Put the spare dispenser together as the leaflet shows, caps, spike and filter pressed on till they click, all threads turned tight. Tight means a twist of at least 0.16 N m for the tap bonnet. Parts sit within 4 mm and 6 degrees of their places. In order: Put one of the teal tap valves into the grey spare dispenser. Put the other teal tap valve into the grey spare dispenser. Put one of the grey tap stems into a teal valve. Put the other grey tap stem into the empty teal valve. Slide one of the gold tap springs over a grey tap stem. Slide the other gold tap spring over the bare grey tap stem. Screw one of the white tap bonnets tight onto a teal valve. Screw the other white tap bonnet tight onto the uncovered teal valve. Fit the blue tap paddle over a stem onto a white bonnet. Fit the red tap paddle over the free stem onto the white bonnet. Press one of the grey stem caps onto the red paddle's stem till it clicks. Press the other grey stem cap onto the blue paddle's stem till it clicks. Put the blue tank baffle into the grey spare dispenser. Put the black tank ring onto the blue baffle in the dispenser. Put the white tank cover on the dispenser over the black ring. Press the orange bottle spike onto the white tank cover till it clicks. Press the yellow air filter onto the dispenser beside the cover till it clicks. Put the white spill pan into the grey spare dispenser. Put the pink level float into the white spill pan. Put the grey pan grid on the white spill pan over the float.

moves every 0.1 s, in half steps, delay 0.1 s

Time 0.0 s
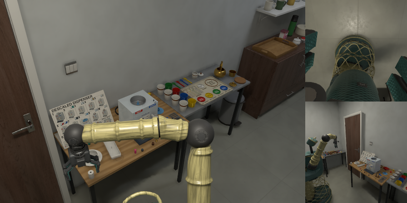C537 R437741438501600500593499537112e557678439

hold
R500496500
R500488500e500488500
R500478498e500476500
R499466498e500464500
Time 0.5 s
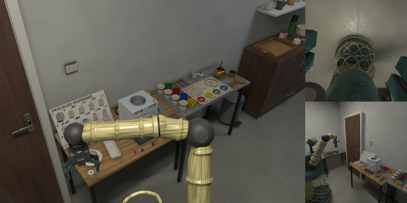C537 R437740438501600500593499537112e557677439

R498458500e500460500
R500448500e500456498
R500450500e501456496
R500456498e500458498
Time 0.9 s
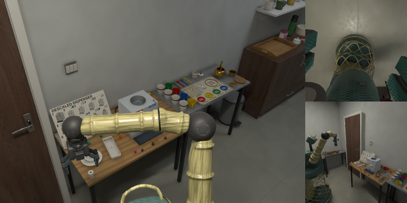C537 R437730438501600500593499537112e557669439

R500460498e500460500
R500458500e500460500
R500460500e500460500
R498460500e498460500
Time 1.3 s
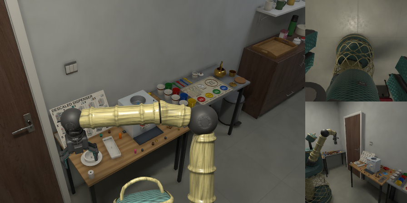C537 R437721438501600500593499537112e557660439

R498462500e500460500
R500460500e500460500
R500462500e500460500
R500460500e500460500
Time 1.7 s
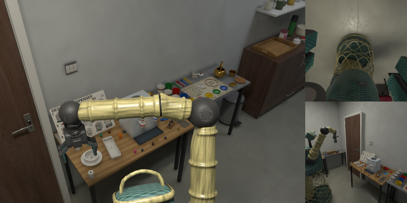C537 R437712438501600500593499537112e557652439

R499460498e500460500
R499460498e500460500
R500460500e500460500
R500460500e500460500
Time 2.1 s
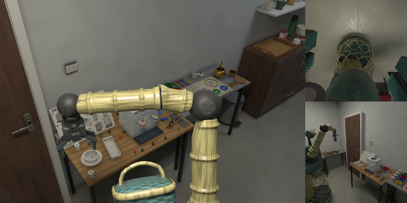C537 R437704438501600500593499537112e557643439

R500460500e500460502
R500462500e500460502
R500466500e500460502
R500474500e499464504
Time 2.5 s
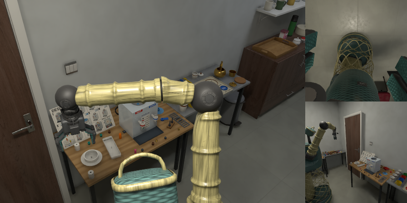C537 R437695438501600500593499537112e557634439

R500486500e500478502
Re500494500
hold
hold
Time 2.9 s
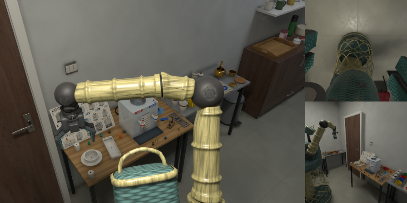C537 R437693438501600500593499537112e557629439

hold
hold
B501500499
B503500494
B505500488
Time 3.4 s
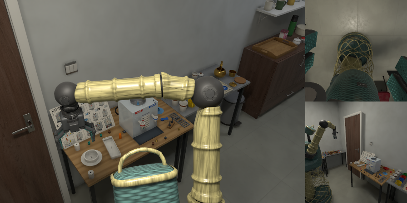C537 R438693439501600500593499537112e558630439

R500500500 B508500481
B511500475
B515500469
R502500502 B517499463
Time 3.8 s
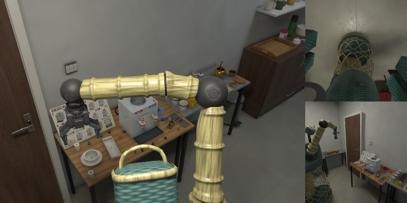C537 R442693445501600500595499532112e562630440

B520499457
B523499452
B525499448
B527499442
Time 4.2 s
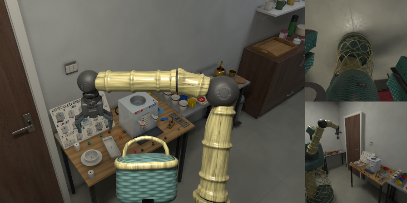C537 R454693461501600500598499520112e572630441

B529498437
R502498500 B531498432
B534498430
B535498426
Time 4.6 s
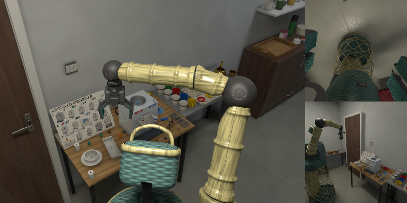C537 R476693482501600500600499501112e588630440

B536497422
B537497420
R503498497 B539497419
B540497417
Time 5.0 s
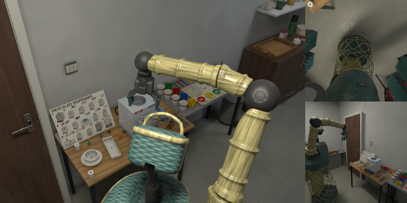C537 R511693504501600500597499475112e611630433

B540497416
B540497415
B540496413
B540496414
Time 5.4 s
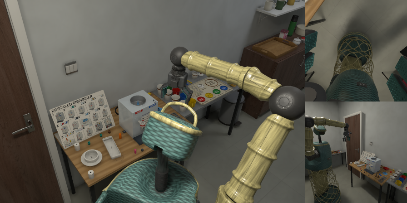C537 R546693515501600499589499455112e625630425

B540496417
B539497419
B538497420
B538497420
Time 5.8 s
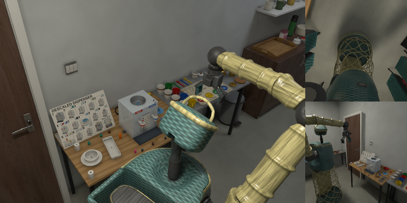C537 R587693517500600499575499433112e641630410

B537497422
B535497426
B533497430
B531497434
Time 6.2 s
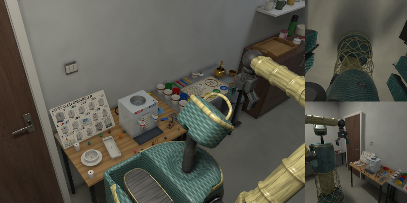C537 R624693510500600499557499418112e651630393

B530497438
B527497443
R499500502 B525498448
B523498453
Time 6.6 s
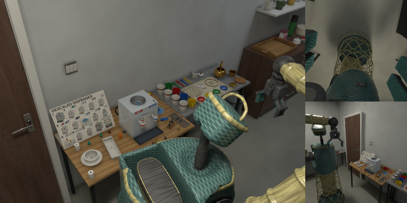C537 R653693498500600499540499408112e657630378

B520498459
B517498465
B515498470
B512499476
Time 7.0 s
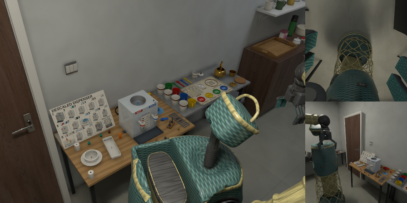C537 R670693487500600499527499404112e659630367

R498500502 B509499482
R496500504 B506499487
R496498504 B502499492
B501499498
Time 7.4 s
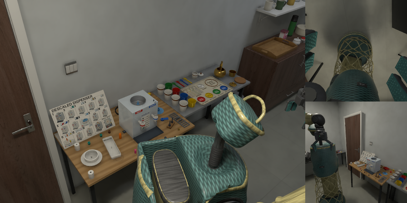C537 R678693481500600499522499402112e660630363

B502499504
B503499513
B505499522
B507499529
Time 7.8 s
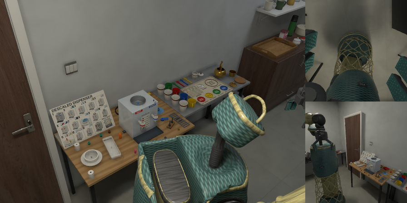C537 R678692483500600499523499403112e661629365

B509499537
B511499544
R500500502 B512499552
B514500559
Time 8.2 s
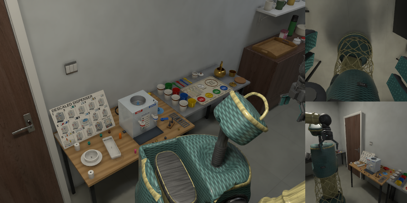C537 R675693495500600499532499405112e670629375

R497500503 B516500565
R499500504 B517500571
B518500577
B519501582
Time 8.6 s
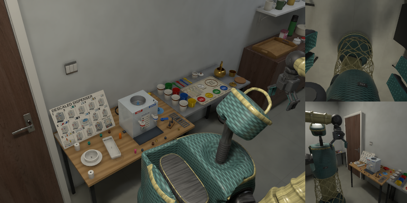C537 R667693515500600499548499412112e682629396

R497500501 B521501586
B522501589
B522501592
B522502594
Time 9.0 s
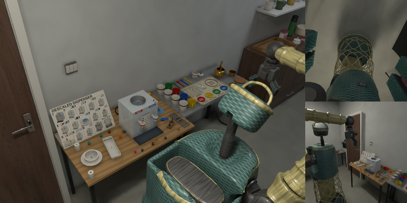C537 R652693539501600499566499425112e693629426

B523502595
R496500502 B523502594
B523502594
B523502594
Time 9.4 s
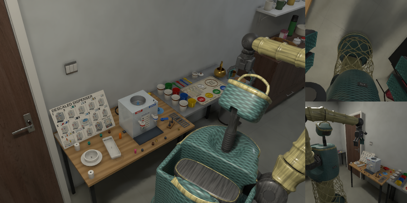C537 R628693561501600499583499444112e696629462

B522502592
B521502590
B521502586
B520502581
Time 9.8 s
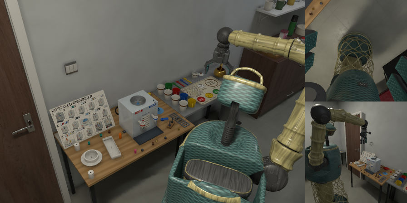C537 R600693576501600500594499467112e691629498

B519502577
R500500500 B518502573
R500500500 B517502566
B516502560
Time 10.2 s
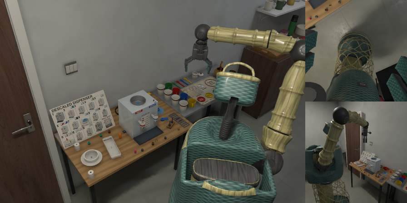C537 R573693583501600500599499488112e679629527

B514501554
B512501547
B510501540
B509501533
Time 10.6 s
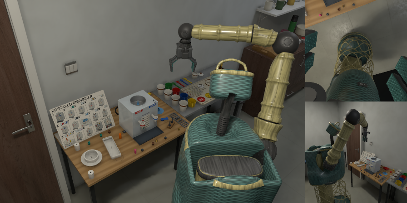C537 R553693585501600500600499505112e666629546

R502500500 B507501525
B505501518
R504498498 B503501510
B501501505
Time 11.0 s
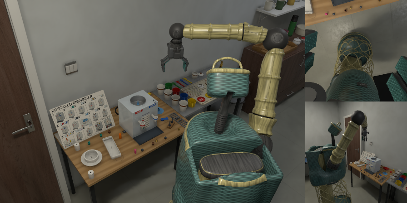C537 R543693584501600500599499513112e659629555

B500501507
R500500500 B500501516
B500501528
R494502500 B500501540
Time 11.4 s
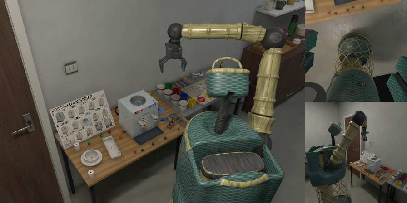C537 R538693582501600500599499517112e654629559

B500501550
B500501559
B500501566
R498500500 B500501572
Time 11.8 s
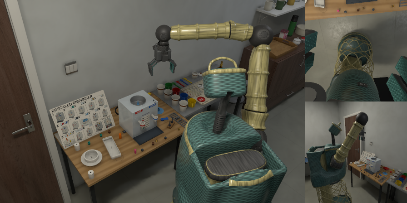C537 R522693574501600500595499530112e642629566

B500501576
B500501579
B500501579
B500501578
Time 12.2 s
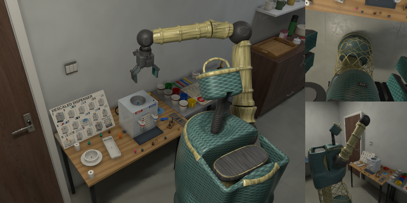C537 R499693557501600500586499550112e618629575

B499501574
B499501569
B500501563
B500501555
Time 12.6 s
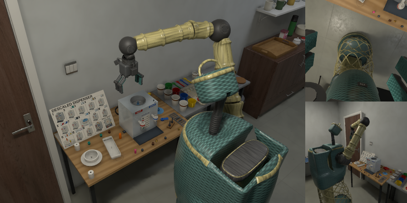C537 R481693534501600501573499568112e592629578

B499501544
B499501534
R504498501 B500501524
B500501512
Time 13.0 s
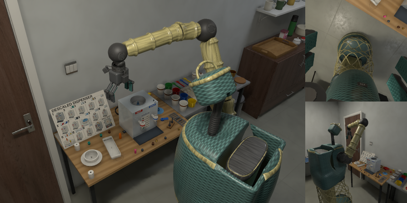C537 R472693517501600501562499578112e575629577

hold
hold
R503498500
hold
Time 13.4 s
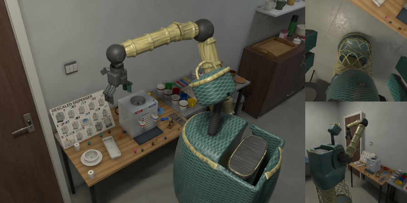C537 R471693516501600501561499579112e574629577

hold
R496502504500500500460 B500500500
R490510510500500500460
R479538522500502500460
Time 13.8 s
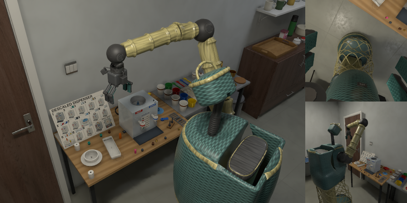C537 R471693516500600501561499579112e574629577

R470568532500502500460e474520519
R463586539500502500470e465528528
R459592544500504500500e463530528
R460594545e461532524
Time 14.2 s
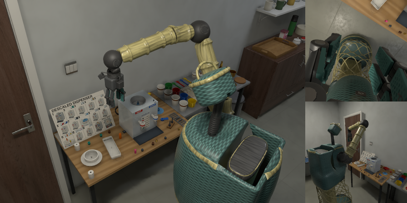C537 R465705523501600500562499578049e569633581

R459594544501504501500e462532522
R459594544501504501500e460534522
R456594546500504500500e458536521
R456592549499504501500e458538521
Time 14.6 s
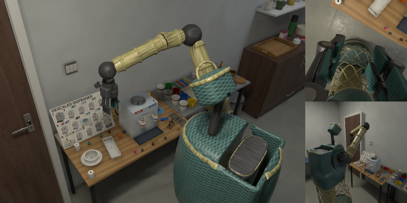C537 R457726532501600501565499576046e560641586

R457590548500506503500e459540519
R457590548501506501500e457542520
R457590548501506501500e454544517
R455590548e455546515
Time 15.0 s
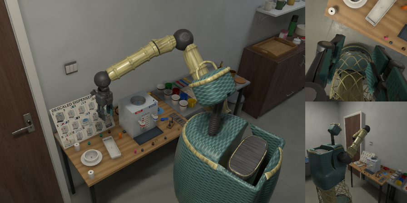C537 R447745543501600500567499574046e550650590

R455590548501504501500e455548515
R457592548500506500500e455552515
R459590546499506501500e457552514
R457592545500506503500e458554512
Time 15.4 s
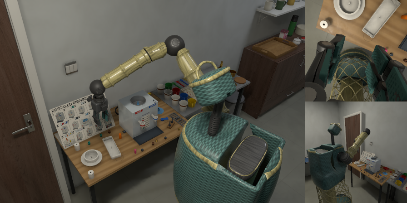C537 R438765553501600500570499572046e540660594

R456592546501506501500e456558511
R457592548501506501500e456562511
R457590548e458564510
R457592548501504501500e458568510
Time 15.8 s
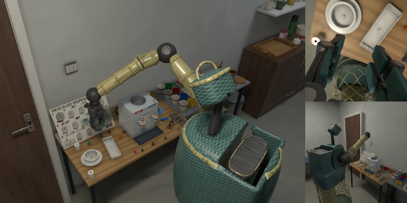C537 R429785563501600500573499568046e530673597

R457592548501506501500e458570507
R456592546500506503500e459572505
R456590546500504503500e462572502
R457592548501504501500e460580501
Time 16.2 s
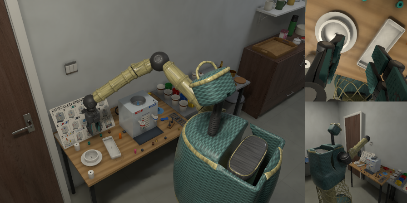C537 R420805573501600500575500566046e521689598

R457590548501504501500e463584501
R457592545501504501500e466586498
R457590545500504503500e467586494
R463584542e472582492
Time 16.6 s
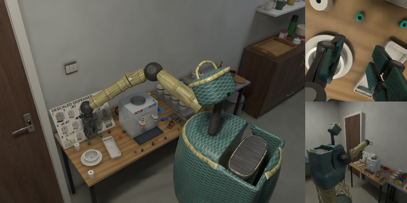C537 R410825583501600500577499564046e513707598

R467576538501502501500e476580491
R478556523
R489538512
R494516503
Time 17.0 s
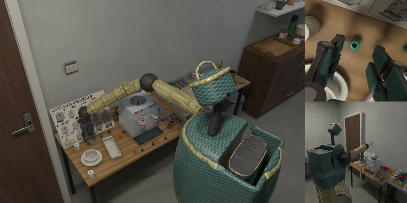C537 R404842591501600500578499563046e507725596

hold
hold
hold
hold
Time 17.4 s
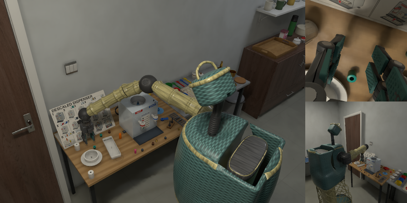C537 R403844591500600500578500563046e507726596

hold
hold
hold
R504480498500508500500
R508462494500520500500
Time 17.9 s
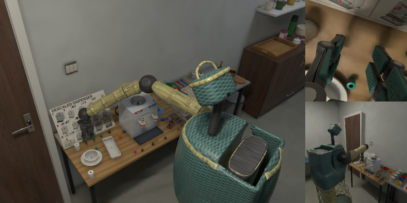C537 R403842591500600500579500561046e507724596

R521454487500536500500
R535460478500552500500e519438507
R543476475500560500500
R547494473500562500500
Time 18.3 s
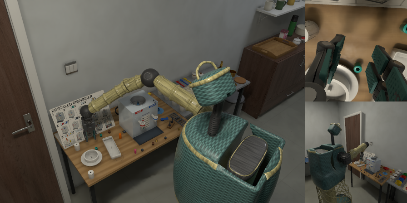C537 R409835588500600500593500536046e510715597

R546518472499562499500
R538532475499556499500
R524540484499536499500e494502492
R511538494500518500500e493518499
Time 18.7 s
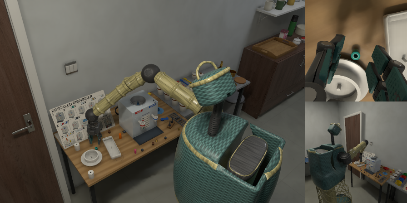C537 R418840582500600500600500493046e510706594

R504526498e494516500
Re499504499
R500498500500500500500
hold
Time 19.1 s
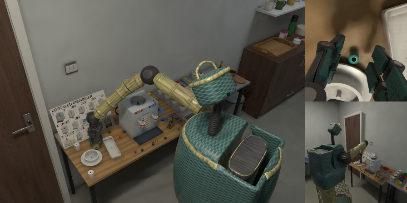C537 R418844582500600500599500490046e509708594

hold
hold
R500514497500500500483
R498528496
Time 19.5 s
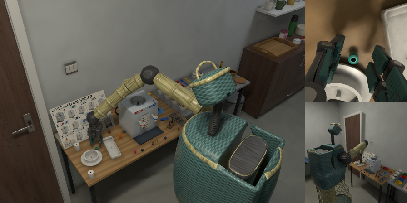C537 R418844582500600500599500489046e509708594

R498536496
R499532499
R500518500
R500504500
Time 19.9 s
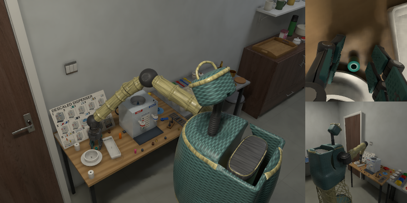C537 R418851582500600500599500489038e507713593

hold
hold
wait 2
R500500500500500500483
hold
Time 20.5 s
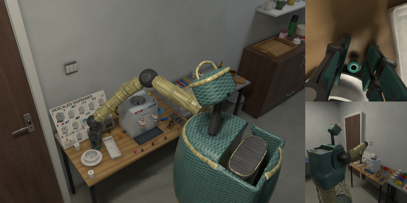C537 R418851582500600500599500489029e507713593

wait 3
R500498500500500500493
R500498500500500500504
hold
R501500499
hold
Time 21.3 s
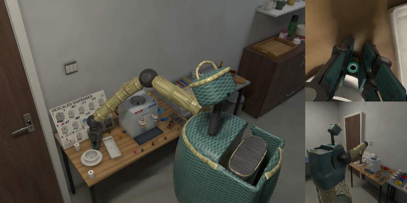C537 R418851582500600500599500489018e507713593

hold
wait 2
R500484500
R504468501
R521458504500504500500e522462515
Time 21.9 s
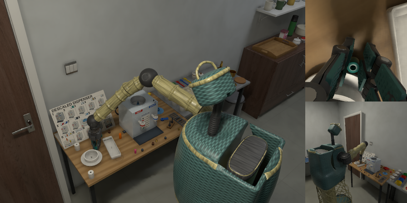C537 R418849582500600500599500489018e507712593

R544458506500506500500
R564448511500512500500
R578440513499518499500
R584434513499520499500
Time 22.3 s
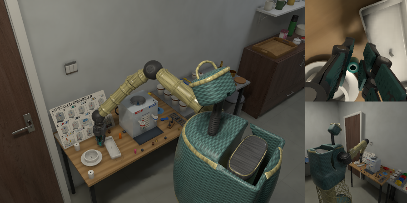C537 R431837584499600500598501481018e516695596

R585434512499522499500e560416515
R587434513500524497500e563418513
R587436513500526497500
R587436510499528499500
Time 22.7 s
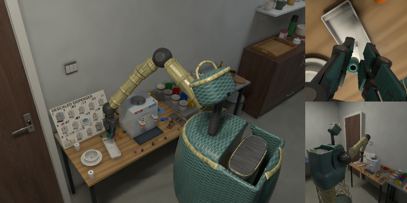C537 R447825587499600501594501466018e526681598

R586436505499528499500
R588436506500528497500e569424494
R589438508500526497500
R588442515499526499500
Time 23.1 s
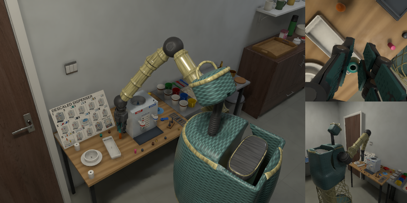C537 R466811588499600500585501448018e540663597

R590446525499526499500e581442499
R587454539500526497500e584452508
R586462551500524497500e582462512
R582476561500522497500e577474518
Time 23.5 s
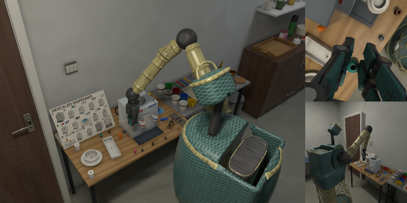C537 R485801595499600500574501433018e558650597

R577490567500520497500e567486519
R561512561500516497500e542500520
R542532546501512499500e513510518
R522546526
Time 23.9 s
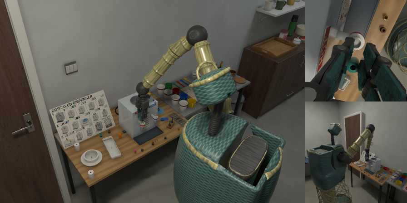C537 R500800607500600499564499424018e572647601

R509548511
R503530503
hold
hold
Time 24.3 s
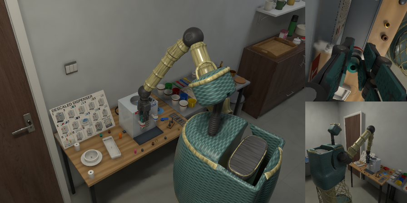C537 R502808610501600500563500423018e568651603

hold
R500504497500502500500
R498508496500504500500
R498510496
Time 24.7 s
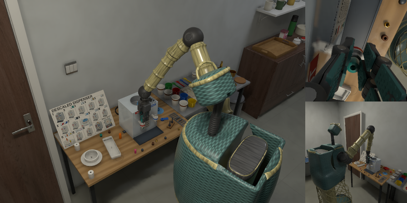C537 R502809609501600500562500422018e568651603

R500508497
R500506500
R500502500
hold
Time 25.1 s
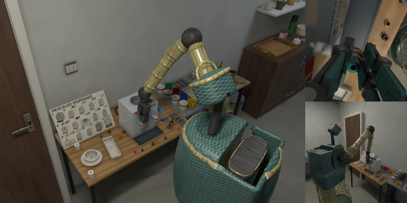C537 R502810609500600500562500421018e566651603

hold
R499500499500500500513
hold
hold
hold
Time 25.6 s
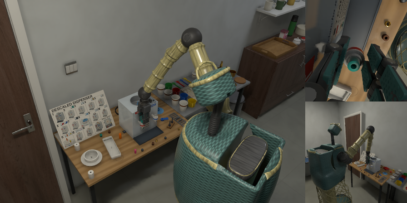C537 R502810609500600500562500421031e566651603

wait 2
R500486497500500500515
R497472492500498500500e521488498
R488460472500492500500
R476458453500482500500
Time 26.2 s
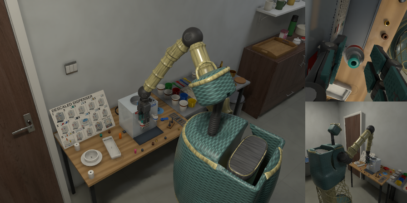C537 R501806608500600500563500422046e568649601

R459456436500470500500e498484482
R443458429500462500500e490492488
R435476441500462500500e473508496
R427498461500462500500
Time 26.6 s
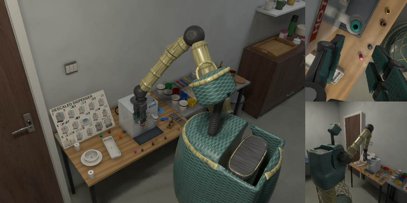C537 R493798596500600501577500436046e567646598

R416520481497456500500
R408538498497450500500
R410550514499448501500e442582541
R413556522501446501500e444588541
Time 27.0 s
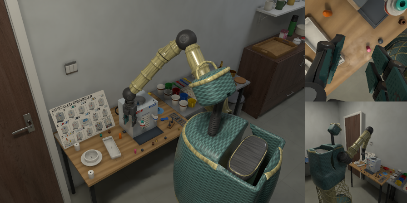C537 R476801591501600500593499464046e556655602

R416560528501444501500e447592541
R419564530500446503500e449594537
R419566533500446503500e451596531
R419564536500446503500e453596524
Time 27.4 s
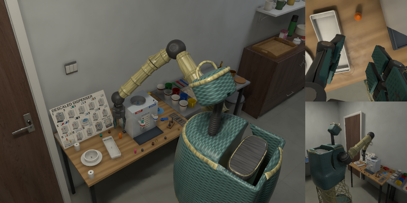C537 R457814596501600500600499504046e545675610

R419560536501448501500e452596518
R419558536501452501500e451596511
R418560538501456501500e452596504
R419558539500460503500e453592497
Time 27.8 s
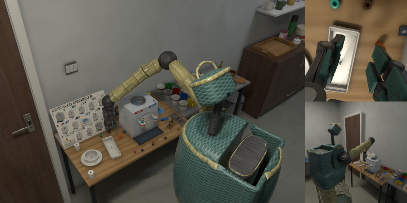C537 R440827604501600500591499541046e534696614

R427554533500470503500e456584491
R438546527503480503500e461572488
R461538518503490503500
R480528509
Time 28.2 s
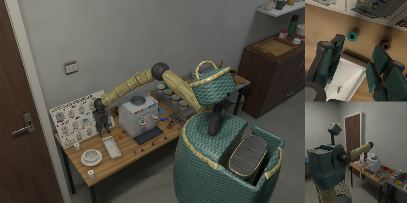C537 R424838611501600499580500561046e525715613

R496516504
hold
hold
hold
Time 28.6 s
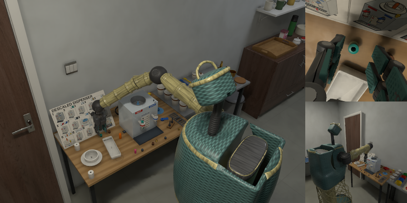C537 R422842612500600500579500562046e523719612

R494516497500500500483
R491532495
R494542494
R497536497
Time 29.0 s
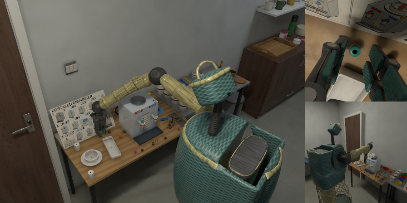C537 R421845611500600500579500562028e521721611

R500522500
hold
hold
hold
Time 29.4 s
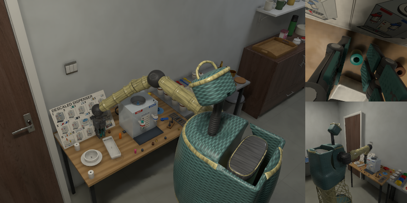C537 R420851611500600500579500562029e520725610

R501500499500500500483
hold
hold
hold
hold
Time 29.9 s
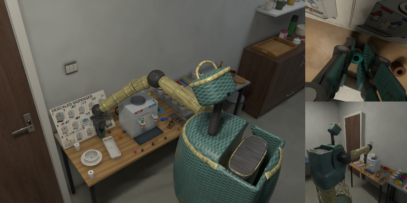C537 R421851611500600500579500562015e520725610

hold
R500484500
R503468500e513478507
R517454497e523462514
R534448493e530448518
R552438486e543430521
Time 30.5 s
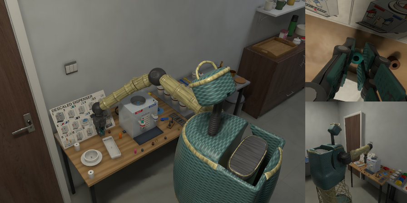C537 R422845611500600500579500562015e522720612

R567430481e553418523
R576432473e559416520
R581438467e560418515
R584446461e560424513
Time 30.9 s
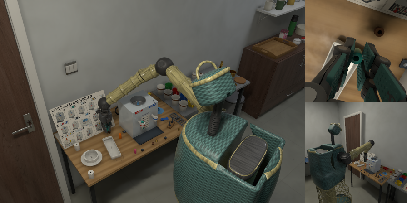C537 R435831607499600500579500562015e533703616

R588452459e560428510
R589456458e560434507
R591456459e561436505
R591456468e564440505
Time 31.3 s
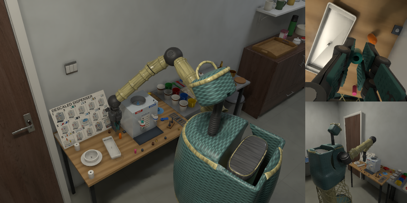C537 R454821599499600500579501562015e546687618

R593452472e569442505
R594452479e577446506
R595454490e584450508
R595456505e591460512
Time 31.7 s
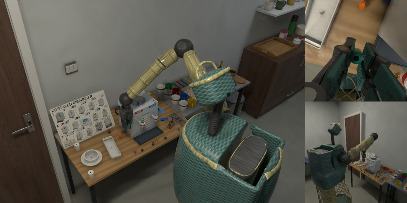C537 R476810593499600500579501562015e565671619

R597460517e601468516
R594468534e605480520
R592478551e605492523
R585488564e605502526
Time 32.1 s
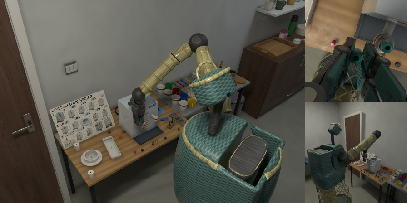C537 R494802596499600500579501562015e582666622

R580496573e600512523
R573502580e594520523
R569506582e588524520
R560510576e574524515
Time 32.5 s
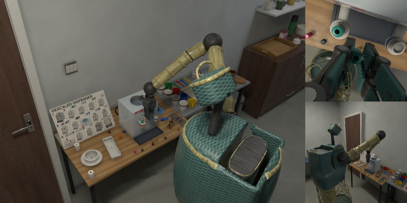C537 R511801611499600499579501562015e605669627

R548514565e557524513
R529518542e530518509
R515518522
R504512507
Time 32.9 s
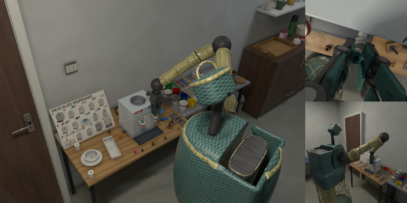C537 R522804624499600499579501562015e618674630

hold
R499500499
hold
hold
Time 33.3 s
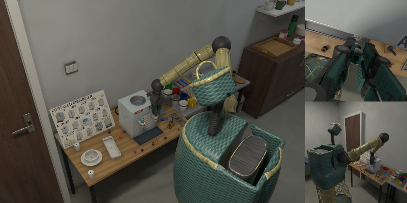C537 R522805625500600500579500562015e617674631

hold
hold
R499500499
hold
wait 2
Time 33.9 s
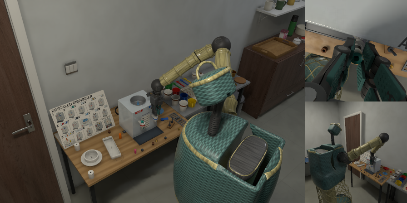C537 R522806625500600500579500562015e617674631

R500508497
R498518496
R500522497
R500520500
R500510500
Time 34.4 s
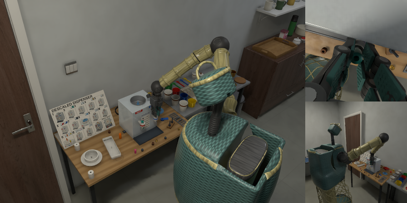C537 R522809625500600500579500562015e615675631

hold
R500500497
hold
hold
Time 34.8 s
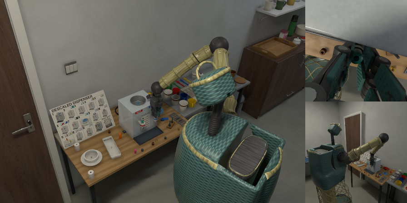C537 R522810625500600500579500562015e614675631

R500500500500498500500
R500500500500498500513
hold
hold
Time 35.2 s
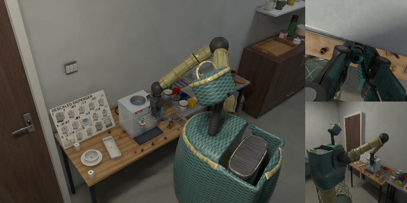C537 R522810625500600500578500562021e614676631

hold
hold
hold
R501476499500500500518e517496497
R508456500e535488492
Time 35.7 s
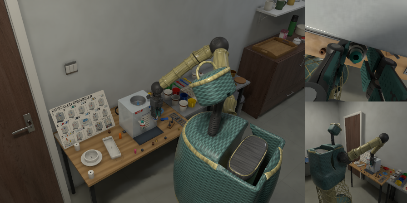C537 R522810625500600500578500562029e614676632

R528454499e553488490
R550466500e568494490
R570488508e582508492
R581512516e586520496
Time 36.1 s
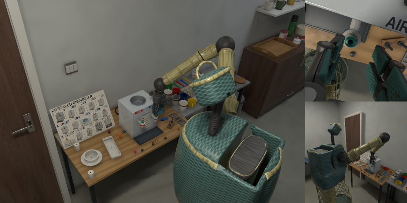C537 R530802625499600500578501563047e630674629

R580540526e572534502
R572562532e553540509
R558578535e530544515
R548584537e513544518
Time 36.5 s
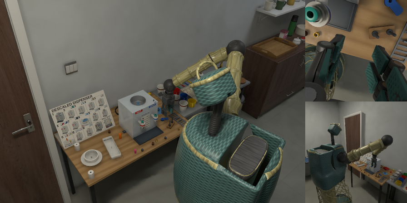C537 R544809630499600499578501562047e642681630

R539584532e501544520
R529574522e493538519
R517556514e489528514
R509538505e488518510
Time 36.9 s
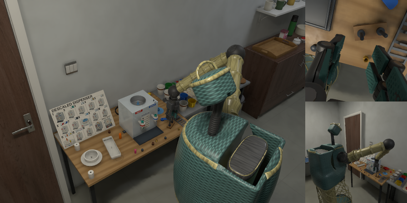C537 R553827637500600499578501562047e643690634

R501518501e492508506
Re496502502
R499498499
hold
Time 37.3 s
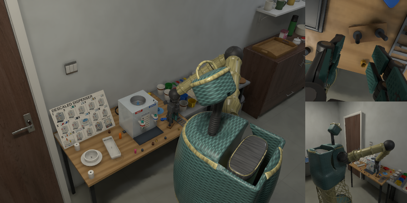C537 R554832638500600499578501562047e642692636

R499502499501500499471
R499516499e489508506
R496530499e482516510
R496540499e476520513
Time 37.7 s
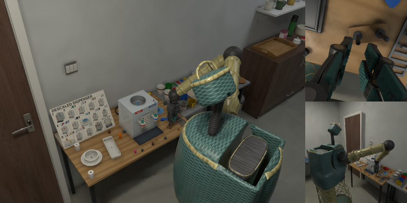C537 R554835638500600500578500562017e640693636

R496542499e473520513
R497542497e476520513
R499536499
R501520499
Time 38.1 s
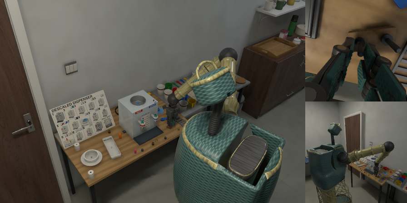C537 R553844638500600500578500563018e634697639

R500506497
hold
hold
R500498500500500500483
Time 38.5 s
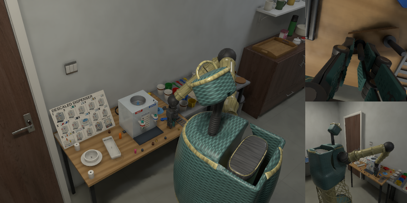C537 R553845638500600500578500562018e633698640

hold
hold
hold
hold
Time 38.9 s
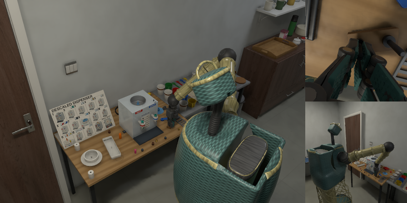C537 R553845638500600500578500562006e633698640

hold
R499484499
R497470494
R490460485e514482491
R482454472
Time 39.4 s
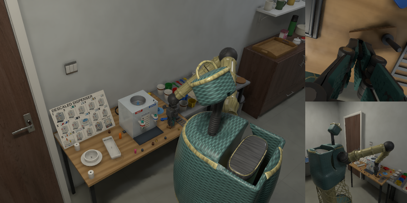C537 R553841637500600500578500562006e634696639

R472442457
R463432446e484456485
R457428437e481456485
R455428438e474456484
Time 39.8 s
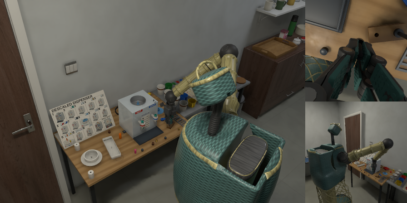C537 R545826626500600501578500562006e632687635

R450432439e466456484
R445436442e459458486
R436442448e449460487
R430450458e440466487
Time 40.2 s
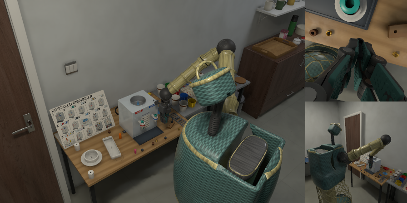C537 R534813614501600501578499562006e623677632

R420454465e433472489
R413456470e429474488
R410458473e426476485
R410460475e429480485
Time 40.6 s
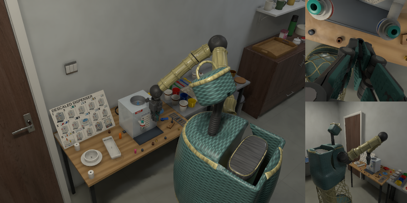C537 R518804608501600500578499562006e611672630

R419464478e437486488
R433474481
R459492488
R480506495
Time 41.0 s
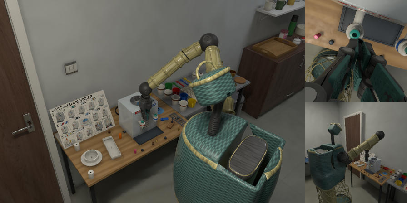C537 R502798603501600500578499562006e596668626

R493508499
hold
hold
hold
hold
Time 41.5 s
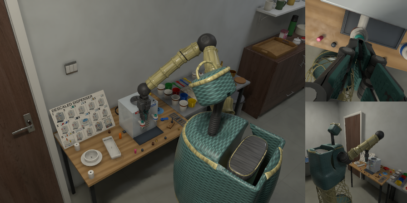C537 R501799603501600500578499562006e593669626

hold
R503500500
hold
hold
hold
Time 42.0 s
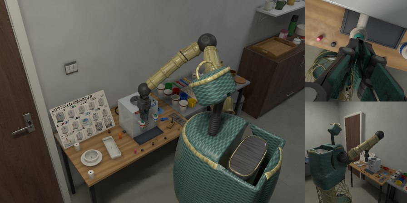C537 R501799603501600500578499562006e594669626

R499510499
R500520500500502500500
R500524500
R500520500
R500512500
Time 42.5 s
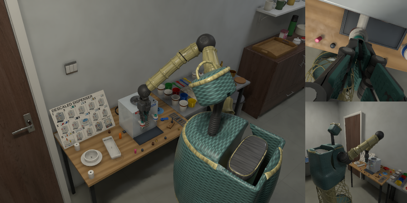C537 R501803603501600500579500562006e592670626

Re503508506
hold
hold
R499498499500500500514
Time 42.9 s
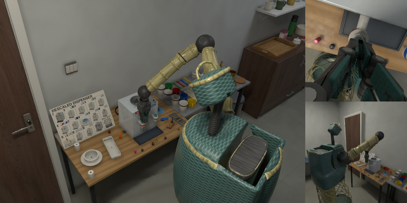C537 R501804604501600500579500562006e591671627

hold
hold
hold
hold
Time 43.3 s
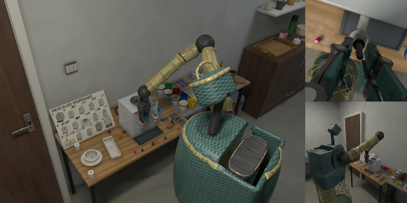C537 R501804603500600500579500562021e591671627

hold
R501474499500500500526
R501446501
R507424507e549476492
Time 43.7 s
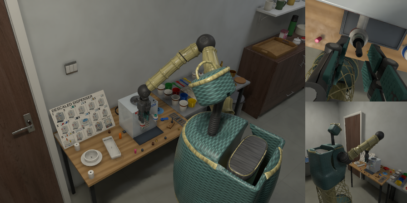C537 R501801604500600500579500562044e592670627

R516420515e564480494
R529440528e568490498
R541466539e569502505
R559494551e577516512
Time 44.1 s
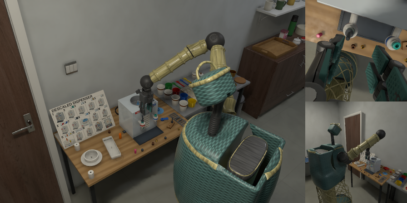C537 R506786608500600500579500562047e605666625

R572514560e584526516
R578534560e583536518
R577544559e575540516
R575556555e570544517
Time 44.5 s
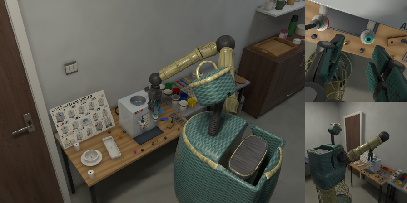C537 R521790620500600500579500562047e622671628

R571562550e560546515
R568568548e556548514
R566570546e551548513
R566572546e548548510
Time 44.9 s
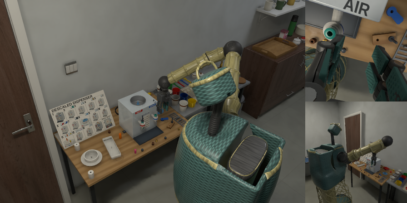C537 R536804631500600499579500562047e637682632

R566572546e547548509
R563572546e545548507
R562570545e541546506
R556566540e537542505
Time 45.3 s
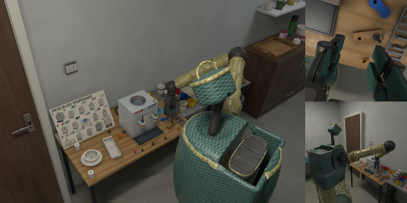C537 R550820641500600499579500562047e647693634

R546558533e530536503
R530544520e513524504
R514530508e502514504
R503514503
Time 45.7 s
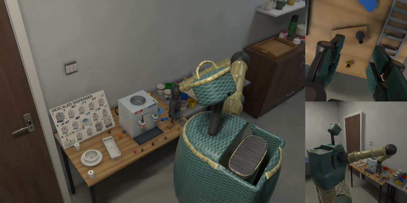C537 R558831648500600499579500562047e653701635

hold
hold
R500500497
hold
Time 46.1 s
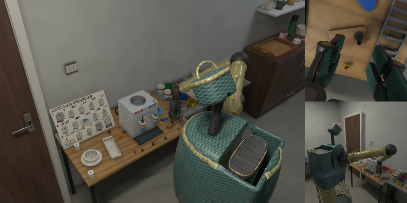C537 R558832648500600500579500562047e653702635

hold
R499498499
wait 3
R499516499500500500471
R500532500
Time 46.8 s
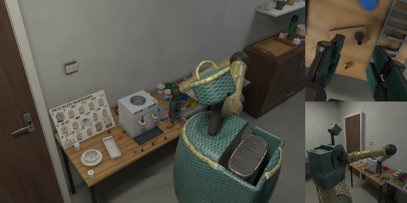C537 R558833648500600500579500562047e652702636

R500540500
R500540500e485516510
R500538500e485518510
R499534499e483512509
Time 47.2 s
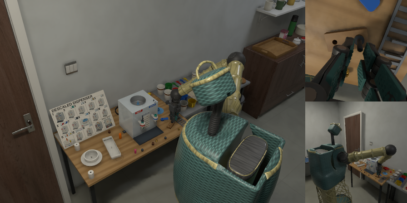C537 R558840648500600500579500562018e648704638

R499520499e489510506
Re499504501
hold
hold
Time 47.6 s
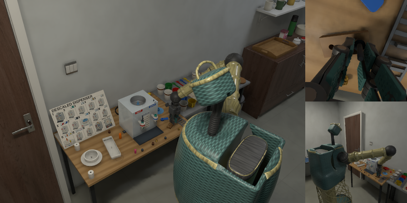C537 R558845648500600500579500562018e646706639

R499498499500500500483
hold
hold
hold
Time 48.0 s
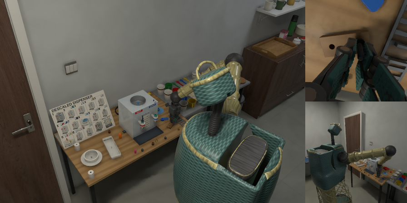C537 R558845648500600500579500562007e646706639

hold
hold
R500484500
R499466499
R491446492e519480488
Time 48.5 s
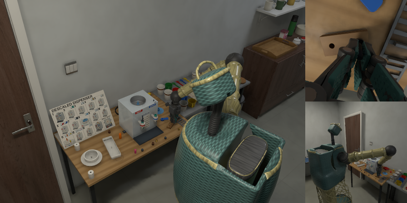C537 R558842648500600500579500562006e648704638

R485434486e518474487
R475418482e511466486
R468406478e507458484
R460406470e494454486
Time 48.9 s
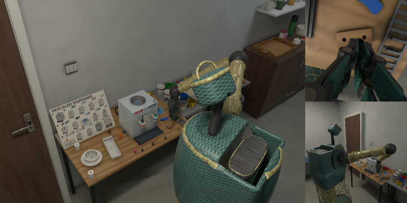C537 R554828645500600500579500562006e651700636

R452416463e477454489
R441428455e457452493
R432436447e445450494
R426442441e433450495
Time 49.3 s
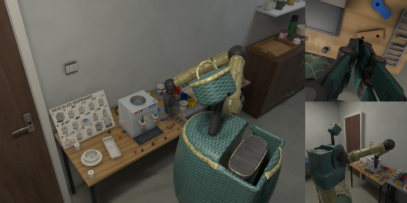C537 R542809635501600500579499562006e643687633

R423446441e429452493
R429454444e435458493
R441464452e443468493
R461484469
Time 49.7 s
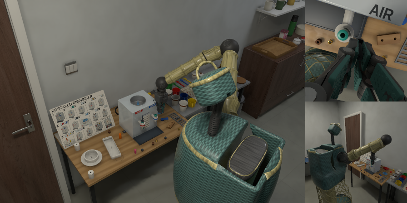C537 R527799624501600500579499562006e628677631

R481504485
R493508496
R497504500
hold
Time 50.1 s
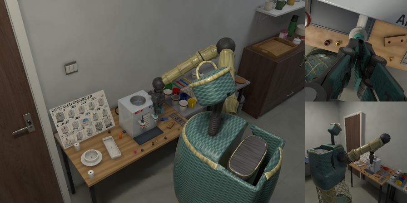C537 R525800622501600500579500562006e625676631

hold
R501510499
R501518499
R501522499
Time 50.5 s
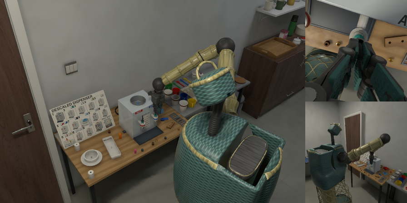C537 R525801622500600500579500562006e624677631

R500518497
R500510497
hold
hold
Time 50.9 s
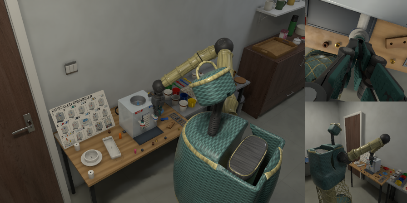C537 R525804622500600500579500562006e622677632

R500500500500500500514
hold
hold
hold
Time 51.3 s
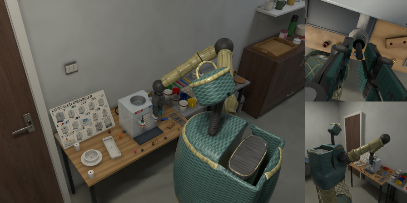C537 R525804622500600500579500562021e622677632

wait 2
R501488496500500500524
R505478489e520498497
R519478471500496500500
R534490452500494500500
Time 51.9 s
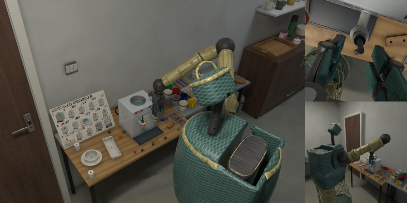C537 R527801619500600500578500563045e626677631

R542504435500490500500e528494494
R541518428500488500500e517500500
R527538440500488500500e489506506
R509556456500488500500e459510511
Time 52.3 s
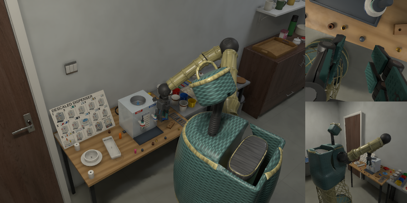C537 R534804607500600500574500568045e629676630

R487576471500486500500e430522519
R473588482500486500500e409532524
R466596490500486500500e402542525
R464598494500486500500e402548522
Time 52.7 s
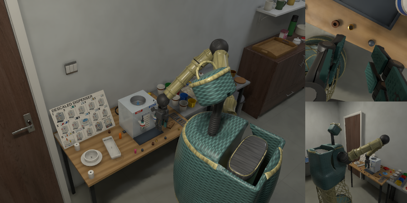C537 R531820601500600500566500575045e615680634

R469590495500488500500e414550518
R476578496500490500500e430546513
R486560498e454538511
R493540502500498503500
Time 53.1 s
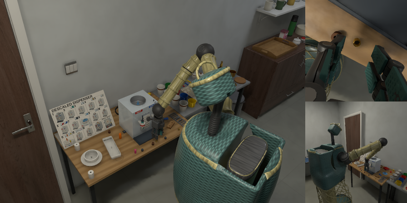C537 R525839600501600500560499580045e596690638

R497520500
hold
hold
hold
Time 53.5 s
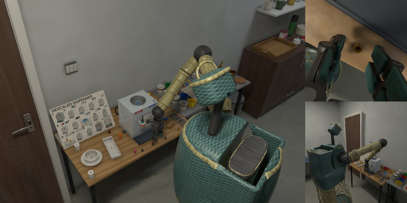C537 R525843600500600500560500580045e593694639

hold
hold
R501500501
hold
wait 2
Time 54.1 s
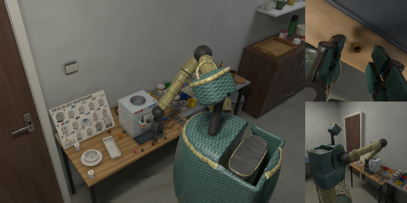C537 R525843601500600500560500580045e593694639

R500498500500500500481
hold
hold
hold
R500510500
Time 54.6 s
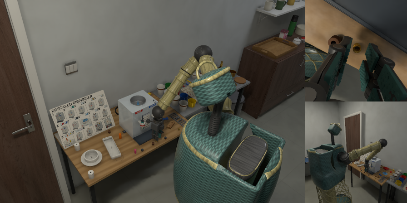C537 R525843601500600500560500580026e593694639

R501526501
R500538503
R499542501
R500532497
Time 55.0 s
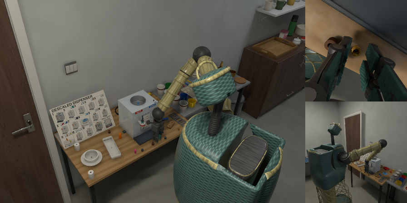C537 R525847601500600500560500580026e591697640

R501514499
hold
hold
hold
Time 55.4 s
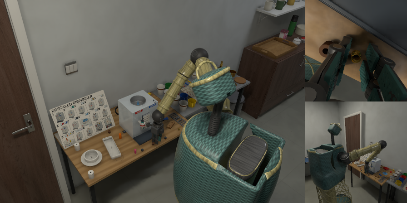C537 R525852601500600500560500580026e588699640

R499500499500500500483
hold
hold
hold
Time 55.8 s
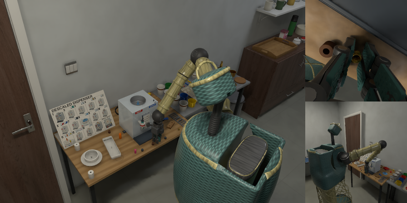C537 R525852601500600500560500580011e588699640

hold
hold
R500476500e516488498
R499448499500502500500e528468494
R500422494500504500500e539450488
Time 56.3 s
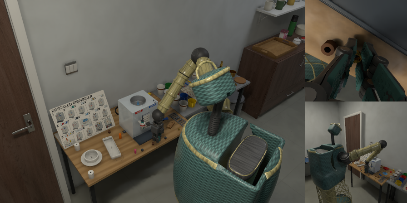C537 R525847601500600500560500580011e591696640

R500406489500506500500e546442483
R500398492500510500500e553440479
R500396494499512499500e559442479
R500396497500512497500e557446477
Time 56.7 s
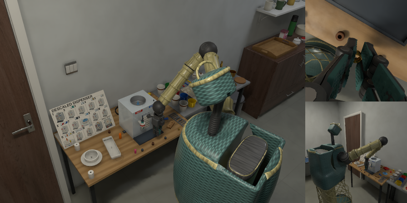C537 R525828600499600500564500577011e600687637

R497396497501512499500e556450476
R489396500500512500500e550454476
R482400502499512499500e539458476
R468408508499512499500e519462477
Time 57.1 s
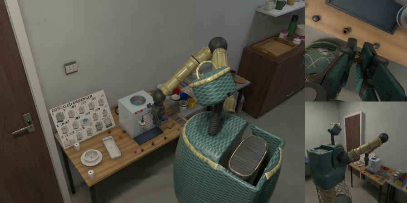C537 R524806600499600500571500571011e612676632

R451422514499512499500e494470480
R427440519500510500500e463476487
R414460521500510500500e440484490
R417478521500508500500e432494493
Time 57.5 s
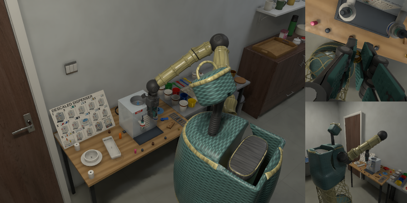C537 R512791603499600500576500565011e612669628

R430492519500504500500e440500496
R455506513e456506500
R479516505501502501500e473508502
R493512502
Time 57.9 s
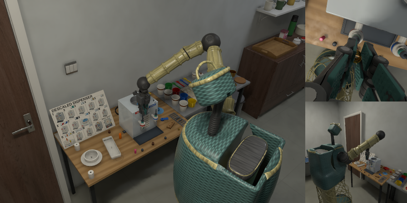C537 R499790606500600500578500562011e599668627

hold
R501500499
hold
hold
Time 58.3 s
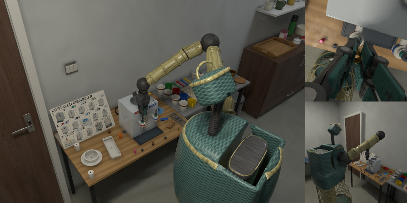C537 R499791606500600500579500562011e598669627

hold
R499510499
R499520499
R500528500
R500532500
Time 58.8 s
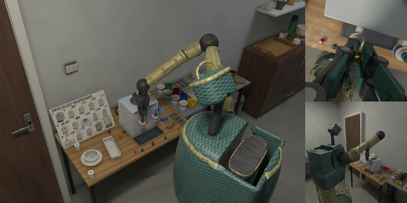C537 R499795606500600500579500562011e596670627

R500538500e483518509
R500540500e482522510
R499536499
R499526499
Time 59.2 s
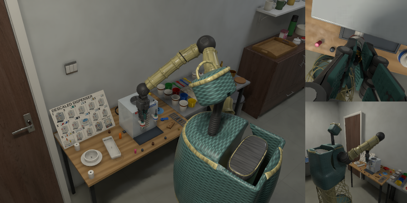C537 R499802607500600500579500562011e593673629

R500512497
hold
hold
R500500500
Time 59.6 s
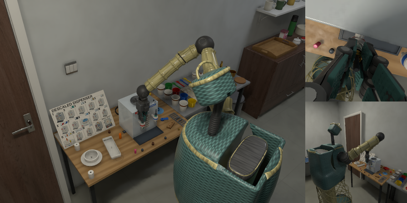C537 R499805606500600500579500562011e591674629

R500500500500500500519
hold
hold
hold
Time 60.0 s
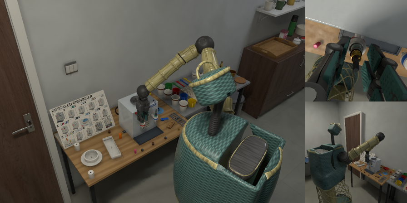C537 R499805606500600500579500562030e591674629

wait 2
R505476491500500500514
R512452481
R526436467e543470486
R536436457e552470486
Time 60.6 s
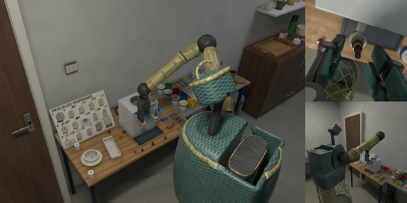C537 R501799604499600500579500562044e594671628

R544458456e545476487
R551488460e538484492
R562518473e537500502
R570538490e543514510
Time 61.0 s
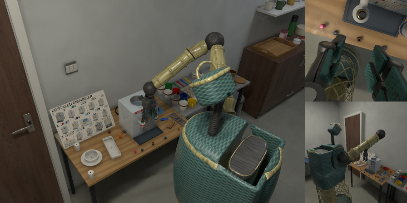C537 R511792595499600501579500562044e604666625

R578552511499500499500e553526517
R580558526e560534521
R577558538e566538521
R575558546e567542519
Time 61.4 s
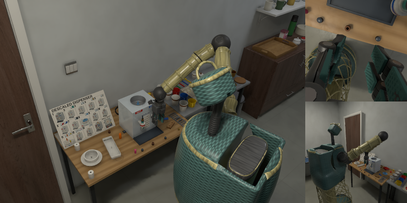C537 R527803598499600500579501562044e615670628

R573558550e568544518
R574558553e570544514
R569558555e567544511
R568558556e565546507
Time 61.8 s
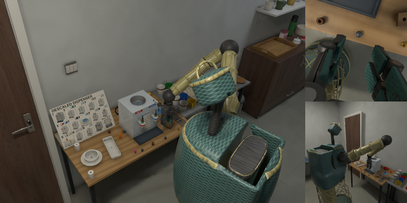C537 R543816609499600499579501562044e631680632

R565556559e561544505
R564558561e557544504
R562558562e551542501
R561558561e545540499
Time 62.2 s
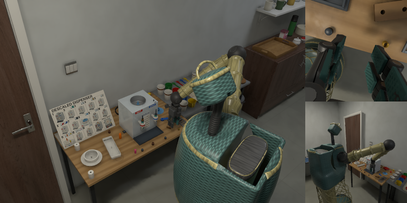C537 R557829622499600499578501562044e646690634

R555552555e537534499
R545546546e527528501
R528538529e513524504
R515528514e500518506
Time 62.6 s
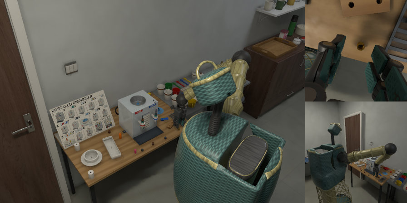C537 R568840633499600499579501562044e655698634

R504514504e493508504
R500502500501500499500e496502502
R499498499
hold
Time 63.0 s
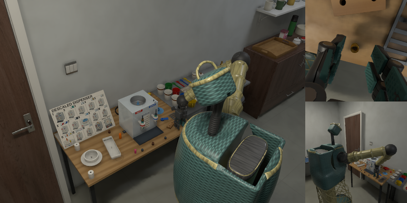C537 R569843634500600500579500562044e655701634

R499502499500500500482
R497518497
R498534496
R497542497e483528515
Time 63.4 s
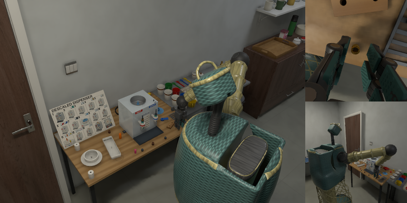C537 R569845634500600500579500562025e654702635

R499538499e488528513
R501524499
hold
hold
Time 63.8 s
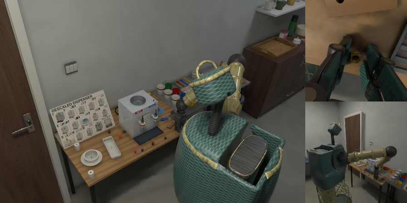C537 R569852634500600500579500562026e650706638

hold
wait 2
R499498499500500500483
hold
hold
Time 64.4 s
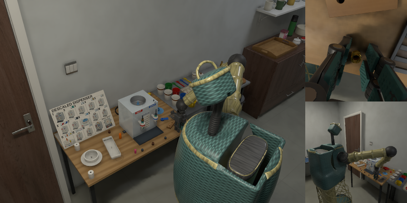C537 R568852633500600500579500562024e651706638

hold
hold
hold
R499484499
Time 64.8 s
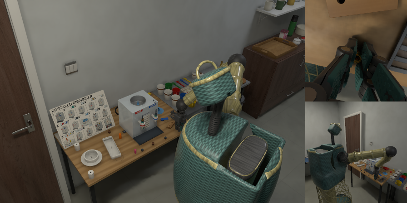C537 R568852633500600500579500562010e650706638

R499468499
R491452495e512474487
R484444491e507470487
R474426487e504458484
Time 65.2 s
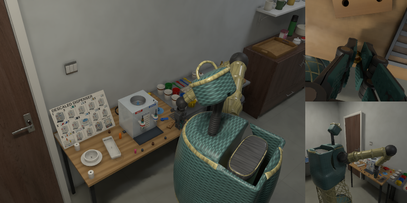C537 R567844633500600500579500562010e652703636

R469410487e502448480
R464402488e504446479
R467400491e505448477
R466400495e505452477
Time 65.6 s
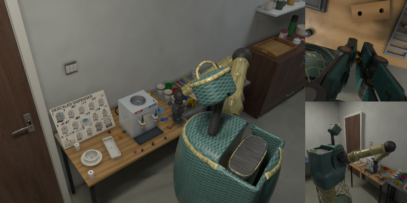C537 R561825630500600500579500562010e654693632

R463402495e501454479
R456406494e492456482
R448408494e478456485
R436418492e462458491
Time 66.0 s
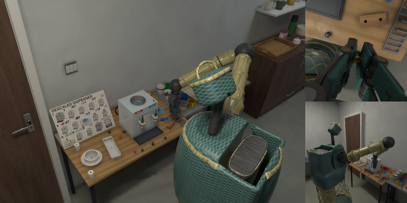C537 R553805630500600500579500562010e654683627

R423430491
R412448488
R405464484e411466504
R410478484
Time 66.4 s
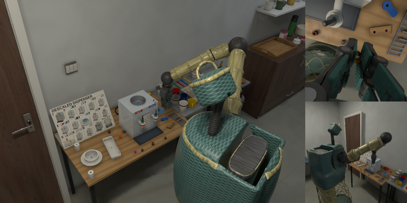C537 R533790627501600500579499562010e636671626

R427492486
R455506493
R479514496
R494512497
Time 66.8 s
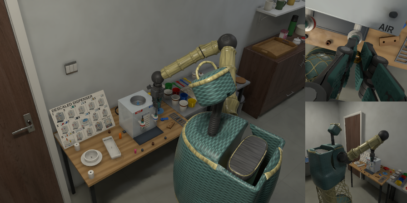C537 R523790625501600500579499562010e624668626

hold
hold
hold
R501510499
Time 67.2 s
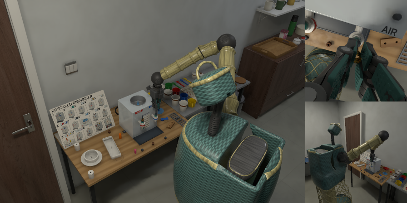C537 R522791625500600500579500562010e623669627

R501520499
R500528500e493514510
R499530499
R500538500
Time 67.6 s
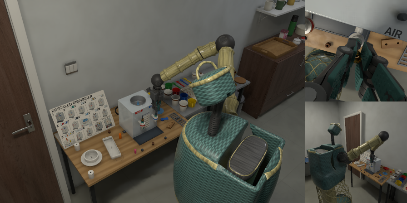C537 R522797625500600500579500562010e621671628

R500540500
R499536499
R499526499e490514510
R501514499e500512508
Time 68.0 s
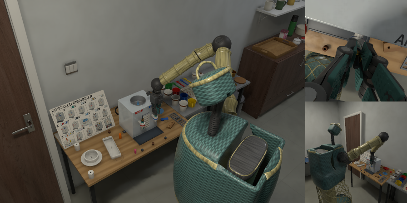C537 R522804625501600500579500562010e617672629

Re503504503
hold
hold
hold
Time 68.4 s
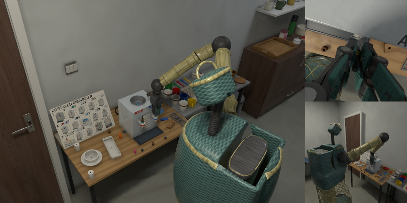C537 R522805625500600500579500562010e617674630

hold
R500500500500500500520
hold
hold
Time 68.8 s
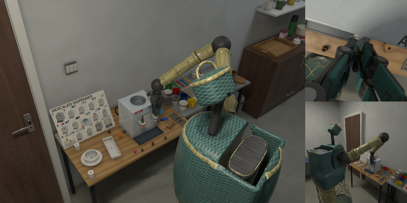C537 R522805625500600500579500562016e617674630

hold
hold
hold
R504474490500498500526
R508448480500496500500
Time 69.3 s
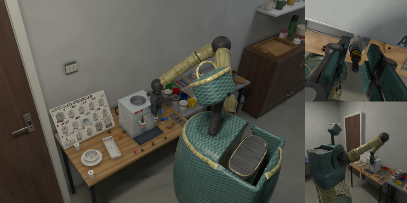C537 R522805625500600500578500562030e618673630

R506426464500486500500e536472479
R496422452500476500500e529474481
R476436441500470500500e498474484
R454458435500468500500e461476488
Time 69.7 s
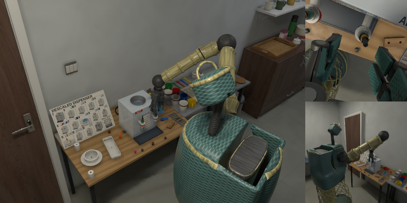C537 R523791618500600500572500569056e624668626

R435482432499464499500e428484492
R422498431499460499500e408492495
R415512433500458500500e395500500
R411520437499456501500e392508500
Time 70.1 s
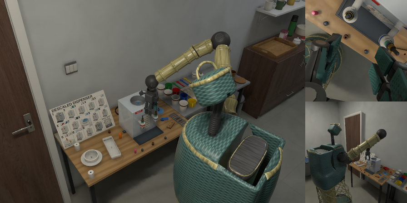C537 R511786604501600500551500586056e610664624

R408526446499452501500e391518499
R405528452499450501500e394526499
R404530456499450501500e395532497
R404532462499450501500e399538496
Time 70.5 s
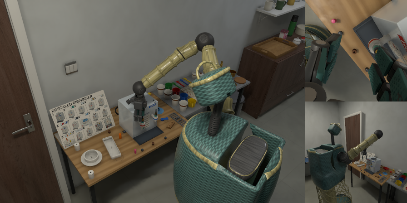C537 R491791592501600500518500598056e586667623

R402534467500450503500e404544494
R399536473500448503500e405550493
R399536479500448503500e409554491
R399538484500448503500e413556490
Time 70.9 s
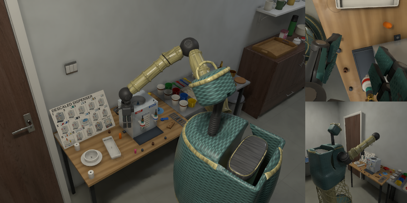C537 R468799584501600500476501597056e560679621

R398538489501448501500e415560488
R398538491501448501500e419564487
R397540496500448503500
R398540497500450503500
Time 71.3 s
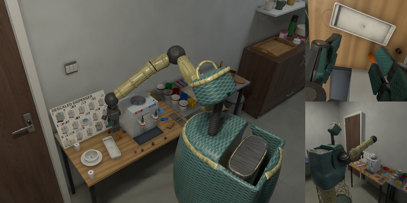C537 R446807581501600500441501581056e542692618

R398540497500452503500
R399542496501452501500e426574471
R401544497501454501500e430574466
R401546497500456503500e430576461
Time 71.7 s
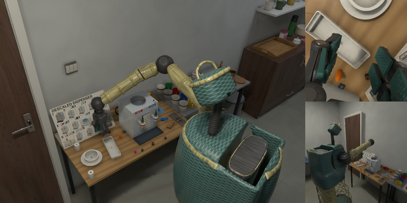C537 R427814580501600500419501558056e529703613

R398544497502458504500e431574454
R401544497503460503500e434576448
R398542497501462501500e429580435
R402544498501468501500e430582428
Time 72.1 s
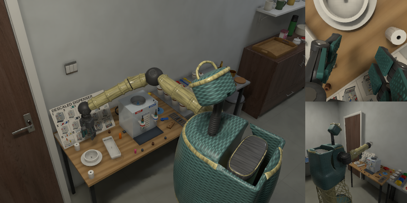C537 R406823579501600500404501529056e514720603

R412540499502478504500e439576431
R426536499502488504500
R452532501
R476528502
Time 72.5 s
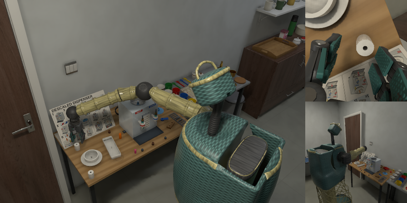C537 R386832577501600499401501512056e499739585

R492516506503500503500
hold
hold
hold
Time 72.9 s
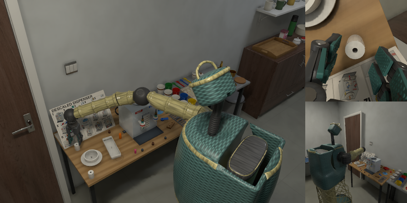C537 R384835578500600500401500511056e498740584

R503516500500500500489
R504532501
R503538500
R500532500
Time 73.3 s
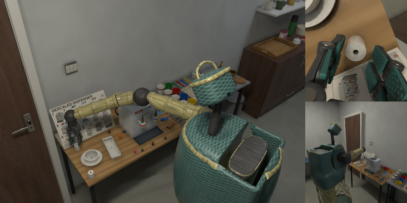C537 R384839578500600500401500511045e498742583

R500520500
hold
hold
hold
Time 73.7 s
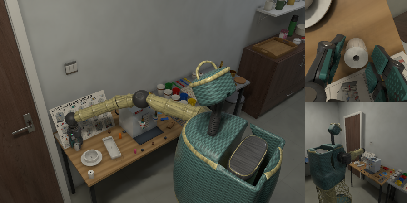C537 R384843578500600500401500511045e498745583

R500498500500500500483
hold
hold
R501500499
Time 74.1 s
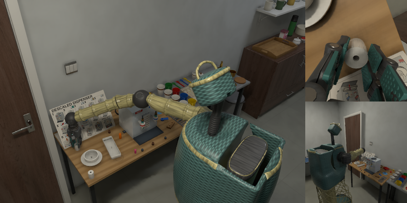C537 R384843578500600500401500512032e498745583

hold
R500500500500500500495
hold
hold
hold
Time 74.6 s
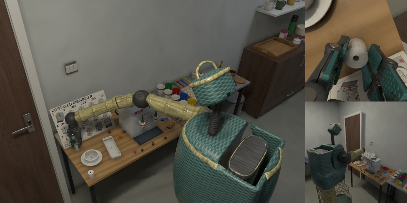C537 R384843578500600500401500512032e498745583

R501484499
R508470500
R528460505500498500500e522462543
R551458507500496500500
R572452511499492499500
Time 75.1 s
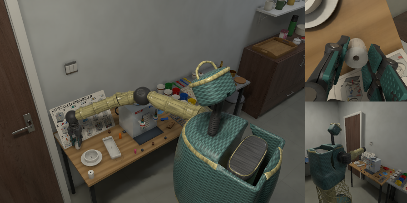C537 R388837579499600500401499510032e503736591

R589446513499488499500
R597442514499486499500e577424581
R599442514499486499500e578430574
R599444514499484499500e580436567
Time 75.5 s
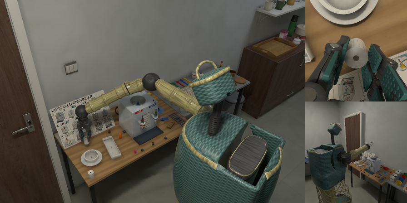C537 R404827581499600501400499503032e514723604

R597442514500484497500e581440560
R597442514498482496500
R598442516498482496500
R597442517499482499500
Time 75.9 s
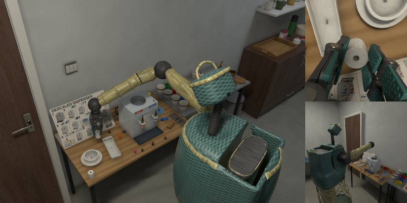C537 R425815584499600501400499491032e531710617

R597444517499480499500e590456544
R598446519500480497500e593466544
R598446519500482497500
R600444520500482497500
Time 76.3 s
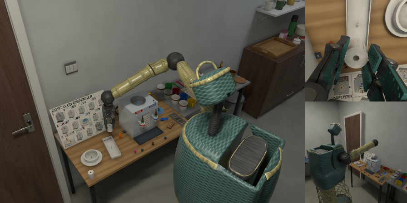C537 R446804588499600500403499477032e551700627

R600446520500480497500e600472531
R598448521500480497500e603482531
R597450523499480499500
R598450527499482499500
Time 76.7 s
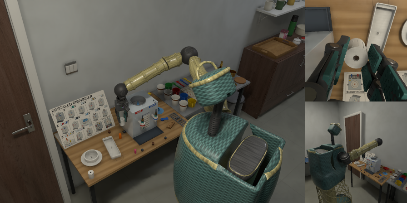C537 R467792592499600500407499464032e573694634

R598452530500482497500
R600460537500482497500e615502518
R599470544500482497500e619516519
R600480551500484497500e622524517
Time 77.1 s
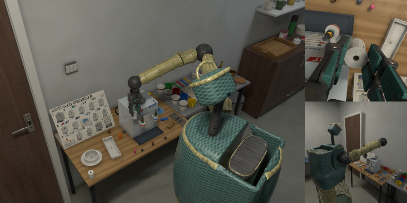C537 R488782599499600500413499452032e597691638

R599488555500484497500e619528511
R598496557500486497500e618536507
R595500560501488499500e617540501
R589504557501490499500e607544497
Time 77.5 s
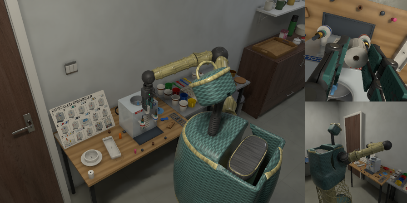C537 R509779610499600500419499442032e623698641

R575508549
R549516533500498497500
R523518516
R506512506
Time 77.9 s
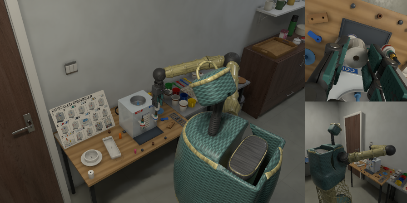C537 R524781620499600500421499438032e642706640

R501504501
hold
hold
R486504515
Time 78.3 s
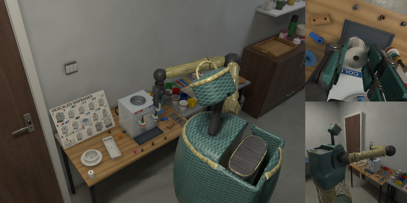C537 R526783621500600500421500438032e643707640

R477514528
R479534522
R492554509
R499556501e495524509
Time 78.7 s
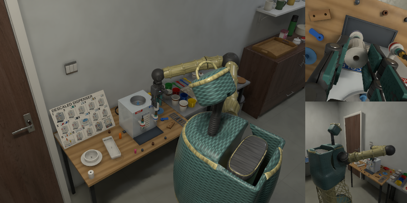C537 R522786625501600499421500438032e639706641

R500548500e496522507
R499538499
R499532499
R501532499
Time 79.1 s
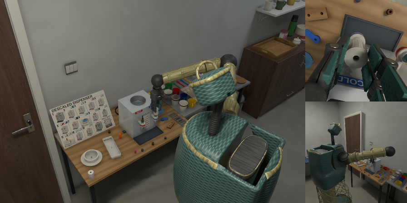C537 R522797626500600500422500438032e637710642

R503538500
R501532501
hold
hold
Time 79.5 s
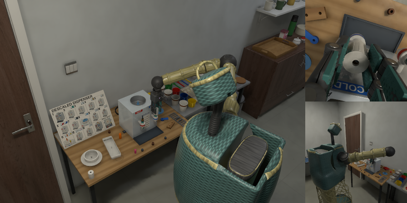C537 R522800625500600500422500438032e637711642

hold
R500500500500500500500
R500484500
R499468499501500501500
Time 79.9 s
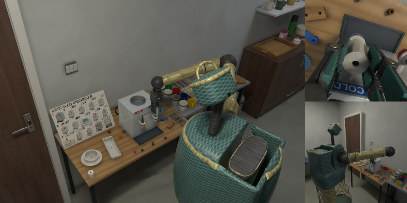C537 R522800625500600500421500438031e637711642

R500456497
R501456496
R500460497e508494497
R501466496501500501500
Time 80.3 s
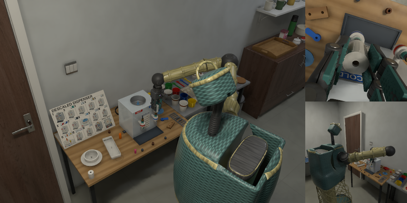C537 R522791625499600501422500438031e639708641

R505474491
R512482481
R516490477
R514498483
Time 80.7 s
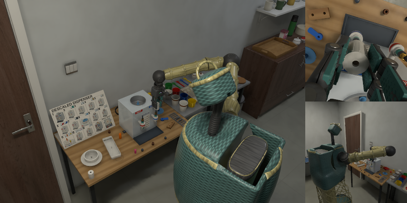C537 R523787623498600501421499438031e642708641

hold
hold
hold
R499498499
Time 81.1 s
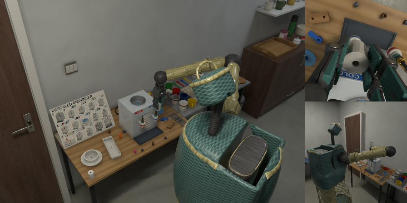C537 R525786621498600501422499438031e643708640

hold
R499498499
hold
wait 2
R488504510
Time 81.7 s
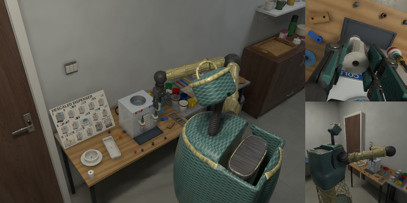C537 R525786621498600501422499438031e643708640

R478514523503500500500
R481536520
R493554507e487518507
R500556500e493522507
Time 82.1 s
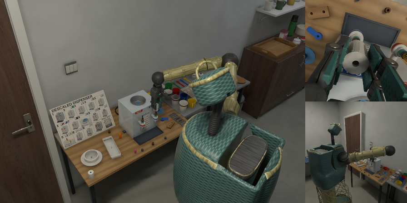C537 R522792625499600502421500438031e639707641

R500548500
R497538500
R499530499
R501526499
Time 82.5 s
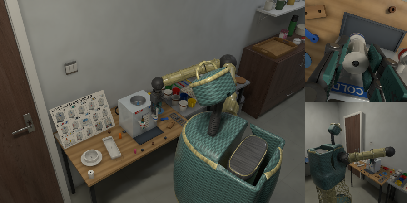C537 R522802625499600502422500438031e637711643

R503524500
R500514500
R499504499
hold
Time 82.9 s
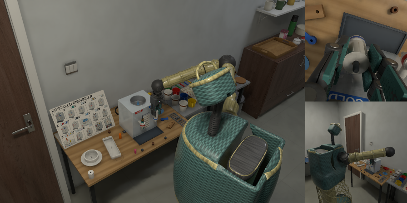C537 R522805625499600502422500438032e636712643

hold
R500502500500540500500e501504501
R500502500500582500500
R500502500500600500500
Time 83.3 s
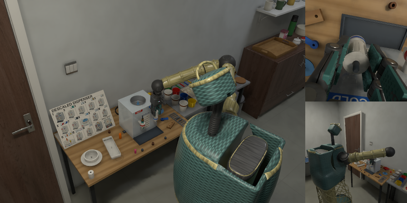C537 R522805625499600503411500454031e636712643

R499502499500604500500e496496502
R499502499500606500500
R499502499499606501500
R499502499500606500500e494496500
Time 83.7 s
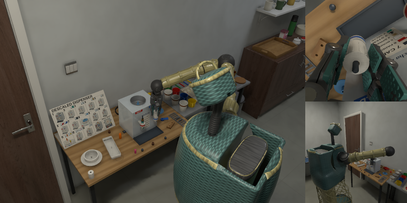C537 R522805625501600503404500528031e634711643

R499502499500606500500
R499502499500606500500e494496500
R497502500500604500500
R497500500500604500500e497498500
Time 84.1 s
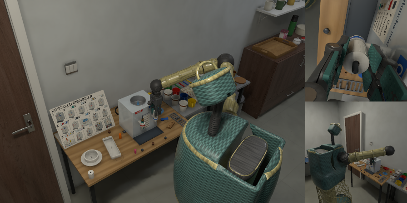C537 R522805625503600501451500587031e633709643

R497500500500606500500
R497500500500606500500e500498500
R499500501500606500500
R499500501500604500500e503500500
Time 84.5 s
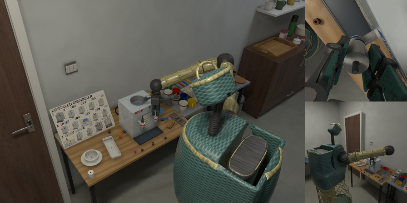C537 R522805625503600499527500596031e632708643

R499500501500604500500
R499500501500606500500e504496498
R499500501500606500500
R499500501500606500500e504498498
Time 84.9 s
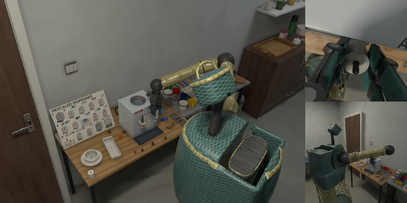C537 R522806625502600498586500551031e633708643

R499500501500604500500
R499500501500604500500e504498498
R499500501500606500500
R500500503500606500500e507498498
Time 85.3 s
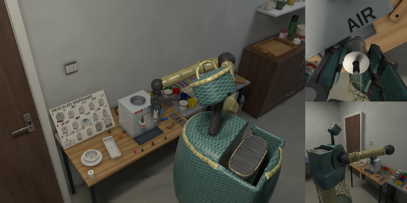C537 R522806625500600497597500476031e634707642

R500500503500604500500
R500500503500600500500
R499500501500576500500e501494499
R499500501500536500500
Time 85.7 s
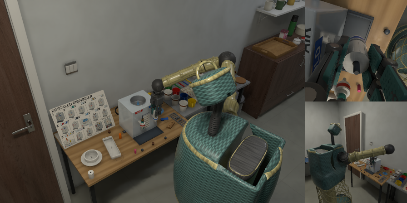C537 R522806625498600498556500417031e634705642

hold
hold
R500500503500500500510
R500500503500500500507
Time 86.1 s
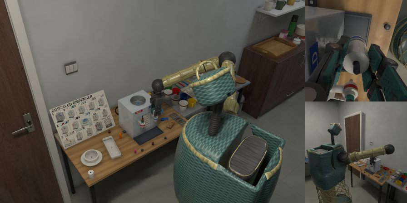C537 R522806625498600499548500412032e634705642

R500500500
hold
R499496499500490500500
R499482499503452497500
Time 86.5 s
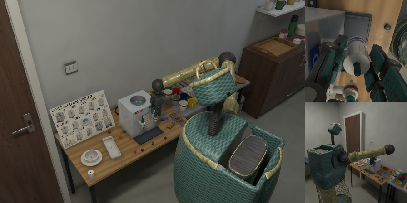C537 R522806626498600499549500413039e634705642

R501472499504416496500e499492499
R500478497503400497500e503502500
R500492497501398499500e504506501
R500498500500398500500e501508501
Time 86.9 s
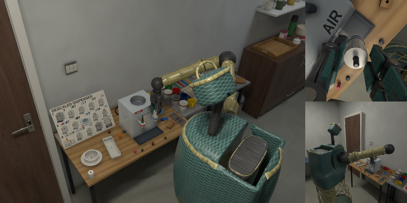C537 R522802625500600500593500464039e634705641

R499500501500398500500
R499500499500398500500e503508503
R500500497500398500500
R501500499500396500500e504510501
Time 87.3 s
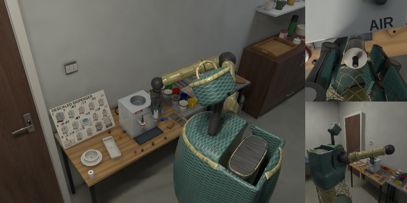C537 R522802625500600500596500530039e635706642

R500500500500396500500
R499500499500396500500e501506501
R499498499501398501500
R500500497501398501500e501510501
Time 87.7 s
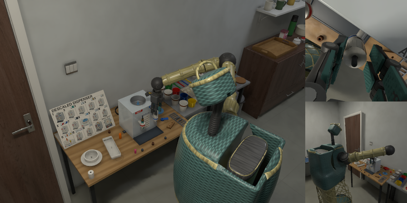C537 R522802626500600500548500588039e635707642

R501498499501398499500
R500500500501396499500e500510503
R499500499500398500500
R499500499500398500500
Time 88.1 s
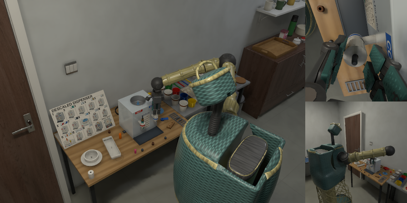C537 R522802626500600500474500597039e636709642

R499498499500398500500e501506501
R499498499500398500500
R500500500500398500500
R500500500500396500500e504508501
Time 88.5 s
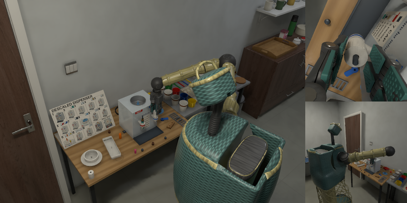C537 R522802626500600500415500552038e636710643

R499498499500398500500
R501500499500398500500
R501500499500396500500e504506501
R501500499500396500500
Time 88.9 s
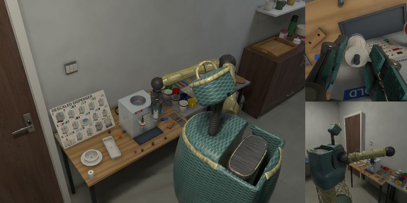C537 R522802625500600500405500470039e636711643

R499500499500398500500e501506501
R497498500501402501500
R499498499500432500500
R500498497500472500500
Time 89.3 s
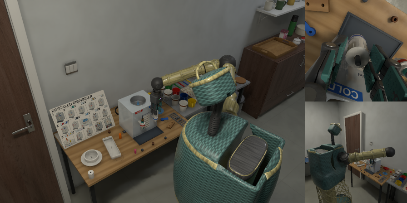C537 R522802626500600500441500419039e637712643

hold
hold
R500500500500500500487
hold
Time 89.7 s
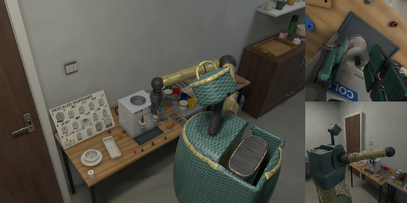C537 R522802625500600500446500416039e637712643

hold
hold
R501498501500516500500
R501498501500556500494e503502500
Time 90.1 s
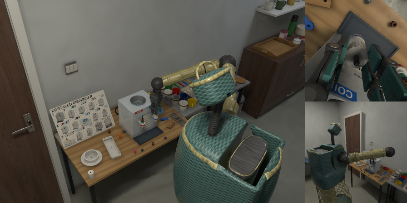C537 R522802625500600500445500416031e636712643

R501500501500588500500
R500500500500602500500e500498500
R501500499500604500500
R501500499500604500500e499496499
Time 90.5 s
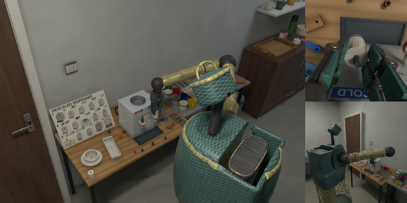C537 R522802625500600500406500465031e636711643

R501500499500602500500
R501500499500604500500e500500500
R501500499499602499500
R500500497499602499500
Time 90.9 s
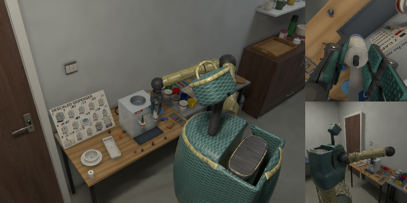C537 R522802625500600500413500548031e636710643

R500498497500602500500e496494499
R499498499500604500500
R499500499499602499500e497496500
R499500499500602500500
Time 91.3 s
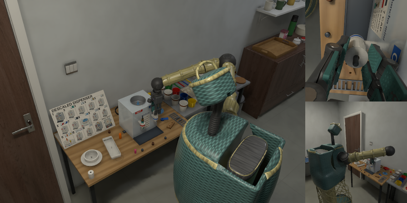C537 R522802625500600500461500592031e636709642

R499500499500602500500e500498500
R499498499500602500500
R497498500499604501500
R497498500499602501500e496496499
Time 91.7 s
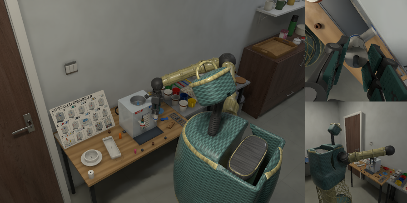C537 R522802625500600500535500594031e635708642

R497498500500604500500
R497498500500604500500e499494499
R496498502500602500500
R496498502499602501500e499494499
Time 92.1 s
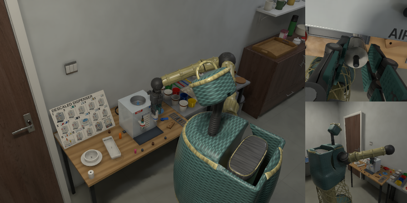C537 R522802625501600500590499543031e634706642

R497498503500604500500
R497498503501602501500e501494499
R497498503501602501500
R497498503501604501500e499494499
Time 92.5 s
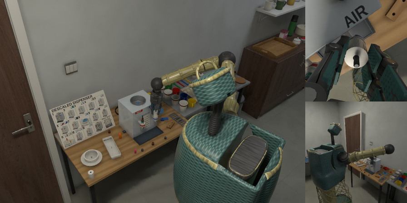C537 R522802625500600500592499460031e634704641

R497498503501602501500
R497498503501596501500e501496499
R497498503501560501500
R497498503501522501500
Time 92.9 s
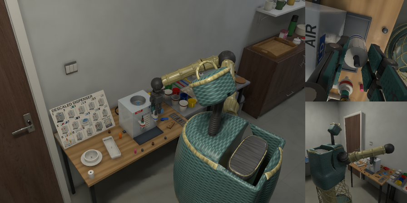C537 R522802625500600500552500415031e633703641

hold
hold
R497498503501500501510
R497498503501500501507
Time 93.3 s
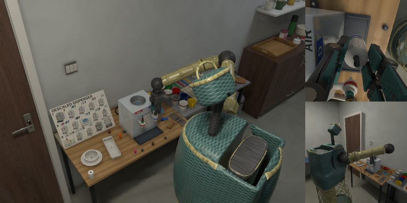C537 R522802625500600500549500413031e633703641

hold
R500500500
R501500499500492500500
R500500500500456500500
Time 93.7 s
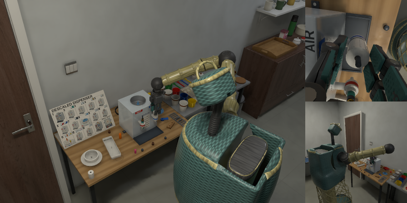C537 R522802626500600500549500413039e634703641

R499500499501418499500e500506503
R499498499501400499500
R501500499500396500500e504510501
R500498500500394500500
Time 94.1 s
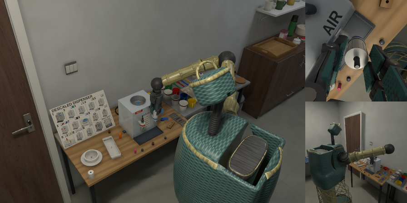C537 R522802626500600500589500455038e634704641

R497498500500394500500e503512503
R497498500500394500500
R501500499500396500500
R500500497500396500500e501508501
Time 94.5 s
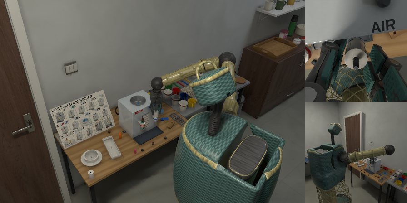C537 R522802626500600500595500531038e635706642

R499500499501396499500
R500500500501396499500e503508503
R499498499500396500500
R500500497500394500500e506510503
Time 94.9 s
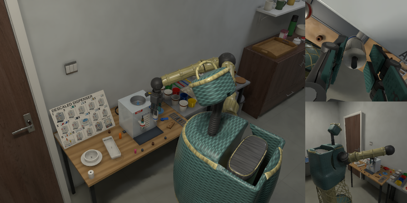C537 R522802626500600500538500593038e635708642

R500498497500394500500
R500500500500396500500
R500500500500396500500e504506501
R497500500500396500500
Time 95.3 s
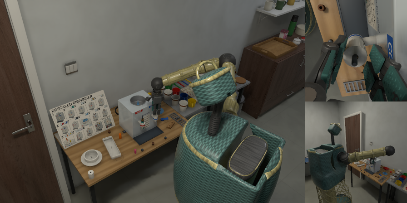C537 R522802626500600500471500596038e635708642

R497500500500396500500e501508501
R499498499500394500500
R501498499501396501500e500506500
R499498499501394501500
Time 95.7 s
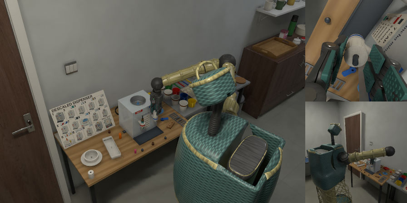C537 R522802626500600500408500539038e636710642

R497500500500394500500e501508501
R499500499501396499500
R501500499501396499500e503510503
R501498499500396500500
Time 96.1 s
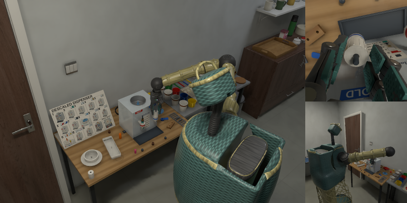C537 R521802626500600500404500473038e636711643

R500500500500396500500
R499500499500396500500e500502500
R499500499500394500500
R500500497500396500500e501508501
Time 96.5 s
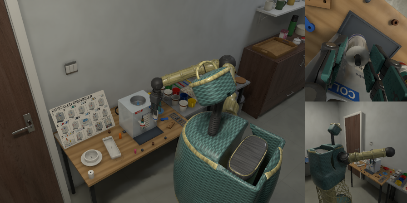C537 R522802626500600500460500408038e636712643

R501498499500422500500
R500500500500464500500
R499498499500492500500
hold
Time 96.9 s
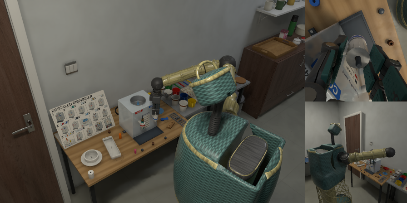C537 R522802626500600500494500400038e637713643

R499498499500500500487
hold
hold
hold
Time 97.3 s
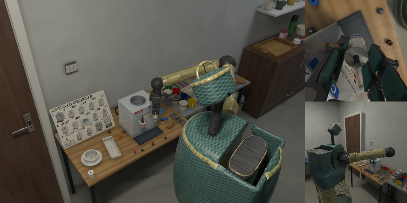C537 R522802625500600500494500400032e636713643

hold
R500500503500528500493
R500500503500570500500e499498499
R500500503501596499500
R501500501500606500500e501498499
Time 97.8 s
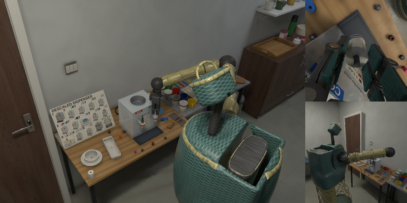C537 R522802625500600500471500404032e636712643

R501500501500606500500
R501500501501608499500e500498500
R501500501501606499500
R501500501500606500500e499496499
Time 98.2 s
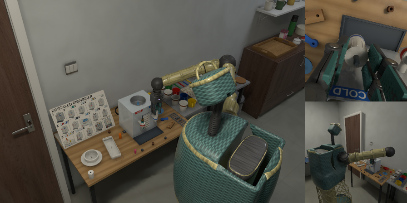C537 R522802625500600500412500452032e636712643

R501500499500606500500
R501500499500606500500e500498500
R501500499500606500500
R501500499500604500500e496496499
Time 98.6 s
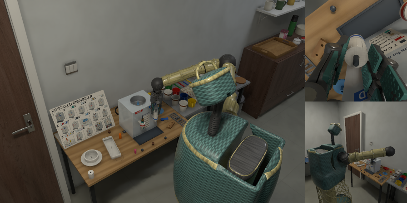C537 R522802625500600500404500527032e636711643

R500500497499604499500
R500500497499604499500e497498500
R500500497500604500500
R499500499500604500500e497496500
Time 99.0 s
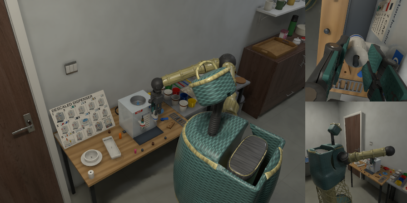C537 R522802625500600500450500587032e636709642

R499500499499604499500
R499500499499606501500e499496499
R499500499499606501500
R499500499499604501500e499498499
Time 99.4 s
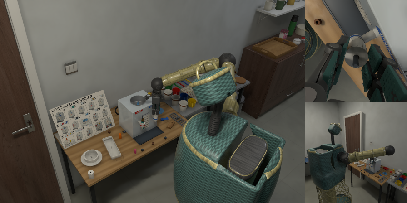C537 R522802625500600501525499597032e635708642

R497500500499604501500
R497500500499604501500e499496499
R497500500499604501500
R497500500499606501500e499496499
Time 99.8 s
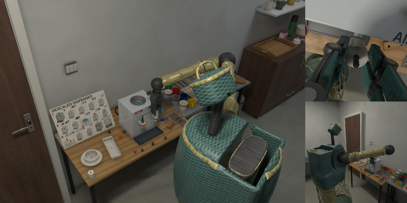C537 R522802625501600500586499552032e634706642

R496500502499606501500
R496500502500604503500e499496499
R497500503501604501500
R497500503501604501500e499496499
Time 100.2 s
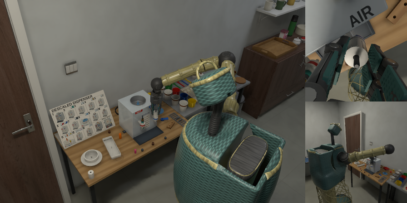C537 R522803625501600500597499477032e633705642

R497500503501606501500
R497500503501592501500e499496499
R497500503501554501500
hold
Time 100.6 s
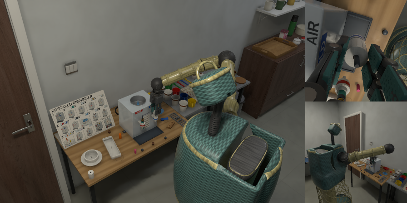C537 R522803625500600500552500415032e633703641

hold
R497500503501500501510
R497500503501500501506
hold
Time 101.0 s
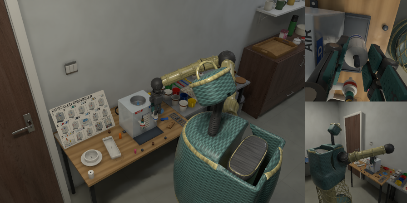C537 R522803625500600500549500413032e633703641

hold
R499500499500498500500
R499500499500468500500
R500500500500426500500e501508501
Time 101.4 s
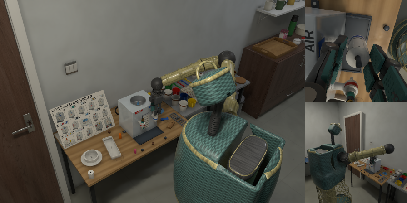C537 R521803626500600500549500413038e633703641

R501500499500402500500
R501500499500396500500e503512503
R499498499501394499500
R497498500501396499500e500508503
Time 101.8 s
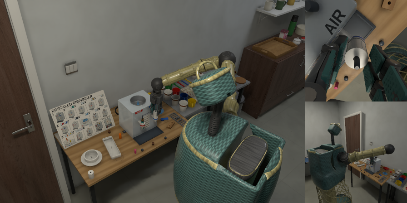C537 R522803625500600500595500469038e634705642

R499498499500396500500
R501500499500394500500e504510501
R500500500500394500500
R499500499500396500500e503512503
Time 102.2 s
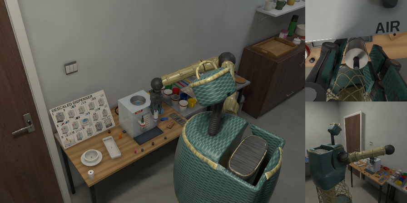C537 R522803626500600500593500536038e634706642

R499498499500394500500
R501500499500394500500
R501498499500394500500e500504500
R499498499500394500500
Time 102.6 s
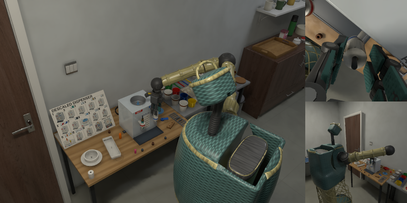C537 R522803626500600500541500591038e635708642

R499500499500396500500e503510503
R499500499501394501500
R497500500501394501500e501508501
R499500499501394499500
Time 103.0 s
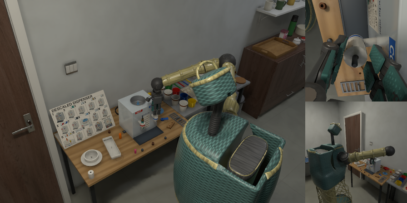C537 R522803625500600500465500594038e635709642

R501500499501394499500e501508501
R499498499500394500500
R499498499500396500500
R497500500500394500500e501506501
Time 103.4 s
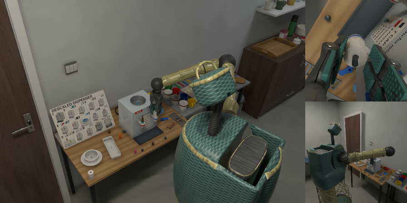C537 R522803625500600500405500532038e635710643

R499500499500394500500
R501500499500394500500e504510501
R500498500500396500500
R500500500500396500500
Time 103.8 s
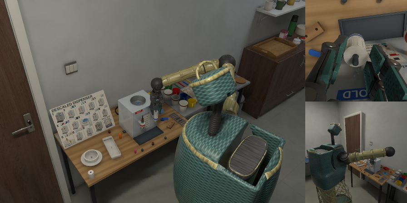C537 R521803625500600500406500465038e636712643

R499500499500396500500e501506501
R500498497500414500500
R501500499500454500500
R500500500
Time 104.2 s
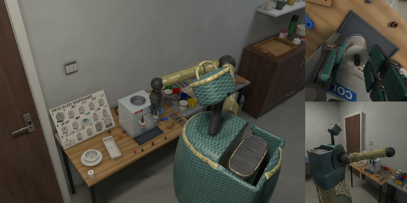C537 R521803625500600500453500412038e636713643

hold
hold
R500498497500500500487
hold
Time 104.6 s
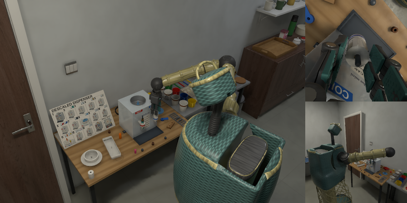C537 R522803626500600500458500409038e636713643

R500500500
hold
R500500500501520499500
R500500500500560500492e500500500
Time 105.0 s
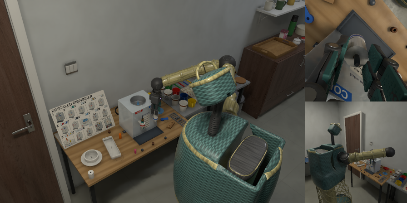C537 R521803625500600500457500410033e636713643

R501500501500590500500
R501500501501602499500e500498500
R501500501501604499500
R501500501500604500500
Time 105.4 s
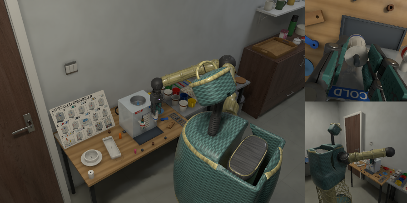C537 R522803625500600500411500454033e636712643

R500500500501602499500e497496500
R500500500501604499500
R500500500500604500500
R500500500500602500500e499496499
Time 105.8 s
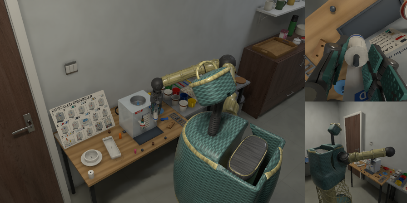C537 R522803625500600500404500529033e636711643

R501500499500602500500
R500500500500602500500e499494499
R499500499500604500500
R499500499500604500500e497496500
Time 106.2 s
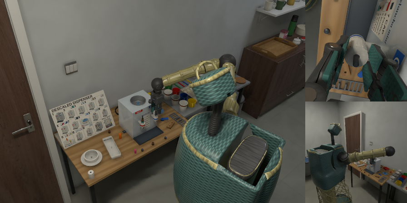C537 R522803625500600500450500587033e636710642

R499500499500602500500
R499500499500602500500e497498500
R499500499500604500500
R499500499500604500500
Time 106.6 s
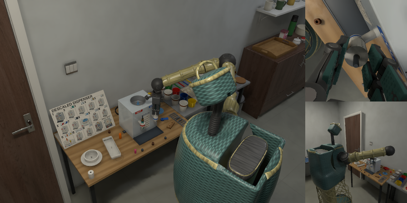C537 R522803625500600500524500597033e635709642

R497500500500602500500e496494499
R497500500500580500500
R499500499500542500500
R500500497500514500500
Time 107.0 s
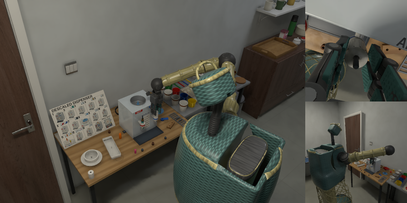C537 R522803625500600500576500565032e635707642

hold
R500500497500502500504
hold
R500500497500516500500
R499500499500546500500
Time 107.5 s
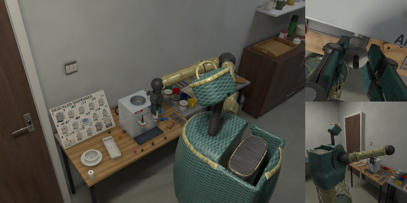C537 R522803625500600500578500562032e635707642

R499500499500552500500e501502501
R499498499500532500500
hold
hold
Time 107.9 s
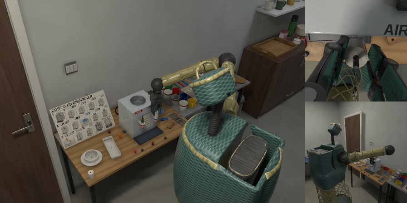C537 R522803625500600501592500540032e635707642

R499498499500502500514
hold
hold
hold
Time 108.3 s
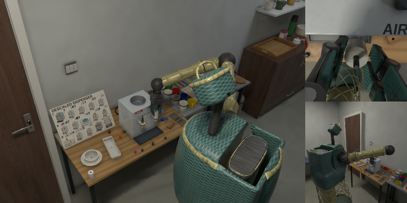C537 R522803625500600500592500539046e634707642

hold
hold
R498474496500498500510
R497446489500496500500
R491436472500488500500
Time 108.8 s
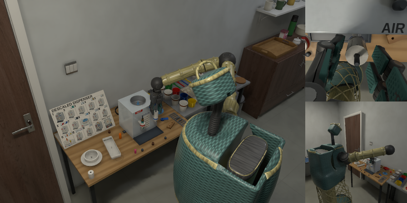C537 R521799625500600500592500539051e635706642

R480442451500478500500
R468458426500468500500e460470498
R461476408500462500500e439470500
R456494398499458499500e422470501
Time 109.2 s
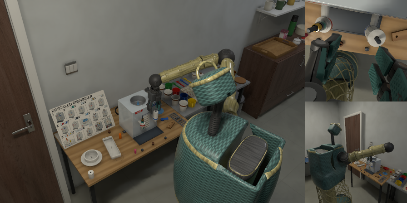C537 R516788610500600501581500558056e627698641

R455506396499456499500e411474498
R453516395500452500500e404478497
R452522397499450501500e398482494
R451526401499448501500e391490490
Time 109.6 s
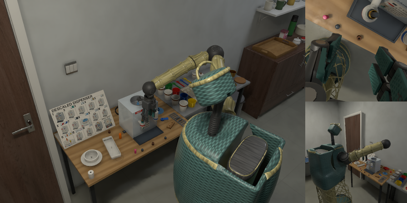C537 R508790591500600501560499580056e612694640

R449530402499446501500e389496489
R448532404499446501500e386500483
R447534405497446500500e383504478
R441536408499444499500e379512474
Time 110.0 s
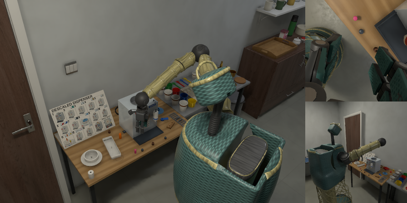C537 R495798568500600500520500598056e582692636

R435536411499442501500e380518469
R429538418499444501500e383524466
R423538424499444501500e387528462
R416540434499444501500e393534459
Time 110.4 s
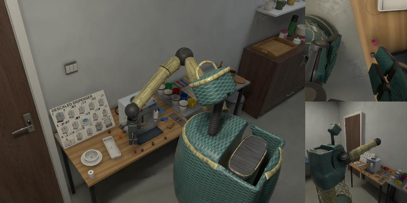C537 R483804552501600500483500599056e562695630

R409540444500444503500e400538457
R404540456500446503500e410546461
R400540463499448501500e415548458
R399540467499450501500e420546454
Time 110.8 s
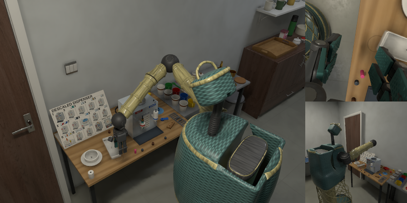C537 R464813541501600500445500584056e540703621

R400540466500452503500e422548451
R403540457500454503500e425552451
R405540452500456503500e423550441
R407542450500458503500e426548435
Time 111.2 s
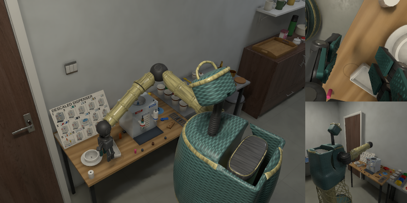C537 R443821532501600500419501559056e523713611

R410542450500462503500e432552435
R417538454500474503500e439546437
R430534461500484503500e450542445
R453532474e468532461
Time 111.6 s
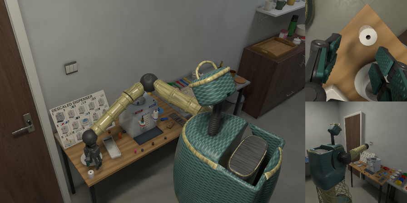C537 R425829521501600500408501538056e508724597

R476526488e484526482
R493516499e496512496
R499504501e499500499
hold
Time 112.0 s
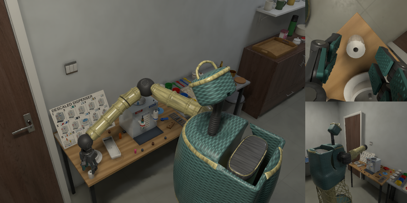C537 R420834519500600500407500537056e503729591

hold
hold
hold
R501500501
hold
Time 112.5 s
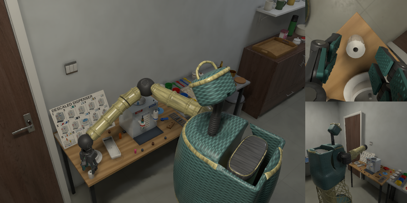C537 R420834519500600500407500537056e504729592

hold
R500500500
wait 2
R501518501501500499489
R501536501
R501544501e497528497
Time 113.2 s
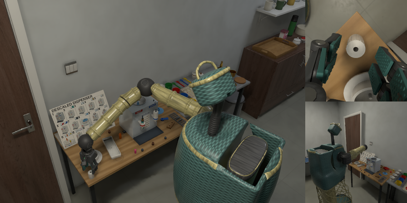C537 R420835519500600500407500537056e503729591

R500538503e499528501
R501522501
hold
hold
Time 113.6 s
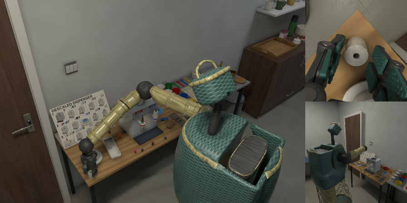C537 R420842520500600500407500537045e503734591

hold
R500500500499500501482
R500500500
hold
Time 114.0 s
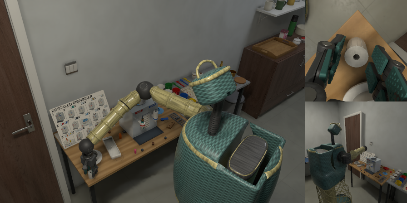C537 R420843520500600500407500537041e503734591

hold
hold
R500500500500500500494
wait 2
R501484499
R506470503
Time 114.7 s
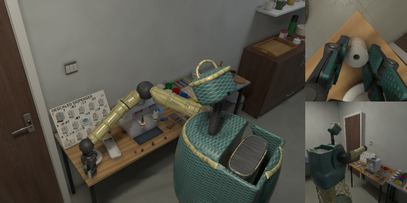C537 R420843520500600500407500537033e503734591

R517462517500496500500
R533460532501492499500e531468537
R549452547501488499500e545464554
R561446558500482500500e558460566
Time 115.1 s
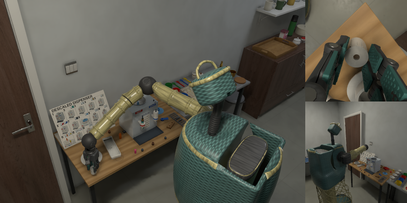C537 R425835524500600500406500533033e506728595

R565442562499478499500e564452566
R567444560499476499500e568458565
R567442560500474497500e572462563
R565442562501472499500e575464560
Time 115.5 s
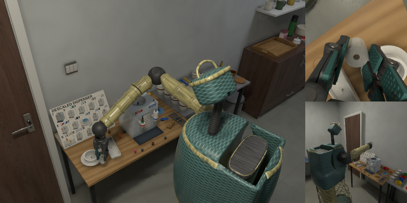C537 R439823537499600500401499517033e520719610

R568442562501472499500e579460556
R568442562499472499500e583464554
R568444562500470497500e586468551
R567444563501470499500e588470547
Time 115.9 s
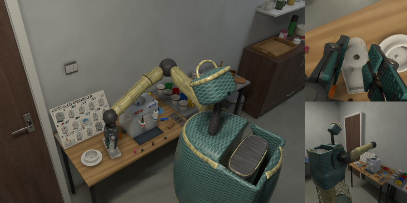C537 R455809552499600500400499493033e542709625

R567442560501470499500e589472543
R567438558500470497500e592472540
R569440558500470497500e597472537
R568442559499470499500e600480534
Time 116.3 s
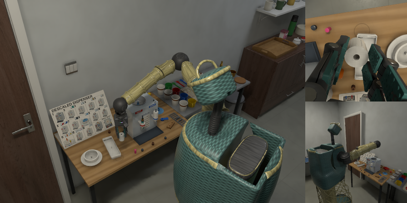C537 R470796565500600500404500472033e562703634

R567448566500470500500e601490533
R567454572501472499500e606492531
R566462576501474499500e603500526
R564468580500474497500e607506524
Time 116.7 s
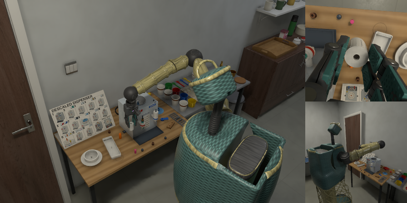C537 R483787577499600500411499454033e579701639

R563474585500476497500e605508520
R560478585501480499500e597514514
R554482576501484499500e591516512
R546488565501490499500e574514507
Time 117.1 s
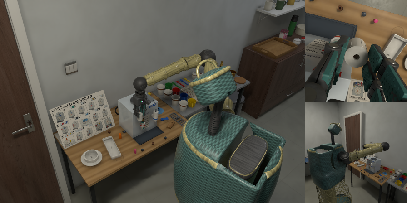C537 R496782595500600500420499440033e602704643

R529502542
R515512522
R504512507
hold
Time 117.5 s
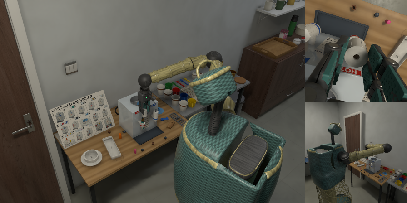C537 R501782603500600500422500438033e613706644

hold
hold
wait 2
R497500497
hold
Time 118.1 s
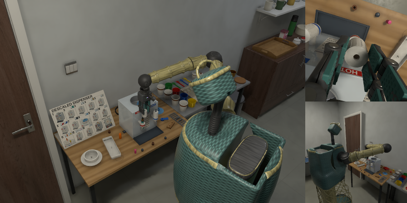C537 R502783603500600500422500438033e613706644

hold
hold
R490504513
R481512523
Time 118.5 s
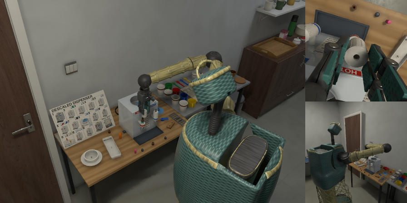C537 R501783603500600500422500438033e612706644

R484530520
R492544509e492522506
R499548501
R500546500
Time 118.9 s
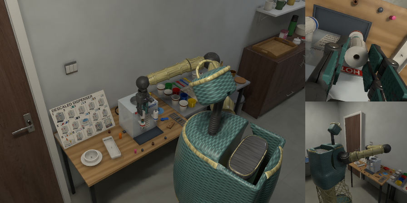C537 R498790607501600500422500438033e610709645

R499536499
R499526499
R500522500
R499522501
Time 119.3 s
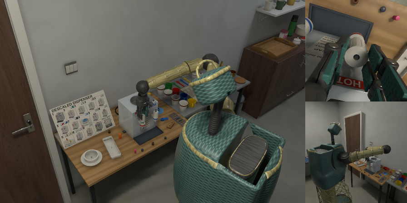C537 R498798607501600500422500438033e608712646

R499522501
R500518500
R500510500e503512503
hold
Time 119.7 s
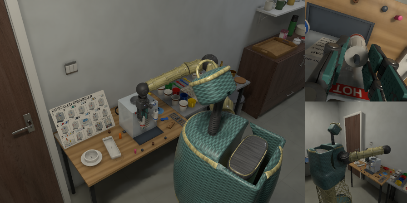C537 R498801607500600500422500438033e608713646

hold
hold
R500504500500542500500
R500504500500586500500e499494499
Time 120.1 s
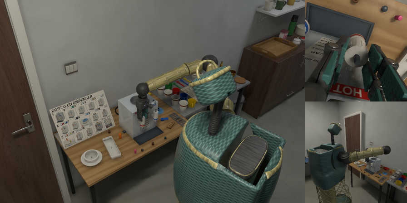C537 R498801607500600500420500440033e608714646

R500504500500604500500
R500504500500606500500e500500500
R499504499500606500500
R499502499500606500500e500496500
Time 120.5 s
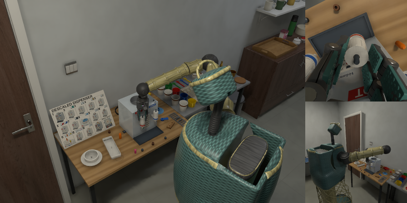C537 R498802607500600500402500521033e608712646

R499502499500606500500
R499502499500606500500e499496499
R499502499500608500500
R497502500500608500500e500498500
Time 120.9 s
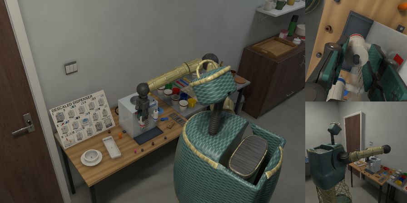C537 R499802607500600500446500584033e608711645

R497502500500606500500
R497502500500606500500e496494499
R496502499500606500500
R496502502500606500500e494490497
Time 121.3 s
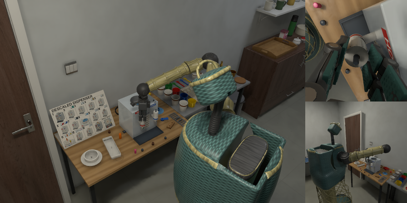C537 R499802607500600500511500599033e607710645

R496502502500606500500e496496499
R496502502500608500500
R496502502500606500500e496492499
R496502502501606501500
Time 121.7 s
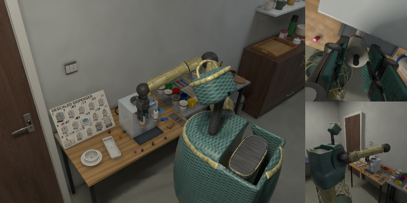C537 R499802606500600500577500563033e606708645

R496502502501608501500e499494499
R497502503500608500500
R497502503499606501500e497496497
R497502503501606501500
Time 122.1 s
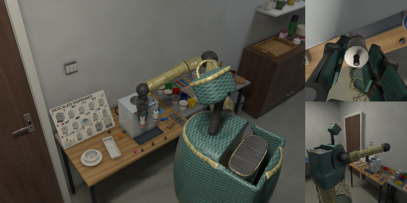C537 R498802606500600500600500490033e606706644

R497502503501606501500e497492497
R497502503500600500500
R497502503500564500500
hold
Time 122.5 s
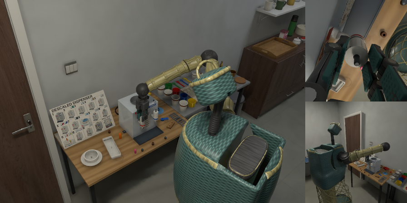C537 R498802606500600500568500427033e605704644

R499502501
hold
R499502501500500500510
R499502501500500500505
hold
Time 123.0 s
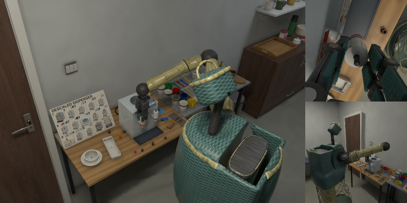C537 R498802607500600500565500424035e605703643

R500500500
R500498500500494500500e501506501
R501498499501458501500e503510503
R500498497501420501500
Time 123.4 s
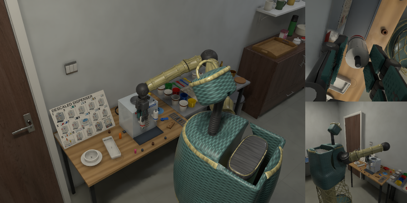C537 R498802607500600500566500425038e605704644

R499498499500402500500e503510503
R499498499500398500500
R500500500500398500500e503512503
R500500500500398500500
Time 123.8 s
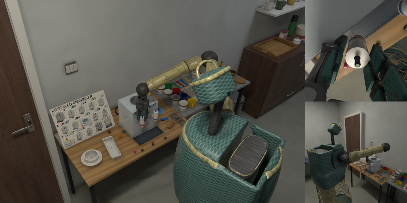C537 R498802607500600500600500491038e606706644

R500500500500398500500e504514504
R499498499500398500500
R501500499500398500500e503510503
R501500499501398501500
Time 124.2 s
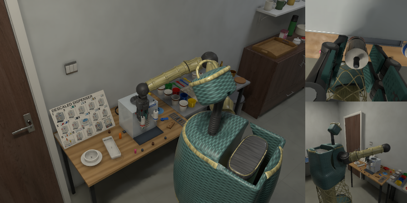C537 R498802607500600500584500554038e606708645

R500500500501398501500e501510501
R499498499501398499500
R499500499501398499500e500510503
R499500499500398500500
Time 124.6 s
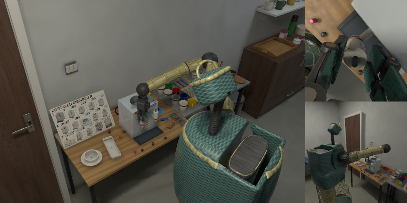C537 R498802607500600500524500597038e607709645

R501500499500398500500e503512503
R500498500500398500500
R499500499500398500500e501508501
R499500499500400500500
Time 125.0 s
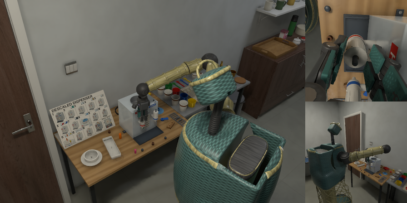C537 R498802607500600500450500587038e607711645

R501500499500398500500e501508501
R500498500501398501500
R499500499500398500500e503510503
R499500499500398500500
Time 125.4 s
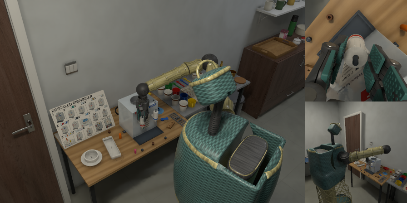C537 R498802607500600500404500530038e607712646

R499500499500398500500e501508501
R500498500500398500500
R501500499500398500500e501508501
R501500499500398500500
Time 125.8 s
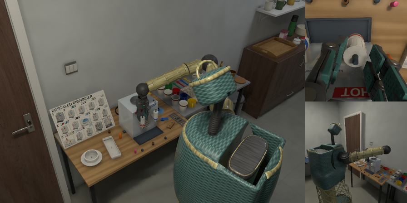C537 R498802607500600500410500456038e607713646

R500500500500398500500e501506501
R499498499500398500500e503510503
R499500499500418500500
R500500500500458500500
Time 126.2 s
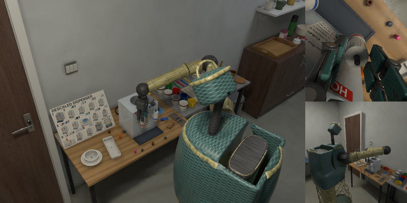C537 R498802607500600500473500404038e608715646

R500500500500488500500
hold
hold
R500500497500500500488
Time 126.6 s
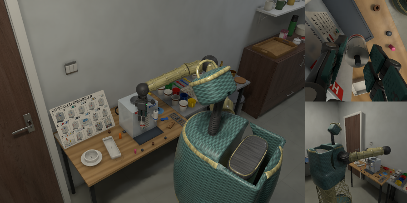C537 R498802607500600500484500401038e608715646

hold
hold
hold
R500500500500520500500
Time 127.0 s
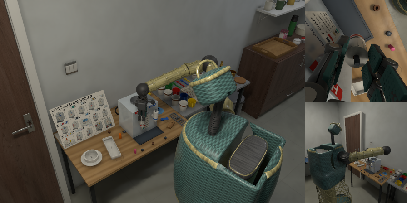C537 R498802607500600500484500401032e608715646

R500500500500560500493e499496499
R500500500500590500504e499498499
R500500500500600500500
R500500500500602500500e499496499
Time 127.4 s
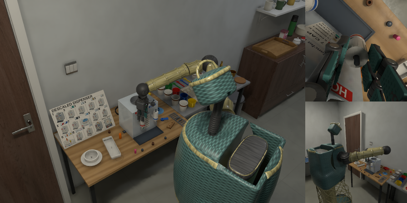C537 R498802607500600500448500414032e608715646

R500500500500602500500
R500500500500602500500e499496499
R497500500500600500500e496496499
R497500500500602500500e500496500
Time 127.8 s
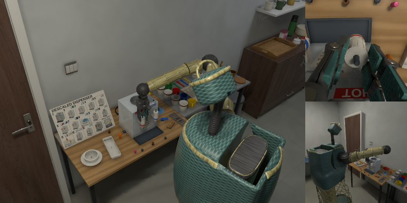C537 R498802607500600500404500473032e608713646

R497500500500602500500e500496500
R497500500500602500500
R497500500500602500500e499494499
R497500500500602500500
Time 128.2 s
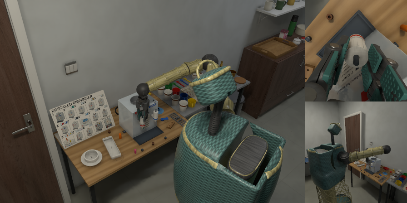C537 R498802607500600500411500546032e608712646

R497500500500602500500e500496500
R497500500500602500500
R497500500500602500500e500496500
R497500500500602500500
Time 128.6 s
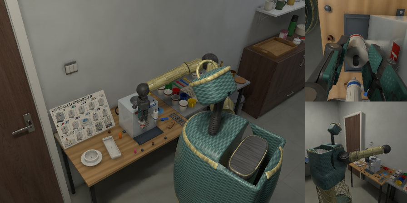C537 R499802607500600500467500594032e607711645

R497500500500602500500e499494499
R497500500500602500500
R497500500500602500500e500496500
R497500500500602500500
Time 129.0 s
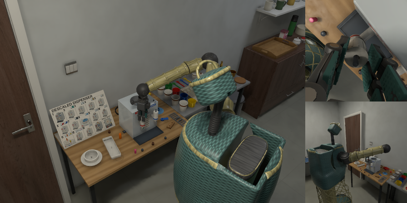C537 R499802607500600500541500591032e607709645

R499500501500602500500e499492499
R497500500500602500500
R499500501500602500500e497492497
R499500501500602500500e497492497
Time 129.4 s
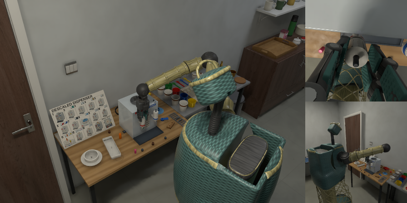C537 R498802606500600500592500538032e606707645

R499500501500602500500e499494499
R499500501500602500500
R499498501500602500500e497492497
R499498501500600500500
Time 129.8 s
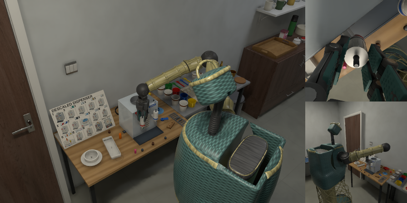C537 R498802606500600500593500464032e606705644

R499498501500568500500e497496497
R499498501501528499500
hold
hold
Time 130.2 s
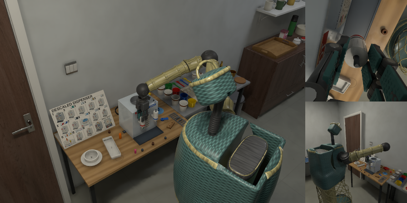C537 R498802607500600500565500424032e605704644

R499498501500500500510
R499498501500500500507
hold
hold
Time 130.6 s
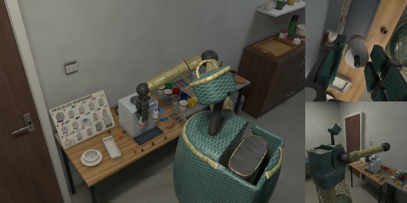C537 R498802607500600499565500424042e606704644

R500500497501496499500
R500500497501464501500
R499500499501424501500e503508503
R500498500500402500500
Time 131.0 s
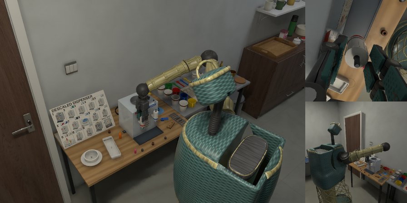C537 R498802607500600500572500431039e605704644

R500500500500396500500e503510503
R499500499500396500500e504514504
R500500497501394499500
R500500500500394500500e503510503
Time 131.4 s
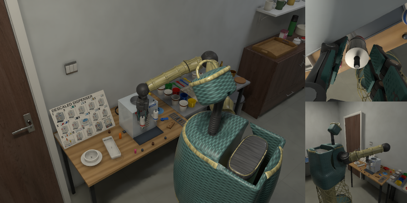C537 R498802607500600500600500498039e606707644

R500500500500396500500
R500500500500396500500e503512503
R500500497500396500500
R500500497500396500500e503510503
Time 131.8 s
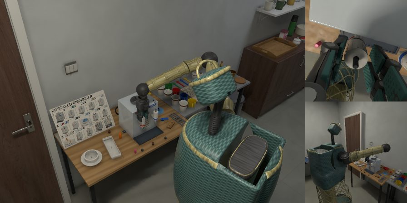C537 R498802607500600500572500569039e606708645

R499498499501396501500
R500500500501396501500e501508501
R500500500500396500500e503512503
R500500500501396499500
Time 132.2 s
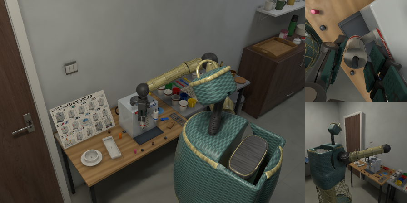C537 R498802607500600500503500600039e607710645

R499498499501396501500e501508501
R499498499500394500500
R501500499500394500500e501510501
R500500500500396500500
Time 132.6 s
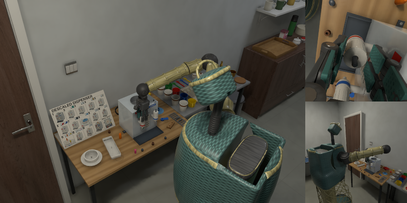C537 R498802607500600500432500573039e607711646

R500500500500396500500e501508501
R499498499501396501500
R499500499501396501500e501510501
R499498499500396500500
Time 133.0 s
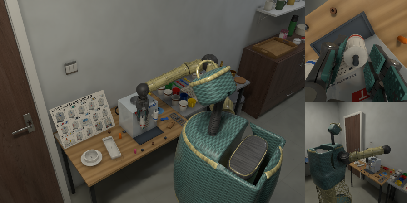C537 R498802607500600500400500505039e608713646

R501500499500396500500e501508501
R501500499500396500500
R501500499500396500500e501510501
R499500499500396500500
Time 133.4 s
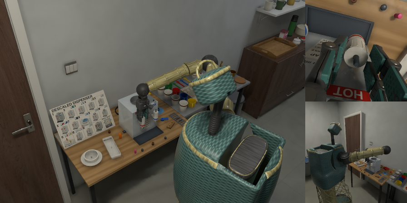C537 R498802607500600500432500427039e608714646

R500500500500396500500e501508501
R499498499501396501500
R500500500501414501500e501508501
R500500500500454500500
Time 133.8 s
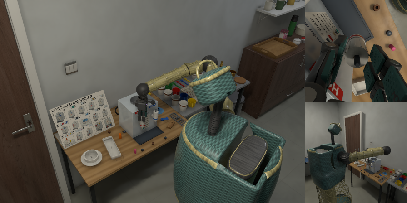C537 R498802607500600500492500400039e608715646

R500500500
hold
hold
R499500499500500500487
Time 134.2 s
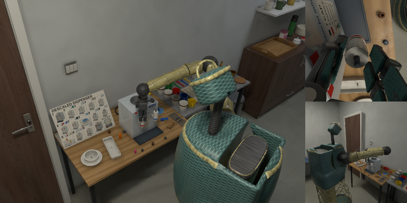C537 R498802607500600500513500401039e608716646

hold
hold
hold
R500500500501520499500
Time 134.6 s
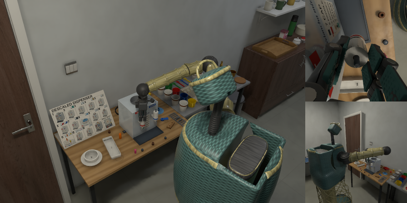C537 R498802607500600500513500401032e608716647

R500500500501560499493e500496500
R499500501500592500504
R499500501500602500500e499494499
R497500500500604500500e496496499
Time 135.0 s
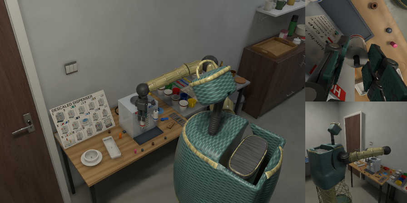C537 R498802607500600500465500406032e608715646

R497500500500606500500
R497500500500606500500e500498500
R497500500500606500500
R497500500500604500500e499492499
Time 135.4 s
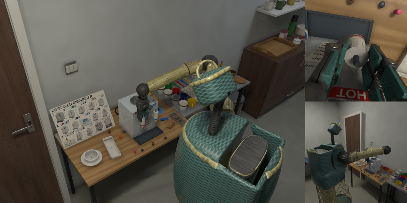C537 R498802607500600500409500458032e608714646

R497500500500604500500e500496500
R497500500500604500500
R497500500500604500500e500496500
R497500500500604500500
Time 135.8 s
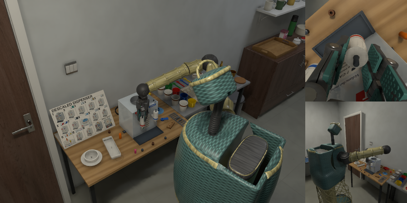C537 R498803607500600500409500542032e607713646

R497500500500604500500e499492499
R497500500500604500500
R497500500500606500500e500496500
R497500500500604500500
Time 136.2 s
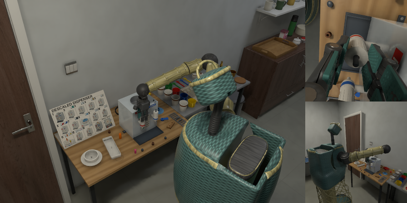C537 R498803607500600500455500589032e607711645

R499500501499604501500e501494499
R499500501499604501500e501494499
R499500501500604500500e499496499
R497500500500604500500
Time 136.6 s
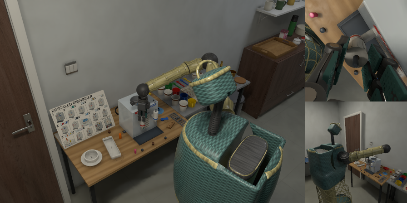C537 R498803607500600500531500595032e607710645

R497500500500604500500e499492499
R499500501500606500500
R499500501500606500500e499492499
R499500501500604500500e499494499
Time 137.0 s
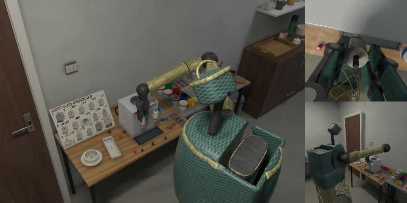C537 R498803607500600500589500546032e606708645

R499500501500604500500e499494499
R499500501500604500500
R499500501500606500500e499492499
R499500501500604500500
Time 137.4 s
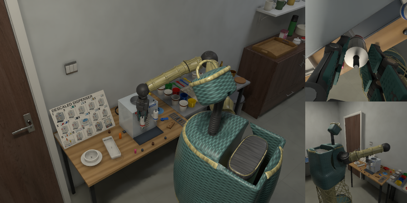C537 R498803607500600500596500471032e606706644

R499498501500596500500e497492497
R499498501500562500500
R499498501500524500500
hold
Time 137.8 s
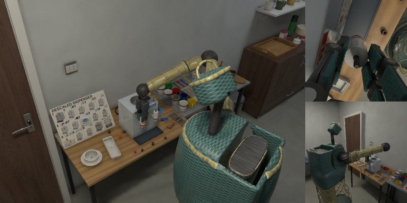C537 R498803607500600500565500424032e605705644

hold
R499498501500498500510
R499498501500498500506
hold
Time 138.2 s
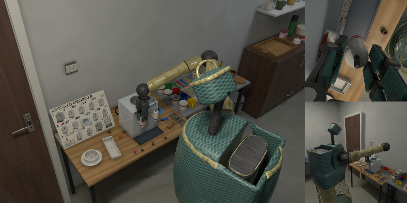C537 R498803607500600500565500424042e605705644

R500500497
R500500497500494500500
R500500497500458500500e501506501
R500498500500420500500
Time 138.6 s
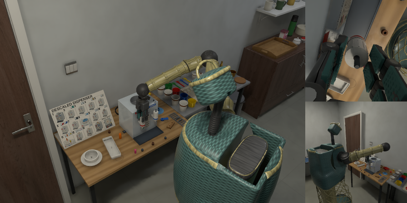C537 R498803607500600500574500433038e605705644

R500500500500402500500e503510503
R499500499501400501500
R499500499501400501500e503510503
R499498499501398499500e502512504
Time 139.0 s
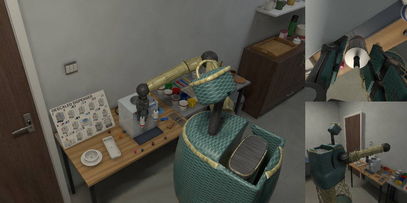C537 R498803607499600500600501491038e606706644

R501500499501398499500
R500500500500400500500e501508501
R501500499500400500500
R501500499500398500500e501508501
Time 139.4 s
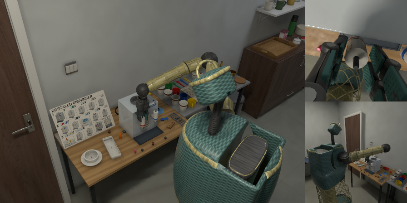C537 R498803607500600500573500568038e606708645

R499500499500398500500e504514504
R499500499500400500500
R500498500500400500500e501506501
R499498499501398501500
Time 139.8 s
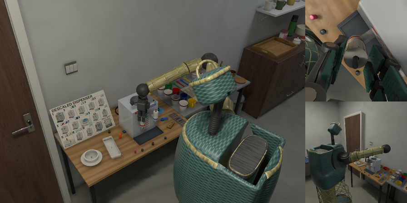C537 R498803607500600500507500600038e607710645

R499500499501398501500e501508501
R499500499500398500500
R501500499500400500500e501510501
R500498500500400500500
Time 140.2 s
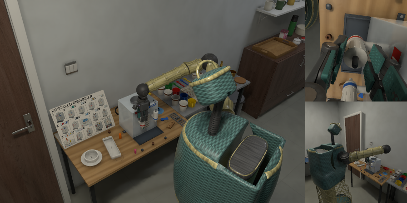C537 R498803607500600500437500577038e607712646

R501500499500398500500e501508501
R499500499501398501500
R500500500501400501500e501508501
R500498500501398499500e500512503
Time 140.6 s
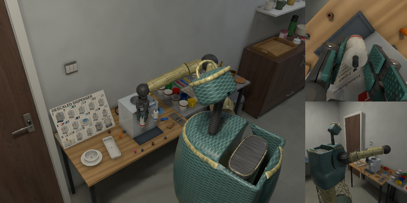C537 R498803607500600500403500523038e607713646

R501500499500398500500
R499500499500398500500
R499498499500400500500e501504501
R500500497500400500500
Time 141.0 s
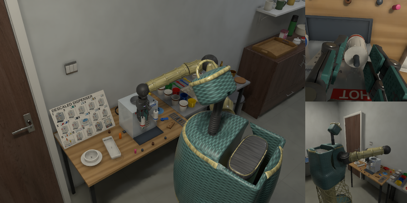C537 R498803607500600500414500450038e607714646

R501502499500400500500e506510503
R500498500501428501500
R500498500500468500500
hold
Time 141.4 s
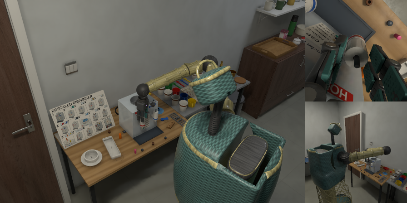C537 R498803607500600500457500410038e608715646

hold
R499500499500500500488
hold
hold
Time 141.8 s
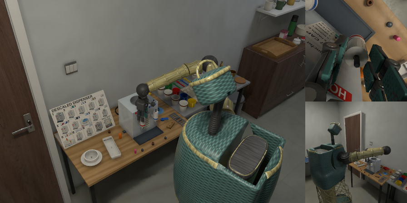C537 R498803607500600500458500409033e608715646

hold
R500500500500502500500
R500500500500532500492
R499500499500572500500e500500500
R499500499500596500500
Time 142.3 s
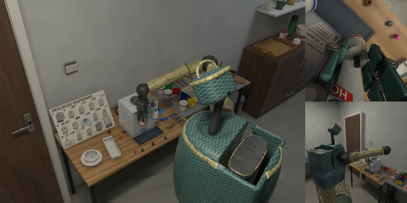C537 R498803607500600500444500417032e608715646

R499500499500602500500e500498500
R499500499500602500500
R499500499500602500500e499494499
R497500500500602500500
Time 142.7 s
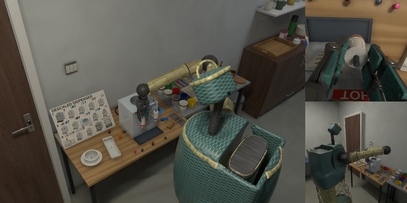C537 R498803607500600500405500469032e608714646

R497500500500604500500e496496499
R497500500500604500500
R497500500500602500500e496496499
R497500500500602500500
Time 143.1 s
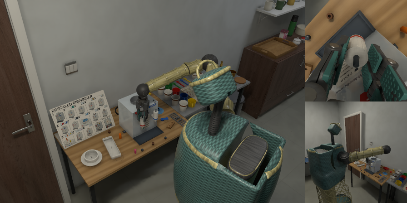C537 R498803607500600500410500543032e607712646

R497500500500602500500e500498500
R496500502500602500500
R496500502500604500500e500496500
R496500502500604500500
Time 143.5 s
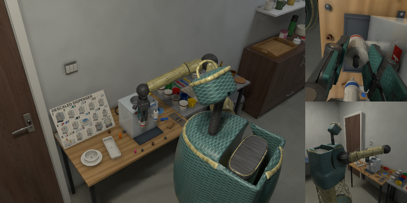C537 R498803607500600500464500593032e607711645

R496500502499602501500e499494499
R497500503499602501500
R497500503499604501500e501496499
R499500501500604500500
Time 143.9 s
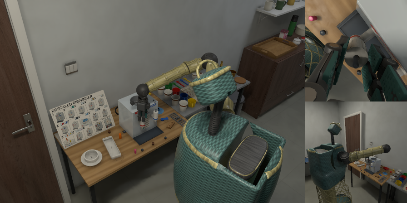C537 R498803607500600500537500593033e606709645

R499500501501572501500e499498499
R499500501500534500500
R499500501500512500500
hold
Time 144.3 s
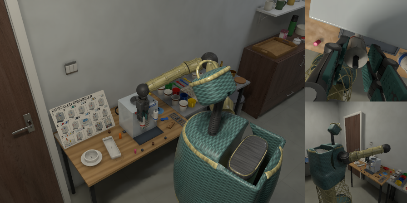C537 R498803607500600500577500564032e607709645

hold
R499500501501502501514
hold
hold
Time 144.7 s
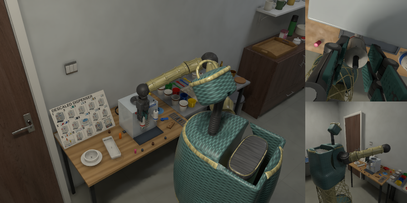C537 R498803607500600500578500563047e607709645

hold
R499498499
hold
hold
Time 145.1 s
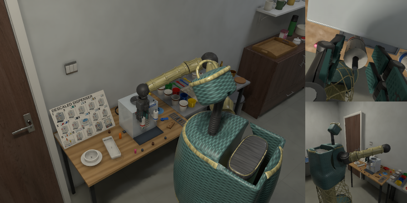C537 R498803607499600500578500562046e607709645

hold
R503478497500498500506
R508456491
R525446477500492500500e524486495
R543454463500484500500e537490496
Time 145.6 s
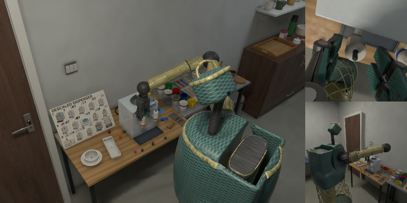C537 R499797606499600500577500563052e608707644

R561474467500480500500e552500497
R573494478499478499500e566512500
R585516501500474497500e585530501
R590534522501468499500
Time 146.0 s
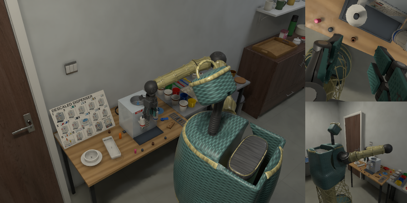C537 R513793600500600500567500575052e620707644

R589546540500466500500
R582550553499464499500
R571556562500462497500
R558560569501460499500e579554487
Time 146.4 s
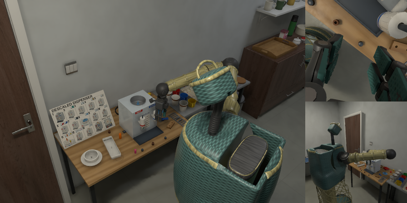C537 R531803610500600500545500589052e642716643

R551560574501460499500
R547562578501462499500
R538562582500462500500
R525562584500464500500
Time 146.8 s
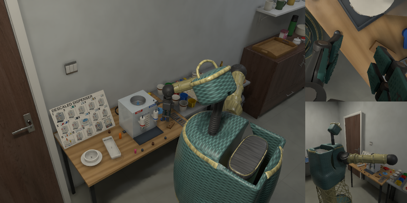C537 R543818628500600499514501599052e658728639

R509562586503464500500
R495562589503466500500
R481558590503468500500
R471554588503472500500e450502518
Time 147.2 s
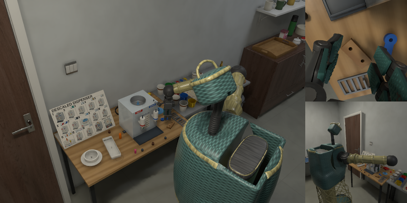C537 R544830645500600499491501600052e657729640

R467548579501478501500
R466544565501486501500
R476534540
R486526520503498500500
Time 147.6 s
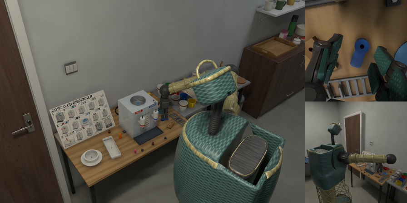C537 R538840661500600499477501597052e645729643

R493512504
hold
hold
R499498499
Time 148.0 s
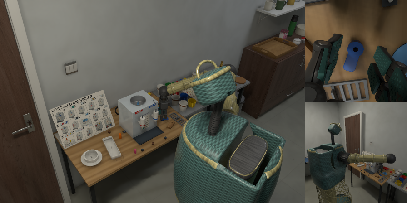C537 R536843662500600500477500597052e642730644

R500502500500500500488
R501516499
R503532497
R501540499500498500500
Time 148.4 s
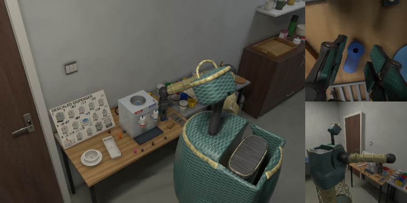C537 R537847662500600500477500597040e640730645

R500536500e492516503
R501522499e496512502
hold
hold
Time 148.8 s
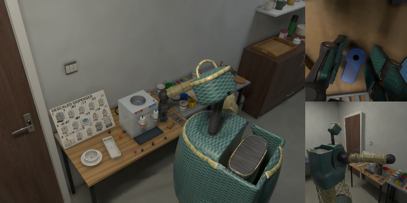C537 R537852662500600500476500597040e639732645

hold
R499500499500500500482
hold
hold
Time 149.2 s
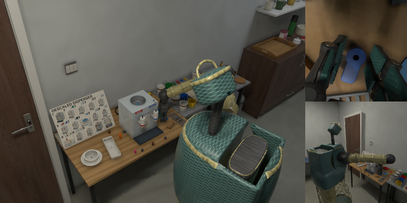C537 R537852662500600500476500597037e639732645

hold
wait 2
R501482499500500500496
R500466497500502500500
R503450491500508500500
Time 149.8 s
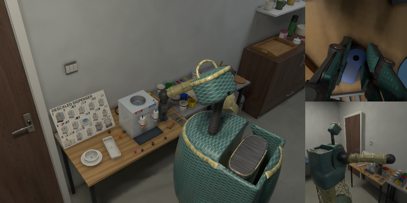C537 R537851662500600500476500597025e639732645

R505440483500514500500
R509422473500524500500e542488488
R512408467500536500500e551490485
R512402461499542499500e545488485
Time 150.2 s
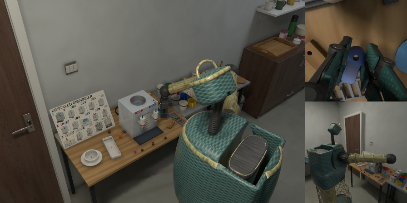C537 R538838659500600500487500599025e646729643

R509402459499546499500e545488485
R507402457499550499500
R506404456499550499500
R502404452499550499500
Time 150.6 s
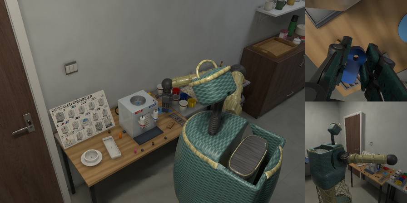C537 R541817651499600501520500598025e656727640

R494406451499552499500
R483414448499550499500
R467424444499546499500
R448442442499542499500e451466514
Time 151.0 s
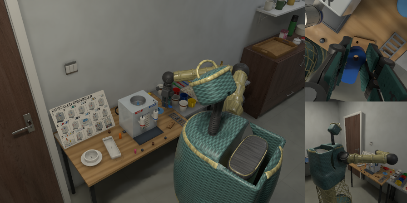C537 R539796639500600500558500582025e657721638

R432462441499538499500
R428486448499528501500
R437498459499520501500
R460510476
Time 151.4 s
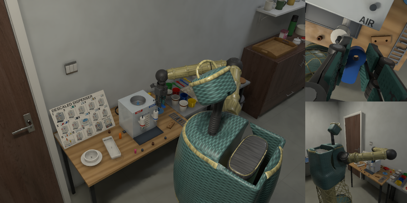C537 R527789629500600500575499566025e646714641

R480518489
R493514496
hold
hold
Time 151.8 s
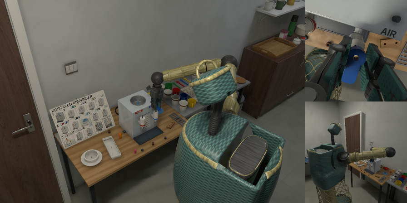C537 R522792626500600500578500563025e639712643

R500508497
R501520496499500499500
R500528497
R499530499e496514504
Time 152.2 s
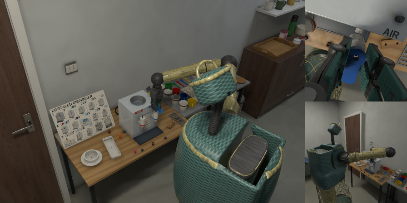C537 R522794625500600499578500563025e638712643

R499526499
R501522499
R501512499
hold
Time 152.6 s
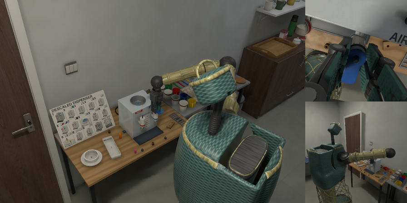C537 R522800625501600499578500563025e637715643

hold
R499500499500500500511
hold
hold
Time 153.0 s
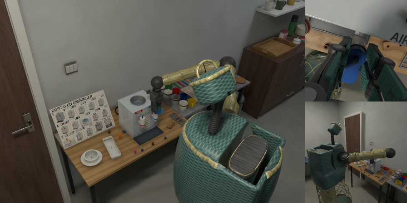C537 R522800625500600499578500563036e637715643

hold
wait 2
R501476499500500500516
R506454500
R521446504500498500500
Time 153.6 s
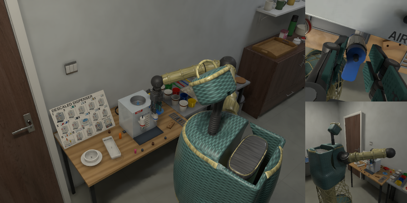C537 R522797625500600499578501563041e638714643

R540454510500496500500
R562468525500496500500e573526484
R572484541501496499500e582536481
R567504558501494499500e573538481
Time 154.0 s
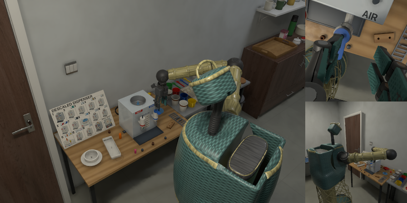C537 R534788631500600499576500565052e653718639

R550518569500492500500e553532484
R530532581500492497500e525522494
R512540589501492499500e501514501
R497544593501492499500e485506507
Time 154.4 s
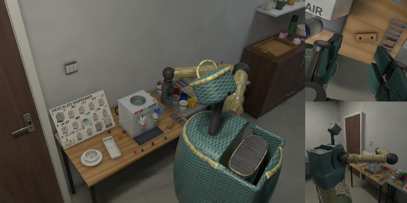C537 R541793645500600499572500569052e660722638

R488546594501492499500
R481546592503492500500
R477548591501492501500
R475548590501492501500
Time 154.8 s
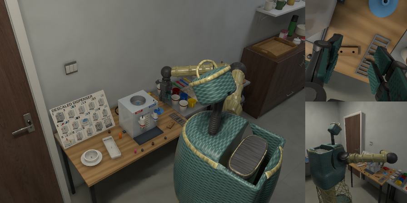C537 R539803665501600499568500573052e655723640

R474548588504490501500
R475548587504490501500e442506517
R475550587503492500500e440512517
R477552588503492500500
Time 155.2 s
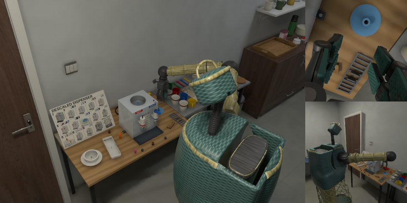C537 R534814684501600499563501577052e643722643

R474554588501492501500
R474554586503492503500
R473556584504492501500
R472558581503494500500e422534509
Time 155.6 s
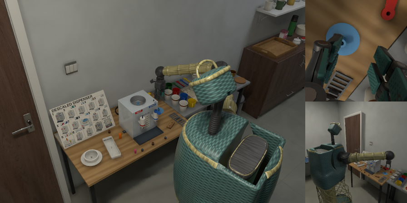C537 R529825704500600499558501581052e628725647

R472558579503494500500e421544508
R475554570
R477548559
R485538536504498501500
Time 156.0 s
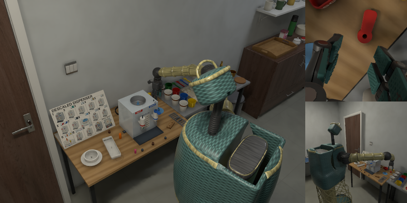C537 R524838720501600499556501583052e611734648

R492528514
R494514503501500501500
hold
R499500499
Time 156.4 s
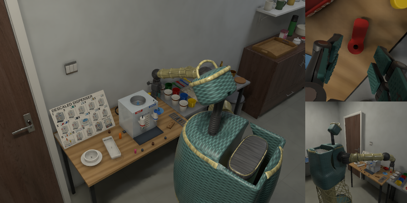C537 R523843723500600499555501583052e605738648

hold
hold
R499498499
R496508499500496500488
R494526497500490500500
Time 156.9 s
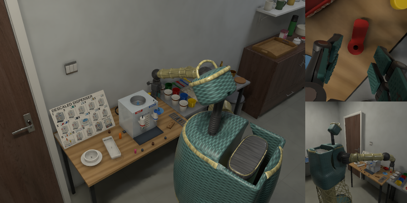C537 R523843723500600500555500584052e604738648

R496538499500490500500
R497540500
R499530499
R500514497
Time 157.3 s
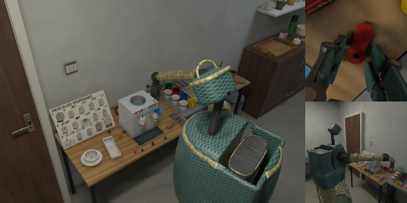C537 R522851724500600499550501586040e601742648

hold
hold
hold
hold
R500498500501500499482
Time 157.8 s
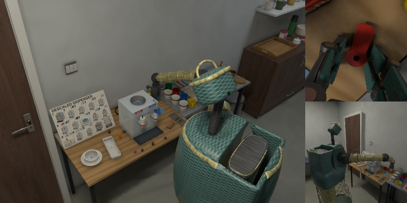C537 R522852723500600500551501586040e601743648

hold
hold
hold
hold
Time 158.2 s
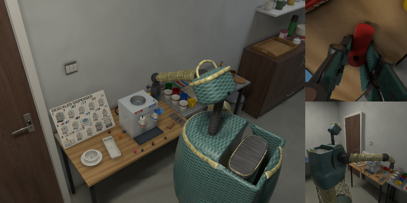C537 R522852724500600500551500586025e600743648

hold
R500498497500500500496
R500496497
R500482497e514498500
R500468494500498500500e518488501
R502456480500492500500
R502446463500486500500
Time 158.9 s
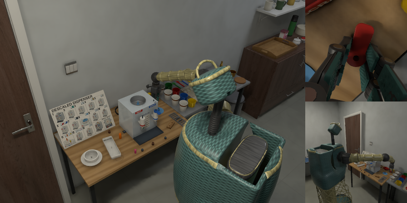C537 R522848723500600500549500587025e604740648

R506434445500474500500
R508424433499462499500
R509418426497452500500e573460495
R508420425497446500500e569468494
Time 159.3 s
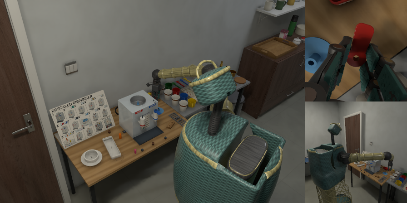C537 R523836713500600501533499594025e614731648

R511422425499444499500e566470491
R509420426499442499500e559472490
R509420426499438499500e558476489
R511418428499436499500e552478489
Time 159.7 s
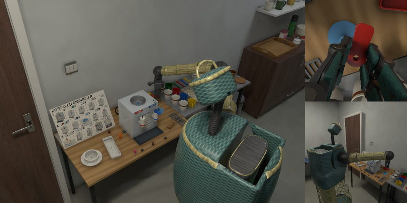C537 R526819697500600501493499600025e629725646

R512420426499434499500e549484489
R511420425499434499500
R509424421499432499500
R508430416499432499500
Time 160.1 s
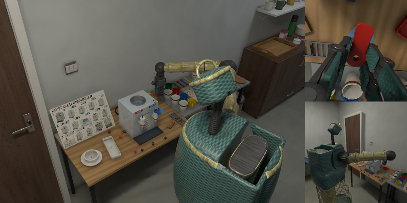C537 R528802681500600501447499585025e641721644

R505438411499430499500
R500444407499430499500e524496492
R495452401499432499500e513498495
R489458398497432497500
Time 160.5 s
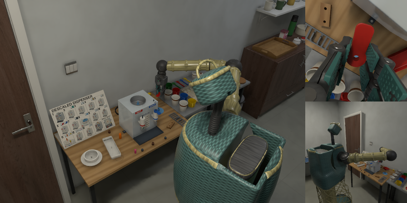C537 R530789663499600502413499549025e648719641

R483468396497432497500
R473476395497434500500
R463486399499438501500e463484507
R452496402499440499500e448480511
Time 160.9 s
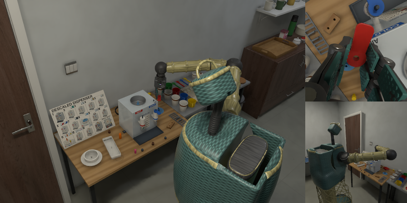C537 R526781638499600501400499496025e645715642

R441508408499442499500e430480513
R431514413499446501500e417480512
R429522418499450501500e410482511
R426526424499456501500e404484508
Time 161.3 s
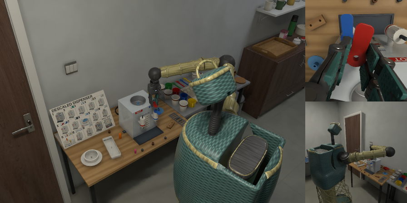C537 R515782622500600501408500460025e633711644

R429530438499468501500e407492505
R439530451499480501500
R460528467
R480524484500498500500
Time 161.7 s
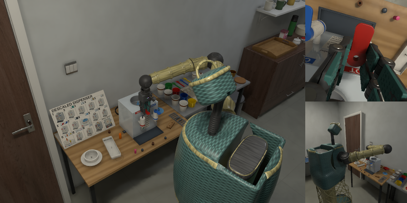C537 R500789607500600500422500438025e611708645

R493514496
hold
R500500500
hold
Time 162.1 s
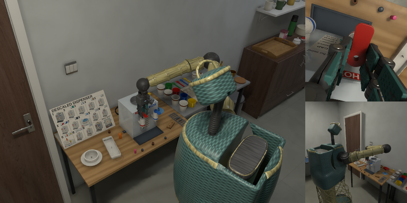C537 R498792606500600500422500438025e609709645

hold
R499508501500502500500
R500518503
R500528503
R499530501
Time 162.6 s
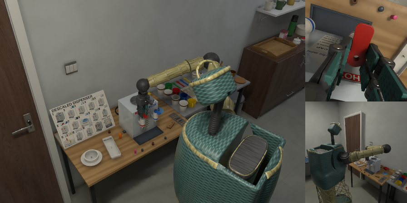C537 R498794606500600500421500439025e609709645

R499528499e494514503
R500522497e497516503
R501512499
hold
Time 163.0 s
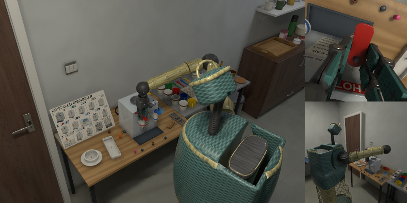C537 R498800607500600500421500439025e608712646

hold
hold
R499500499500500500511
hold
hold
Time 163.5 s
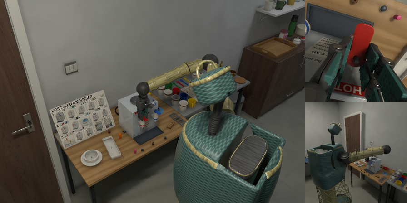C537 R498800607500600500421500439026e608712646

hold
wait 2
R501478499500502500510
R501460493500506500500
R506454476500522500500
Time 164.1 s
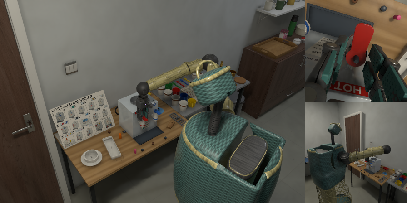C537 R498797607499600500420500440045e609710645

R513464454500540500500e501482496
R515478440500556500500e497486497
R518498432499566499500e489486497
R514516436499570499500e476490496
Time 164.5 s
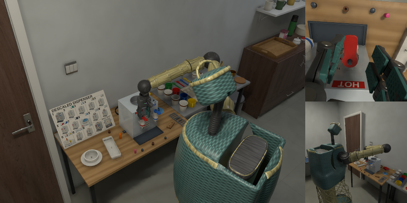C537 R501791598499600500407499463046e609708645

R508530442500572500500e472494498
R503542450500572500500e469504501
R502550460499572499500e466510501
R496554469499572499500e465514502
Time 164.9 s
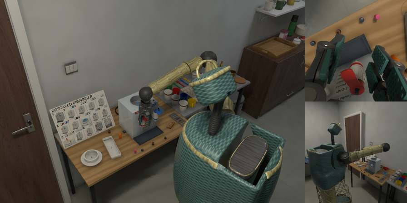C537 R503797586499600501401499514046e603706644

R495556473500572500500e465518502
R494558478500572500500e463520501
R494558480499572501500e469522501
R494560483499572501500e469526501
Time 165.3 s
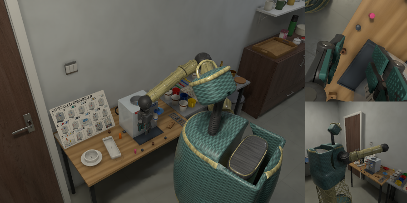C537 R502811580500600500427500568046e593711644

R495562485500570500500e466532501
R493566490500570500500e470536502
R491570495500570500500e475542503
R492578503500572500500e477550503
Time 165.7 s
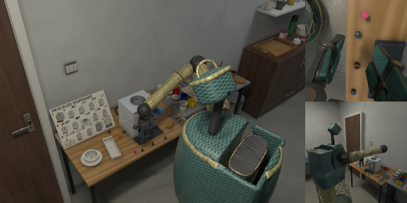C537 R501823577500600500464500593046e588716644

R493580507500566500500
R496572507500544500500
R497556503501520501500
R500532500
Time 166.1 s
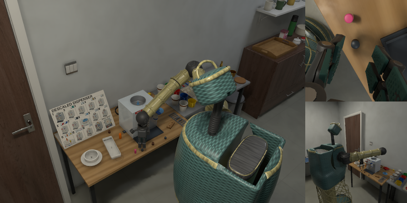C537 R499839578501600500509500600046e583726645

hold
hold
hold
R498516496500500500482e500516503
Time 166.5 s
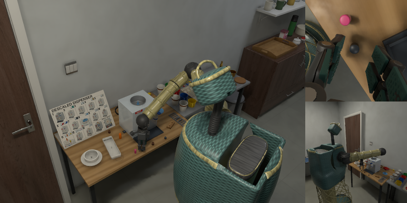C537 R499843578500600500511499599046e581728645

R501534493
R501542496
R500538497
R499522499
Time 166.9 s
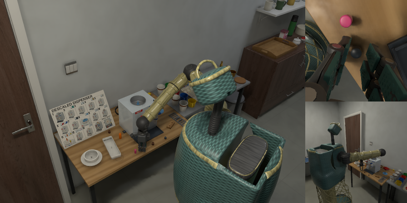C537 R500849578500600500511500599028e580732645

hold
hold
hold
hold
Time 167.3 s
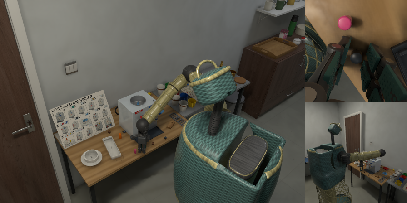C537 R499852578500600500511500599028e579733644

R500500500500500500479
hold
hold
hold
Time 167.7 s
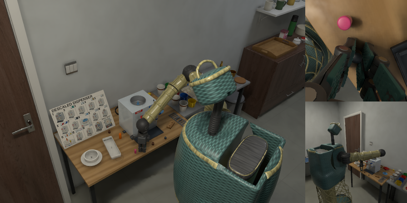C537 R499852578500600500511500599013e579733644

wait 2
R500474497500502500500e511494503
R500446497500504500500
R499418499500512500500
R499402501500522500500e528448502
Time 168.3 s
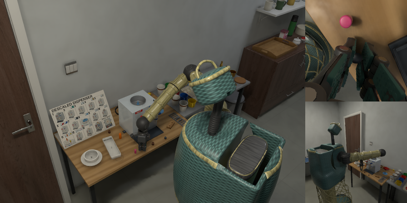C537 R500847578500600500513500599013e581731645

R496396504500530500500e535450503
R495394509499534499500e531450499
R496398513499534499500e532450498
R495400517500536500500e535452498
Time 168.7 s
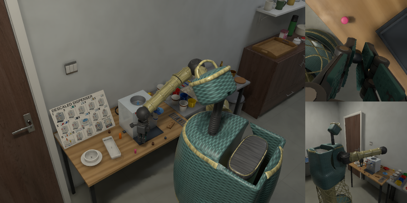C537 R499825579500600500532500595013e587720645

R498402520500536500500e538456498
R501404525499536499500e540458496
R500406535500536497500e540460496
R498412548501536499500e542466496
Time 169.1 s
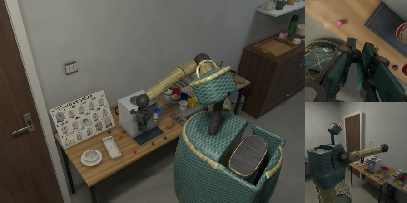C537 R499804583499600500556500583013e596710645

R499434562500530500500
R499458574500526500500
R498484578501520499500
R498502572501516499500e524512504
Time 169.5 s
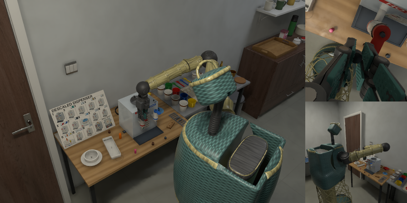C537 R499789596500600500574500568013e606705644

R498516545
R499522521
R500514506
hold
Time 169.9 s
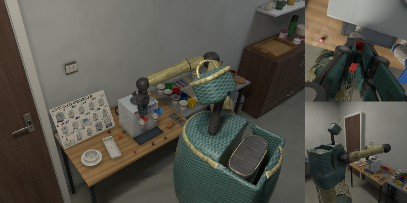C537 R498792607501600500578499562013e609708645

hold
hold
R499510499
R499522499
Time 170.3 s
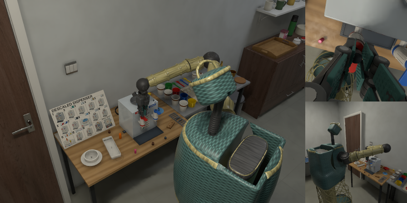C537 R498792607500600500578499562013e609708645

R500526497
R500524497
R501524499
R501530499e499518504
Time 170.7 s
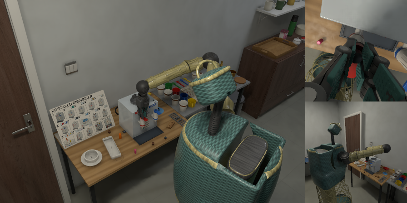C537 R498796606500600500578499562013e608709645

R500532500
hold
hold
R501512499
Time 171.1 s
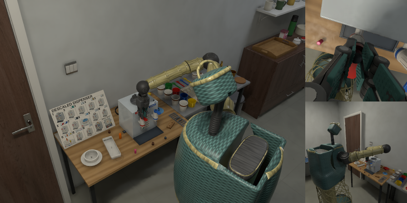C537 R498797606500600501578500562013e608710645

R501498499
R500496500
hold
R500496497
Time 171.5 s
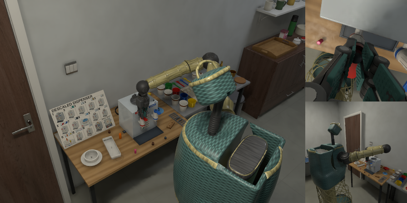C537 R498797607500600500578500563013e608709645

hold
R500496500500500500513
hold
hold
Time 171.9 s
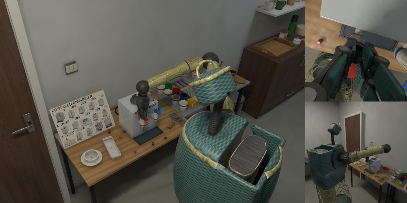C537 R498796607500600500578499563023e608709645

hold
hold
hold
R503480497500500500520
R508462494
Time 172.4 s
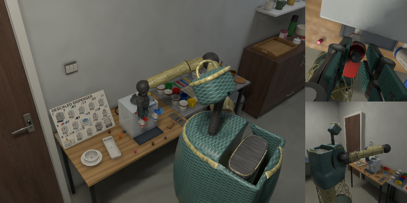C537 R498796607500600500578499562026e608709645

R528458488e532490498
R550468482e552502500
R574488474e569510500
R588508471e581518499
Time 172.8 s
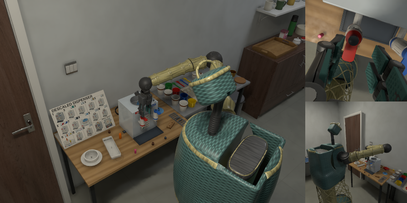C537 R504788604500600501578500562046e615707645

R591532471e581532499
R586552474
R576568478
R566576483
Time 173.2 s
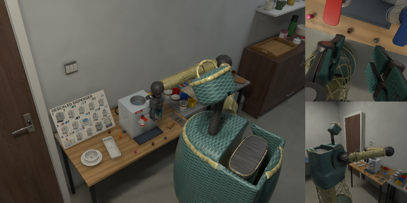C537 R523795598500600501578500563046e632713644

R562584484
R559588487e544550497
R554590496
R548592504
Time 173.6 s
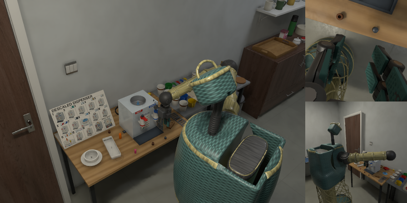C537 R537812595500600500578500563046e642722644

R535592522
R522588535
R508576544e508530500
R497562544e497520503
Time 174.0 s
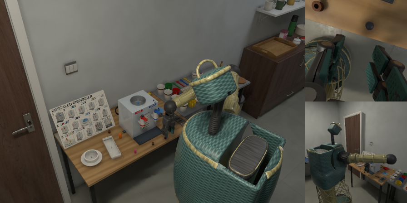C537 R545832599500600500578500563046e648730643

R495546531
R495530514
R497514503
hold
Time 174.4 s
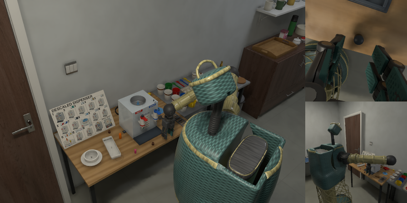C537 R544843606500600500578500563046e646733643

hold
R500516500500500500482
R499534499
R499542499
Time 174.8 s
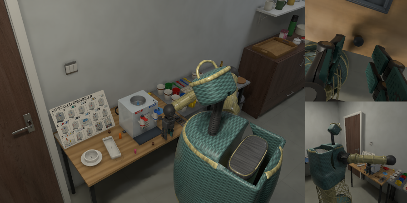C537 R544844606500600500578500562043e645733644

R499538499
R500522500
R500508500
hold
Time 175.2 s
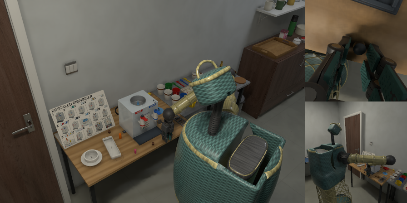C537 R544852606500600500578500563028e641735645

hold
R499500499500500500479
hold
hold
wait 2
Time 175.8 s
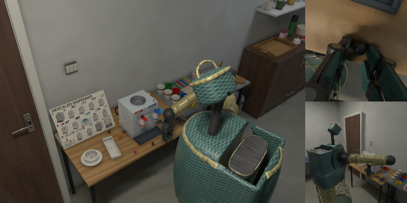C537 R544852606500600500578500562028e641735645

hold
hold
hold
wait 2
R501482499
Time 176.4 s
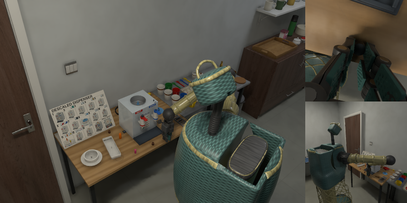C537 R544852606500600500578500562017e641735645

R501464499e520498494
R504444493
R505430486
R504410484
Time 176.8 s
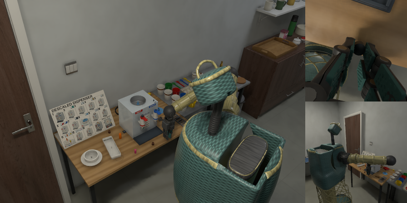C537 R544843606500600500578500562017e645734644

R502398486
R497392489
R490390496e517478491
R482390502e510476496
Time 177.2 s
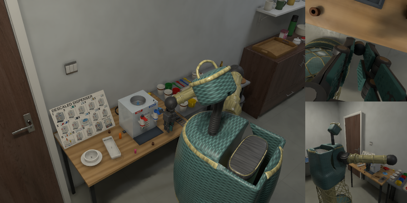C537 R545822603500600500578500563017e653729641

R475392509e501470499
R467396518e486464500
R460404528e480464503
R449424545
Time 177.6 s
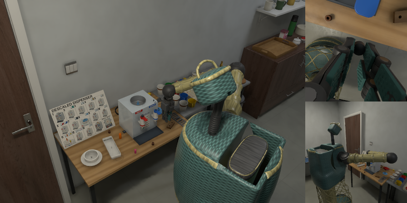C537 R538797607500600500578500563017e652721640

R442448558
R442474564
R448492561
R466508542
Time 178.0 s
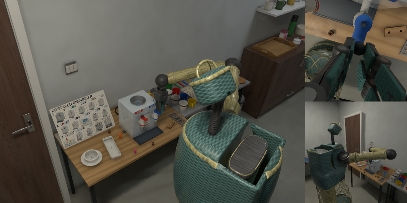C537 R526790620501600500578500562017e643715642

R482516519
R496512504
R500504500
hold
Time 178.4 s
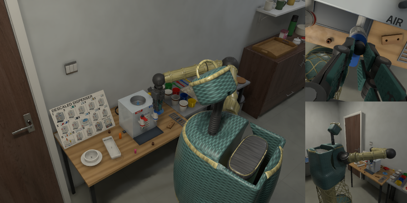C537 R524792622500600500578500562017e641715643

hold
R500510497e501508501
R500520497e500514503
R500524497
R500524497499500499500
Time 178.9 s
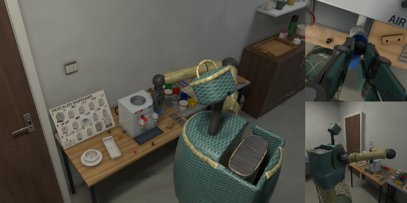C537 R524794622500600500578500563017e641717643

R500524497
R500526497496500499500
R501528499
hold
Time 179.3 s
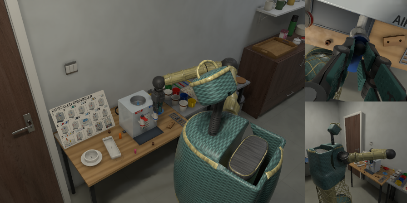C537 R524797622500600500578500562017e640717643

hold
hold
R501510499499500499500
R500498500500500500500
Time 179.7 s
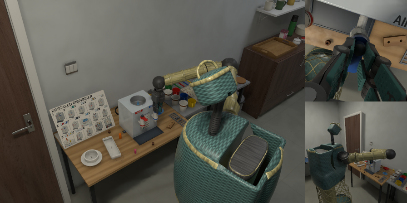C537 R524797622500600500578500563016e640717643

R500494500
hold
hold
R500496497500500500513
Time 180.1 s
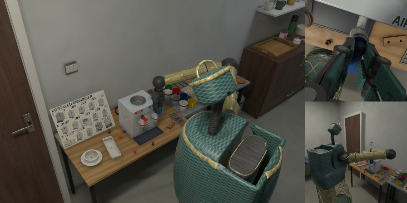C537 R524797622500600500578500563016e641717643

hold
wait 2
R499500499
hold
hold
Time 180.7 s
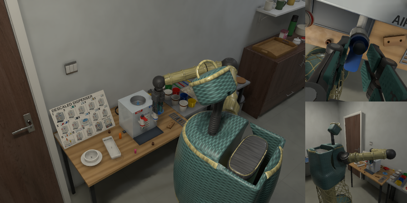C537 R524797622500600500578500563030e641717643

R503474500500500500523
R507450504
R520444514
R538456527e546514489
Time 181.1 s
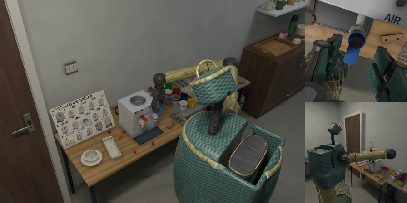C537 R525790623500600500578500563053e642716642

R555476547
R567500566
R561522578
R547542581501500499500
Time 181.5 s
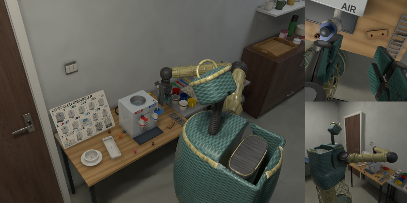C537 R537787634499600499578501563052e656720639

R525558581
R506566583
R492570584e476508511
R481570581e464506515
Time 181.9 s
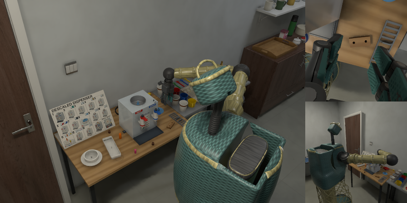C537 R542799652500600499578501563052e661725638

R474572580e452502518
R468572577e445500520
R467572576e440502520
R467574576e434506520
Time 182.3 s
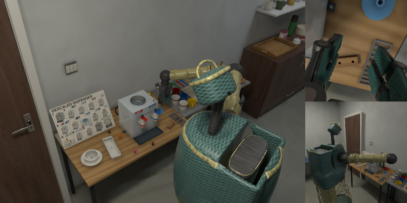C537 R537814669500600499578500563052e651726641

R468576574e433512519
R468576569
R472572562
R476562552
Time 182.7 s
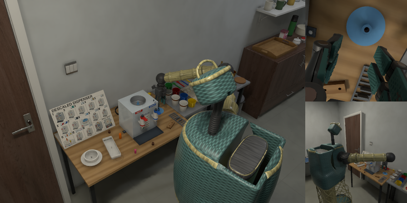C537 R531831685501600499578500563053e637728645

R484550532
R490536513
R494518503
hold
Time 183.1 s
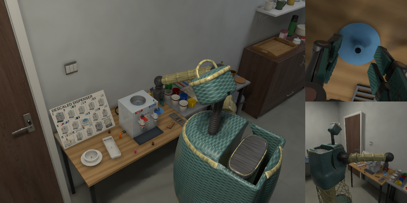C537 R528840691500600499578500563053e628731647

hold
hold
R504516498501500501480e501512501
R508534500e501520501
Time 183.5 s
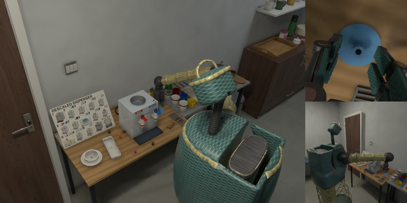C537 R528841691500600500578500563052e627731647

R508542500
R503536500
R499520499
hold
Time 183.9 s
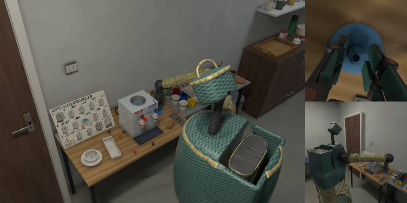C537 R529849692500600500578500563033e626734647

hold
hold
hold
hold
R500498497501500499482
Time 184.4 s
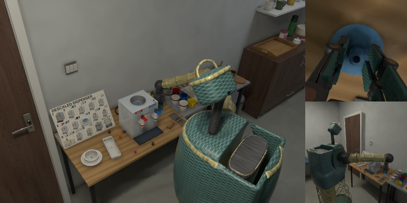C537 R529849692499600500578500563032e626735647

hold
hold
hold
hold
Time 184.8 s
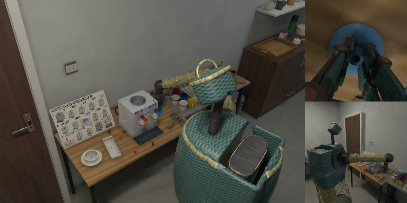C537 R529849691500600501578500563018e626735647

R500500500500500500495
hold
hold
R500476497
R498450496
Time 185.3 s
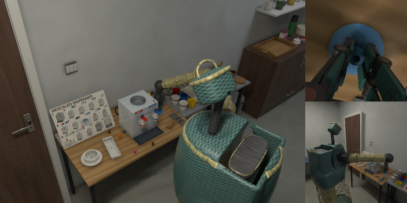C537 R529849691500600500578500563018e626735648

R497422492e523478497
R494408486e528472494
R490400482e525470494
R490398479e522470494
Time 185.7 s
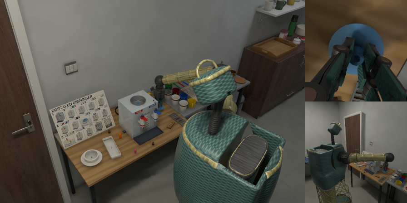C537 R529835690500600501578500563018e631730647

R487396476e517468494
R485396475e514470494
R484398474
R482398472
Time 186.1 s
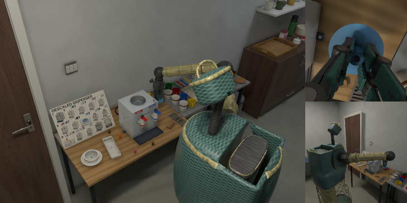C537 R526813685500600501578500563018e635723645

R481400468
R476402464e498472496
R469410457e489474497
R459422450e479474499
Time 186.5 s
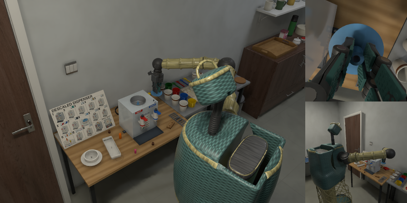C537 R522792679500600501578500563018e636716644

R446440441e463472501
R436460431
R430478425
R429492424499500501500
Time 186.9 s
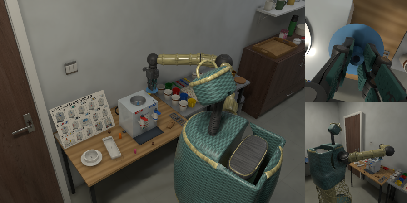C537 R510778665500600501578499563018e626708644

R427502423e438484502
R429508427e435490502
R436512434e439492500
R446514443e448496500
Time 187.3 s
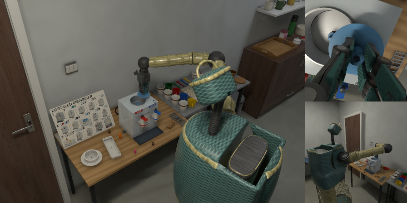C537 R495779649500600501578499563018e612705644

R466516463
R485518483
R497512494
R499504499
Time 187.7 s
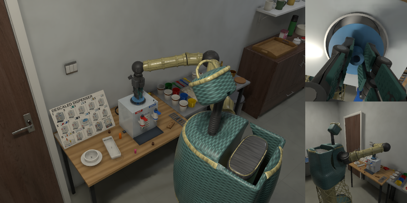C537 R489782642500600501578500563018e608705644

hold
hold
R500514500
R501528501
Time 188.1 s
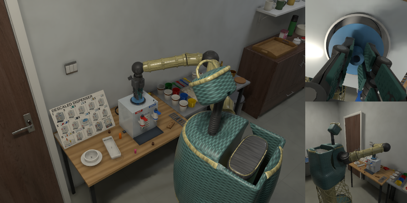C537 R488783642500600500578500563018e607705644

R501530501
R500522500
R500522497
R500524497
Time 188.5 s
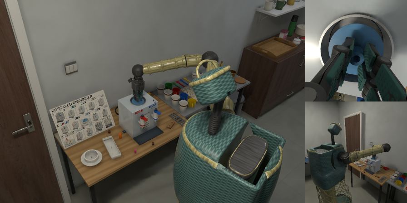C537 R489789643500600500578500563018e607707645

R500524500e497514503
R500520500e497514503
hold
R499500499
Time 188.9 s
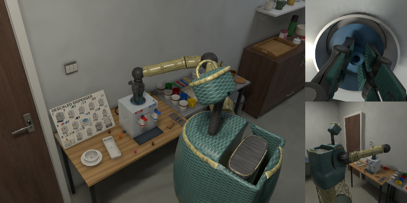C537 R489794643500600500578500563018e606709645

hold
hold
R500500500500500500515
hold
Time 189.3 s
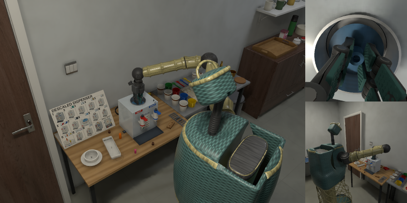C537 R489794643500600500578500563018e606709645

hold
R500498497
hold
hold
hold
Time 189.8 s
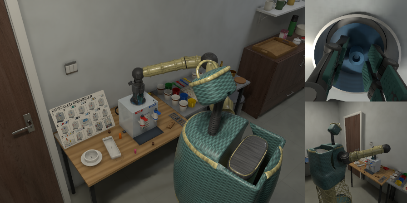C537 R489794643500600500578500563033e606709645

R499478499
R499452499
R499428499e508476494
R500420497e508476494
R499428499e506476494
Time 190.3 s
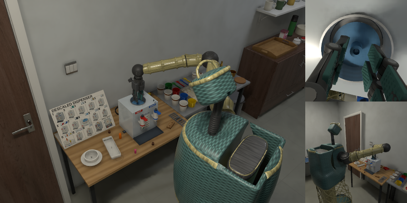C537 R489785643500600500578500563033e607706644

R500448497e501484496
R500470497e500490497
hold
R500500500
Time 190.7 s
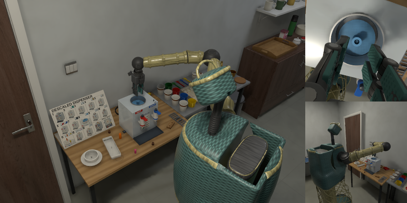C537 R489773643500600500578500563033e609702643

hold
hold
R497502503
R492506512497500497500e486492498
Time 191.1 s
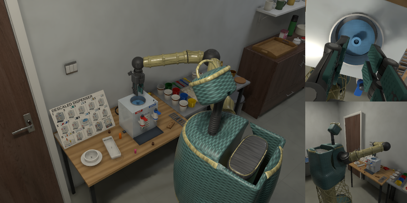C537 R489774643500600500578500563033e608702643

R484514526496500496500e470484494
R476518540494500494500e459478491
R472520556494498494500e449472487
R469516570494500497500e442466483
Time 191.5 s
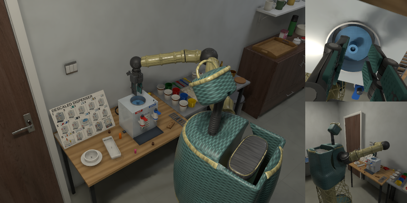C537 R486777648503600497578500563033e603700642

R470510581e439464480
R470498590e437462476
R473486593503500503500e437460473
R475476590507500504500e444462472
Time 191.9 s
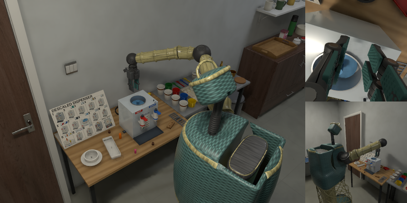C537 R478778668504600494578501563033e586690637

R479470580509500505500e451468476
R483468564509500505500e463474478
R489474547507500504500e474480484
R495484526506500503500
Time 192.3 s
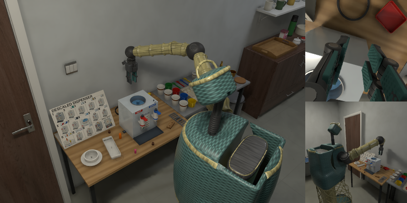C537 R475773683501600497578501563033e579686633

hold
R500500500
hold
hold
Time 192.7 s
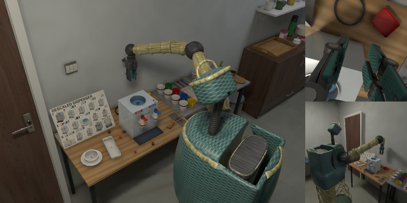C537 R474772686500600499578501563033e577685632

R496516502501500499513
R492538509
R489568514
R489592517
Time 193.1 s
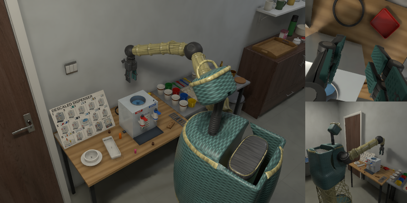C537 R473775687500600500578500563046e575687632

R491606519e475560515
R491608519e475566515
R491608519501502501500e472566512
R491608519e469568509
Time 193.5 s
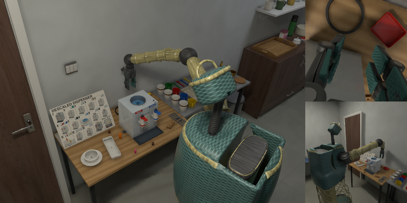C537 R471797691501600500578500563046e569699635

R489610520e466574507
R489610520e462574502
R492610520e465580502
R493604519e472576498
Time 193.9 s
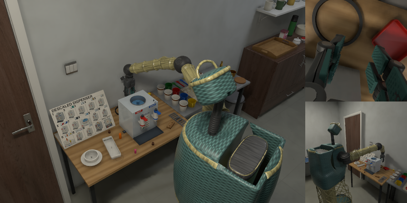C537 R469821696501600500578500562046e561714636

R496588510e476568499
R496562504
R499532501
R500508500
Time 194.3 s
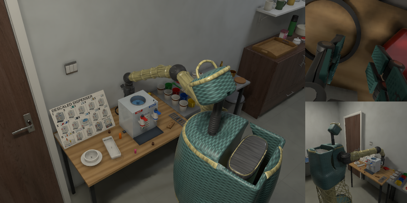C537 R468840698500600500578500562046e555729636

hold
hold
hold
hold
R497512500500500500478
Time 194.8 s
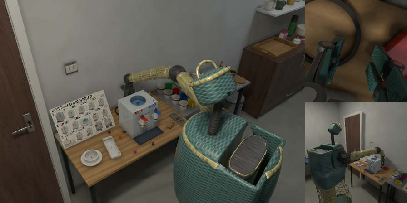C537 R468841699500600500578500562046e555730636

R497526500
R496536499
R497536500
R499532499
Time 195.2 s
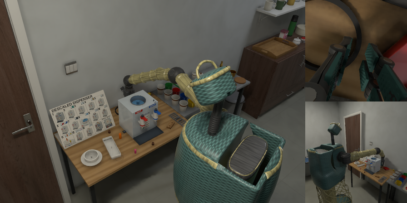C537 R467846699500600500578500562024e553734635

R501530499
R500516500
hold
hold
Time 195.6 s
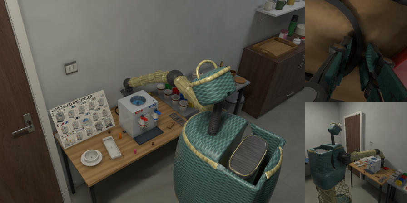C537 R467852699500600500578500562024e552738634

hold
hold
R500500500500498500484
hold
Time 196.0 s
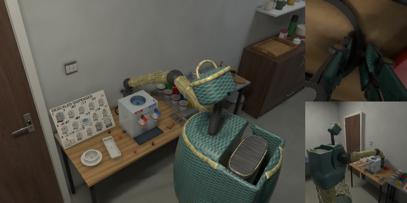C537 R467852699500600500578500562024e552738634

hold
hold
hold
R500500497500500500496
hold
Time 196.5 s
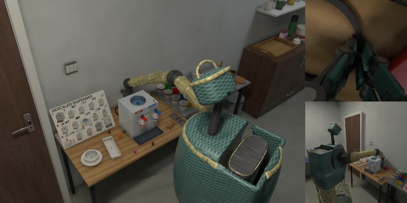C537 R467852699500600500578500563011e552738634

hold
R500498500
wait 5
R501482499
R501464499
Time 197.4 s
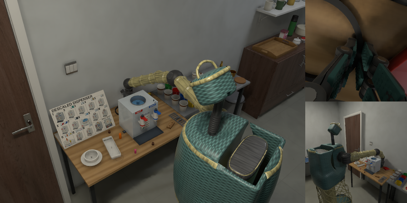C537 R467852699500600500578500563011e552738634

R504444493
R507432487e527444509
R509412484e537430510
R511400480500500500500e540420507
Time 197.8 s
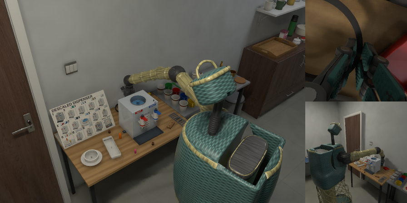C537 R468842698500600500578500563011e556729636

R511392480e538418503
R508390483e534426499
R505388489e527430495
R503392491e521438492
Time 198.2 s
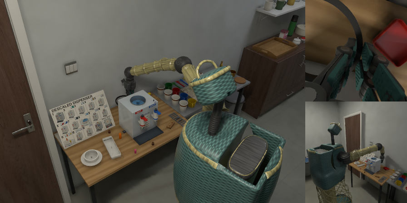C537 R470819694499600501578500563011e564711637

R503390491e522442491
R507392484e528442491
R516396471e541436492
R529406458
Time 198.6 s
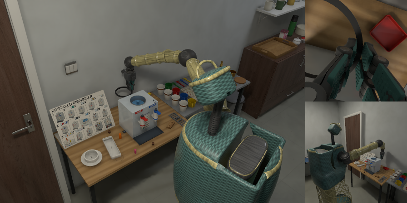C537 R471797692500600501578500563011e570698635

R541428442
R550450429
R560474419e578450494
R563490413e579460495
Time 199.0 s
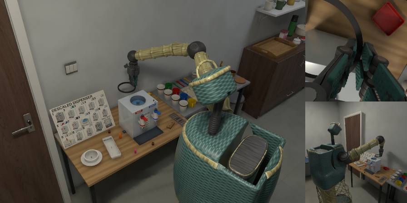C537 R480781680500600501578499563011e583683633

R566504413e573468495
R563510413e566472494
R557514419e558480494
R549516434
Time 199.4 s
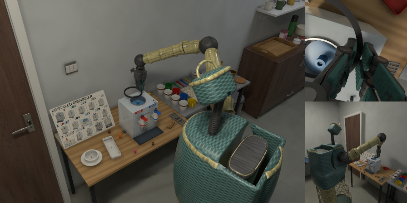C537 R493780662500600501578499563011e600675631

R533522457
R515522478
R504516493
R500506497
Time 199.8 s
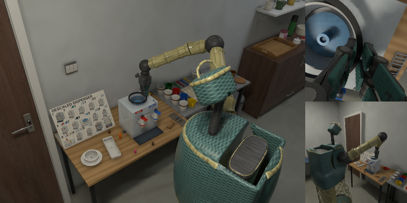C537 R501784652500600501578500563011e606673630

hold
hold
R500506500
R501512501
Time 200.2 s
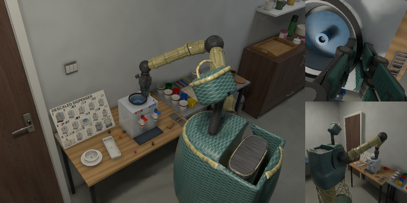C537 R501785652500600501578500563011e606673631

R503514500
R501510499
R499506499
hold
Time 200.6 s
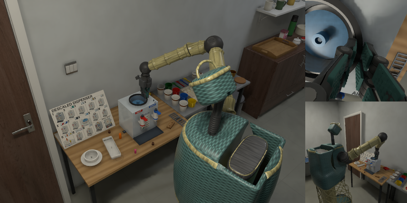C537 R501788652500600501578500563011e605674631

hold
hold
R500498497500500500511
hold
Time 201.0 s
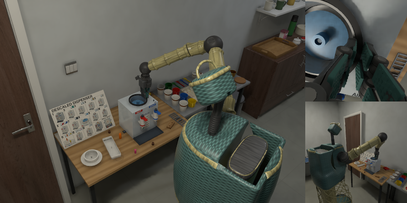C537 R501788652500600501578500563011e605674631

hold
hold
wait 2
R497488497500500500540
R491480489500500500540e500494497
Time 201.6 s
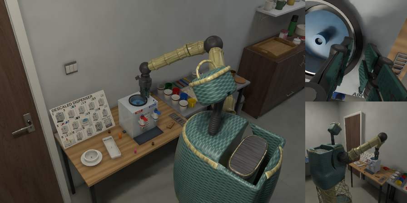C537 R501788652500600500578500563022e605674631

R475482471500500500540e483492495
R458494452500500500540e459488491
R439500437500500500540e439486486
R429502424500500500535e427486481
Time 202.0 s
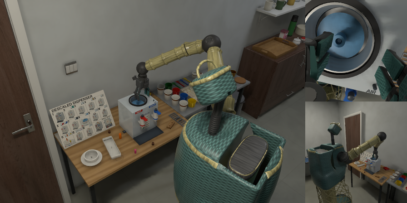C537 R495786645500600500578500563084e601672630

R427502420e424486478
R427502420e423488477
R426502421e423490477
R427504423e423494474
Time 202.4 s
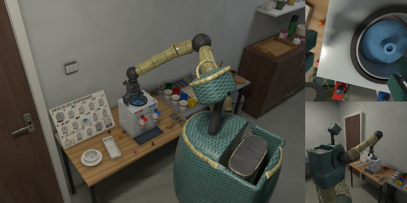C537 R479786629501600501578499563112e585669625

R427504423e423494471
R429508421e424500469
R429516421e421506470
R430526423e420512468
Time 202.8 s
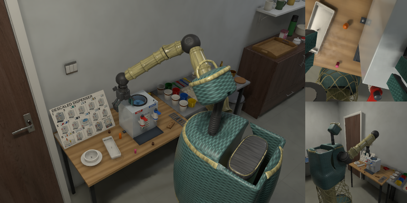C537 R464788612501600501578499563112e568667619

R434538427e419516470
R436546428e419524470
R439552431e420528468
R440558432e421534467
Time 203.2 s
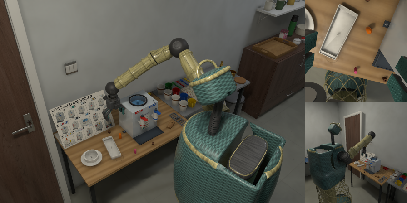C537 R448798594501600501578499562112e546673610

R442558434e423536465
R443562435e424540464
R445562436e427544464
R446564438
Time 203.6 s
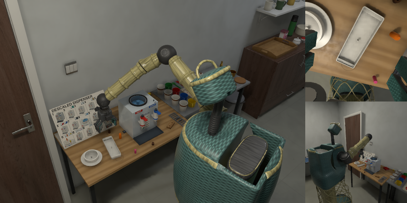C537 R437809582501600501578499562112e533679604

R446566438
R445566436
R445564436e435558458
R446562438
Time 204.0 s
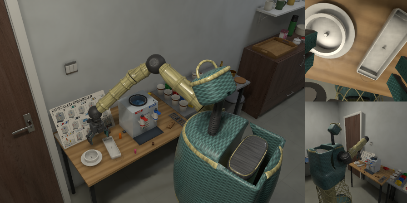C537 R425823568501600501578499563112e517689594

R452558446
R459550456
R475540471
R488530486
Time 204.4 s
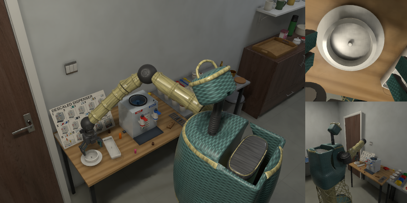C537 R415835557501600501578499563112e505701585

R497516497e497516503
Re502508507
hold
hold
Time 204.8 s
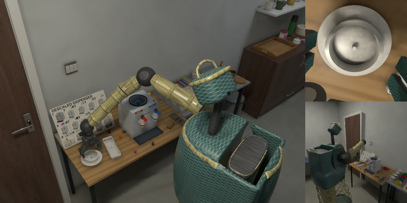C537 R414838557500600501578499563112e503705584

R500512497
R497526497
R497536497
R499534499
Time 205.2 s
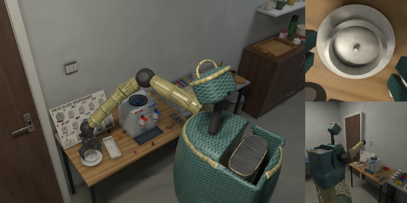C537 R414842556500600501578499563112e502707583

R501532499
R500530500
R500518500
hold
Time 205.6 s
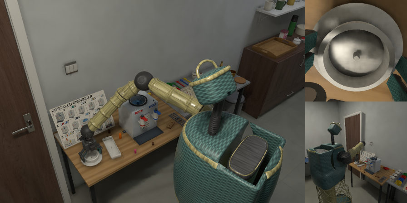C537 R414849556500600501578499563112e500712582

hold
R500498500500500500478
hold
hold
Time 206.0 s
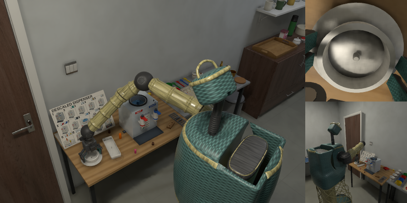C537 R414849556500600501578500563110e500712582

hold
hold
hold
R500500500500500500491
hold
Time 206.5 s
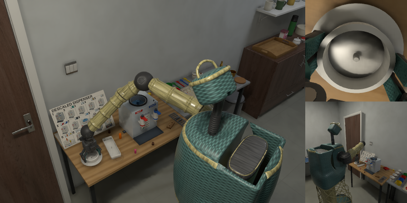C537 R414849556500600501578500563097e500712582

R500502500
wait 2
R500488500
R503470503e512482511
R510454512
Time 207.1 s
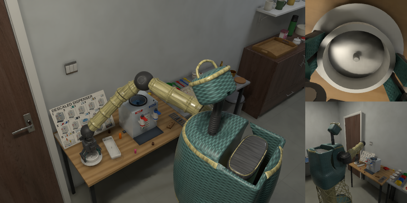C537 R414846556500600501578499563097e501710583

R520446525
R532436539497500500500
R539426548497500497500e554444548
R545420557497500497500e559442551
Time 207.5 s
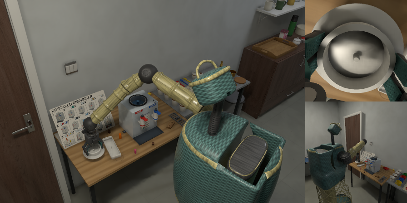C537 R419835562500600500578500562097e506702587

R548420560497500497500e562444551
R547422558497500497500e565448548
R548426560498500496500e566454546
R550426561498500496500
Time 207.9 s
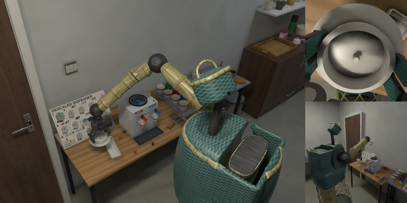C537 R429819575501600498578500563097e520690598

R548424560496500496500
R548424560
R548424560497500497500e570464536
R548426560498500496500e573470536
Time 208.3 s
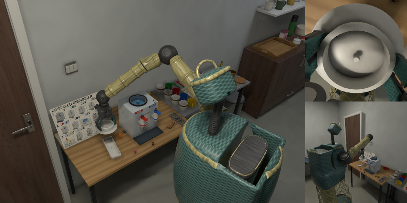C537 R440803588503600496578500563097e535680607

R550428561497500494500
R553430564
R554434565497500497500
R560440568497500497500e577482532
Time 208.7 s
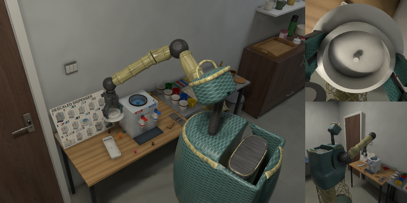C537 R450788601505600494578500562097e551673614

R564446569497500497500e577488532
R567458572498500496500e576492531
R568466573498500496500e573496528
R570478575497500497500e570502528
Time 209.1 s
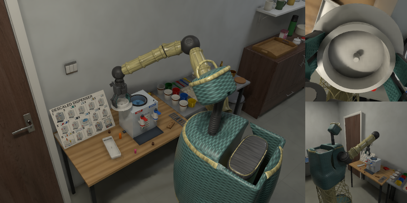C537 R464778616506599492578500563097e568670620

R571488579497500497500e570506528
R573502577e567514528
R571510576500500497500e561518525
R564514566500500497500e553518523
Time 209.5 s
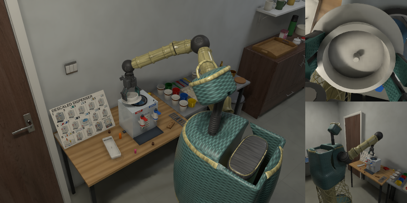C537 R480776632508599490578500563097e583671626

R554518554e543516519
R533522534
R513522515
R503512503
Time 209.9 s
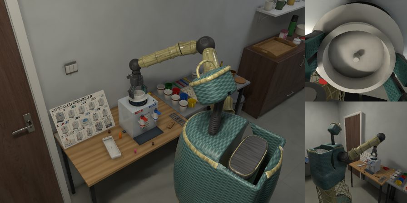C537 R489781643509599490578500563097e593676631

hold
hold
R501498499
R500500500
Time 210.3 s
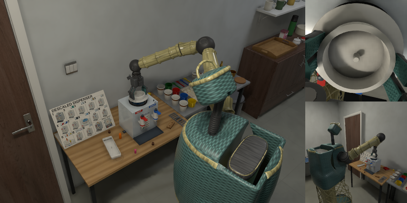C537 R490782642509599490578499563097e593676631

R499506499
R499510499
R497512500
R496510504
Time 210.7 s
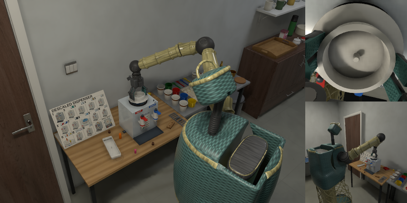C537 R489783643509599490578499563097e592676631

R492506509
R490502510501500501500
R494506503510500507500
R501512496517500514500e523488497
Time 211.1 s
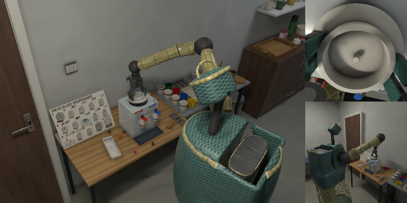C537 R488785644508599490578500562097e591677631

R506512494516500512500
R507512493509500508500
R504510493
hold
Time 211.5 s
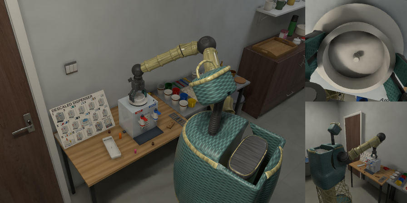C537 R489788643500600501578500563097e595674630

hold
hold
R500502500500500500515
hold
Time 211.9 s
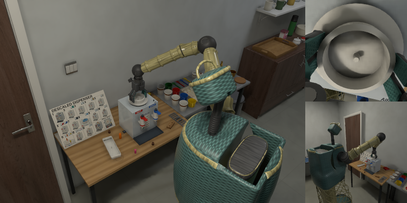C537 R489788643500600501578500563100e595674630

hold
hold
hold
hold
R499480499
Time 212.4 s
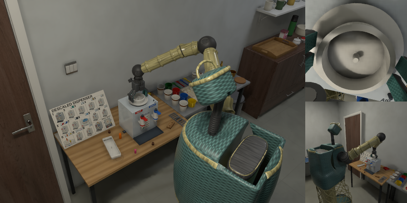C537 R489788643500600500578500563112e595675631

R497460497
R490454488500502500500
R478460477500506500500e487482488
R455462457500516500500e466476481
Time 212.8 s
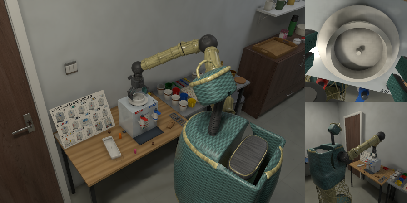C537 R488781641500600500579500562112e596672629

R438462441500524500500e444468469
R427478428501530499500e424470464
R423500424500534500500e414480463
R423526427499536501500e407490464
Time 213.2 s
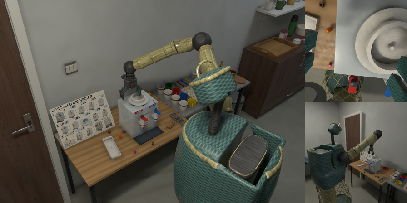C537 R475775628501600501589499546112e585666623

R425544431499540501500e403498463
R430556434500540500500e403506463
R435564435500542500500e404512462
R445578442499542501500e411520466
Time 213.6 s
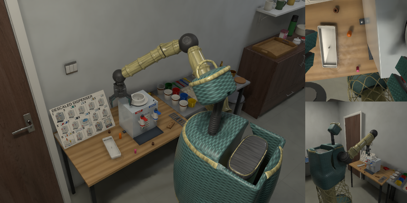C537 R459785614501600501598499518112e564665615

R459590453499540501500e420526471
R481602471499540501500e432532479
R497610486500538503500e443536487
R511610497500536503500e455540496
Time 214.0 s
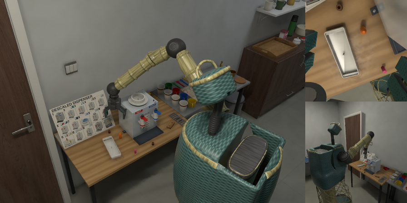C537 R452804605501600500599499487112e546670608

R521608507500532503500e460542498
R526600511500526500500e468542502
R524586509500518500500e473540505
R517564505
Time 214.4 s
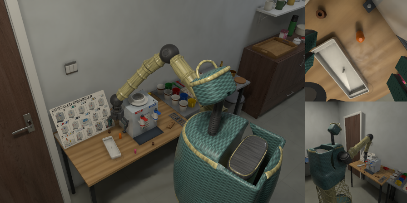C537 R456827607501600500594499466112e537679607

R509544503501502501500
R503520500
R501506499500500500500
hold
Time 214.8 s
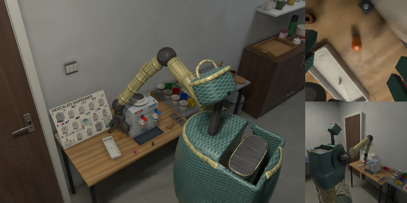C537 R457835607500600500593500464112e533684607

hold
R500514503500500500460
R500528506500500500460
R502536504500500500460
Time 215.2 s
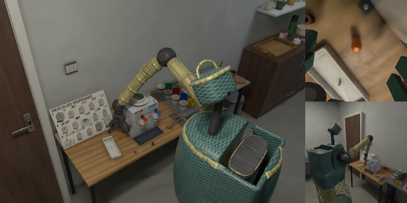C537 R458837607500600500593500464107e533685608

R502536504500500500460e490524505
R501534501500500500460e489528506
R500530500501500501472e489524503
R499518499e493510499
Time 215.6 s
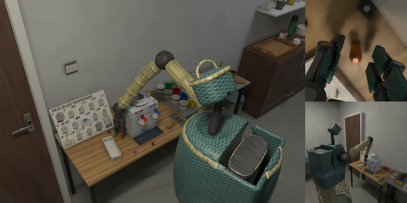C537 R458845608500600500593500463029e530691609

R500506497500500500500e496504499
hold
hold
R500500500500500500478
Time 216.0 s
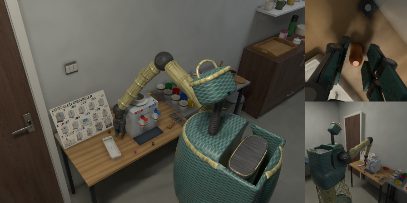C537 R458846608500600500593500463030e529692609

hold
hold
hold
hold
R500500500
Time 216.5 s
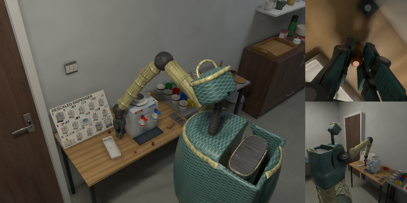C537 R458846608500600500593500463016e529692609

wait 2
R499482499
R499464499
R493442496500494500500
R490428493500486500500e528462502
R486408495500478500500e543454507
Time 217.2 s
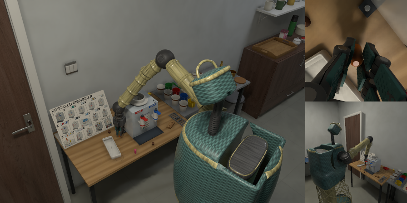C537 R457839608500600500594500465016e531687608

R487394499500474500500e550450509
R497386506499468499500e557450513
R506388511499464499500e564454517
R515390519500462500500e571458521
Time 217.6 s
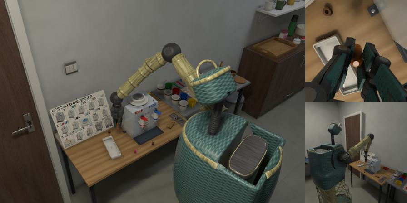C537 R455818608500600500599500484016e542677610

R522394526501462499500e576464522
R526394530500462500500e577468523
R528398532499462499500e577472521
R534402537500460497500e578476522
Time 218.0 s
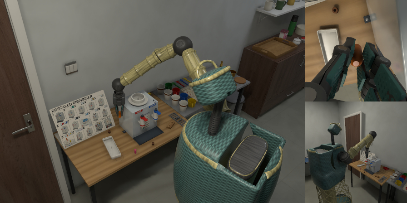C537 R459794613499600500599501512016e558668614

R541408544501460499500e581482522
R552418552500462500500e587488525
R562432559500464500500e590498527
R570456569501468499500e589508532
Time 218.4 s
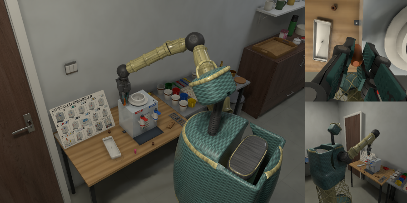C537 R468775622499600500591500541016e576664619

R576478574500470497500e586516532
R571498570499476499500e574522529
R562510559500484500500e563522524
R541518539e537516516
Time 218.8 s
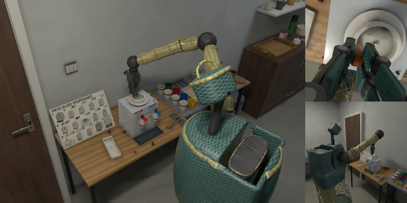C537 R483768637500600499580501560016e595667626

R520522516501498499500e512512508
R504516504
hold
hold
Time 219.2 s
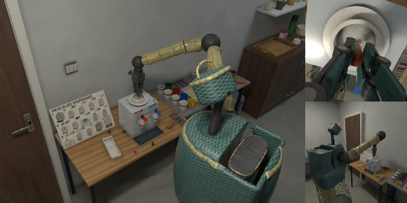C537 R489772643500600500578500563016e600670628

hold
hold
hold
hold
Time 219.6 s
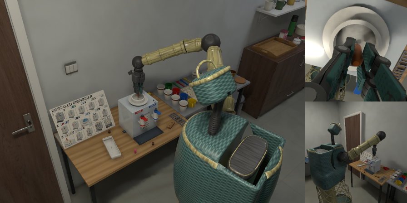C537 R489772643500600500578500562016e600670628

R498498496
hold
hold
hold
hold
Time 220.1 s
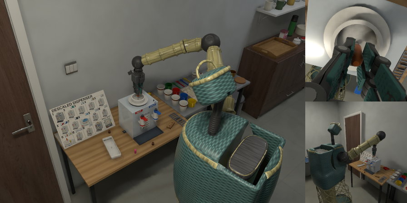C537 R489772642500600500578500562016e600670628

R500514500
R500528500
R499532499
R500526497
R501522499
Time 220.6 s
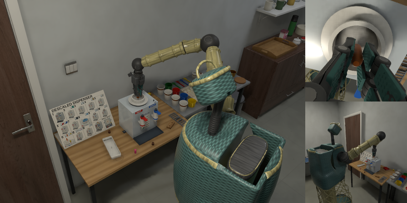C537 R489777643500600500578500562016e598671629

R501522499e496512507
R499524499e496514507
R500526500
hold
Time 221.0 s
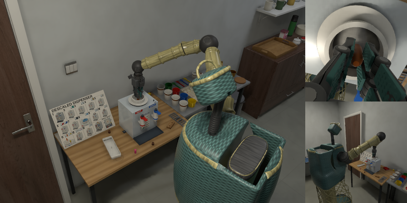C537 R489780643500600500578500562016e597673630

R500526500
hold
hold
R500510500
R500496500
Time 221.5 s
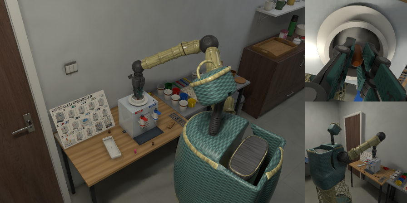C537 R489780643500600500578500562016e597672629

R499494499
R500494497
R500494497
hold
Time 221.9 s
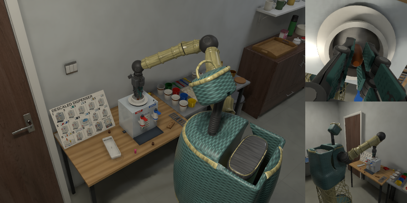C537 R489780643500600500578500562016e597672629

hold
R501502499
R501504499
R500504497
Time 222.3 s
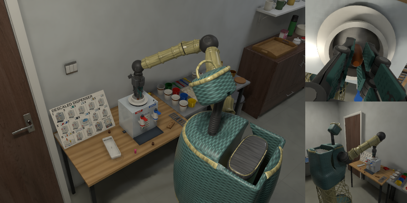C537 R489780643500600500578500562016e597672629

R499500499
hold
hold
R500500497500500500513
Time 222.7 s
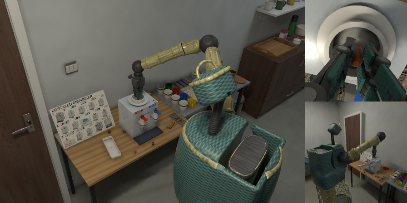C537 R489780643500600500578500562016e597672629

hold
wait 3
R500500500
hold
hold
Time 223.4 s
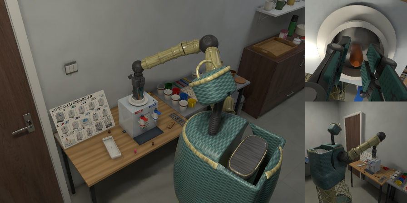C537 R489781642500600500578500562029e597672629

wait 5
R500474503500500500523e508496500
R497450511e513490495
R492440531e507490496
R489448553
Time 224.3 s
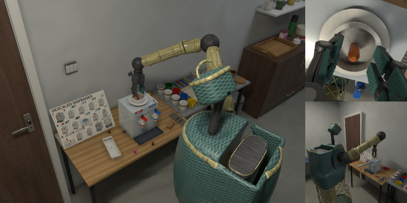C537 R489774644500600500578500562052e599671629

R491470577501500501500
R501498592e499526516
R514524599504500501500e502538521
R521540600e503542523
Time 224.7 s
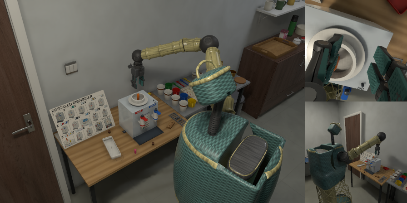C537 R488769661499600500578500562052e598673630

R525552598504500501500e502544524
R524556594e503546523
R526564591503500503500
R528568587504500504500
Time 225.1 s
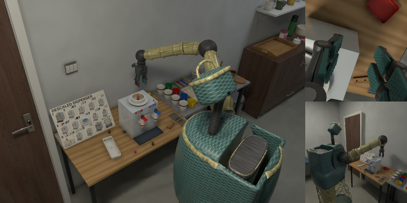C537 R493780682498600502578500563052e598683635

R526570586506500503500
R526572583e492554520
R525574581504500501500e492560520
R526576580506500503500e491560519
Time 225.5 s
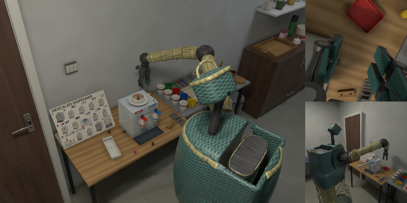C537 R499795701497600504578500563052e597694640

R526576577
R526578577504500504500
R525580576
R526580574504500501500
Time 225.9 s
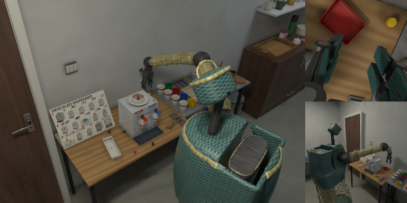C537 R504812718495600506578501563052e594707643

R526582574504500501500
R525580573e472588506
R523574566504500501500
R518568556
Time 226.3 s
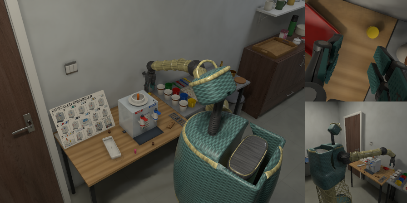C537 R510829734494600506578501563052e587724645

R511552535
R505536515
R502518504
hold
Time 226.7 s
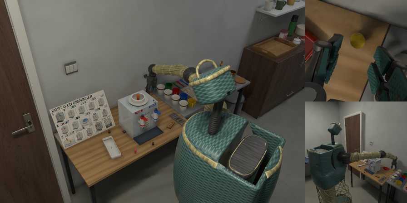C537 R512839741494600507578500563052e581738645

hold
hold
hold
hold
R497516497501500501485
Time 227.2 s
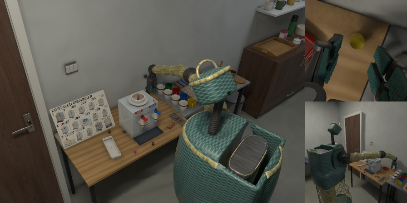C537 R512840741494599508578500563052e580739645

R496534499
R496542499
R499538499
R501522499
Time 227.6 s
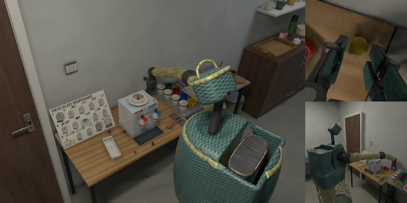C537 R511847741493599508578500563037e578743644

hold
hold
hold
R499498499500500500477
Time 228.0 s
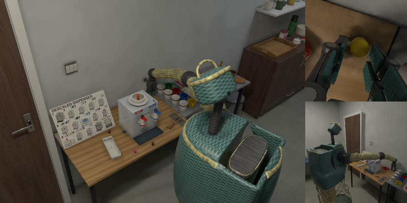C537 R511849741493599508578500563037e578745644

hold
hold
hold
hold
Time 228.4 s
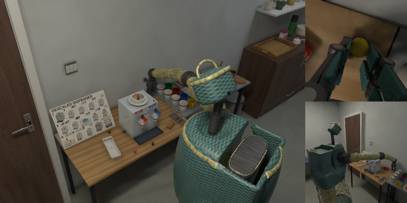C537 R511849741493599508578500563025e577745644

hold
R500484497
R501466493
R502452477
R505448457e554430513
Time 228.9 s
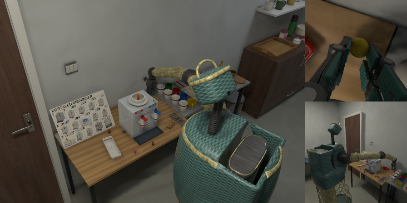C537 R511845740493599508578500563025e579742645

R504436438
R508428425
R508420419
R508420416
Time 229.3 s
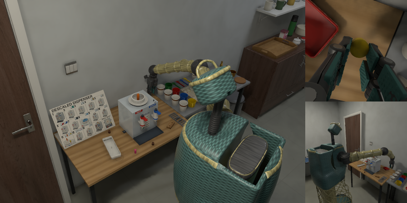C537 R513831727493599509578500563025e593723646

R508420419e562424490
R509422423e559432487
R508418425e555438486
R508414428
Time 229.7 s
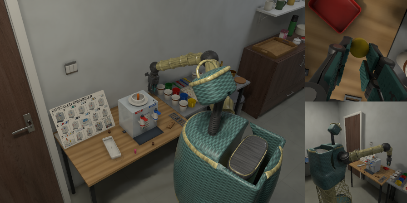C537 R515812708493599509578500563025e610702643

R508414425
R508418422
R508426416e548454479
R508438411e546460480
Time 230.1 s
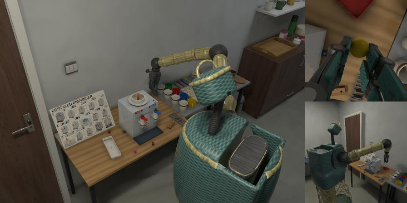C537 R517797694493599509578500563025e618692640

R507448402e542462479
R506454398e539464479
R506460395
R506464395
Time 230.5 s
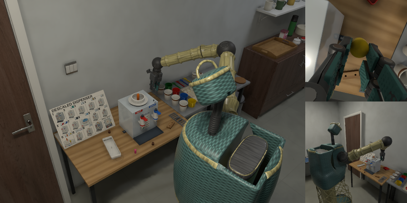C537 R519786673493599509578500563025e628684635

R506470392e525470480
R504472394e522474482
R504478402e515476484
R503484415497500500500
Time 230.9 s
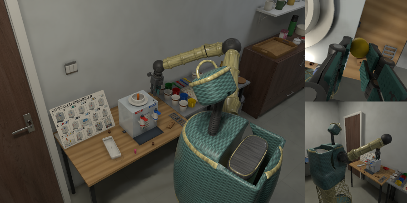C537 R520780648493599509578500563025e634675630

R501500443
R501512473
R500512492
hold
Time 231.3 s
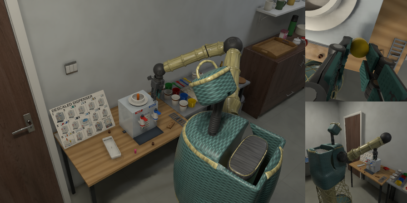C537 R521781640493599508578500563025e634674629

hold
hold
hold
R499512499
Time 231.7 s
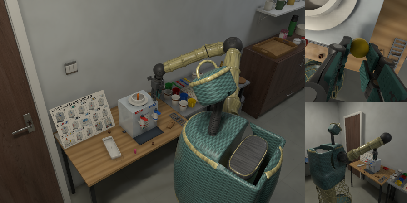C537 R521781640493599508578501563025e634674629

R499522499
R499528499
R499526499499500499500e489512509
R499526499497500497500e488514510
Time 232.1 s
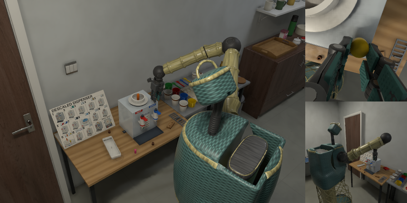C537 R520786640493599508578501563025e632674629

R501526499496500496500
R501528499
hold
hold
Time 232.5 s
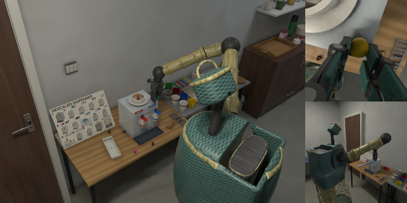C537 R520786640493599508578500562025e631675630

R501510499497500500500
R501498499500500500500
R501494499500500500500
R500494497
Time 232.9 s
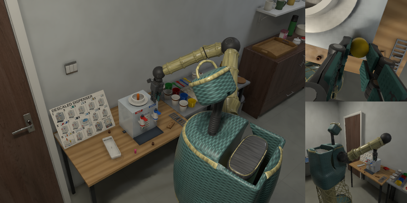C537 R520786640493599508578500563025e632675630

hold
hold
R500494497500500500513
hold
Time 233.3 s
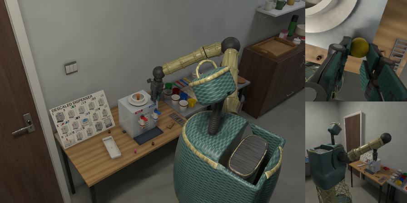C537 R520786640493599508578500562025e631675630

hold
hold
hold
hold
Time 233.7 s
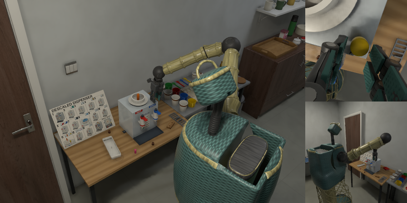C537 R520785640493599508578500562038e632674630

hold
R500482497
R500464497e515496495
R500448500
R500444500
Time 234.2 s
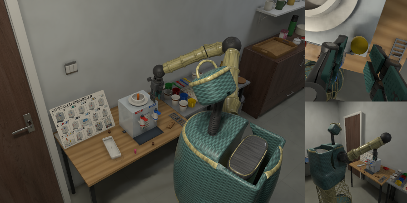C537 R520782640493599508578500562038e633674629

R499448499
R499460499
R499478499e510500498
Re503506503
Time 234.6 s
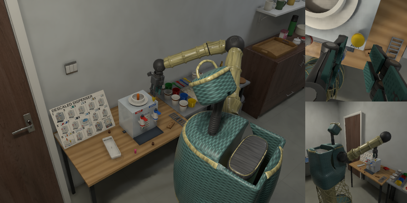C537 R520771640493599508578500562038e636671626

hold
R500500500
hold
R498498496499500501500
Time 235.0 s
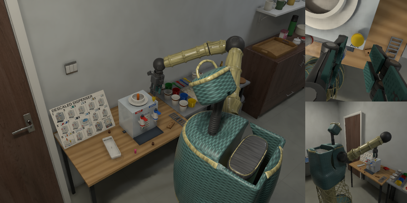C537 R520771640493599508578500562038e637671627

R493502490497498503500
R483504483496496504500e489492497
R472502474494494506500e482488496
R464500463492492509500e480488498
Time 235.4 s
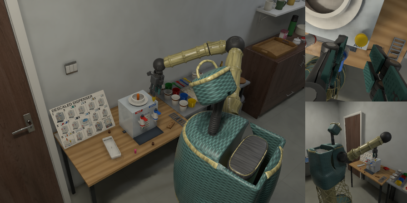C537 R518771638491599506577503564038e635670626

R455502455489492512500e476488499
R449504449486490515500e472488498
R440504441483488517500e466488498
R433502434484488520500e462486497
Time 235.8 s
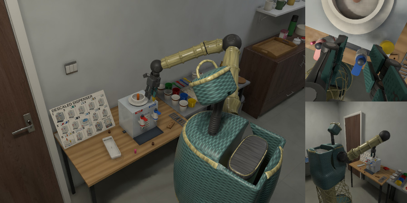C537 R510772629484599498572514568038e630668626

R427498426482490522500e456486497
R421498420481490523500e450488497
R416498417481492526500e446488496
R411496416481494529500e442488494
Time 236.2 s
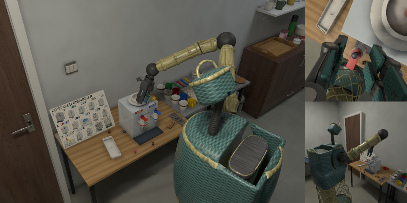C537 R495772614470594484564532570038e620665625

R409494416482496530500e439490495
R407494418484498532500e435492493
R406496419484502532500e430496492
R406496425487506531500e426498491
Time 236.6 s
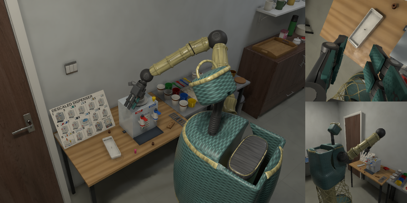C537 R473771595450581470551555566038e601661622

R409500433491510530500e423500491
R411504440494514527500e422502489
R417512448496518524500
R424520455501522523500e418510485
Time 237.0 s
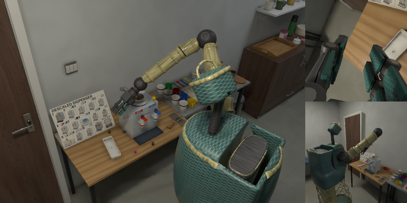C537 R456771582435570470545567559038e588660620

R434526462503524520500e417512482
R444534472509526514500e417516482
R454542476512528508500e417518480
R467550482516530504500e417520477
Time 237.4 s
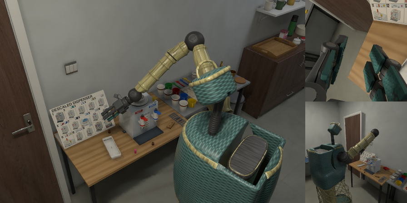C537 R441777574422561483545572553038e570662616

R480556486518530498500e419522475
R493560487520528494500e421524472
R505562489524526489500e423526471
R515562490525526485500e427526469
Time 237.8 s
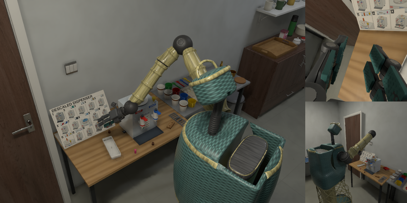C537 R436789572422562508556565551038e553667611

R527562489525524482500e428526468
R535558489525522480500e434526468
R541554489526520478500e438526469
R546550489526518475500e443528470
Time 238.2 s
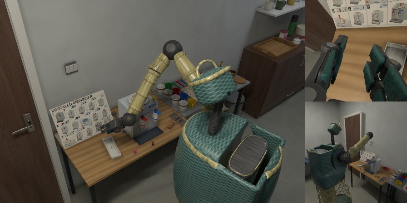C537 R441801570433567532572548551038e539672605

R549542486523514475500e448524470
R549536486521512475500e454522470
R548530487521512475500e460522476
R543526486519510477500e463522476
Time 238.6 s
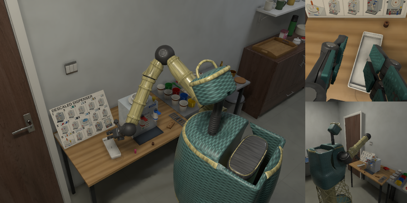C537 R453811567451570552584523549038e526679598

R539520488516508480500e468516478
R534514488514506483500e474516484
R528510491510504487500e481510488
R521508492507502490500e486508489
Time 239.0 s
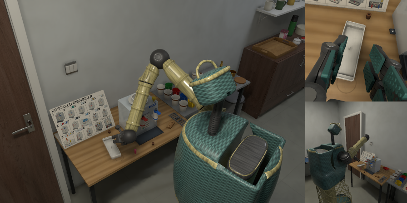C537 R460815565463570561589507546038e522682595

R514504497504502493500e491504492
Re497504497
R501500501501502499500
R500500500
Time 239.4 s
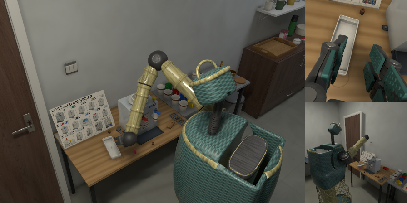C537 R463816564467570564589500545038e520683593

hold
hold
R505502489500500500506
R513508474
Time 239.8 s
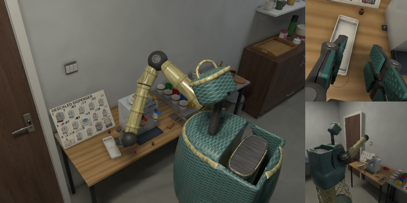C537 R463816564468569565590500544038e519683593

R523524456
R527540446500498500500
R521550454
R512552473
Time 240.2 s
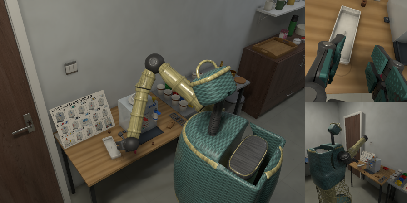C537 R467821556468569564589500545044e514687589

R500554500e479548502
R488552524
R480548544
R477542550
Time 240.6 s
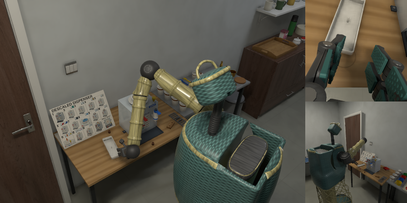C537 R468832555468569564589500545044e509697588

R480532542
R487522526
R495512511
hold
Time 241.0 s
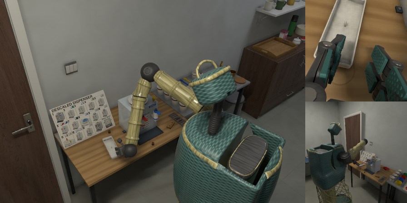C537 R463840563468569564589500545044e509702591

R500498500
hold
R499500501500500500472
R493508510
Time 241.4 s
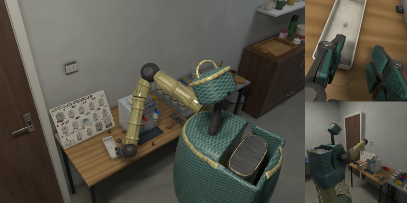C537 R463840564467569564589500545044e509702591

R488516519500498500500
R486522523
R488524522500498500500
R489524520
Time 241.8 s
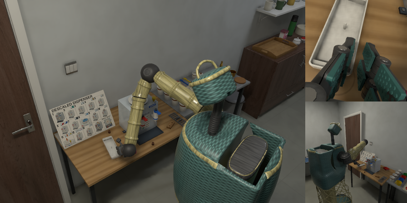C537 R461843567467570564589500546016e509704592

R491522519
R495514511
hold
hold
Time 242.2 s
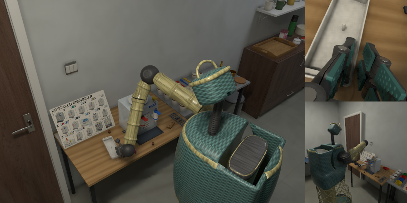C537 R459848571467570564589500546016e509707593

hold
R500500500500500500484
hold
hold
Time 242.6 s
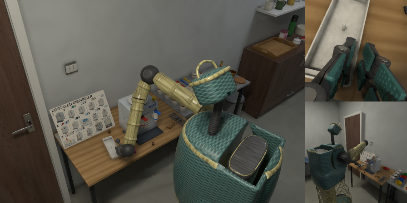C537 R459848571467570564589500546003e509707593

hold
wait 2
R501486499
R507472496500502500500e512482508
R524468484500508500500e507482501
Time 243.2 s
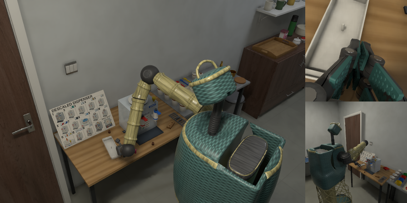C537 R459846571467570564589500546002e510705594

R544474471500518500500e498488493
R561474456500530500500e491496486
R575470447500542500500e490502488
R582468448500550500500
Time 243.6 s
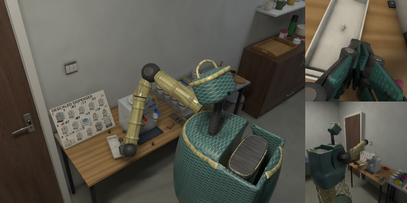C537 R468841565475570567594500535002e510704593

R582470457499552499500
R583474477499552499500
R582480501499552499500
R577490529499554499500
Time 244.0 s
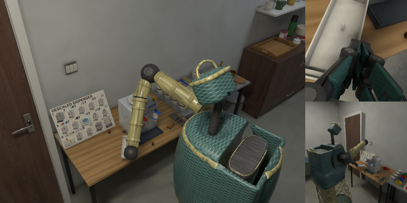C537 R485834557500571571600501499002e510704593

R568498553500554497500
R552506576500556500500e563518576
R539514592500560500500e570522577
R527522600500558500500e570520572
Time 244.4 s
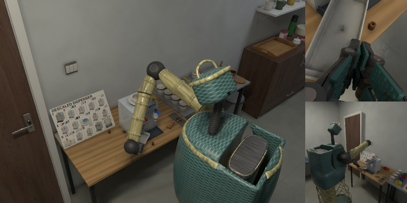C537 R500833569531571563589500455002e524708610

R517524599500552500500e565526565
R509524592500544500500
R504524586500536500500
R496522565501520501500
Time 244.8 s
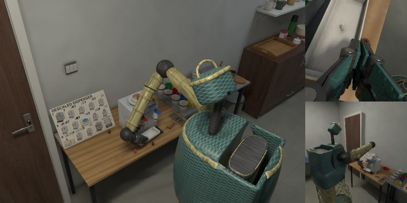C537 R503838588551571548569499428002e534712620

R494516541501506501500
R495508517
hold
hold
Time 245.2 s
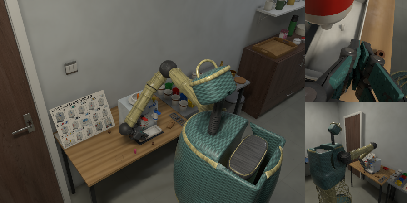C537 R503842598555572543562500422002e538715624

hold
R497506509
R498512517499500499500
R500512514
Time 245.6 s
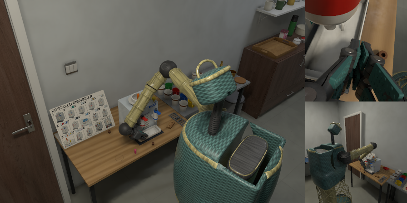C537 R502843599555572543563500422002e538715624

R504508507501500499500
R503506500504500498500
R500508497504500496500
R498506496
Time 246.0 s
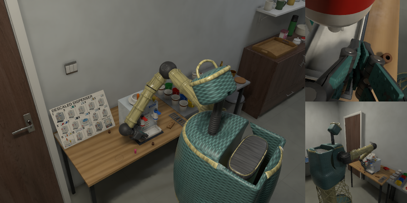C537 R503845601556571544562500422002e538717624

hold
R500500497
hold
hold
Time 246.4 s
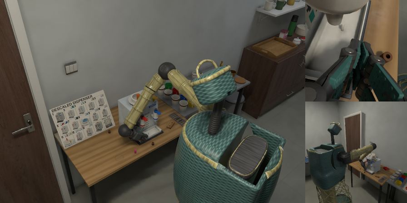C537 R503845600557569545562499422002e536718623

hold
R500500500500500500510
R500500500500500500508
hold
hold
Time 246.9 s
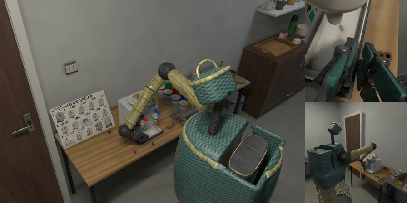C537 R502846600557569545562499422014e536718623

hold
hold
R490484490500500500530
R478468482500498500500
R477466475499488501500
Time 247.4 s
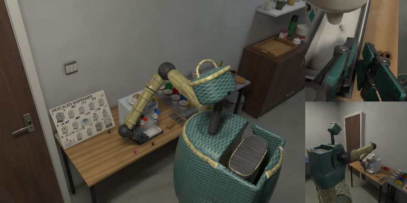C537 R502845600557569544562499422020e536717623

R484472471499476501500
R488478464497458503500
R489480456497444503500
R489480454496434504500e485464475
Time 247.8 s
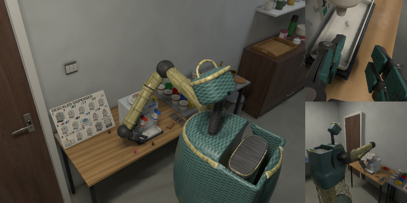C537 R498838592544571555579499439044e531709617

R490482455494432503500e491464480
R493486458493432502500e495464485
R493488458493432502500e497464483
R493488455494430500500e500466486
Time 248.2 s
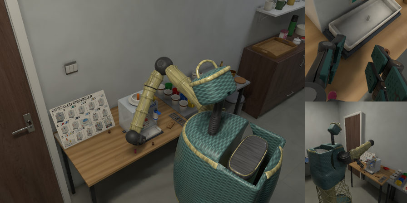C537 R496835584515574566598499478044e530703614

R493486455494432500500
R492488454494434500500
R492496454494436500500
R489510459496440499500e503490497
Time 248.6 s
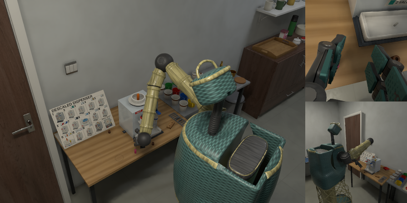C537 R494832574482577562596500529044e530695611

R486522468494448497500e504506504
R485532486496468499500
R486530500499486499500
R492520506
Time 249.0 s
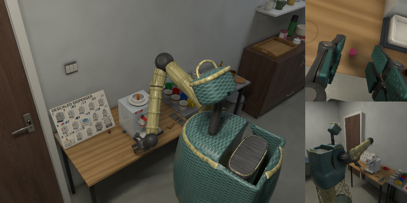C537 R492836568462579549579500561044e530696611

hold
R500500500
hold
R499502501500500500481
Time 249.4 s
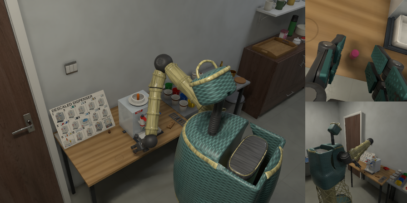C537 R491839568462579548578500563044e529697611

R493516510
R489530517
R486538520
R485534519
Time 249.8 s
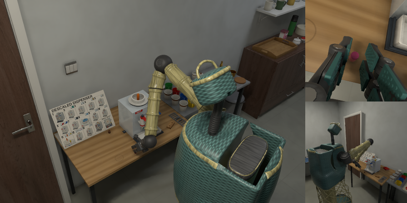C537 R489842570462579548578500563025e529700612

R490520510
R497506503
R500500500
hold
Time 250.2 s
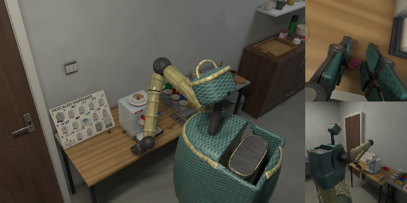C537 R487847573462579548578500563025e528703612

R500500500500500500484
hold
hold
hold
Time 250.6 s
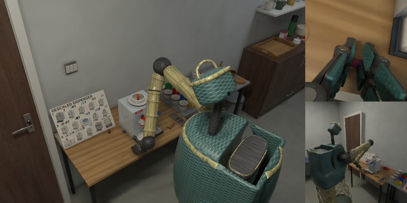C537 R487847573462579548578500563014e528703612

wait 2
R500484500
R506468503e520476508
R523464514e536470517
R545470529
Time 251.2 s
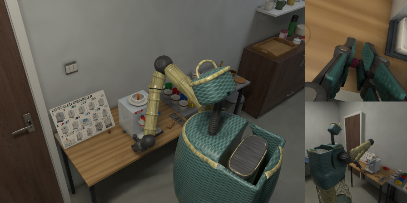C537 R488843573462579548578500563014e530701613

R563474544
R575476555
R574484559
R567488560e585482544
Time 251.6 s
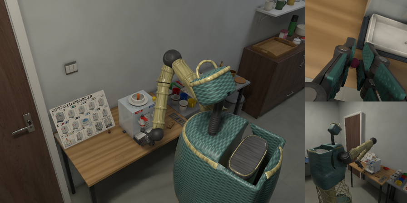C537 R502837583461579548578500563014e543694620

R561474566
R556456572
R541456570
R520472566
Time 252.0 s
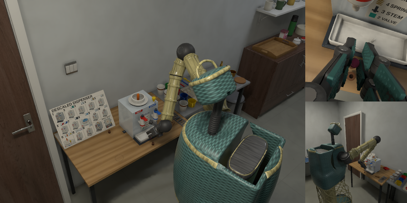C537 R515831598461579548578500563014e563686628

R493504568e538492509
R475532570e515518514
R469544559e493532513
R473542543e486534512
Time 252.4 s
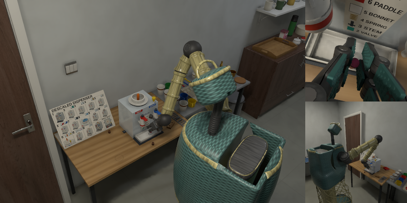C537 R513833612462579548578500563014e574683630

R484524523
R494508506
hold
hold
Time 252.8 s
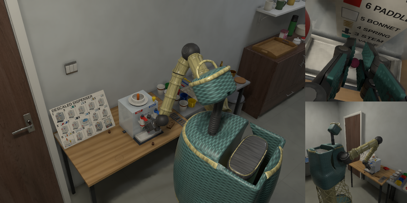C537 R510838617462579548578500563014e572687631

R499506499
R497514500
R497520500
R499522499
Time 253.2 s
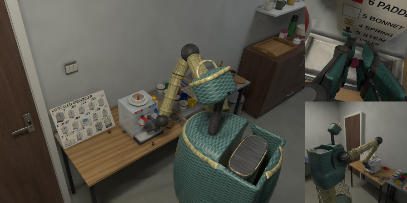C537 R509840617462579548578500562014e570690632

R500520500
R500516500
R500510497
R500504497
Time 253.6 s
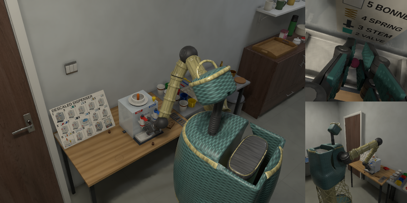C537 R510844617462579548578500562014e569693633

hold
hold
R500500500500500500513
hold
hold
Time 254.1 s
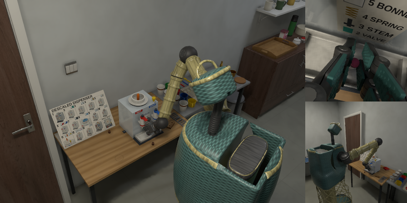C537 R510844617462579548578500562016e569693633

hold
hold
hold
R508482488500500500529
R518466475
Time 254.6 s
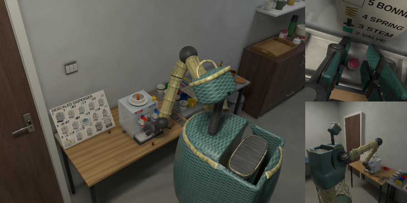C537 R510844617462579548578500562027e569693633

R529464461500508500500e510478495
R541474451500518500500e500494497
R557492446500530500500e489516503
R572506450499540499500e480532506
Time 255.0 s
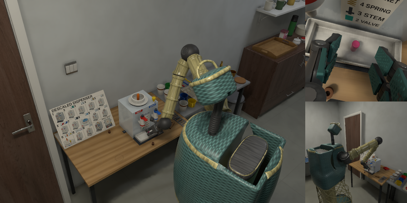C537 R519837606468579552585500553056e570691632

R577508474499544499500e500534514
R576506501500544500500
R579502536500548500500
R581496560499556499500
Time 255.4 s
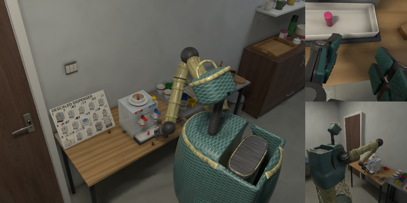C537 R533839604484579559596501526056e572696635

R576492574499562499500e588492520
R571488582499564499500e597492517
R567486583499564499500e595490513
R566482585500564500500
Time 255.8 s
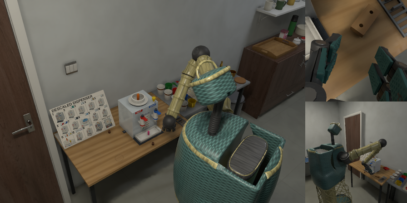C537 R549837621511580559598500482056e590695639

R562480586500562500500
R553480589500558500500
R542492595500554500500e568506504
R531506598500550500500e548520507
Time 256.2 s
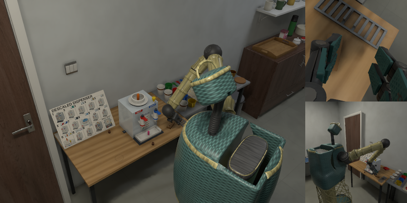C537 R562833639534581548581500442056e609692640

R521518591500538500500
R512522577500526500500
R508520549
R508518527
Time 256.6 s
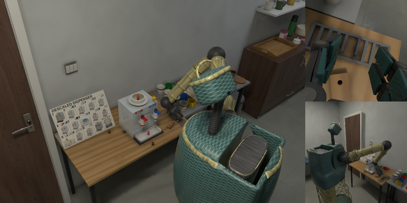C537 R566837657545581537564499423056e616697641

R506512511503500500500
hold
hold
hold
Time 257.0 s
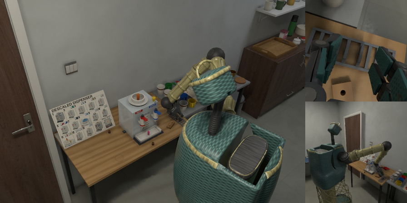C537 R567839659546581537563500423056e615699642

R507514504500500500490
R513532512
R517540517
R517534517
R513520507
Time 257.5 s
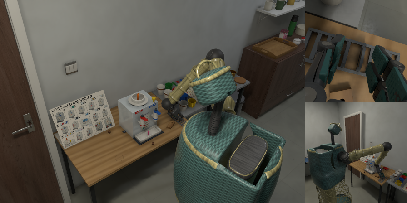C537 R569845662546581537563500423046e615702643

hold
R499498499
hold
R499500499500500500480
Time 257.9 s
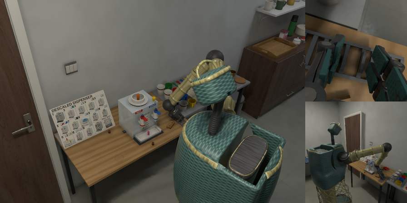C537 R571848663546581537563500423046e615704644

hold
R499498499
hold
R500498500
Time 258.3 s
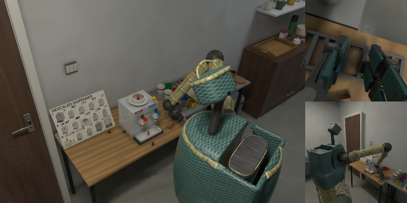C537 R571848663546581537563500423035e615704644

hold
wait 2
R500484497
R500468494
R497456480500494500500e524476492
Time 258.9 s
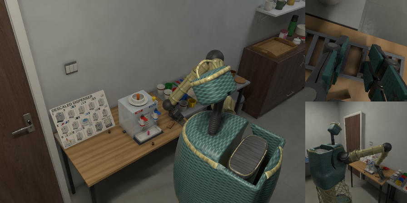C537 R571847663546581537563500423035e615703643

R492454462500486500500
R484450444500472500500
R475450427501462499500
R465464415501454499500e481468488
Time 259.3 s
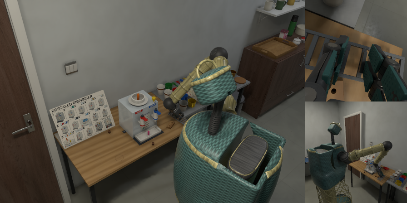C537 R569837656540581542572500430035e620696641

R455482408500450500500e460480493
R449496408499446499500e448488497
R443500412499442499500e436492497
R433500425500442500500e435494496
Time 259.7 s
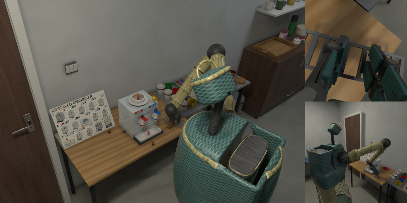C537 R560832637523581555592500461035e612691639

R423498438499444501500e435492493
R418498441499444501500e436492492
R416498434500442500500e432492490
R419498429500440500500e430496486
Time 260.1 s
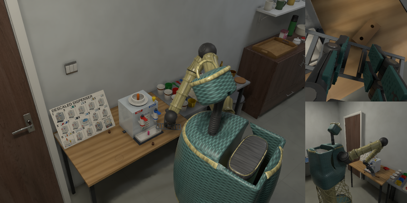C537 R543832620496581559600500507035e593689637

R422500426500442500500e432496488
R424504444499452501500e440500487
R424510469499460501500e453498489
R424514505500462500500e473496491
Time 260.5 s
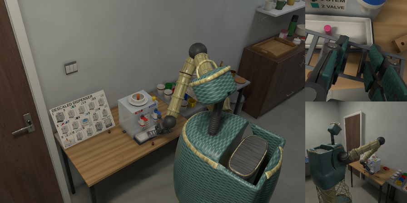C537 R528832608476580554591500541035e582688635

R424516533500466500500e489496495
R438514546499476501500e499496499
R455512545499488501500e500500500
R474506530e500502500
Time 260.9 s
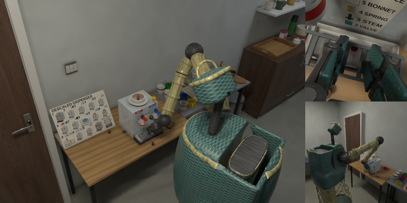C537 R513835612464581547579500561035e577687633

R490502513e500502500
hold
hold
R501510499507500504500
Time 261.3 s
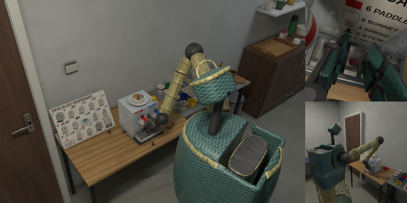C537 R510836616463581546578500563035e577688633

R501520499514500508500
R501518499512500508500
R500510497
R501504496501500501500
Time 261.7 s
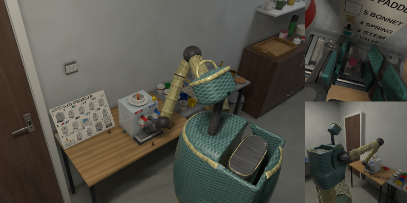C537 R510839616460576551578499563035e575694635

R503502494500500500500
R499506499494500494500
R496510504487500490500
R496506504490500493500
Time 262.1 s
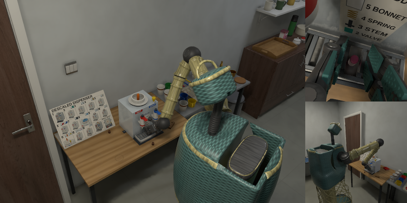C537 R510841615461578549578499563035e575693635

hold
hold
hold
hold
R500500500501500499500
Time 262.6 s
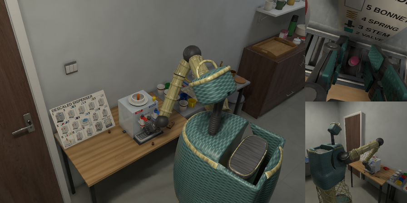C537 R510841616463580546578500563035e575693635

R500502500
hold
hold
R500502500501500499510
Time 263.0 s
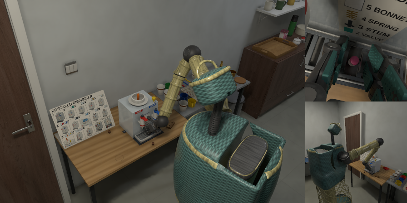C537 R510841616463580546578500563035e575693635

R500502500501500499509
hold
hold
hold
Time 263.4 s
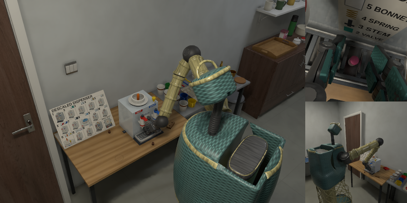C537 R510842616463580547578499563044e574693634

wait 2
R510480487e514486500
R519460477
R522452471
R523456470499500499500
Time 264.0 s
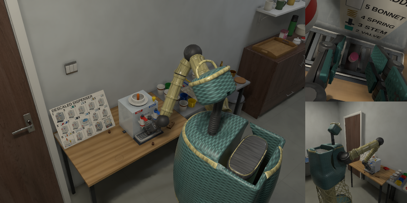C537 R513836613463580547578500563044e578687633

R526468464490500493500
R531478458484500488500
R536484454483500486500e509458481
R531486458484500488500e508464483
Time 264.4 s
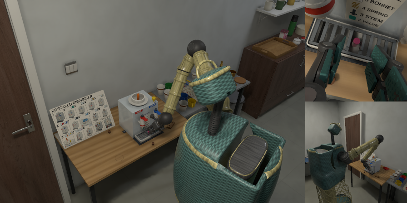C537 R518830606467585541578500563044e580680630

R519490474488500492500e507474487
R507496490
hold
hold
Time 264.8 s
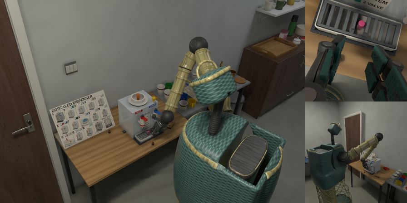C537 R523828600471589535578500563044e582675628

hold
R500500500
hold
hold
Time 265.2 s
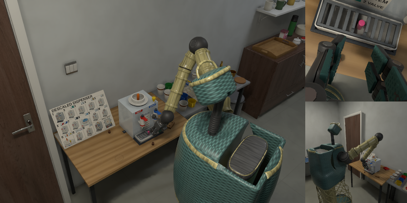C537 R523828600472589535578500563044e582675628

hold
hold
hold
hold
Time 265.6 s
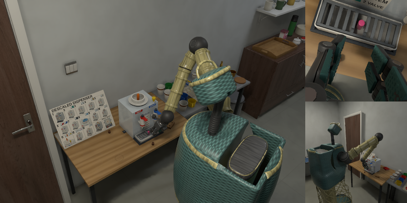C537 R523828600472589535578500563044e582675628

done
